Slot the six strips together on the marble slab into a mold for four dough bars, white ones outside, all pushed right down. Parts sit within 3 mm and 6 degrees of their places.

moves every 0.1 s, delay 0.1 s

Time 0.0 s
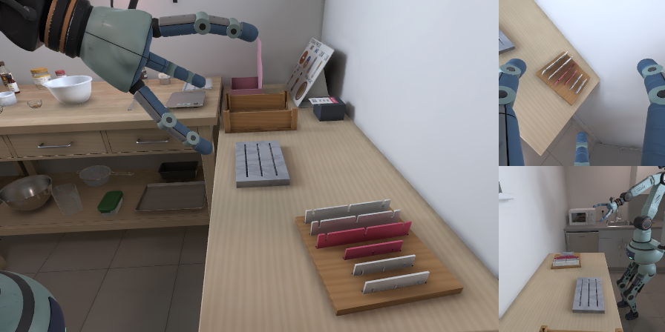C531 R486522345582549530541487410142t500418647i571541647m429541647e359459299

hold
B500501500
B501505500
B501510500
B502515500
B503519500
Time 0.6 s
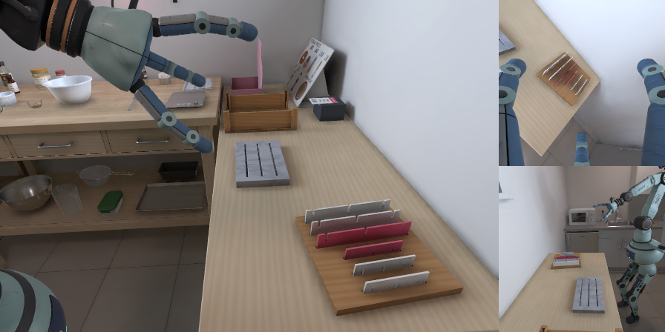C531 R485522348582549530541487410142t500418647i571541647m429541647e358459303

B503524500
B503527500
B504530500
B505533500
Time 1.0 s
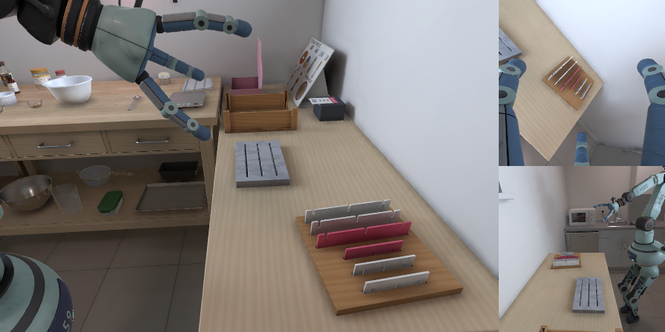C531 R483522358582549530541487410142t500418647i571541647m429541647e356459314

B505534499
B505536499
B505537500
B505537500
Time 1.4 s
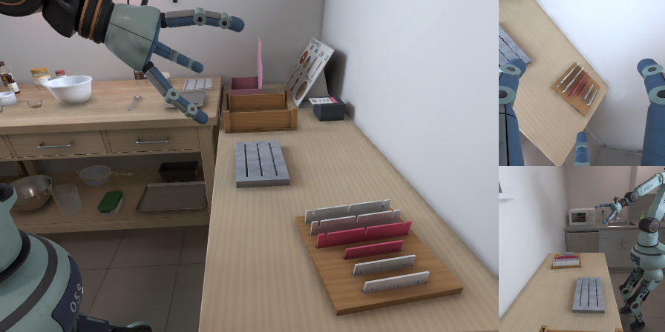C531 R481522373582549530540487409142t500418647i571541647m429541647e353459329

B505537500
B505535500
B504534500
B504531500
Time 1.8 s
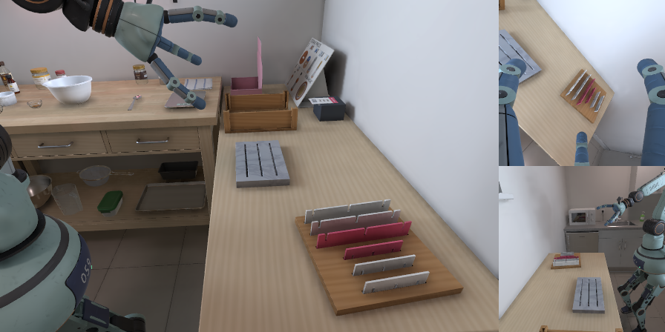C531 R478522389582549530541487409142t500418647i571541647m429541647e350459345

B504527500
B504524500
B503520499
B502516499
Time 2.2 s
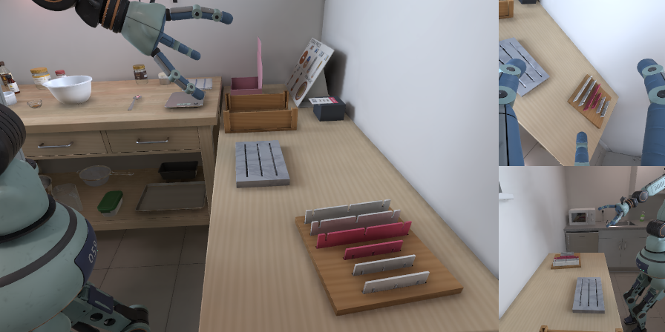C531 R476522402582549529540487409142t500418647i571541647m429541647e348459356

B501511500
B501506500
hold
hold
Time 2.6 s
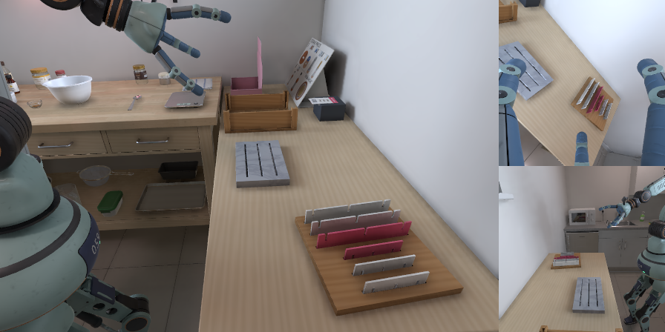C531 R475522405582549529540487409142t500418647i571541647m429541647e348459359

hold
hold
hold
hold
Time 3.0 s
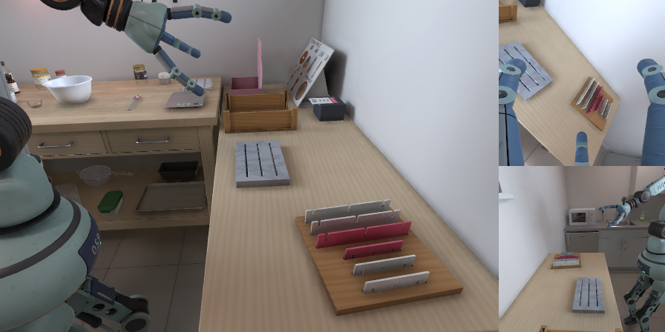C531 R475522405582549529540487409142t500418647i571541647m429541647e348459359

hold
R504502499500500501500t500509500i492495500m508495500
R508504499499501502500t500512500i490494500m510494500
R511507498499501503500t500511500i490495500m510495500
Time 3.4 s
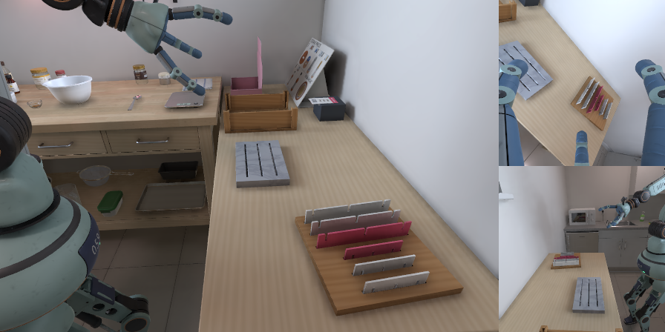C531 R477523404581551529540487409132t500426647i564537647m436537647e350458360

R514510497499502503500t500508499i491495499m509495499
R517513496499502504500t500506500i491495500m509495500
R519516496499502505500t500505500i491494500m509494500
R521519495500502505500t500506500i490494500m510494500
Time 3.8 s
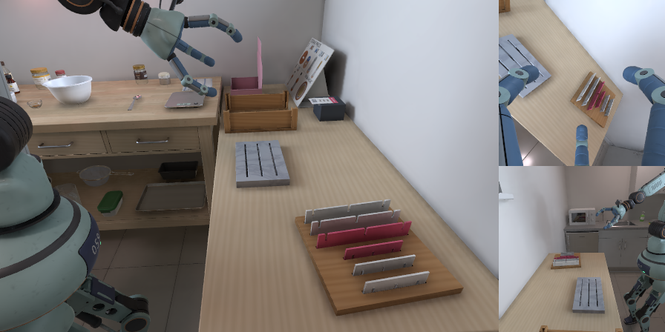C531 R485529403579557524537488408107t500436647i552530647m448530647e359456364

R523520494500502505500t500507500i490494500m510494500e531495515
R521520493500501505500t500508500i490495500m510495500e536491515
R527524493499502506500t500508500i490494500m510494500
R533540493498503508500t500508500i490494500m510494500
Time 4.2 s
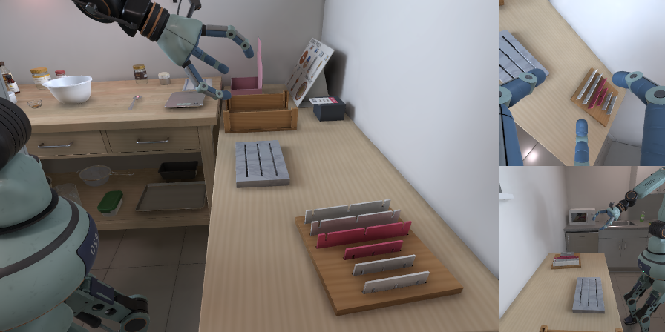C531 R495539400574564522536491407082t500445647i540523647m460523647e373453370

R526526494498503506500t500508500i490494500m510494500
R518518494499503505500t500508500i489494500m511494500
R520519495499503505500t500511500i489494500m511494500
R524521496499503505500t500512500i489494500m511494500
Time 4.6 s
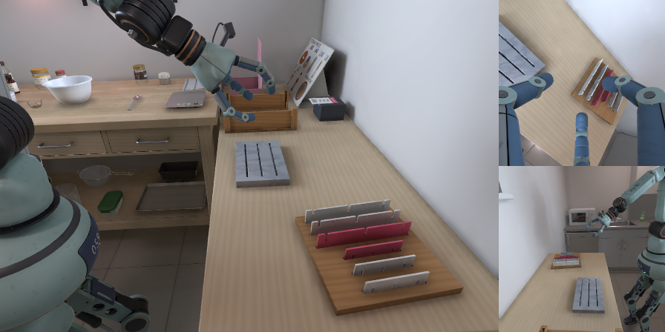C531 R504548397570569518532492406056t500457647i528516647m472516647e389454373

R524521496499503506500t500512500i489494500m511494500
R522521495499503506500t500512500i489494500m511494500
R521521495498503505500t500513500i495497500m505497500
R522521496499503505500t500513500i496497500m504497500
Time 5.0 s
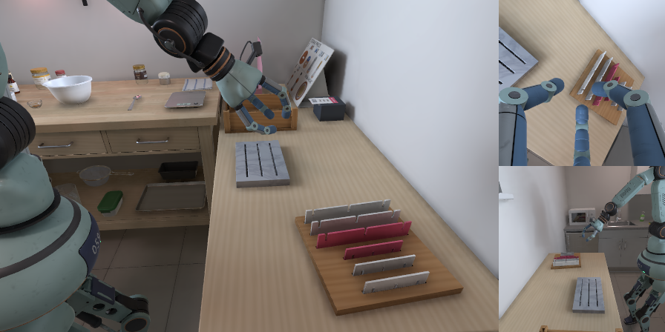C531 R513557395565575515530493405032t500470647i518510647m482510647e404457376

R522521496499503505500t500510500i498499499m502499499
R522521495499502505500t500506497i489493495m511493495
R522521495500502505500t500504500i499499500m501499500
R521521495500503505500t500506498i492496497m508496497
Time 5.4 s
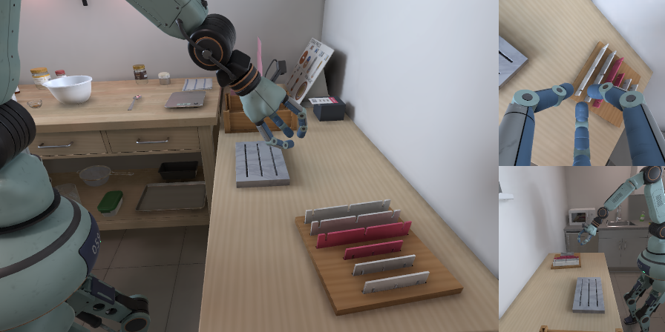C531 R524567392558580512526496404016t500481646i512507645m488507645e417463377

R522521495499503505500t500512495i488493493m512493493
R522522496499502506500t500500501i503502501m497502501
R522522496500502505500
R522522495500503505500
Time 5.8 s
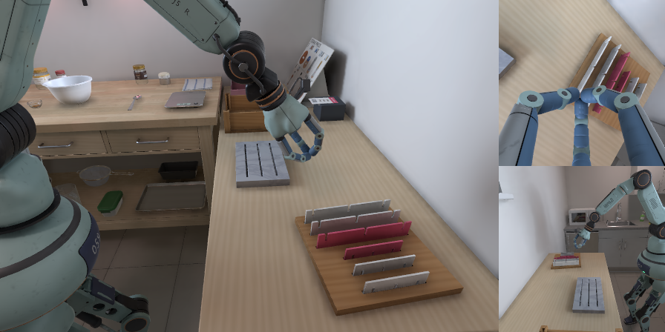C531 R533577390552585510523497403015t500483646i513507645m487507645e430470378

R522522495500503505500
R521522496500502505500m498501501
R521522496500502505500
R521522495500503504500
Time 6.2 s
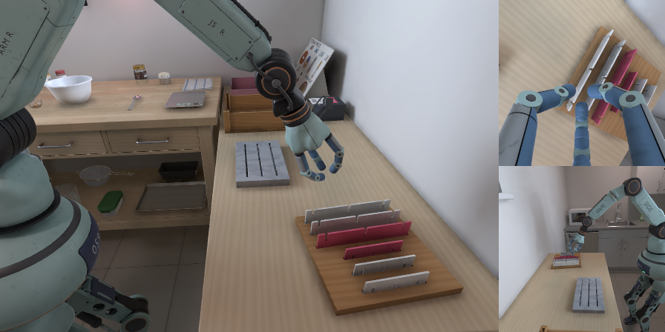C531 R542587388545589508519499402019t500482647i515508646m485509647e442480378

R520521495500502504500
R517519496500502504500
R514516497500502503500
R511514498500501502500
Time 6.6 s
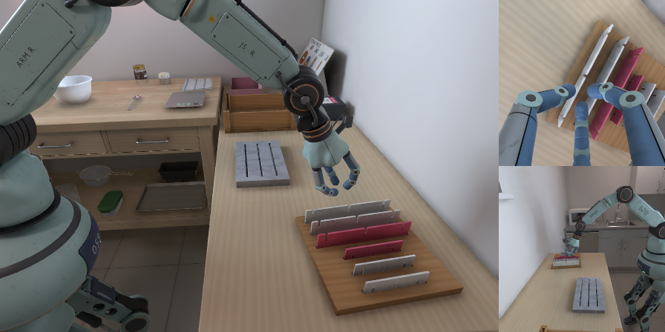C531 R549595386540591507516500401019t500482647i515509646m485509647e451489377

R509512499500501502500
R506509499
R503506499
R501502499500500500500
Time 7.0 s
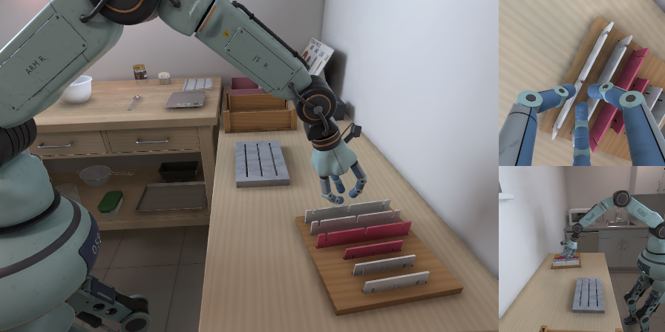C531 R551598386539592506516500401019t500482647i515509646m485509647e454493377

hold
R500500500
hold
R500501500
R500506500
R500512500t500501500m501500500
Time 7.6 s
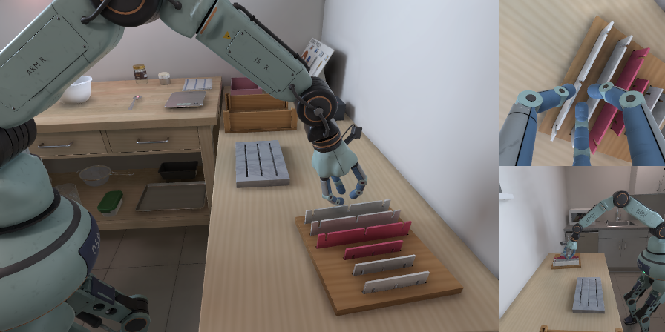C531 R551600386538592506516500401019t500482647i515509646m485509647e455494377

R500515500t500504498i496498498m505497498
R500514500t500505500i497498500m504498500
R499514500t500505500m504498500
R500514500i498499501m503498501
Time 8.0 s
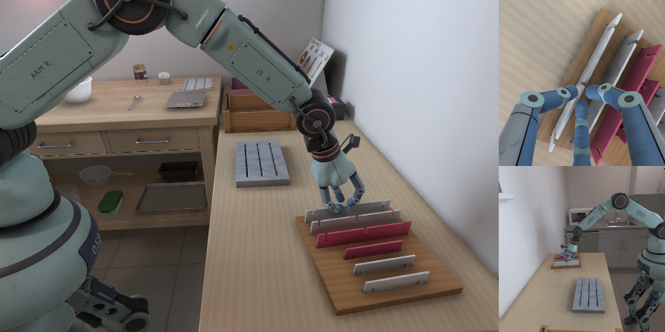C531 R551606386538592506516500401011t500487647i512507646m489507646e457497377

R500512500t500505500i497498500m504498500
R500509500t500505500i496498500m504497500
R500506500t500499500i496498500m504497500
Ri501500500m504496500
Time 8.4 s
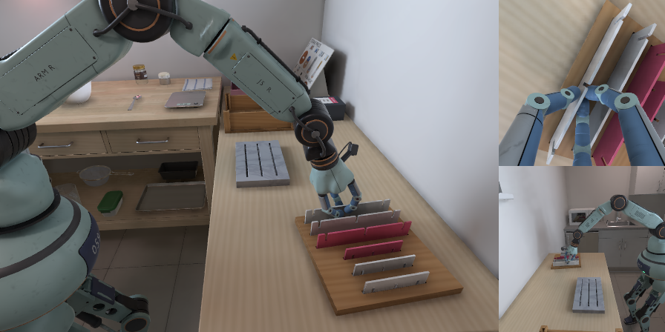C531 R551609386538592506516500401006t500489647i509506647m493506647e458499377

Rt500504498i498498498m502497498
Rt500516492i485491490m515490489
R500499500t500526485i473484479m526484477
R500494500t500530480i469481472m531480469
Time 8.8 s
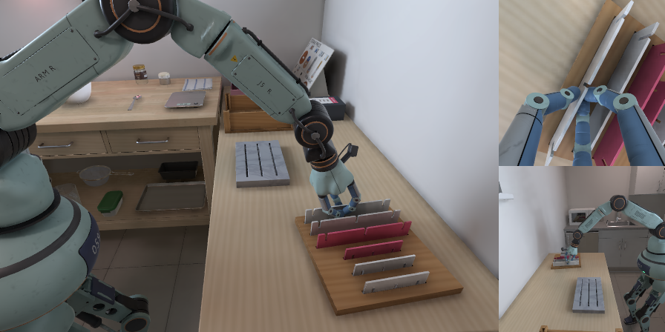C531 R551609386538592506516500401000t500491646i506505645m496505646e458500377

R500488500i470482472
R497483504500498500500
R492481509499494501500
R484485518499489502500
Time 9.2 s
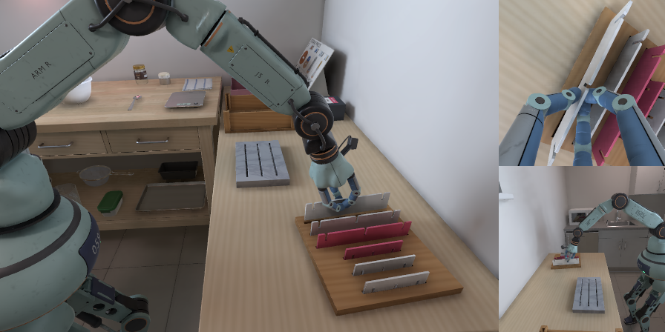C531 R550603387538592507520500402000t500491646i506505645m496505645e455495378

R477493526499484503500
R475496529499482503500
R475497530499482502500
R474498530500481502500
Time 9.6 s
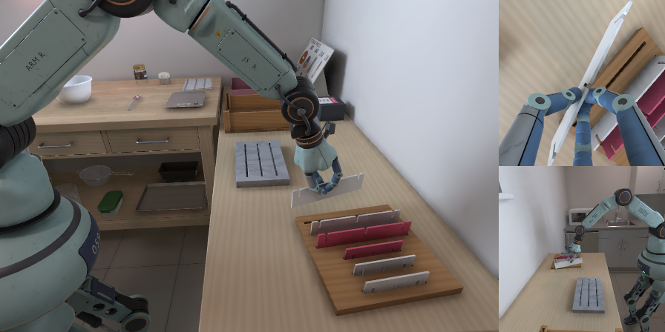C531 R540601400532594514544499410000t500491646i506505645m496505645e451490382

R474498530500481502500
R474499530500481502500
R474499530500481502500
R474499530501481502500
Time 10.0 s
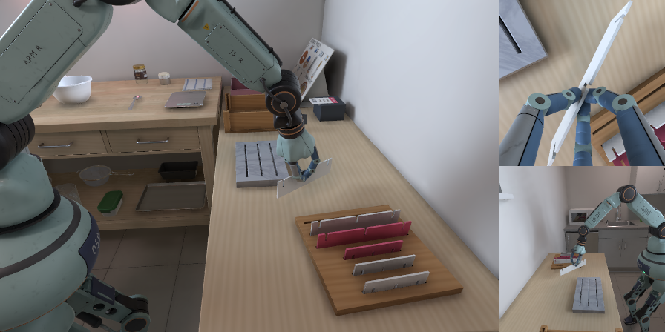C531 R528600414524594522568500426000t500491646i506505645m496505645e447486386

R474500529502481501500
R474500530502481501500
R474500530501481501500
R475500530502481500500
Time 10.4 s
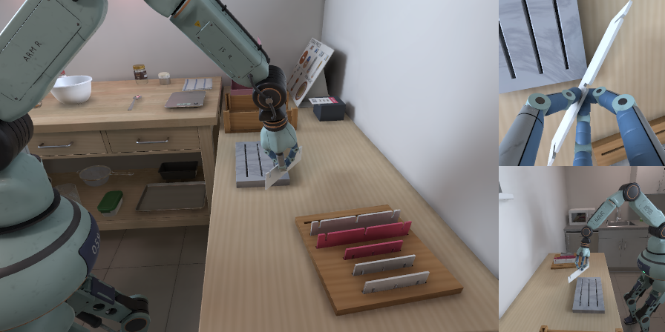C531 R515600429515594530588502452000t500492646i506505645m496505645e444484390

R474501530503481500500
R474501530503481499500
R474501530503481499500
R474502530503482499500
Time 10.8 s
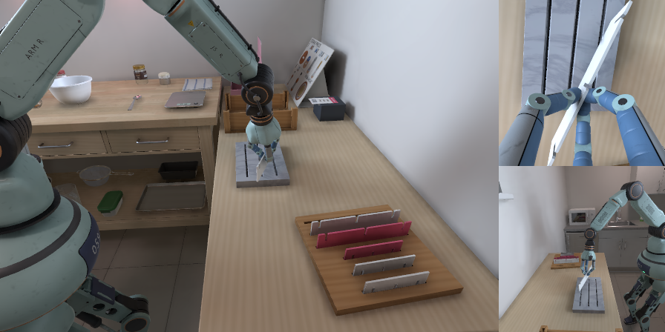C531 R504601442507593537598502478000t500492646i506505645m496505645e442483394

R475503529504482499500
R478504526504484499500
R482504521503487499500
R487505515503490499500
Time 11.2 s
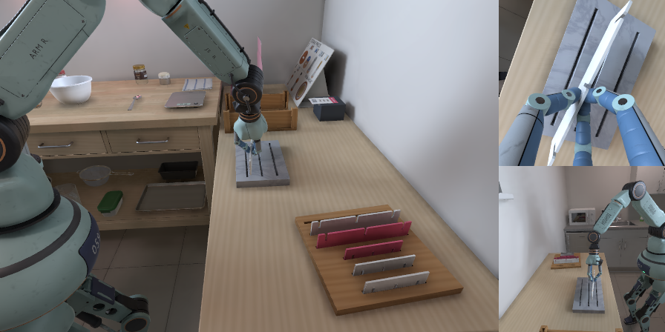C531 R496602452500591541600500499000t500492646i506505645m496505645e440484399

R492505509502494500500
R496503504
hold
R500500500
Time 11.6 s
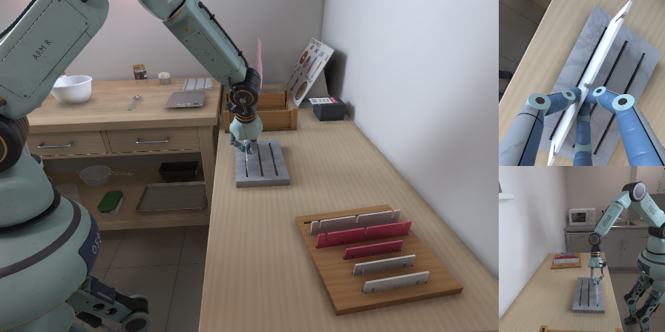C531 R494604455498590543600500504000t500492646i506505645m496505645e441485400

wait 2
R500502499501500501500
R501504498501501503500
R501505497
R500505498
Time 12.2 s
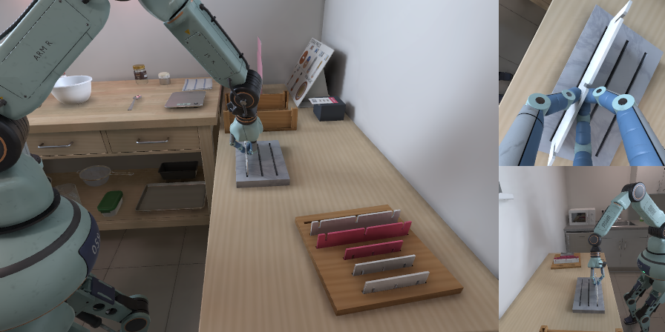C531 R494605455496590544600503503000t500492646i506505645m496505645e442486400

R500505498
R500505497
R500506498
R500507499
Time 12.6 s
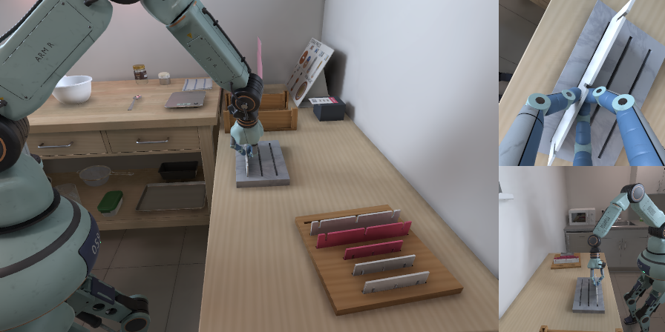C531 R494606454496590544600503503000t500492646i506505644m496505645e443487400

R500508500499500500500
R500510501497500500500
R500510502496500500500
R500510503496500500500
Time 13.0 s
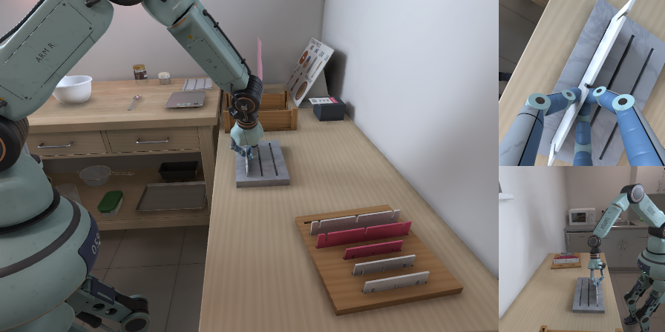C531 R494608454496591542600503503000t500492646i506505644m496505645e443488401

R500510502
R500510501
R500511500
R501501500500500500500
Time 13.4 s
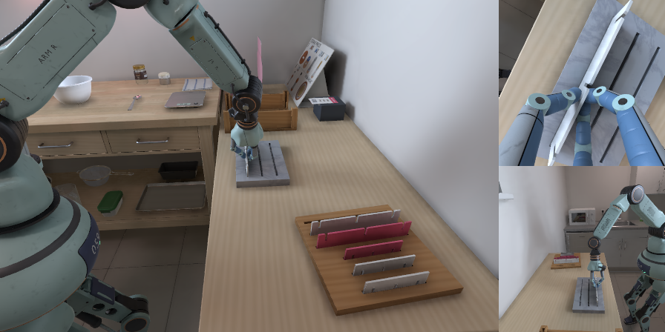C531 R494609454497591540600502503000t500492646i506505644m496505645e444489402

Rm529480471
hold
R500501500
hold
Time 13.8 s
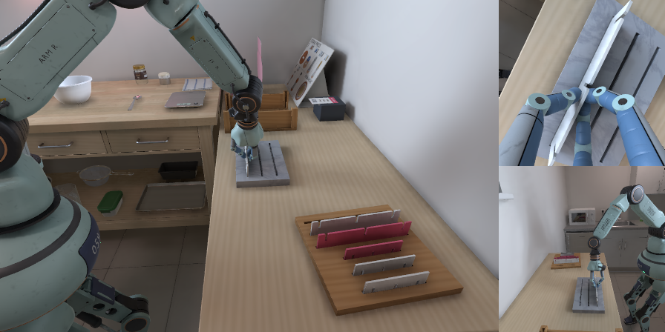C531 R494609454496592540600503503000t500492646i506505644m496505645e443488401

hold
R500500500499500500500t500525483i473483476m527481474
Rt500512493i487491491m514491490
R500499500t500499500i501500500m499500500
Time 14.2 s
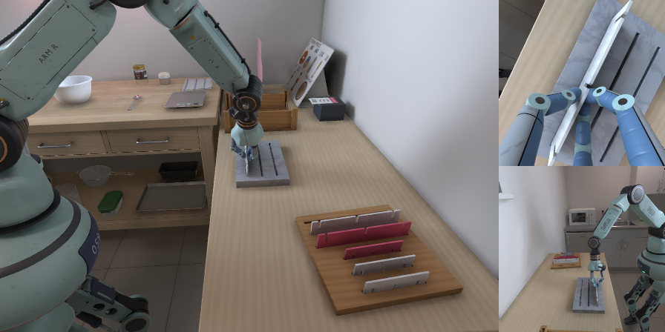C531 R494609454496592539600503503000t500491646i506505645m495506646e443488402

R500498500t500497500i502501500m498501500
R500493500t500496500i504502500m497502500
R501486498500501500500t500493500i505502501m493503500
R507480490500505500500t500493500i506502501m491502500
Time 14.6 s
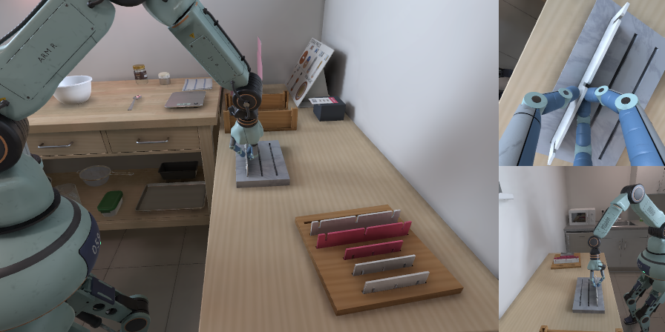C531 R494606454497592539600503502009t500486646i510507645m492508646e442486401

R514478480499509500500t500496500
R521480471498513500500i504501501
R525486465498516500500m498500501
R527491463498518500500
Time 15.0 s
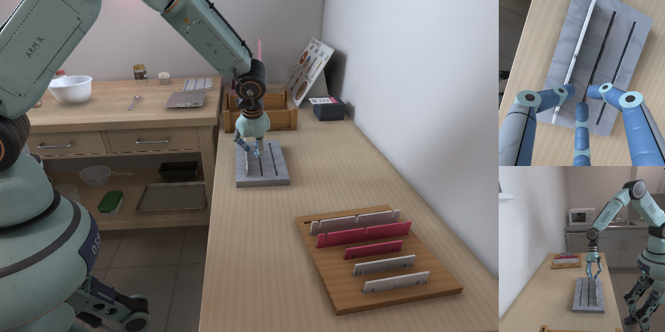C531 R502597442504593538599503484020t500482646i515509646m485509646e440482394

R527494462498519500500
R527495462498518500500
R527497462498518499500
R527498463498518499500
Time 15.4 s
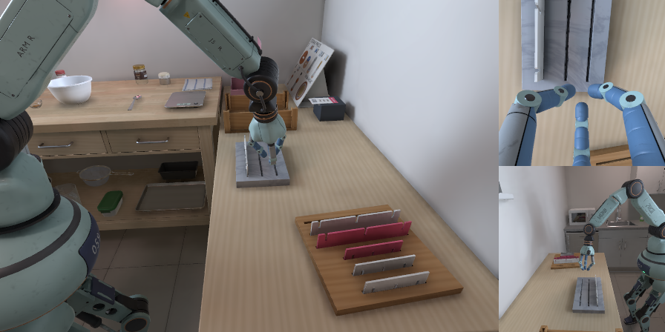C531 R515595423515593532589502454020t500482646i515509646m484509647e441481387

R526499463499518499500
R526500463499518499500
R527501463499518498500
R527501462500518498500
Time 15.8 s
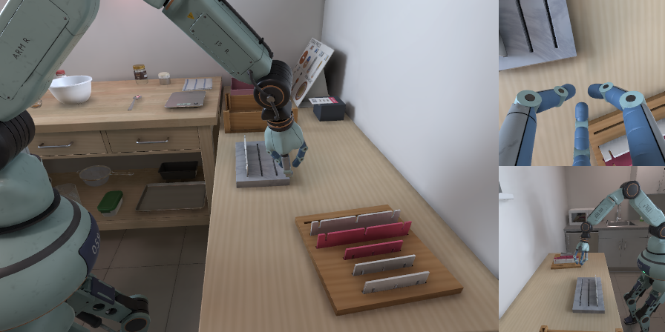C531 R527595406524593526573500432020t500482646i515509646m484509647e444482382

R526502463500518499500
R527502463500518498500
R526503464500518498500
R526504463500518498500
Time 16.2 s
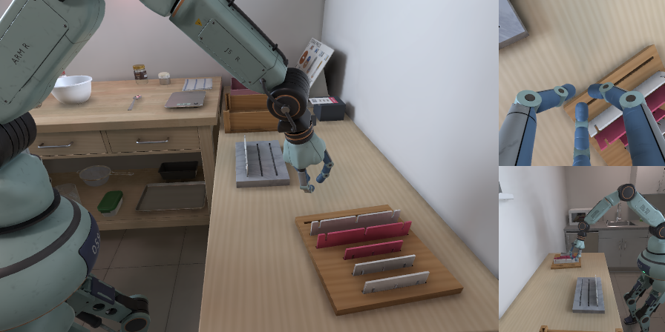C531 R538596390532593519552500415020t500482646i515509646m484509647e448485376

R527504463500518497500
R527505463501518497500
R526505465501517497500
R523507467501515497500
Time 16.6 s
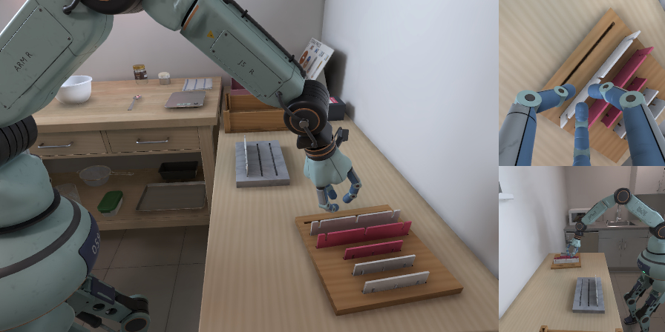C531 R550598373540591511528500404020t500482646i515509646m484509647e453491371

R519507473501513497500
R513507481500510498500
R508506488500506499500
R504503494
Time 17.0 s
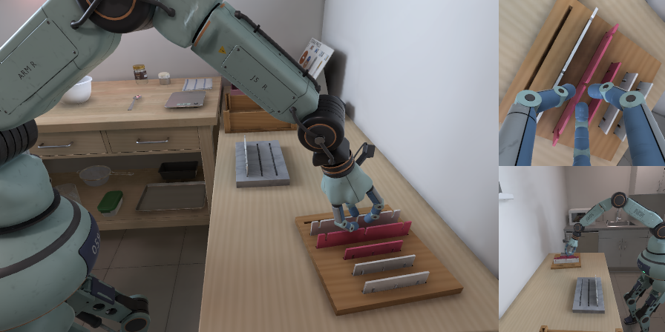C531 R555601366543590507516500401020t500482646i515509646m484509647e456496368

R501501498500501499500
hold
hold
R499507501m501500500
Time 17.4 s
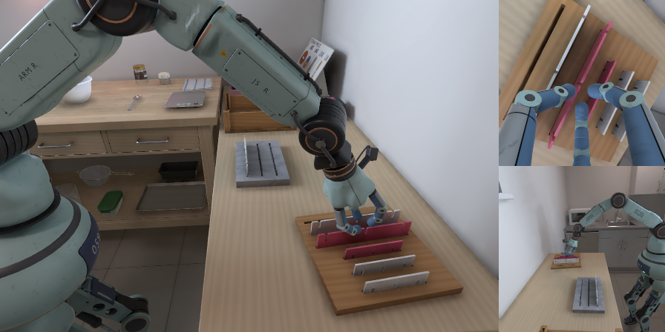C531 R555601365544590507515500401020t500482646i515509646m484509647e456496367

R499513501t500504498i494496497m507496497
R499515501t500504500i496498500m504498500
R499514500m504498500
R499513500t500502501i498499501m502499501
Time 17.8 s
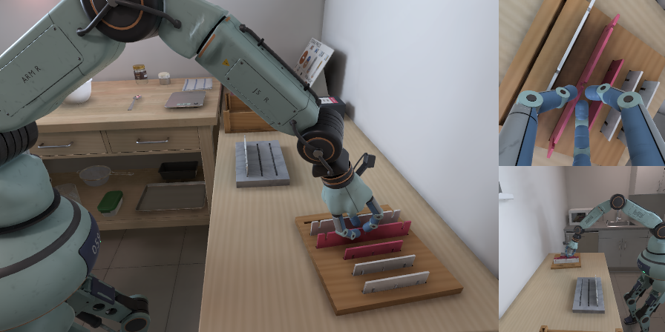C531 R554607366544590507516500401012t500486646i512507646m488507646e458499367

R500510500t500503501i497498501m504498501
R501506500t500504500i496498500m504498500
R500502500t500505500i496497500m505497500
Rt500500499i497498500m505496500
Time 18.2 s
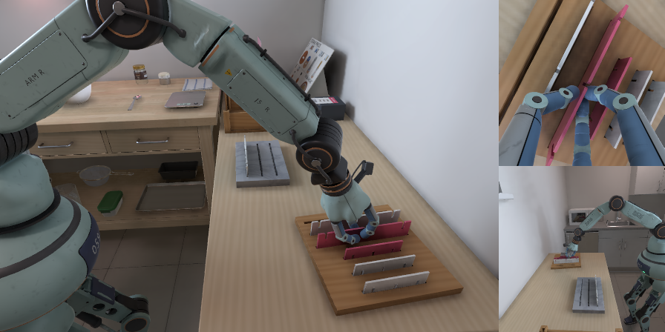C531 R555610366544590507516500401006t500488647i509506647m492506647e459500367

Rt500507497i491494495m509494495
Rt500518489i479487483m521487483
Rt500528482i469482471m530481470
R500498500t500528480i469482469m531481469
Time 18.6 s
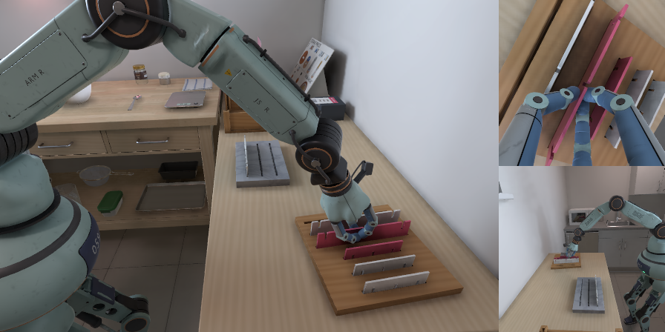C531 R554610366544590507516500401000t500490646i506504645m495504646e459500367

R500496500t500527481i469482470m531481469
R500493500
R500485500
R500476501
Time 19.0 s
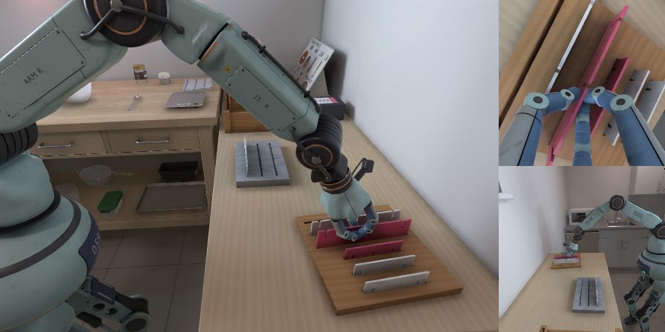C531 R554606366544590507516500401000t500490645i505504645m496504646e457498368

R498467505500498500500t500526482
R494464511500495501500
R486474522499489502500
R480488534499484503500
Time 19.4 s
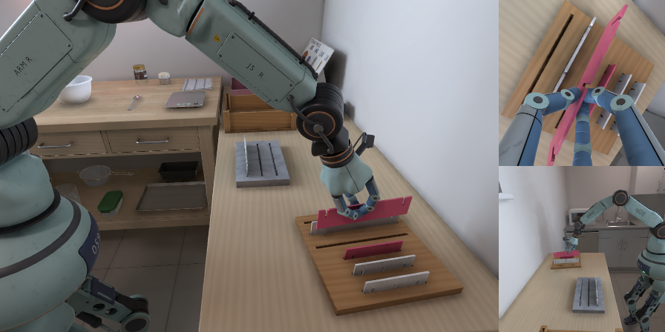C531 R551593371542590510524499403000t500490645i505504645m496504646e452490369

R478496540499481503500
R477499540499481502500
R477501539500481502500
R477501539500481502500
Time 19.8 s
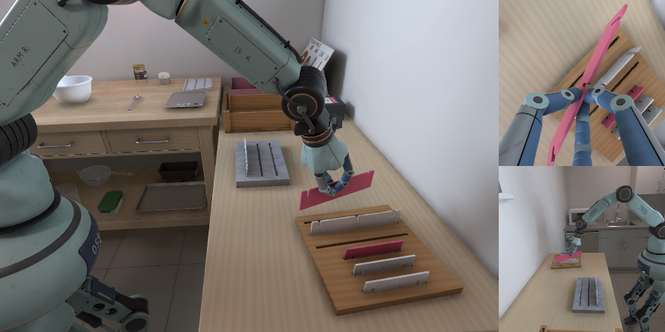C531 R540592391534592520553499415000t500490645i505504645m496504646e448486375

R477502539500481502500
R477503539501481502500
R477504539501480501500
R478505538501481501500
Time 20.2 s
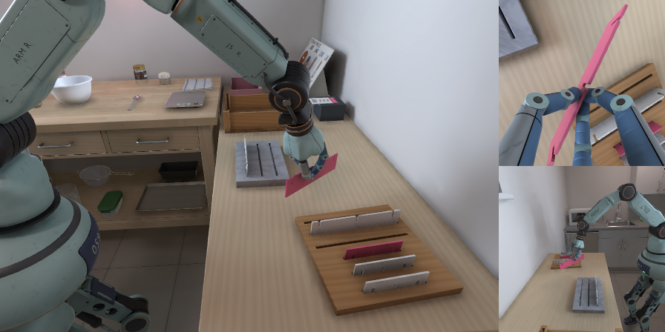C531 R532594406526592528573500432000t500490645i505504645m496504646e446484380

R478504538502481501500
R477505539502481500500
R478506538502481500500
R478506539502481500500
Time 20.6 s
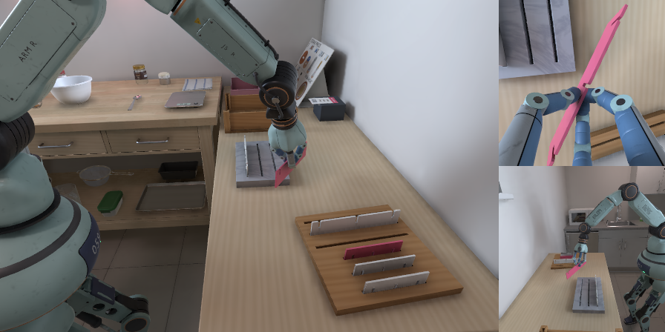C531 R522596424517592536589501455000t500490645i505504645m496504646e445484386

R478506539503481500500
R478507538504481499500
R478508538504482499500
R479508537504482499500
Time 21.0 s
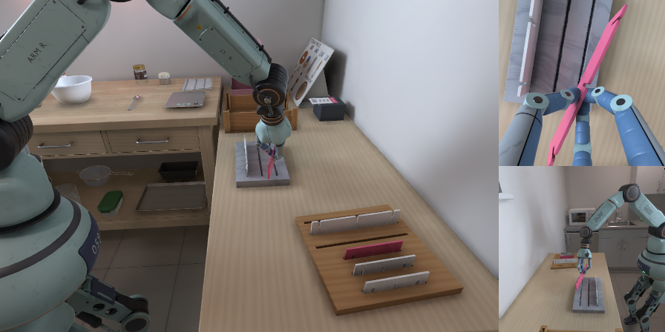C531 R513599441507590543598502482000t500490645i505504645m495504646e445487393

R481508534504484499500
R484508528503487499500
R488508519502491499500
R493507511502494500500
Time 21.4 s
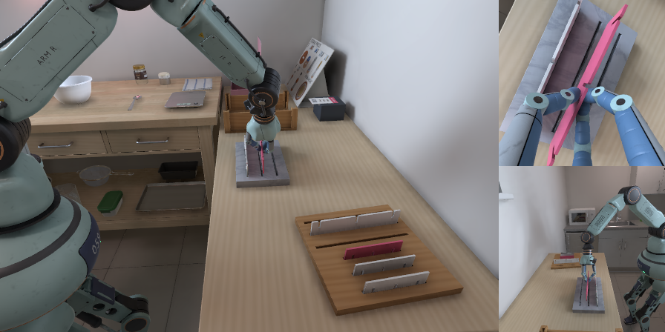C531 R506602454499588547600500502000t500490645i505504645m496504646e446490398

R497504505
hold
hold
hold
R501502500501501500500
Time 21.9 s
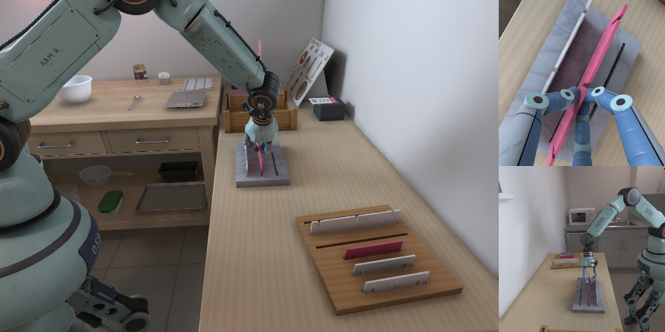C531 R505603455498588548600500504000t500490645i505504645m495504646e447491399

R502504500501502501500
R502505499
R501505499
R500505499
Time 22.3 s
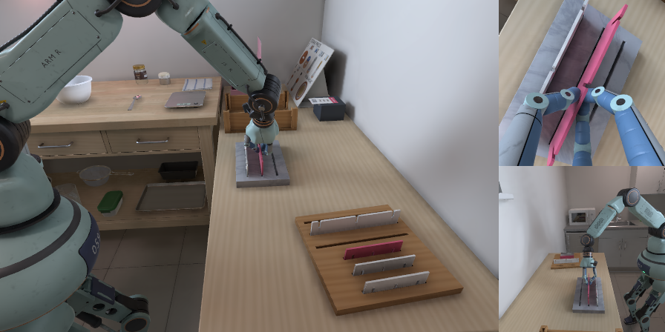C531 R505605455498587549600501503000t500490645i505504645m495504646e448492399

R500505498
R500505498
R500507499
R500508500499500500500
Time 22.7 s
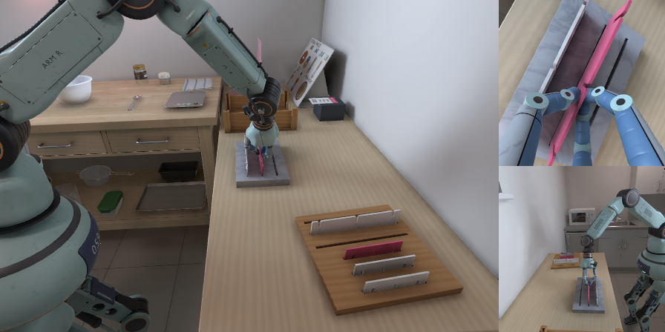C531 R505606454498587550600501503000t500491645i505504645m496504646e448493398

R501509501498500500500
R500509502497500500500
R500509502496500500500m530481470
R500509502
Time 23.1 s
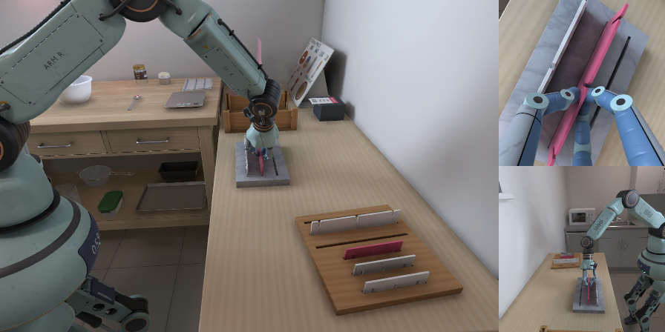C531 R505609455498588547600501502000t500491645i506504645m496504645e449494400

R500509501
R500511500499500500500
R500513500
R501501501
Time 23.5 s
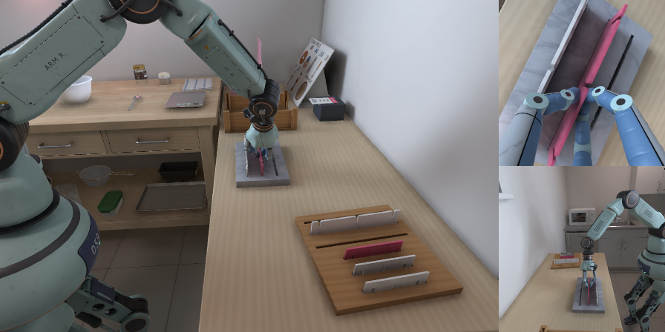C531 R505609455498589546600501502000t500491645i506504645m496504645e449495400

Ri469481471
hold
R500501500
hold
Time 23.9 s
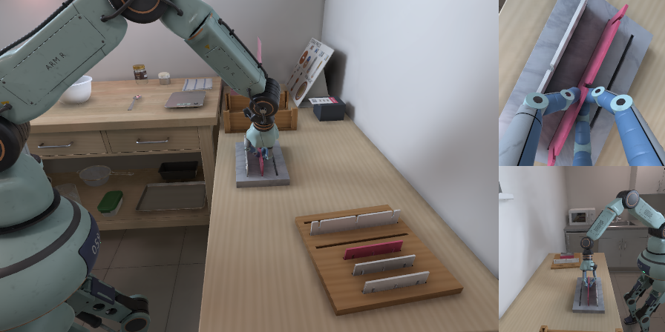C531 R505609455498589545600501502000t500491645i505504645m496504645e449494400

hold
R500501500t500515492i481489486m519488486
R500500500t500502499i498499499m502499499
Rt500498500i502501500m499501500
R500499500t500496500i503501500m497501500
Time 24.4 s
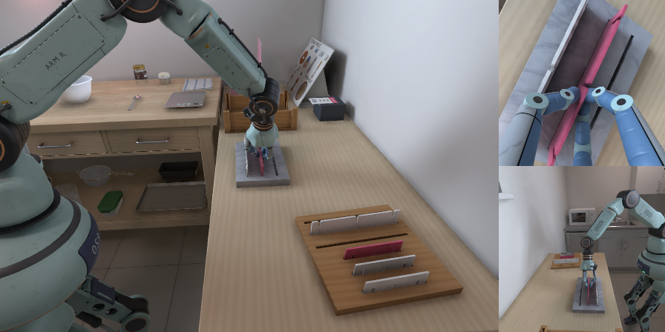C531 R505609455498589545600501502003t500489646i507506646m494506646e449494400

R500494500t500493500i507503500m492503500
R500487499t500492500i507503500m492503500
R503482494499503500500t500496501
R508481487498507500500i504501501
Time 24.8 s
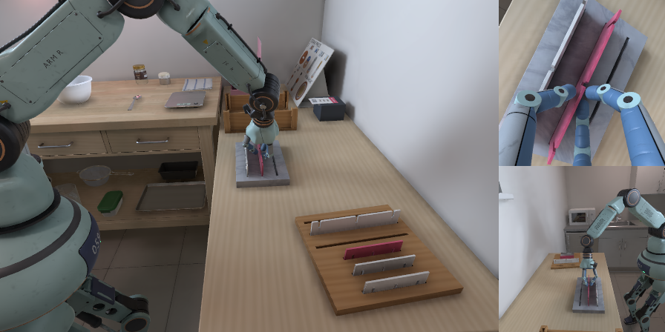C531 R506603453499590544600501499019t500481646i514509646m486509646e447491399

R514486478497512501500m498500501
R519492470497516501500
R521497467497517501500m499500500
R521497466496518501500
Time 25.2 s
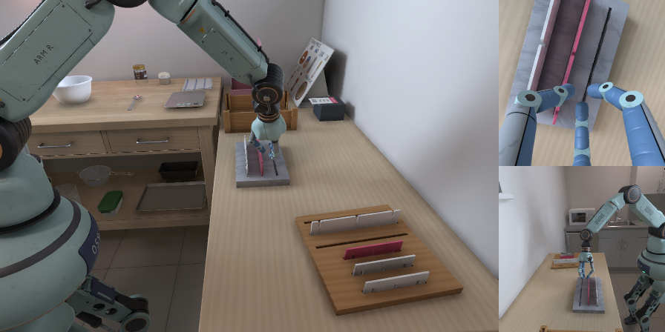C531 R513600442507591541598502479020t500482647i515509647m485509647e446488394

R521497466497518501500
R521498466497518500500
R521499466497518500500
R521499466498519500500
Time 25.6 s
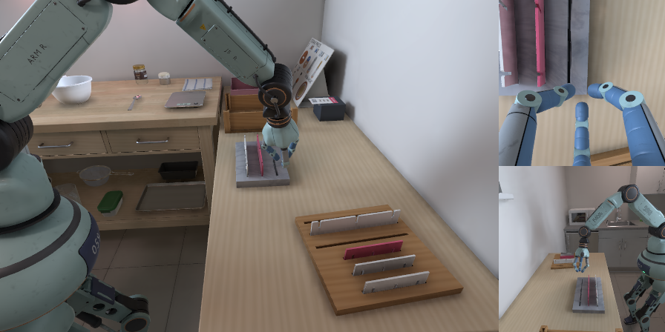C531 R524599425517593533587502450020t500482647i515509647m485509646e447487388

R522499466498519499500
R521499467498518499500
R521500467499518499500
R521500466499519499500
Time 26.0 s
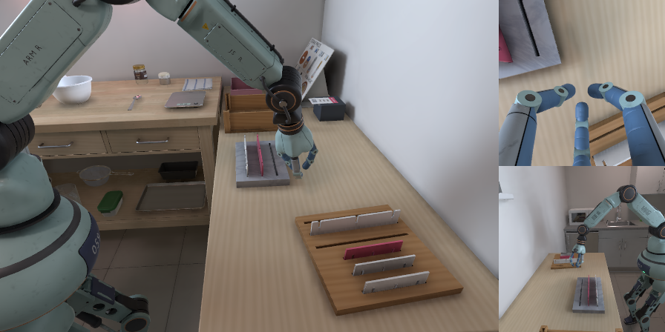C531 R533598409526593525569500428020t500482647i515509647m485509646e448487383

R521500466499519498500
R521500466500518498500
R521501467500518498500
R521501466500518497500
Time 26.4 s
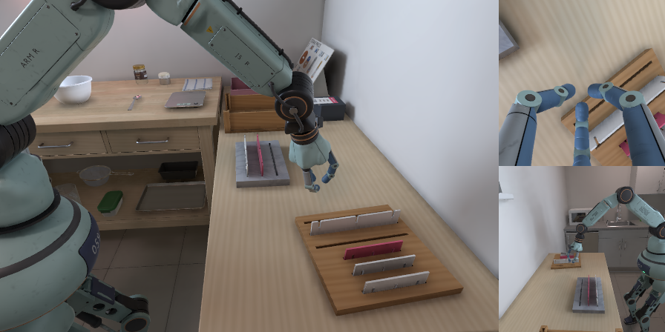C531 R542598394534592517547499412020t500482647i515509647m485509646e450489379

R522502466501518497500
R521503467501518497500
R519503469501516497500
R516504474501514497500
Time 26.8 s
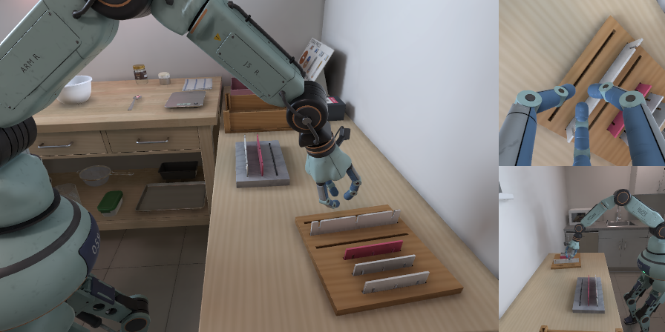C531 R550599381541591510526499403020t500482647i515509647m485509646e453492374

R512504482501510498500
R507505489500506499500
R503504495500503499500
hold
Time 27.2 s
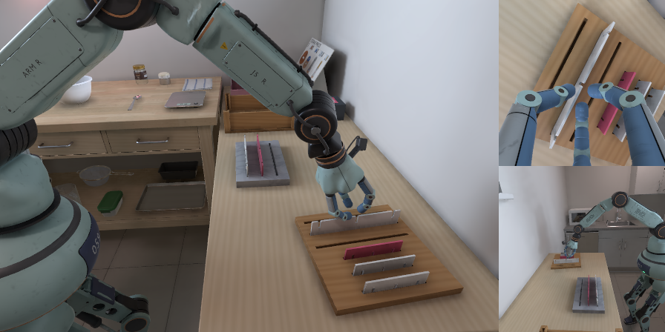C531 R553601375543590507515500401020t500482647i515509647m485509646e455495372

R500500500
hold
R500501500t500501500i499500500
R499506500t500504499i494497498m505497498
R498511500t500505500i496498500m504498500
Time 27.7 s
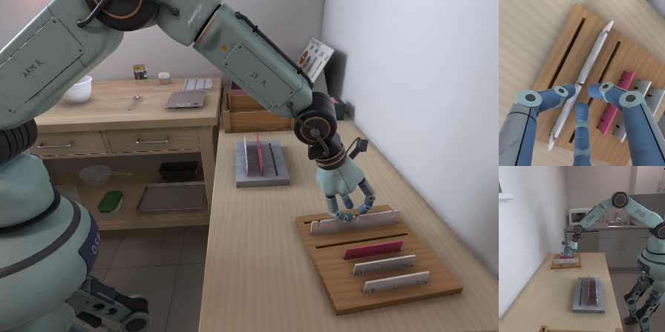C531 R553602375544590507515500401018t500483646i514508646m485509646e455495372

R499514500i496498500
R500514500t500504501i497498501m502499501
R500512500t500505500i496498500m503498500
R500509500t500505500i496498500m504497500
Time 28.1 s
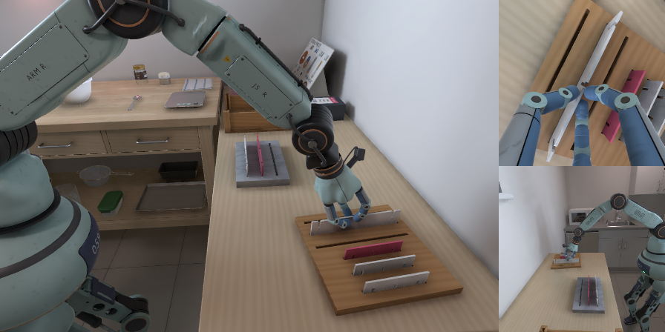C531 R553608375544590507515500401007t500489647i509506647m490506646e457498372

R500506500t500500499i501500500m504497500
Ri501500500m504497500
Rm504496500
Rt500506498i494496497m506496497
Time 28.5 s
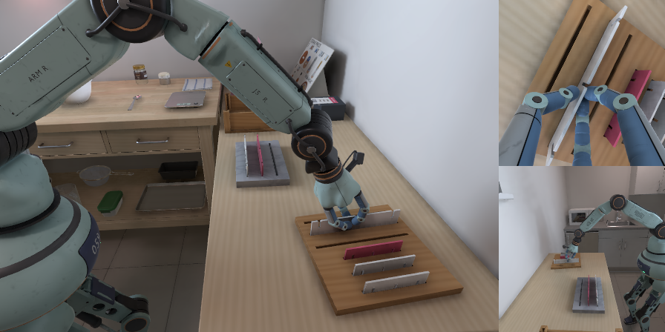C531 R553609375544590507515500401006t500487647i510506647m493505647e458499372

Rt500517492i480488487m518488486
Rt500526484i470482475m528482473
R500498500t500528480i469481470m531481468
R500494500i469481470m531481469
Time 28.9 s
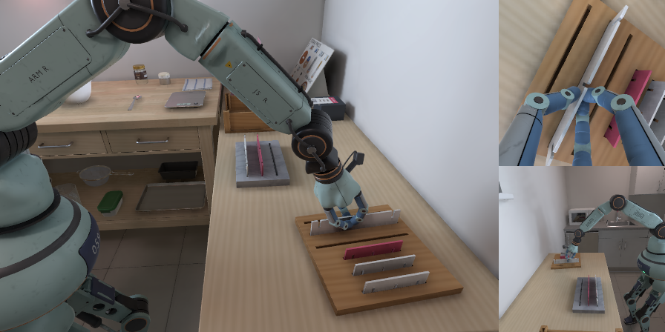C531 R553609375543590507515500401000t500490646i506504645m496504646e458499372

R499489501500499500500
R497484505499497500500
R495481511499494501500i470481471
R490485521499489502500t500527482
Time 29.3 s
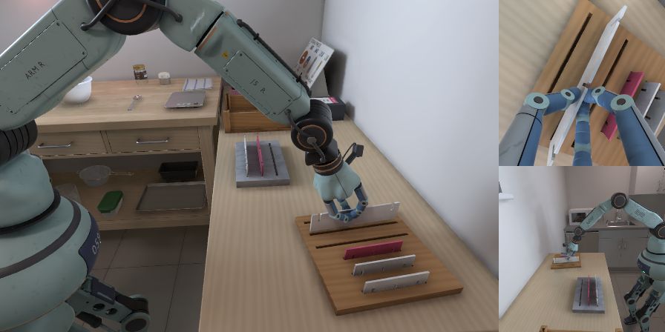C531 R551602379542590509522499402000t500491645i506504645m496504646e455495373

R485491531499484503500
R482495536499482503500
R482497536499481503500
R483498536499481503500
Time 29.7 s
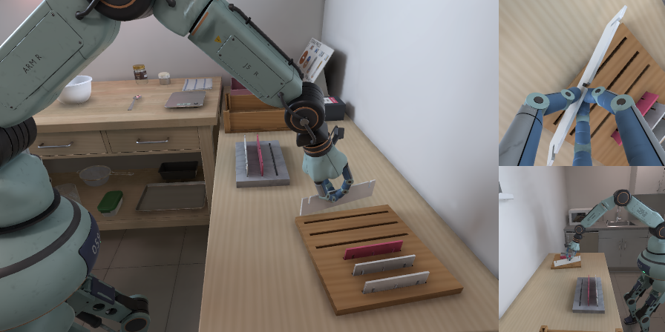C531 R544600394535592517547498412000t500491646i506504645m496504646e452491378

R483498536499481502500
R483499536500481502500
R483499535501481502500
R484499535501481501500
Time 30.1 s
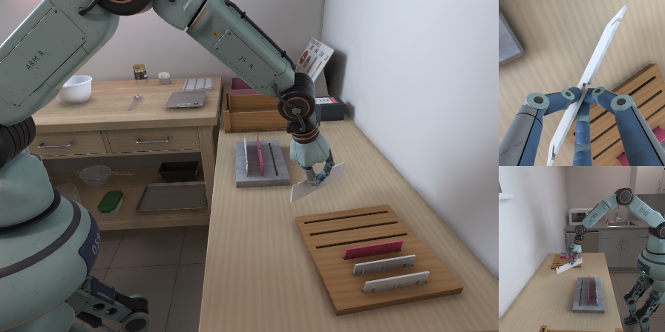C531 R537600411526593526570499429000t500491646i506504645m496504646e451490383

R484499535501481501500
R483499534502481501500
R483500534502481500500
R484500534503481500500
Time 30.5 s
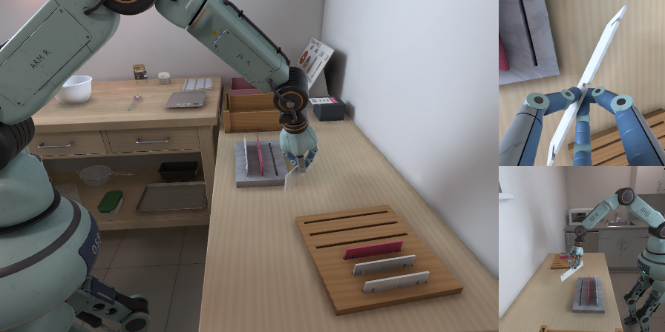C531 R530599424519593533586501449000t500491646i506504645m496504646e450490388

R484501534503481500500
R484501534503482499500
R484502534504482499500
R484502533504482499500
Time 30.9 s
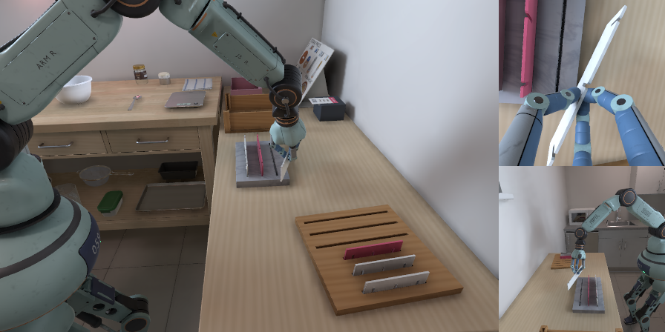C531 R523600440509591541597501475000t500491646i506504645m496504646e450492393

R485502532504482499500
R486503529504484499500
R488505524504487499500
R492505517503490499500
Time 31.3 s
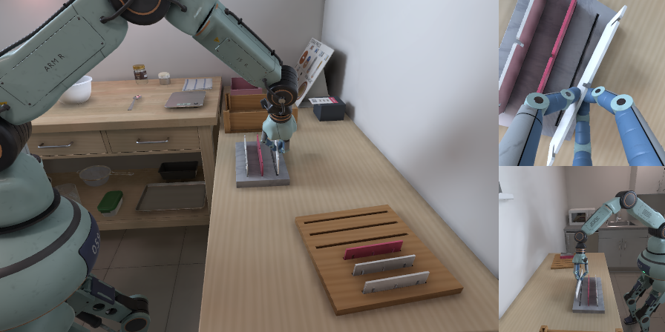C531 R517602454500588547600500501000t500491646i506504645m496504646e451496398

R495505510502494500500
R498503504
hold
R500499500
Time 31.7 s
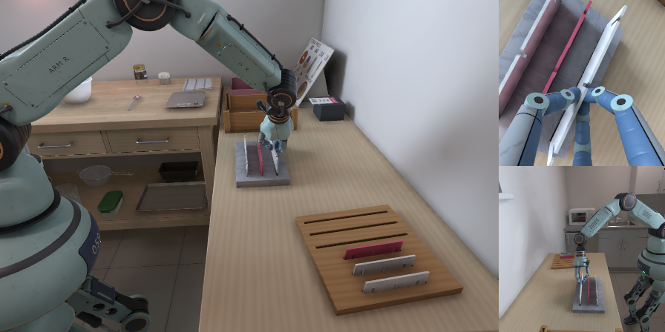C531 R516603455498588548600500504000t500491646i506504645m496504646e451497399

hold
R500500500
R501503500501500500500
R501505500501501501500
R502505500
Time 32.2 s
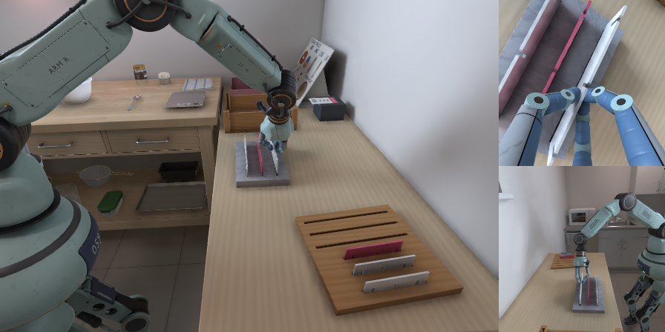C531 R516604455498587549600501503000t500491646i506504645m496504646e452498399

R501505499
R500505499
R500505498
R500505497
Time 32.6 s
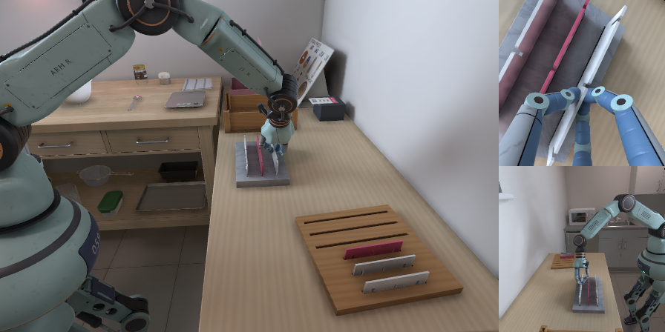C531 R516606455498587549600501503000t500491646i506504645m496504646e453499399

R500506498
R500508500
R500509501498500500500
R500511502497500500500
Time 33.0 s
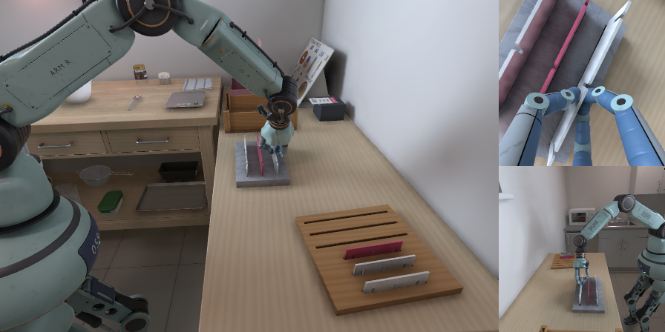C531 R516606455498587549600500503000t500491646i506504645m496504645e453500399

R500511503496500500500
R500511503
R500511502498500500500
R500512501
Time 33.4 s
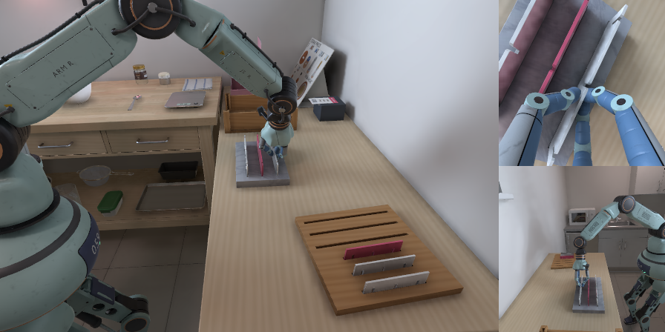C531 R516609456498589545600500503000t500491646i506504645m496504645e453501400

R500512500m530481470
R501501501500500500500
R500501500
hold
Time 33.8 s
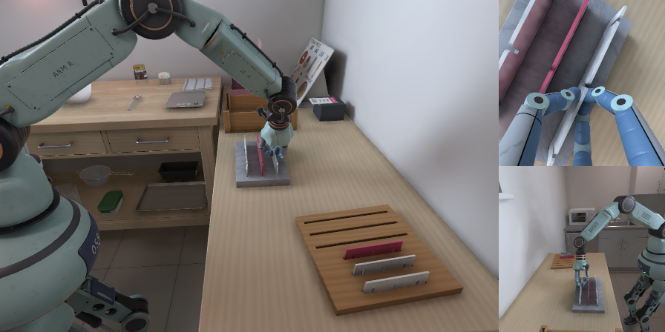C531 R516608456498589546600500503000t500491646i506504645m496504645e453501400

hold
hold
hold
R500500500499500500500t500525484i472483475m528482474
Rt500512494i486491491m514491490
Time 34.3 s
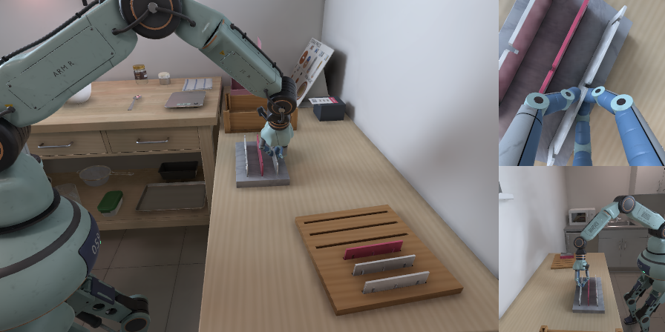C531 R516608456498589545600500503000t500491646i506504645m496504645e453501400

R500499500t500499500i501500500m499500500
R500498500t500498500i502501500m498501500
R500493500t500496499i504502499m497502499
R501487498500501500500t500493500i506503500m493503500
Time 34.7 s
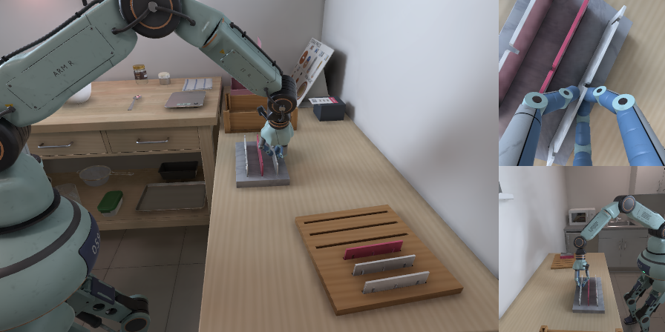C531 R517606455498589545600500503007t500487646i509506645m493506646e453500400

R505480488499505501500t500492500i506503501m491503500
R509478477498509501500t500496501i506502502
R514481467497513501500i504501501m496501501
R517487461497517502500t500501500
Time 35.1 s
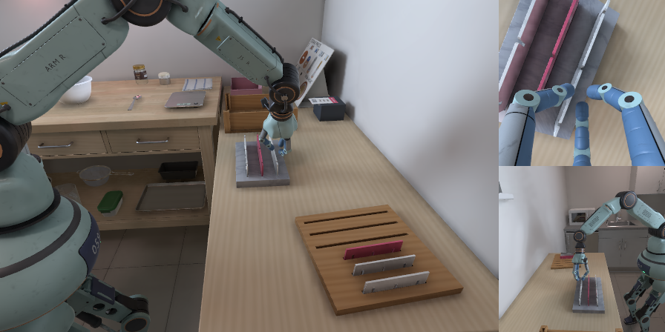C531 R521598444504591542599502487020t500481647i515509647m485509646e450494395

R519492458497518502500t500501500
R519495458497518502500
R518497458497517501500
R518499458497517501500
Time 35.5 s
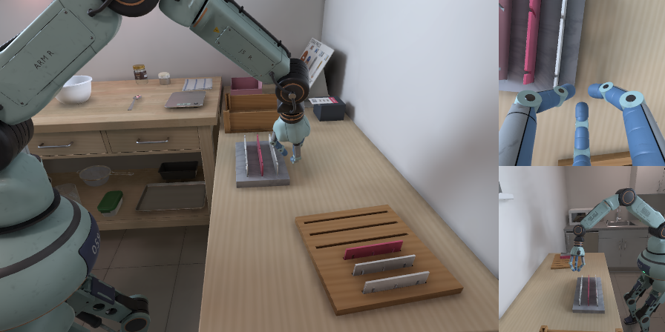C531 R528596428511592537593503464020t500482647i515509647m485509647e450491388

R519499458497518501500
R519500458497518501500
R519501458497518500500
R519502458498518500500
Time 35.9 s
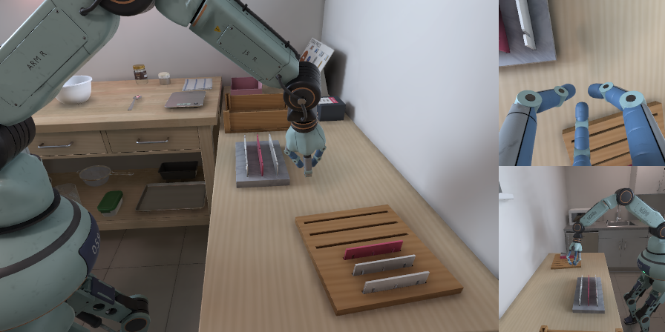C531 R536596409519594530580503440020t500482647i515509647m485509647e451491381

R518502459498518500500
R518503459498518500500
R518504458499518499500
R518504458499518499500
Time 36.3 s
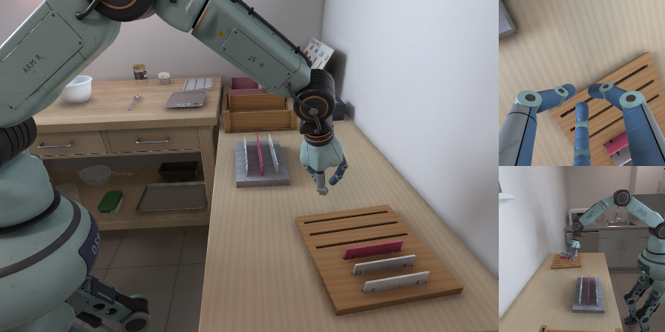C531 R544597390526594522561502421020t500482647i515509647m485509647e454493375

R519504458499518499500
R519506459499518499500
R518506459499518499500
R518507459499518498500
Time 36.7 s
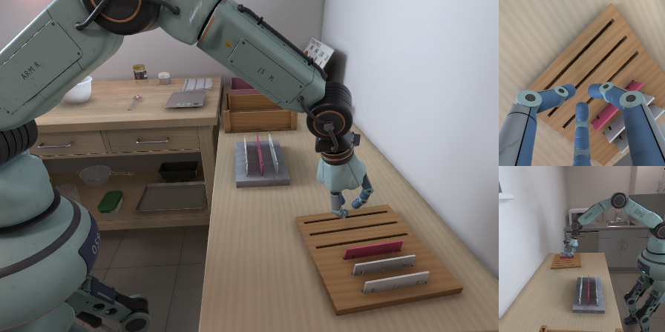C531 R552599371531594513537501407020t500482647i515509647m485509647e457497368

R516507464499516498500
R513508470500513498500
R510507479500509499500
R506507487499506499500
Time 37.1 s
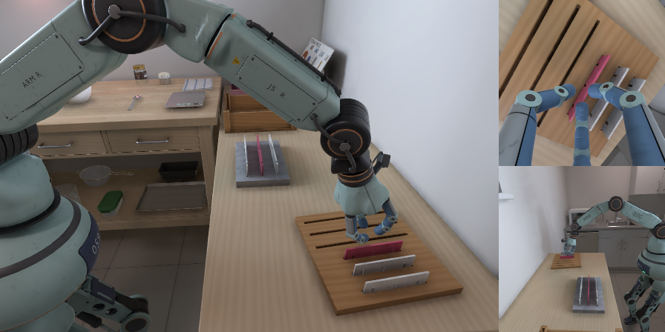C531 R558603357536593506517500402020t500482647i516509647m485509647e460502363

R503504494
hold
R500500500500500500500
hold
R500501500i499500500m501499500
R499505500t500504498i495497497m506497497
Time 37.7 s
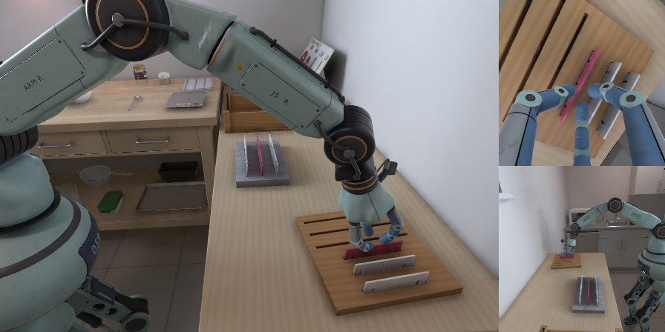C531 R558603356536593505516499401020t500482647i515509647m485509647e460503363

R498510500501500500500t500505500i496498500m504497500
R499512500m504498500
R500512500t500503501i498499501m502499501
R500511500t500504500i497498500m504498500
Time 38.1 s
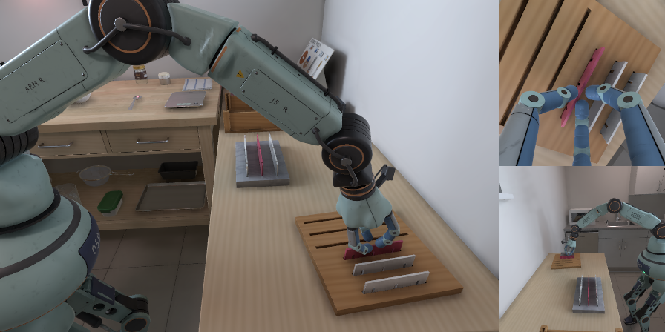C531 R558608356536593506516500401011t500487646i512507646m489506646e461505363

R500509500t500505500i496498500m504498500
Rt500499500i496498500m504497500
Rt500499500i501500500m504497500
R500501500m504496500
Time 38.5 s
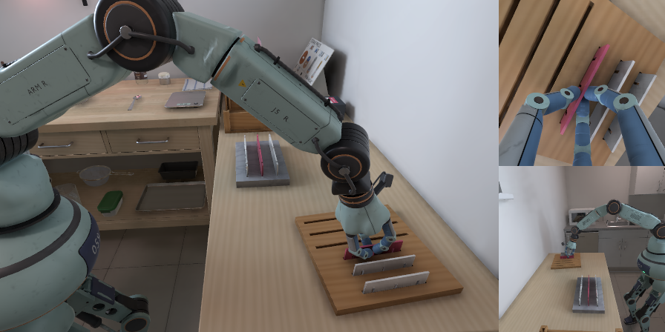C531 R558610356536593506516500401006t500487647i509506647m493505647e462507363

Rt500513494i487492492m513491491
Rt500524486i474485480m524485478
Rt500530480i467481470m531481468
R500498500m530481469
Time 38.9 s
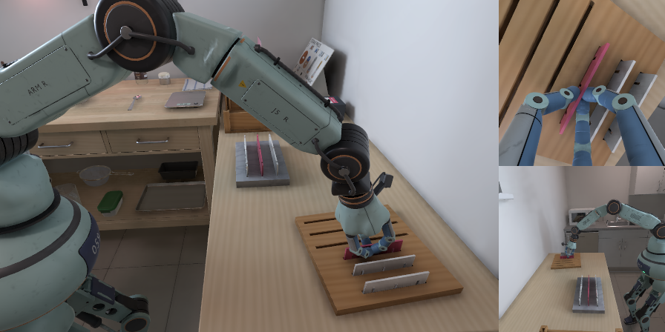C531 R558611356536593506516500401000t500490646i506504645m496504646e462507362

R500494500
R499489501i470482472
R497483506500500501500
R493479513
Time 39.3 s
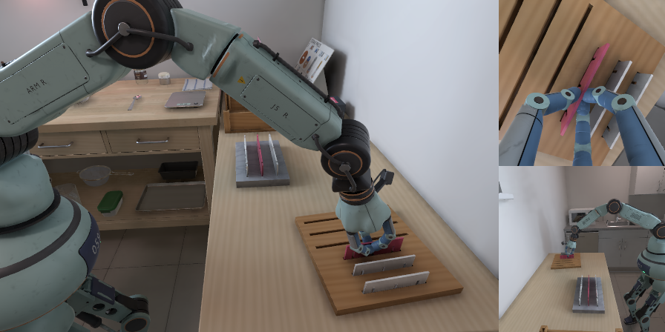C531 R557606357536593506516500401000t500491646i506504645m496504646e460504363

R485482527500501502500
R477487539500502504500
R474489545499502504500
R474490546499502503500
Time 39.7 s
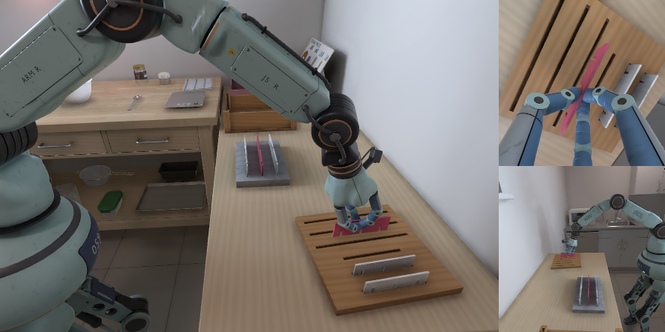C531 R549599372532595505513501401000t500491646i506504645m496504646e455494371

R473491547499502503500
R473492547499502502500
R473493547499502502500
R473493547
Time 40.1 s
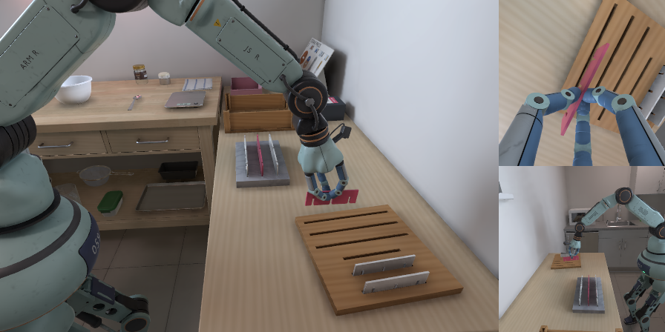C531 R539596390530595503511499401000t500491646i506504645m496504646e448487382

R473494547499501501500
R473494547499502500500
R473495547
R473494548500502500500
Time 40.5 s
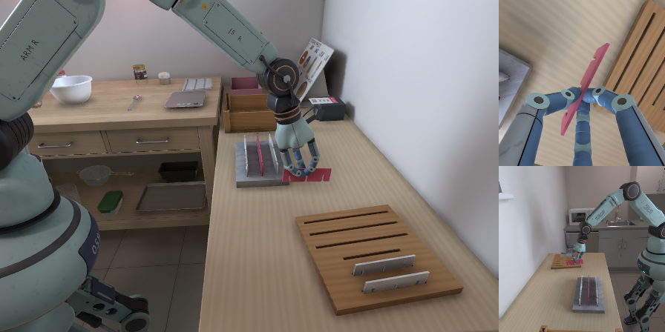C531 R526593414530595501508498400000t500491646i506504645m496504646e441482391

R473496547500502499500
R473496546
R472497547501501498500
R472498547501501498500
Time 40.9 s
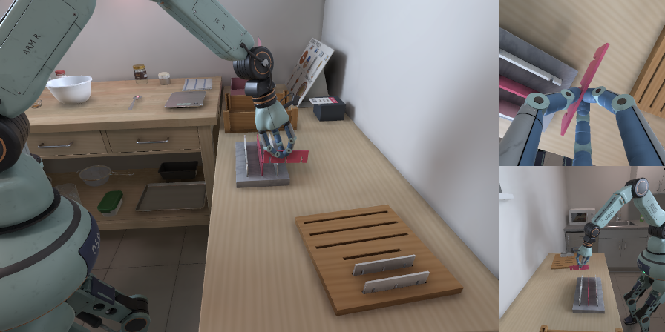C531 R515591435532595500506498400000t500491646i506504645m496504646e435479400

R473500546501501498500
R475502544501501498500
R478505538502500498500
R483507530502500498500
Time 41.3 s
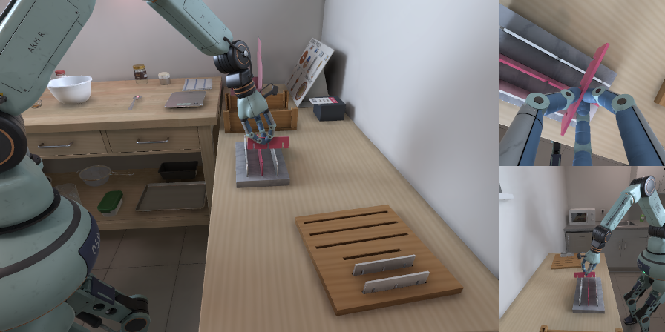C531 R505592452535594500505499400000t500491646i506504645m496504646e430480408

R489508518
R495507509
R498505503501500500500
hold
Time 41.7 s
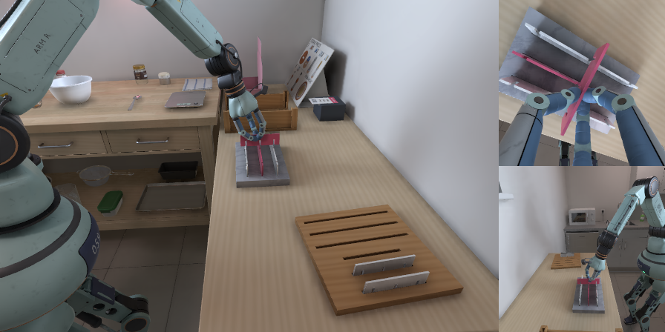C531 R501595459536593502504500400000t500491646i506504645m496504646e430482412

hold
hold
R500501499
R500503499502501499500
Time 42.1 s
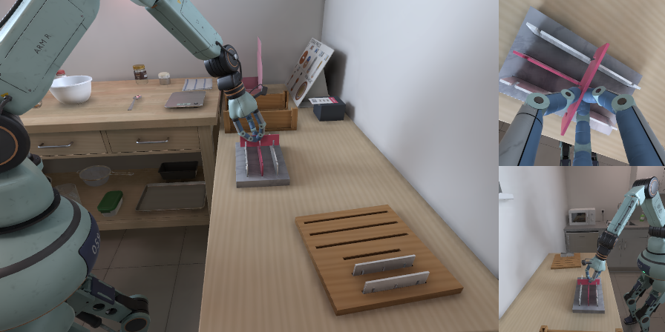C531 R501595459536593502504501400000t500491646i506504645m496504646e430482411

R499505499
R499506499
R500506500
R500506500
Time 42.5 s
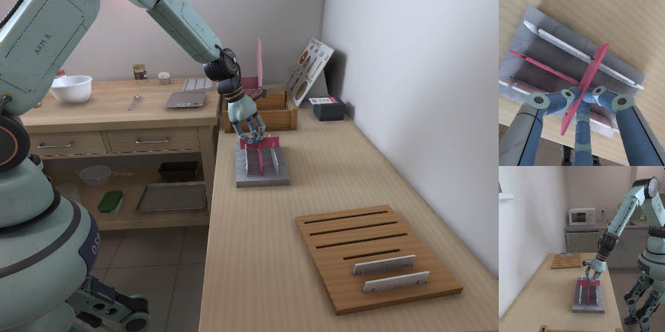C531 R501598459537593504503502400000t500491646i506504645m496504646e431482412

R500505500
R500505500
R500506500
R500508500m529481470
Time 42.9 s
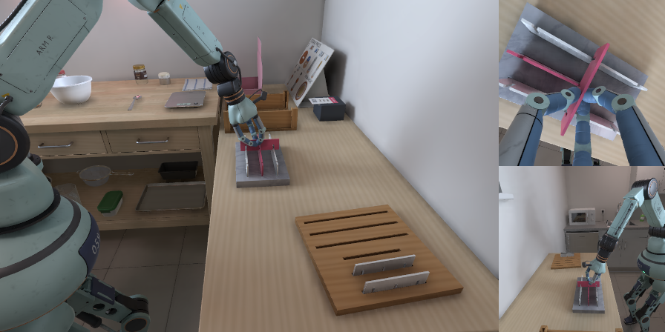C531 R501600459537593504504503400000t500491646i506504645m496504645e431483412

R499508500500501500500
R499508499
R499508499
R499509500
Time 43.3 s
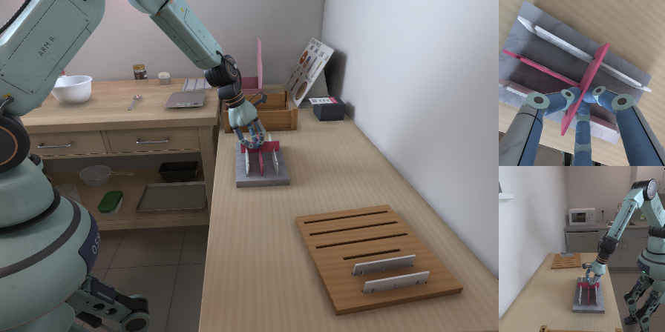C531 R501602459538593504503503400000t500491646i506504645m496504645e432484413

R499508500
hold
hold
hold
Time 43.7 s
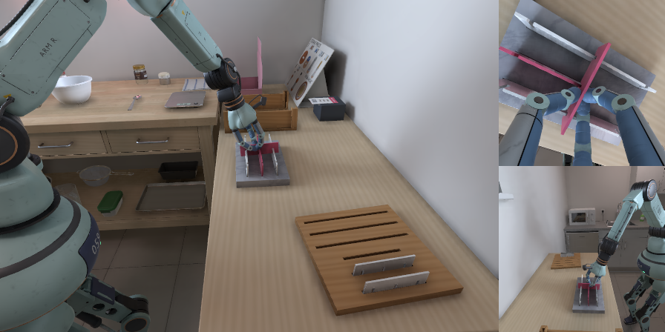C531 R501603459537593504503503400000t500491646i506504645m496504645e432485414

hold
Rt500514492i483490488m517489487
R501500500t500501500i499500500m501500500
R501499500t500498500i502501500m498501500
R502498500t500496500i504502500m497502500
R502495500500500502500t500490499i509504500m489505499
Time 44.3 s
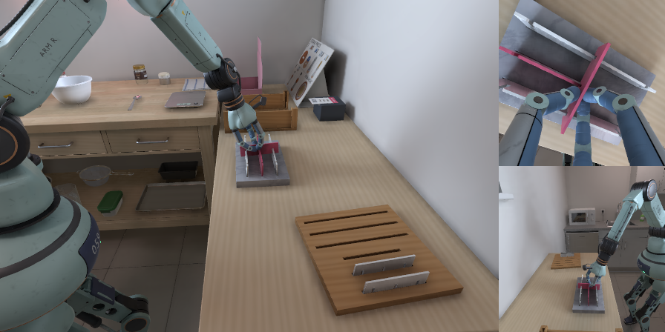C531 R501603459537593503503503400004t500488646i508506645m494506646e432485413

R501492500500500503500t500478499i518509501m480510500
R501492500499500506500t500482500
R503493501499499508500t500490501i512507501m487506501
R505493503500499510500
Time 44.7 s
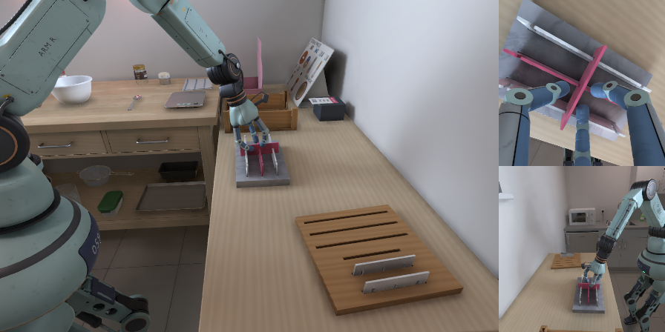C531 R502600459531595503503502400041t500469646i523514646m477515646e433485412

R507493505500499512500
R509494507500499513500
R510496507499500512500i501500500
R510496507499500510500
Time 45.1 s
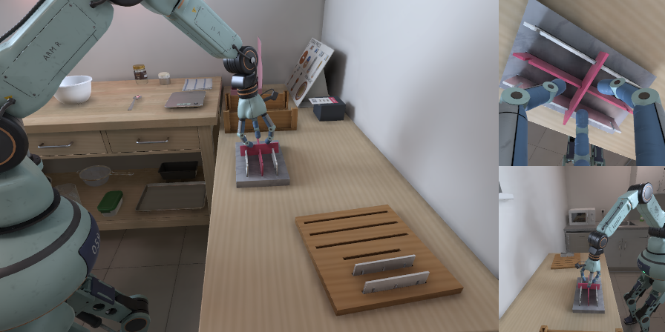C531 R505597461512599503504502400047t500468647i527516646m473516647e439491413

R508497506500499509500
R506499505500499507500
R504501503500500505500
R502505501
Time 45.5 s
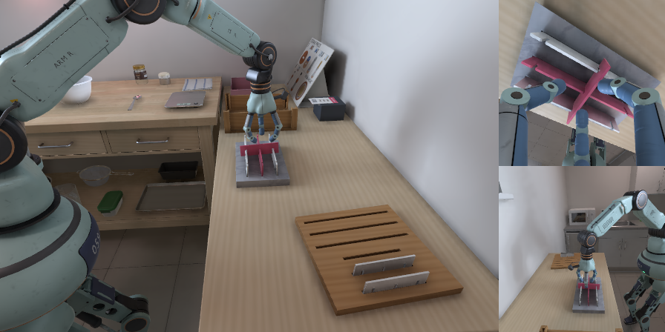C531 R507597463502600503504503400047t500468647i527516646m473516647e443498415

R501507500
R500509500
R499510500
R499513500
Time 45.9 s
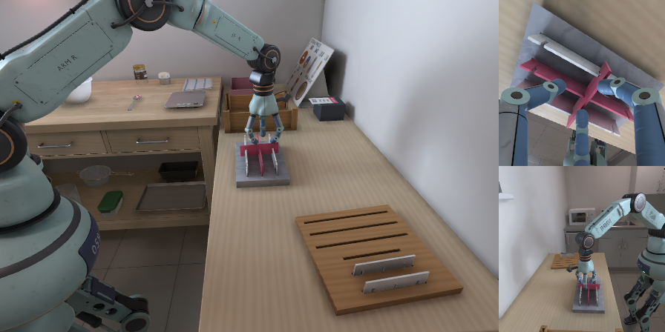C531 R508599464501600503504503400046t500468647i526515645m473516647e444499415

R499516501i503501503
R499518501i505502504
R500514501m498501501
R499509500i502500501
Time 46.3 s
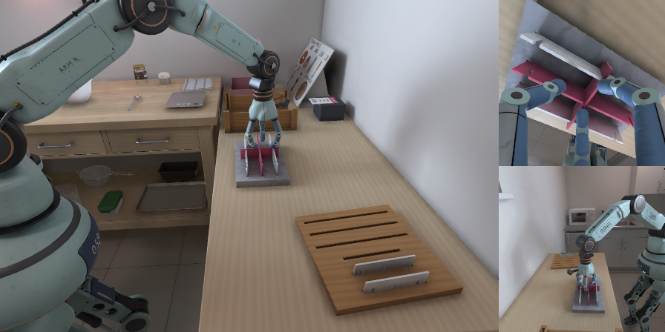C531 R508602464501600503504502400046t500468647i526516646m474516646e445501416

Rm498501501
Rm497501502
hold
R500508499t500506500i497498501m502498502
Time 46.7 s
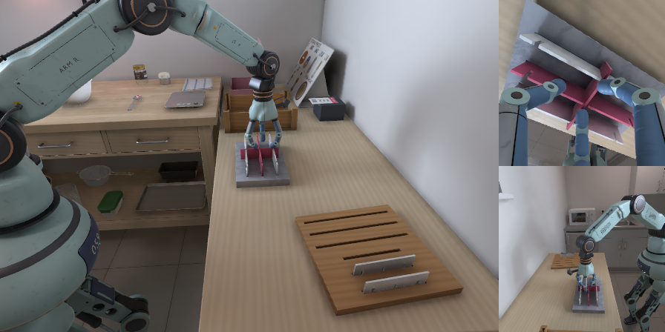C531 R508603463501600502504502400046t500469647i527515646m474515645e445501416

R503504493t500512500i491495501m508495501
R507499485502499500500t500512500i491495501m509495501
R513495474503499499500t500506500i491496501m509497501
R518492463503499498500t500504500i495498500m500503500
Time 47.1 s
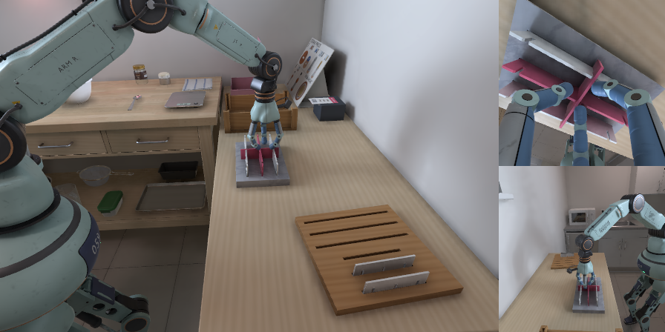C531 R511601455502600505505505400027t500480647i518510647m478510648e446498412

R522492455503499497500t500504498i495497497m511499496
R522495453503498497500t500508497i492496496m511495495
R522496452502498497500t500500501i500501500m504498500
R522497452502499496500t500501500i498499500m501499500
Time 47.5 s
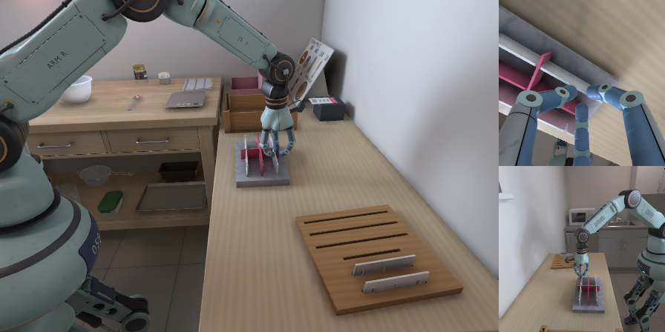C531 R520599435506599509508508401015t500485646i513508645m486508645e448493401

R522499452502499496500t500496501i504502502m497502502
R522499452502499496500
R522499452501499496500t500498501m499501501
R522500453501498495500
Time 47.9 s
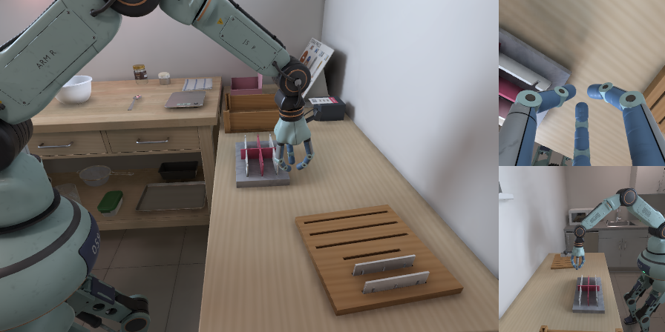C531 R530598413512599512510511401020t500482646i515509646m484509646e450491390

R521501453501498495500
R522501452500499495500
R522501452500500495500
R522501452499499495500
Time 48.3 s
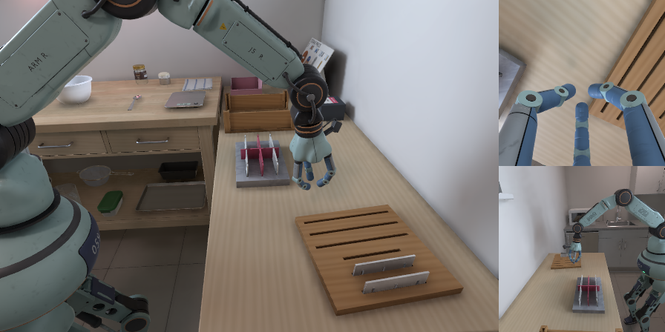C531 R539599392519597513513510401020t500482647i516509646m484509646e453492380

R522502452499499494500
R522503453499499494500
R522503453498500494500
R522503452498500494500
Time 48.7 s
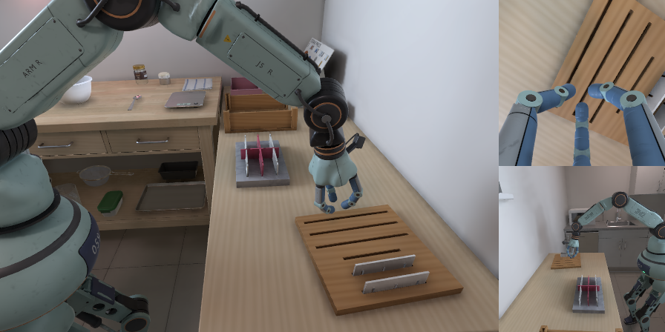C531 R547600374526596511514508401020t500482647i516509646m484509646e456496370

R522504452498500494500
R521504455497499495500
R519505459497499495500
R516506466497500495500
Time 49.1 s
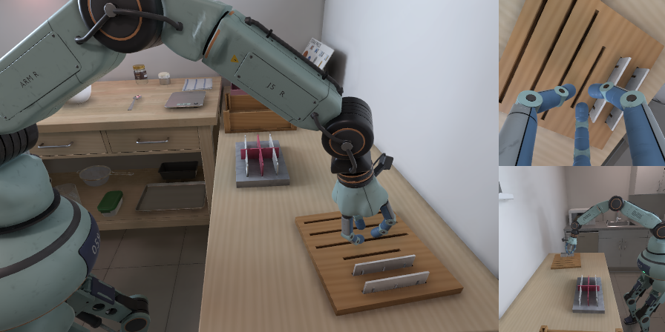C531 R556601354533594508516503401020t500482647i516509646m484509646e459502361

R511506476
R507505485499500498500
R503503494
hold
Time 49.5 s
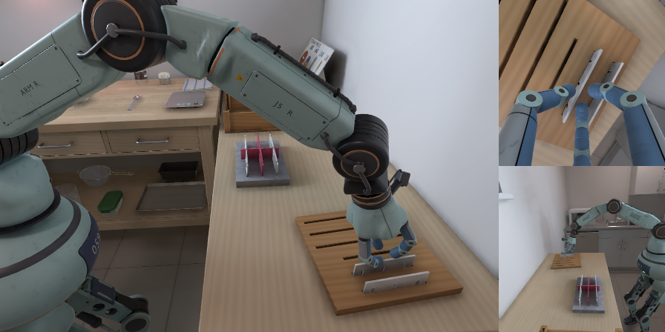C531 R559603346536593506516501401020t500482647i516509646m484509646e461506358

hold
R500500500
R500501500t500501500
R500505500t500505498i495498498m505497498
R500510500499500500500t500505500i496498500m504498500
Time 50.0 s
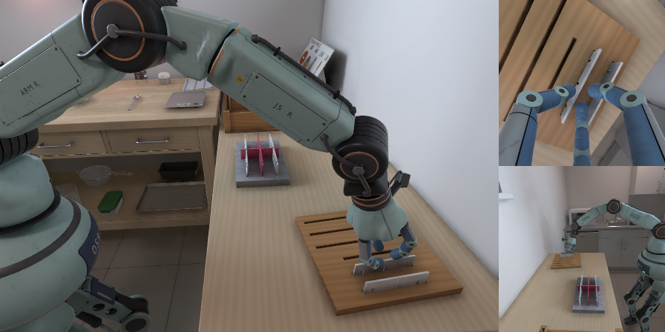C531 R559604346536593506516501401018t500484646i515509646m485509646e461506358

R500512500t500505500
R500512500t500503501i498499501m502499501
R500511500t500505500i497498500m503498500
R500509500t500505500i496498500m504498500
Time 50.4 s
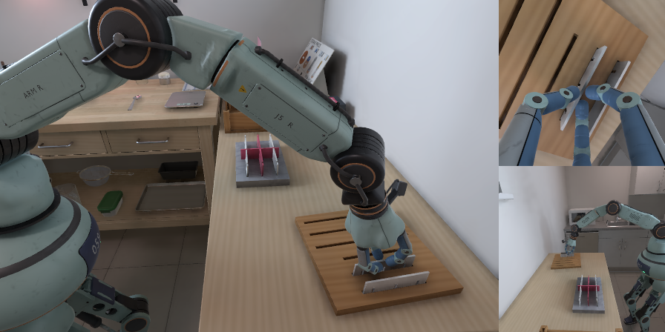C531 R559609346536593506516500401009t500489647i511507646m489507647e462509358

Rt500501500i500499500m500499500
R500502500t500511494i487491492m513492492
Rt500521485i475484480m524484480
R500501500t500528479i469481471m530481471
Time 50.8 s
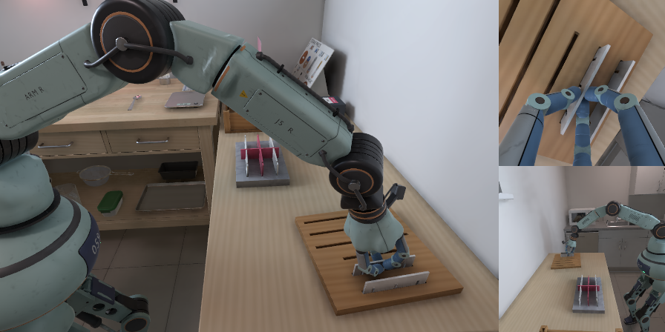C531 R559611346536593506516500401001t500491646i506506645m494506644e463509358

R500499500i473482474m526481475
R500494500t500527481i474481475
R500489501t500526482i472482474m527481474
R498483505
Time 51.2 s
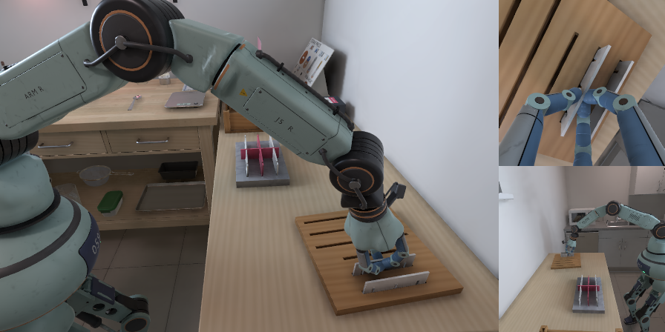C531 R559607346536593505516500401000t500492645i505506644m495506644e462508358

R494481512500500501500
R488483526501501502500
R482488539501501503500
R479491546500501504500
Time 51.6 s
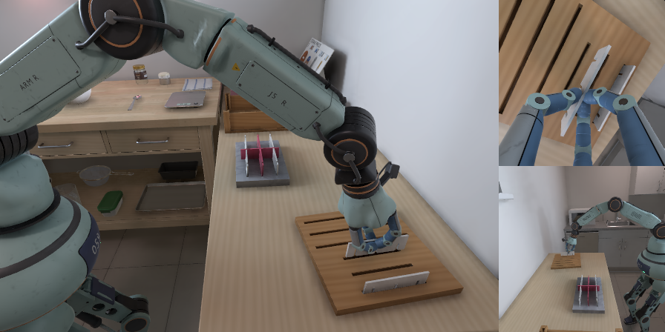C531 R555601357534594506515501401000t500492645i505506644m495506644e458500363

R478492548500501504500
R478493548500501503500
R478493547500501503500
R478493548500501503500
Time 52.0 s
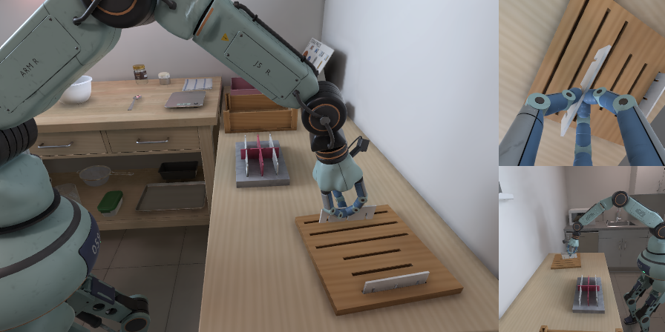C531 R544598381530595505513501401000t500492645i505506644m495506644e453492374

R478494548499501503500
R478495548499501502500
R478494548499501502500
R478495548
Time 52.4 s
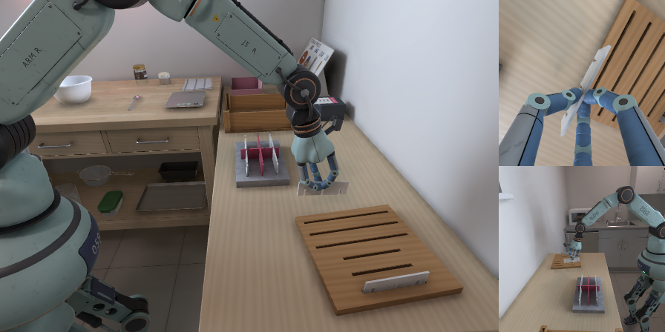C531 R536596399527596503512500401000t500492645i505506644m495506644e448487384

R478495548500501501500
R478496547499502500500
R478495548
R477496548500501500500
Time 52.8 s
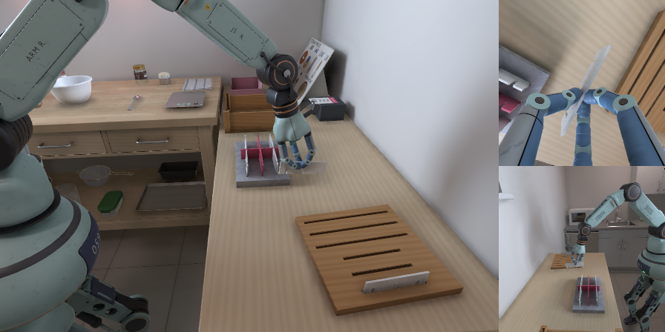C531 R526593423527596502509499400000t500492645i505506644m495506644e443484394

R478496548500501500500
R478497548500501499500
R478497548500501498500
R477498548500501498500
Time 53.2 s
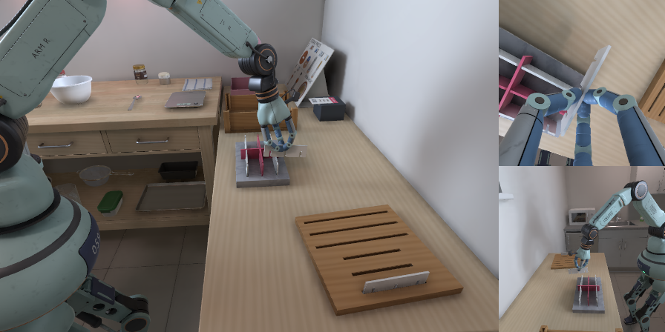C531 R518592441529596501508498400000t500492645i505506644m495506644e438484403

R477498548500501498500
R478499548501501498500
R478500548501501498500
R478501547501501497500
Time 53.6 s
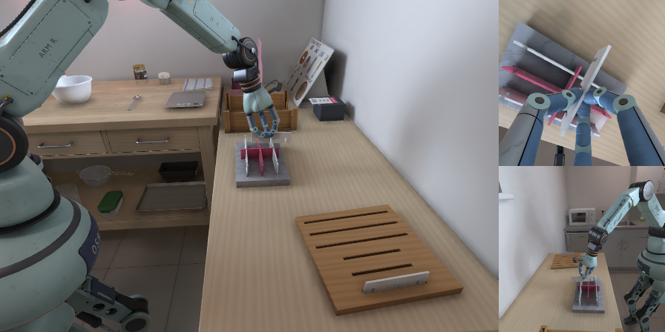C531 R507592465533595501506499400000t500492645i505506644m495506644e434486413

R479503545501501497500
R482505537502501497500
R486507529
R492507518501500499500
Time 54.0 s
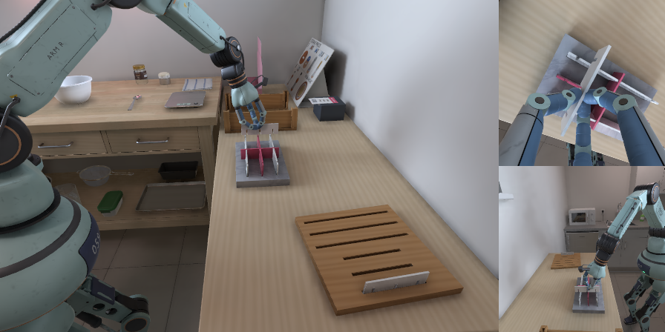C531 R501594481536593502505500400000t500492645i505506644m495506644e430490422

R497507508
R498504503
R499501501
hold
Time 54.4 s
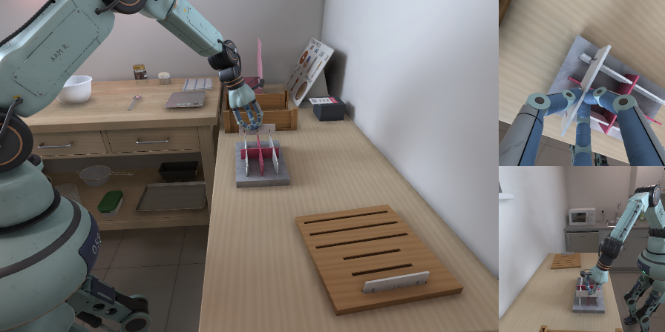C531 R500595482536593502505500400000t500492645i505506644m495506644e430491424

hold
R501501500
R501503500501500499500
R500504500
R500505500
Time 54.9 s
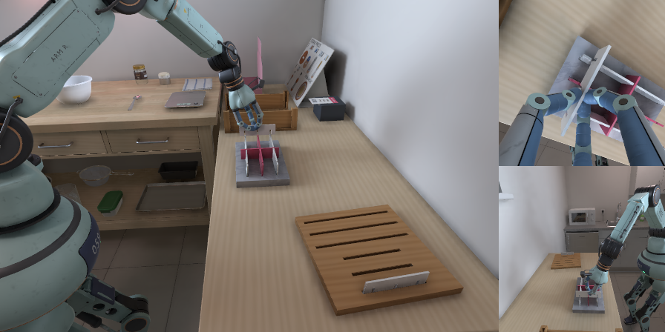C531 R500596482537593503505501400000t500492645i505506644m495506644e430492424

R500506500
R500506500
R500506500
R500506500
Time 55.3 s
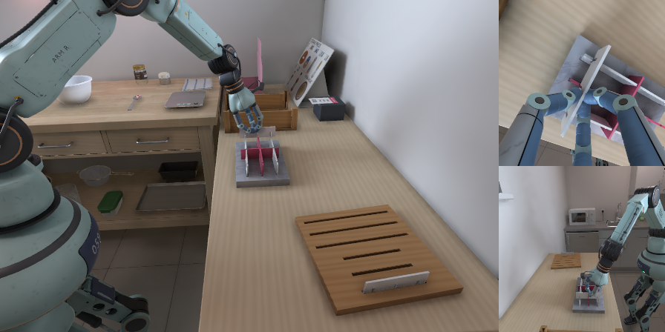C531 R500599482537593503505501400000t500492645i505506644m495506644e431493424

R500507500
R500508500
R500509500
R500510500
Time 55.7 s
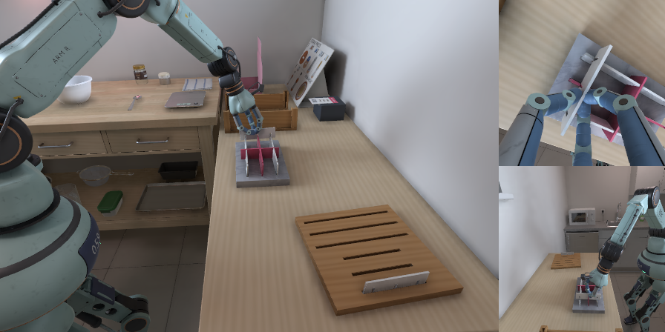C531 R500601482537593503505501400000t500492645i505506644m495506644e431493425

R501510500
R501509500
R500508500
hold
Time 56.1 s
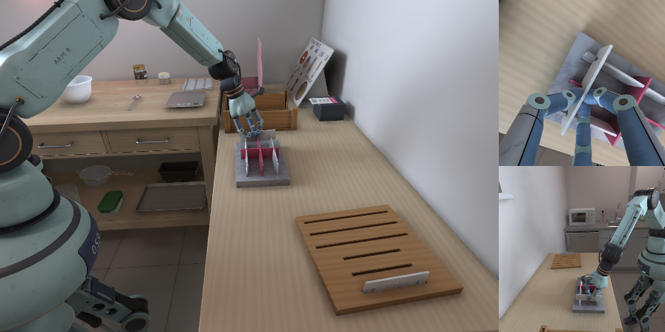C531 R500603482537593503505501400000t500492645i505506644m495506644e432495425

hold
hold
hold
R500500500t500514492i485490489m515490489
R500501500t500500499i499500500m501500500
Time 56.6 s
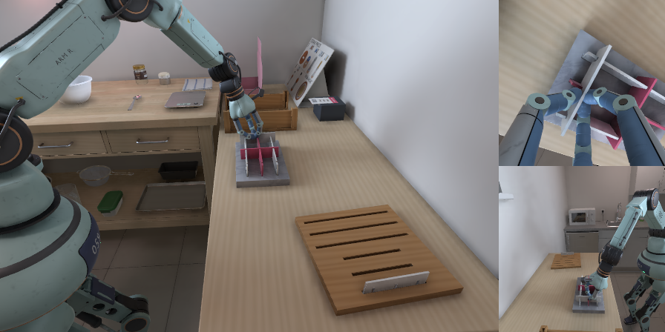C531 R500604482537593503505501400000t500492645i505506644m495506644e432495426

R500500500t500498500i502501500m498501500
R501499500t500496500i503502500m497502500
R501496500500500502500t500489500i510505501m491504501
R501493500500500503500t500478500i519509502m484508502
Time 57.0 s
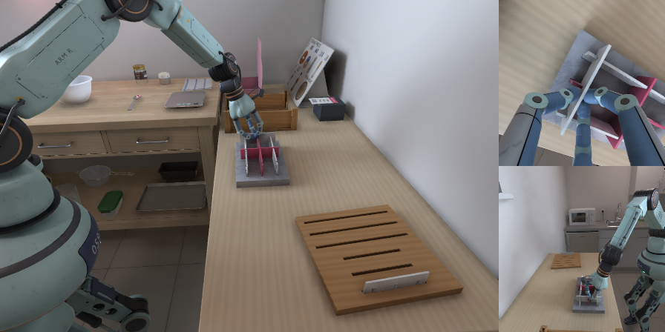C531 R500603482536593503505501400010t500486646i509508644m491508644e432495425

R501493501500500506500t500483501i517507502m484507502
R501493501500500508500m488505501
R503494503500500510500
R504494504500500511500
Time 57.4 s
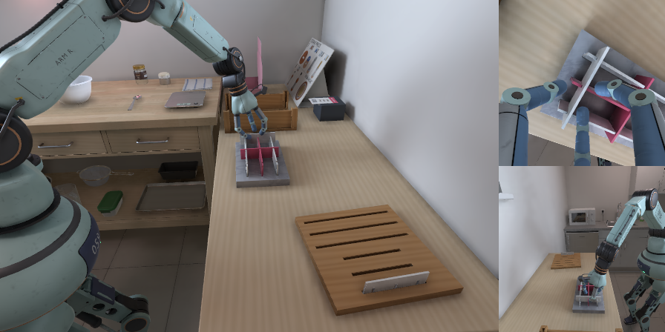C531 R501600483526597503504502400044t500469647i525515646m475515646e434496425

R504495505500500512500i501500500
R505495505500500512500
R505496506500500511500
R504498505500500509500
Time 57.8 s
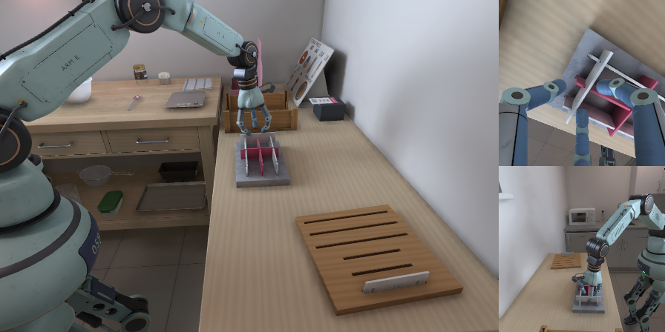C531 R502598485509600503504503400045t500469647i526515646m474515646e439504426

R503500504500500507500
R502501502500500505500
R501503501
R500506500
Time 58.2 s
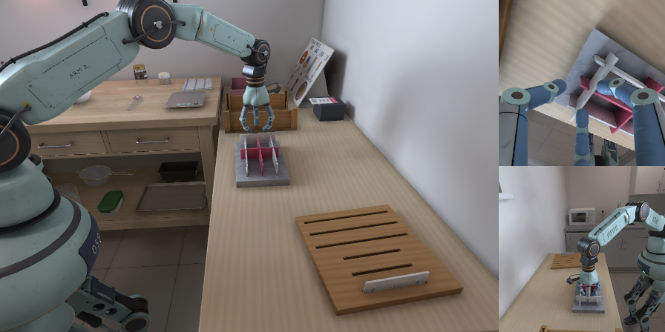C531 R503599486501600503504503400045t500469647i526515646m474515646e442510427

R500508500
R500508500
R500509500
R500509500i501501501
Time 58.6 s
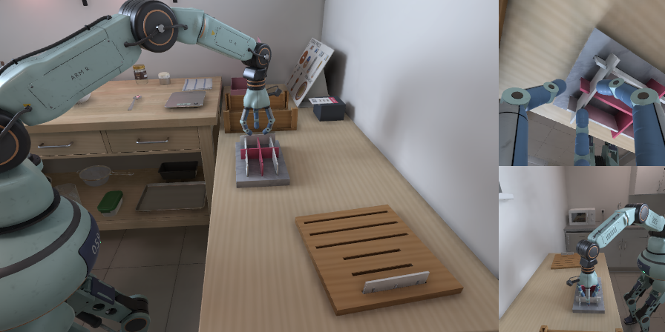C531 R503601486501600503504503400044t500469647i526515646m475515646e443511427

R500511501m498500501
R500512501
hold
Ri502501501m498500502
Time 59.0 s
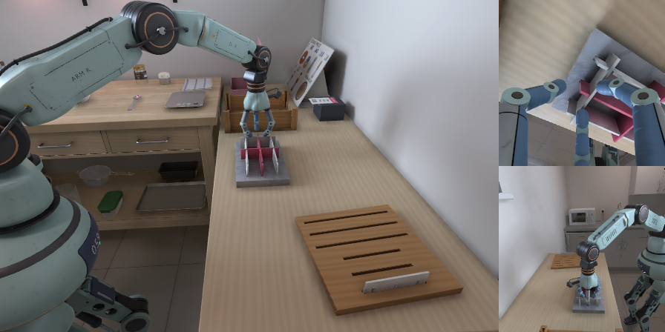C531 R503603486501600503504503400044t500469647i525515646m475515645e443512427

hold
hold
R503504493t500512500i491495501m507495502
R508499483501499500500m508495501
R514496469503499499500t500511500i491496501m509496501
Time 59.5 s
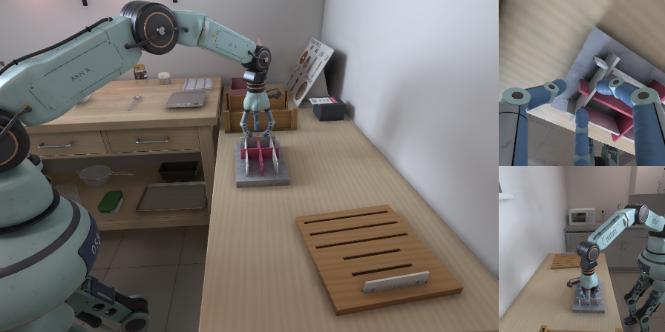C531 R504602483501600503505503400031t500478647i521511647m479511647e443510425

R518493458503499499500t500508497i490495496m510496496
R519492452503499499500t500516492i480489488m520489489
R520495450503498498500t500499500i499500500m501500500
R521497449503498498500t500495503i505503504
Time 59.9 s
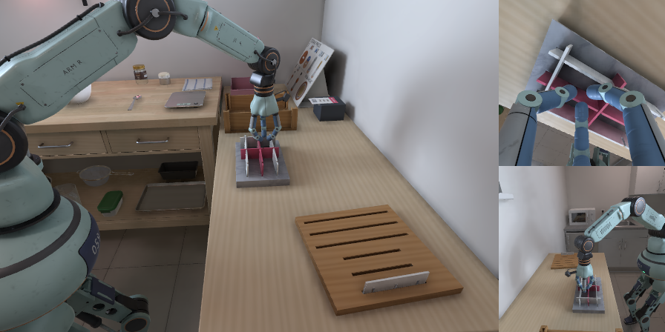C531 R511600465503600507506507400002t500490642i507504641m493504641e446499413

R521497448502499498500
R521498447502499498500
R521498449502499497500m498501501
R521499450501499496500
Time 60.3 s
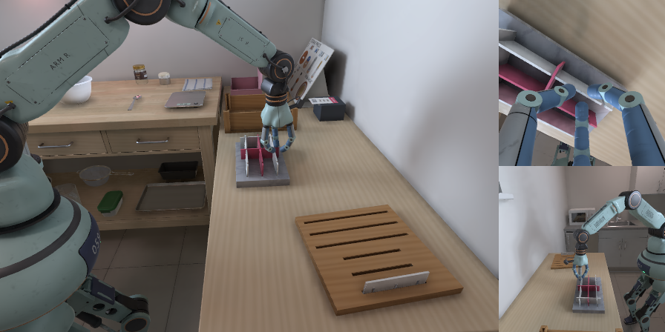C531 R521599440507599512509511401019t500482647i515509647m485509646e448494401

R521499448501499496500
R520500449501499497500
R521500448501499496500
R521501449501499496500
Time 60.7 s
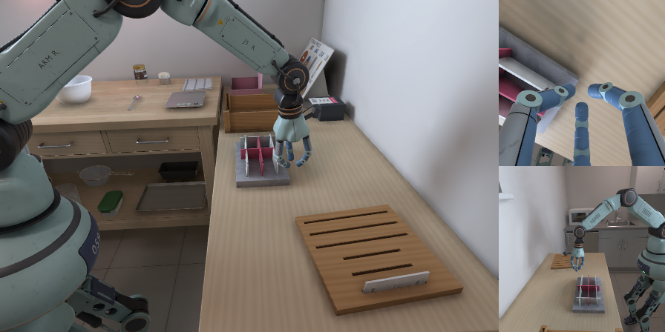C531 R529599417512598514511512401020t500482647i515509647m484509646e450491390

R521500450500499496500
R520501450499499495500
R521501449500499495500
R521501448500499495500
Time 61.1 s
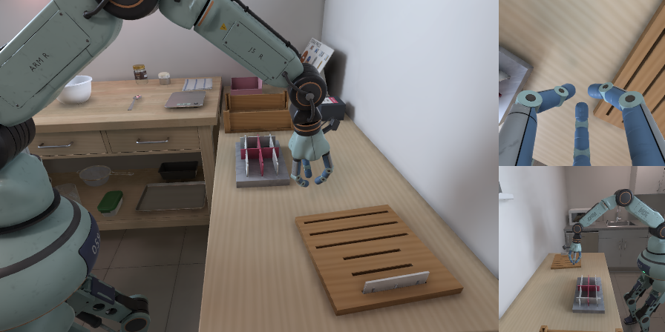C531 R537599398518597514513512402020t500482647i515509647m484509646e453492379

R521502449499500495500
R520503449498500495500
R521502449498500495500
R521502449498500494500
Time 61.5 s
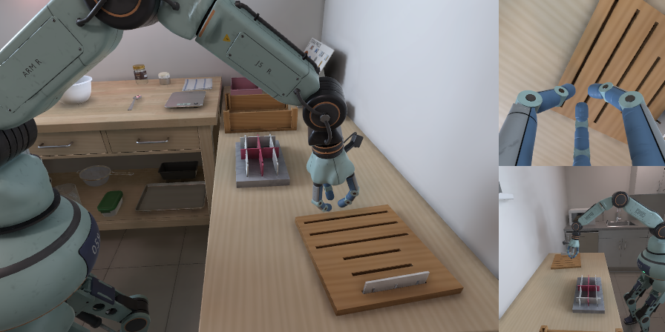C531 R547599372525596513515509402020t500482647i515509647m484509646e456496369

R521504449498500494500
R521504449497500495500
R520504450497500495500
R518505455497500495500
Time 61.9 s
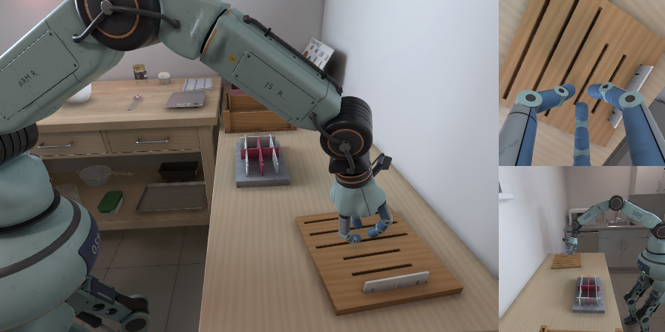C531 R556601350532594509516504401020t500482647i515509647m484509646e459503359

R516505461497500496500
R512505473497500497500
R507505483
R503503492
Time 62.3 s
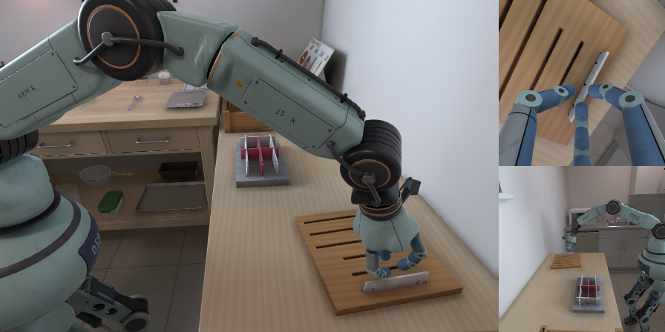C531 R561603337536593506516500401020t500482647i515509647m484509646e462509353

R501501498
hold
hold
R500505500500500499500t500503499i496498498m503499499
R500511500t500508497i491495495m508495496
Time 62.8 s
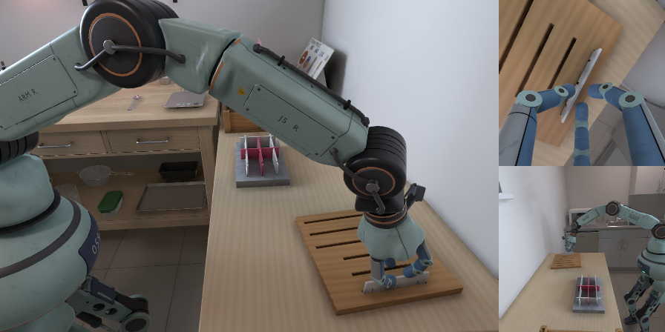C531 R561604336537593506516500401019t500482647i515509647m485509646e462510353

R500513500t500505500i496497500m504498500
R500513501t500503500
R500511500t500502501i500500502m500500502
R500508500t500504501i497499501m502499501
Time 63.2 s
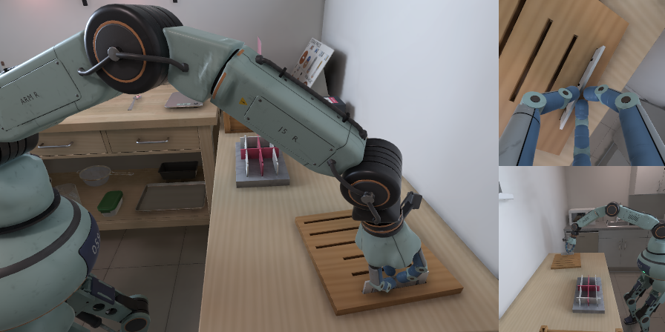C531 R561609336537593506516500401009t500487646i511506646m489507646e463512352

R500504500t500499500i500501500m503498500
Rt500498500i501500500m504497500
Rm504497500
R500501500m504497500
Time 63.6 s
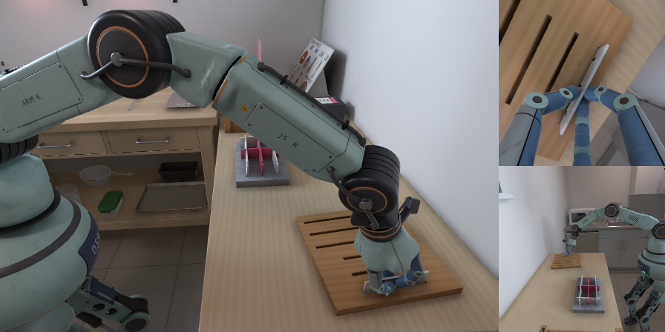C531 R561610336537593506516500401008t500487647i510506647m492505647e463513352

Rt500501499i499499499m504497499
R500500500t500513494i485491491m514491490
R500499500t500523487i473484480m525485478
R500495500t500528481i469482471m531481468
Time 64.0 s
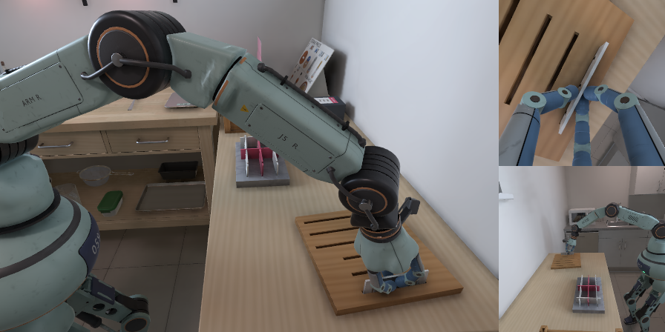C531 R561611336537593506516500401001t500488646i507504645m495504646e463513352

R499490501t500526482i471483473m530482470
R497483505499501500500t500526482i471483473
R494479511499501501500m530481470
R486482525499502502500
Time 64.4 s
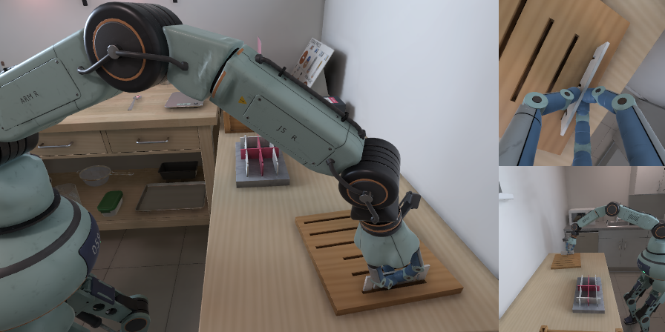C531 R560605338537593505515499401000t500490645i506504644m496504645e461507354

R478489537499503504500
R474492543499503504500
R473493544498503503500
R472493545498503503500
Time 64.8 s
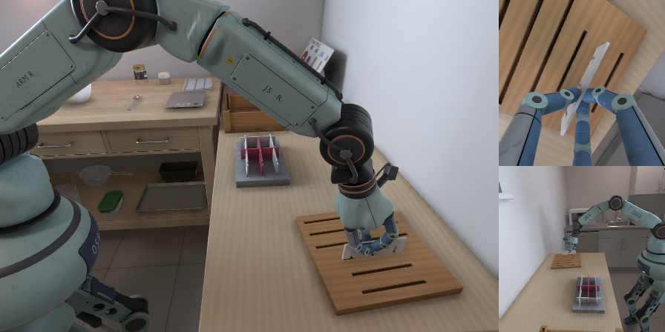C531 R551600354533594502511498401000t500490645i506504644m496504645e456495365

R472494545498503502500
R473495545499503502500
R472495545499502501500
R472495545499502500500
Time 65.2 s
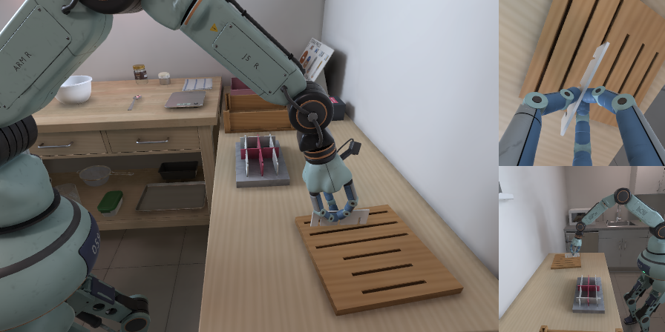C531 R539598374531595498507496400000t500490645i506504644m496504645e449486375

R472495545499502500500
R472496546
R473496545500501499500
R473497544
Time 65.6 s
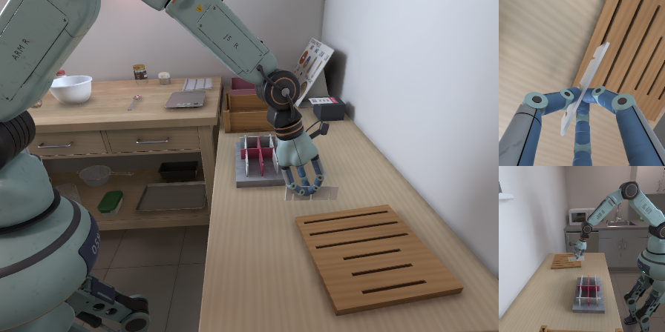C531 R526596396532595496504494400000t500490645i506504644m496504645e441480385

R472497544501501499500
R472497545501501498500
R472498545502500498500
R472498544502500498500
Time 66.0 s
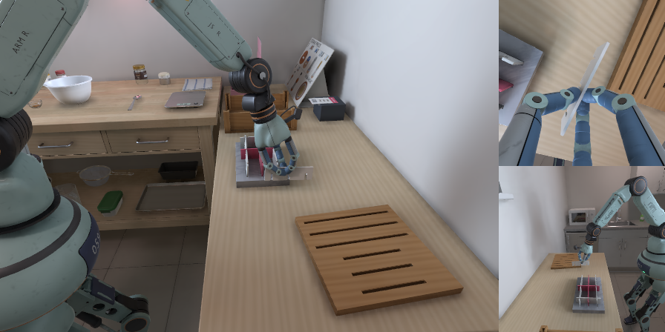C531 R516595414534594497503495400000t500490645i506504644m496504645e434476393

R473499542503500499500
R477501538503499499500
R481502531503499499500
R487503522
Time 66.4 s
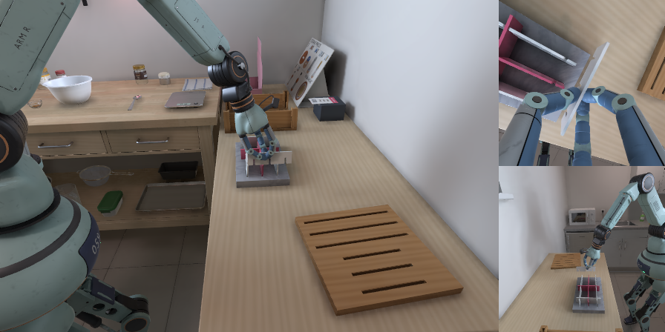C531 R505595433537593501504499400000t500490645i506504644m496504645e430475399

R492503513501500500500
R496503506
hold
hold
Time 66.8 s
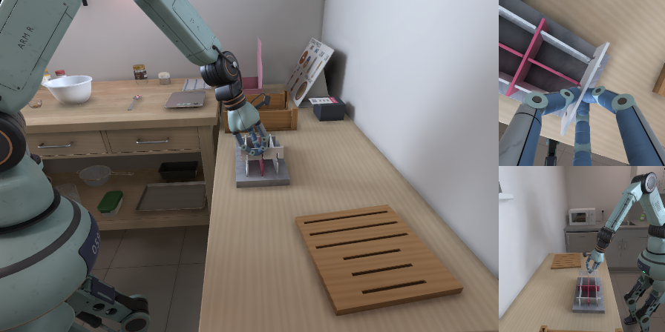C531 R502596437537593502504500400000t500490645i506504644m496504645e429475401

hold
R500501499501500500500
R500503499502501500500
R500505499501502501500
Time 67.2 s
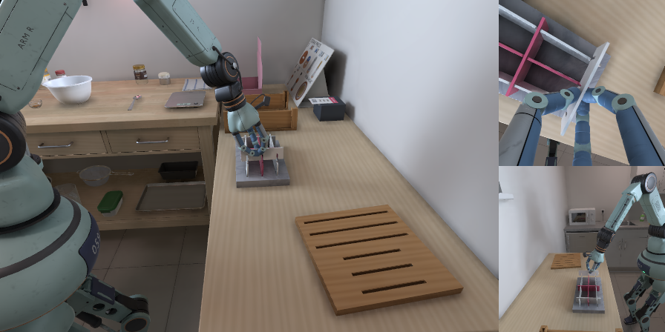C531 R502596437537593503503502400000t500490645i506504644m496504645e429475401

R500506499
R500506499
R500506500
R500505500
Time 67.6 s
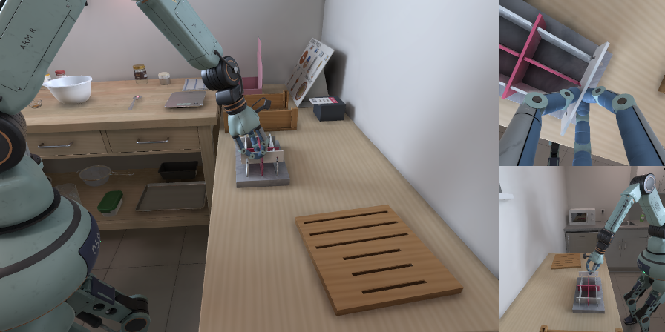C531 R502599436536593502502502400000t500490645i506504644m496504645e431477401

R500505500
R500507500
R500508500t500525483
R500509500500500500500
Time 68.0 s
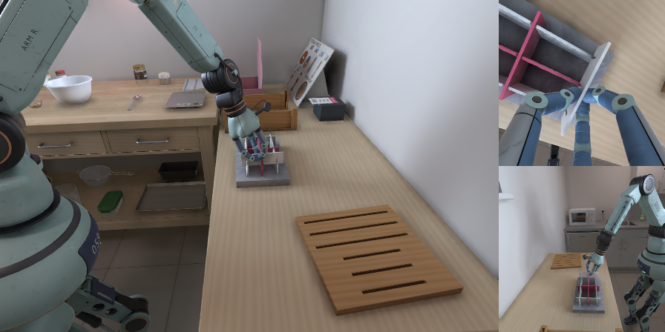C531 R502601436537593502502502400000t500491645i506504644m496504645e432478402

R500509500
R499508500
R500509500
R500508500
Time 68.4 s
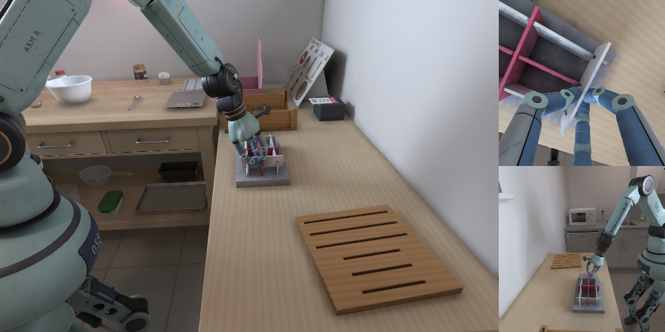C531 R502603436537593503502502400000t500490645i506504644m496504645e433479402

hold
hold
hold
R501502500t500521487i476485480m525484477
R501503500t500508496i490494494m511493493
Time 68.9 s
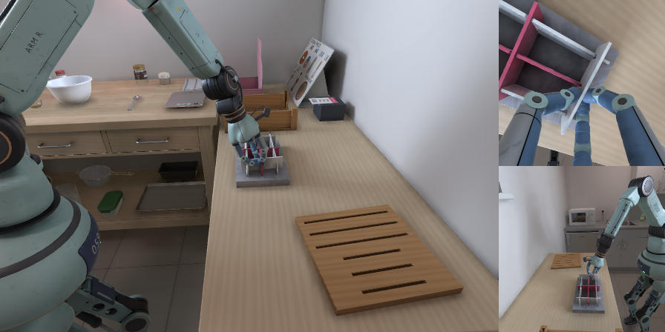C531 R502604436537593503502502400000t500490645i506504644m496504645e433479403

R501502500t500499500i501500500m499500500
R501500500t500497500i502501500m498501500
R502496500500500501500t500496500i504502500m496502500
R502492500500500503500t500484500i514507501m484509500
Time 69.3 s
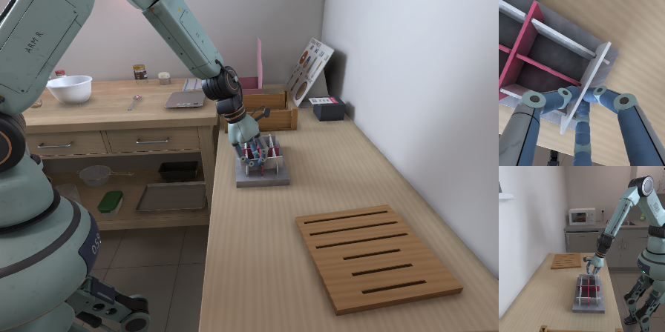C531 R502603436535593503502502400008t500486645i509506644m492506646e433479403

R502491500500500506500t500477500i518510501m479511500
R503491502500499508500t500485501i516509502
R505492504500499510500m490505501
R507493506500499511500t500501501
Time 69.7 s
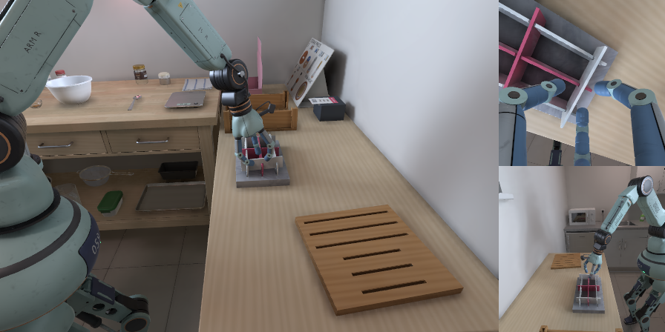C531 R504599437523597503503502400046t500468646i526515646m474516646e434479401

R509494507500499512500
R510494507500499512500
R510495507499499511500
R509497506500500509500i501500500
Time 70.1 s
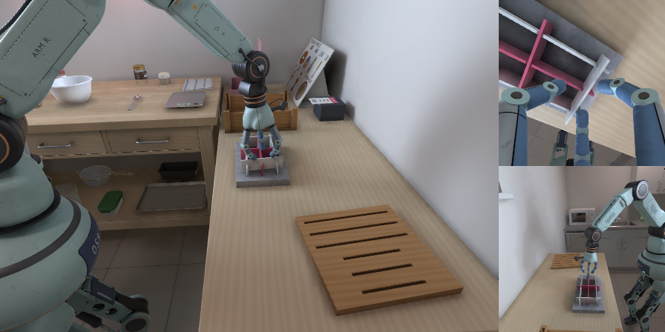C531 R507597440508600503504502400047t500469647i527516647m473516647e440485403

R506499504500500507500
R504501503500499504500
R502504502500500502500
R500508500
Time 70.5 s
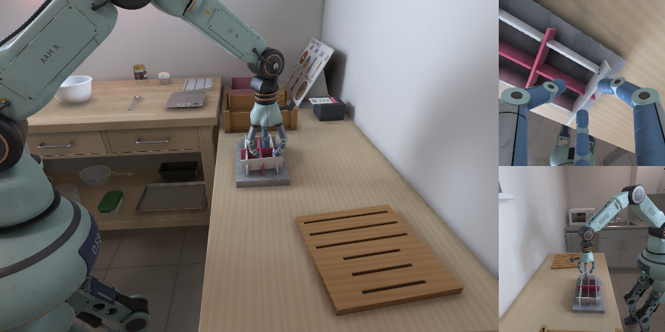C531 R509598441501600503504503400047t500469647i527516647m473516647e443490404

R500509500
R500510500
R500510500i501501501
R500512500
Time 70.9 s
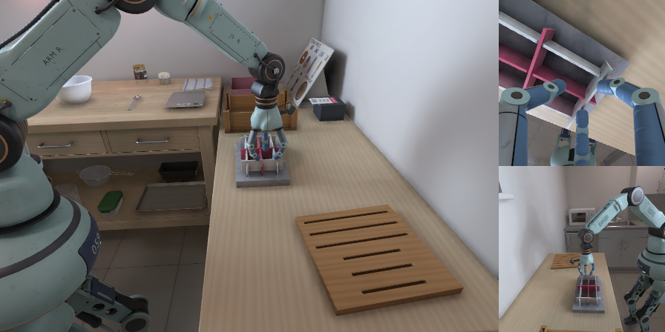C531 R509601441501600503504503400046t500469647i527515646m474516646e444491404

R500512500
R500512500m498500501
hold
Ri501502501
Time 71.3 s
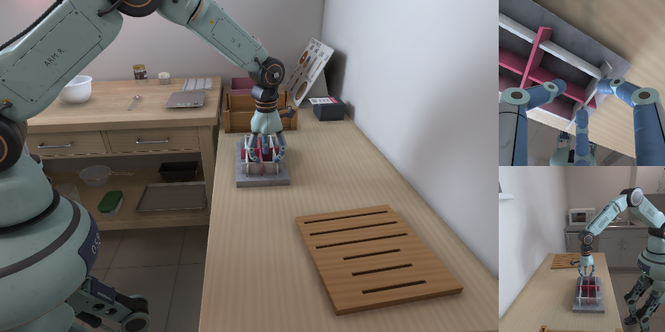C531 R509603441501600502504502400046t500469647i527515646m474515645e445492404

R500509501m497501502
hold
R500508501m497501502
R500501500i501503502
R499493500501500499500
R495481498502500497500m496501502
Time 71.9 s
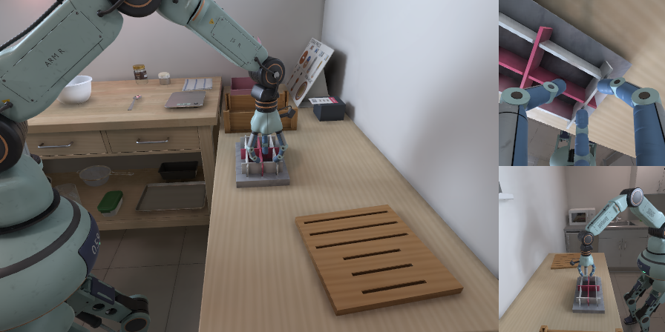C531 R509602441501600502504502400049t500469647i528517647m472516647e444491404

R490470495504500494500i500499500m500501500
R485463491505500492500m501500499
R482461489506500490500i499498499
R482463490506500490500
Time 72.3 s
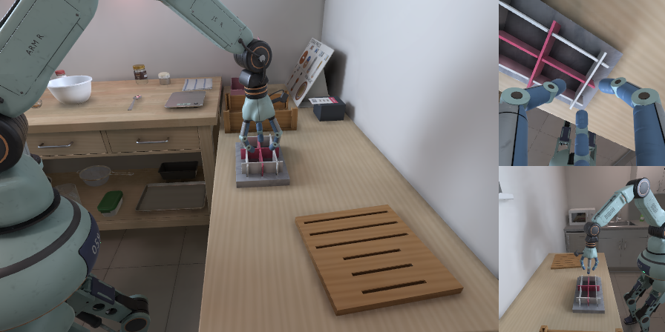C531 R503587438513599509505509401048t500469647i528516647m472516647e432476397

R484469491505500491500
R488476494503500494500
R492483496502500496500
R497492498
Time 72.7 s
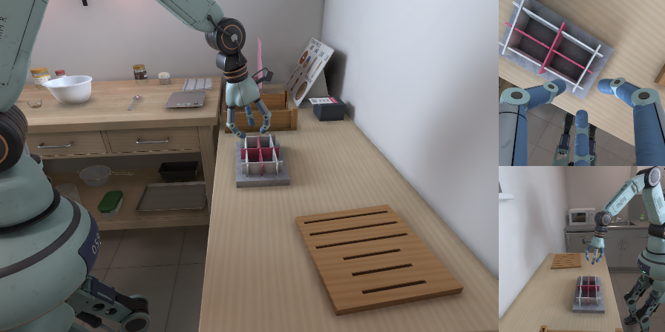C531 R498575435524596515506514401048t500469647i527516647m472516646e420467391

hold
R500500500
R500500500
hold
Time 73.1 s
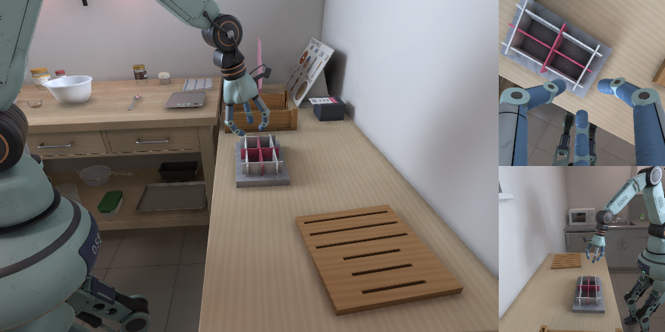C531 R498575435524596515506514401048t500469647i527516647m472516646e420466391

hold
hold
hold
hold
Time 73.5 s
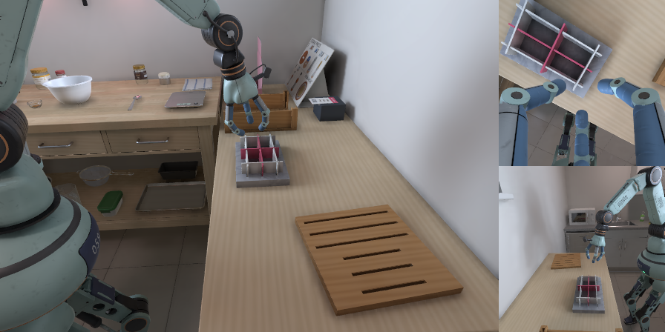C531 R498575435524596515506514401048t500469647i527516647m472516646e420466391

hold
hold
hold
hold
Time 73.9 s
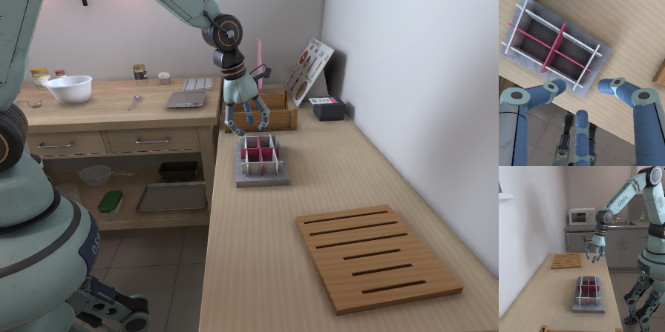C531 R498575435524596515506514401048t500469647i527516647m472516646e420466391

done
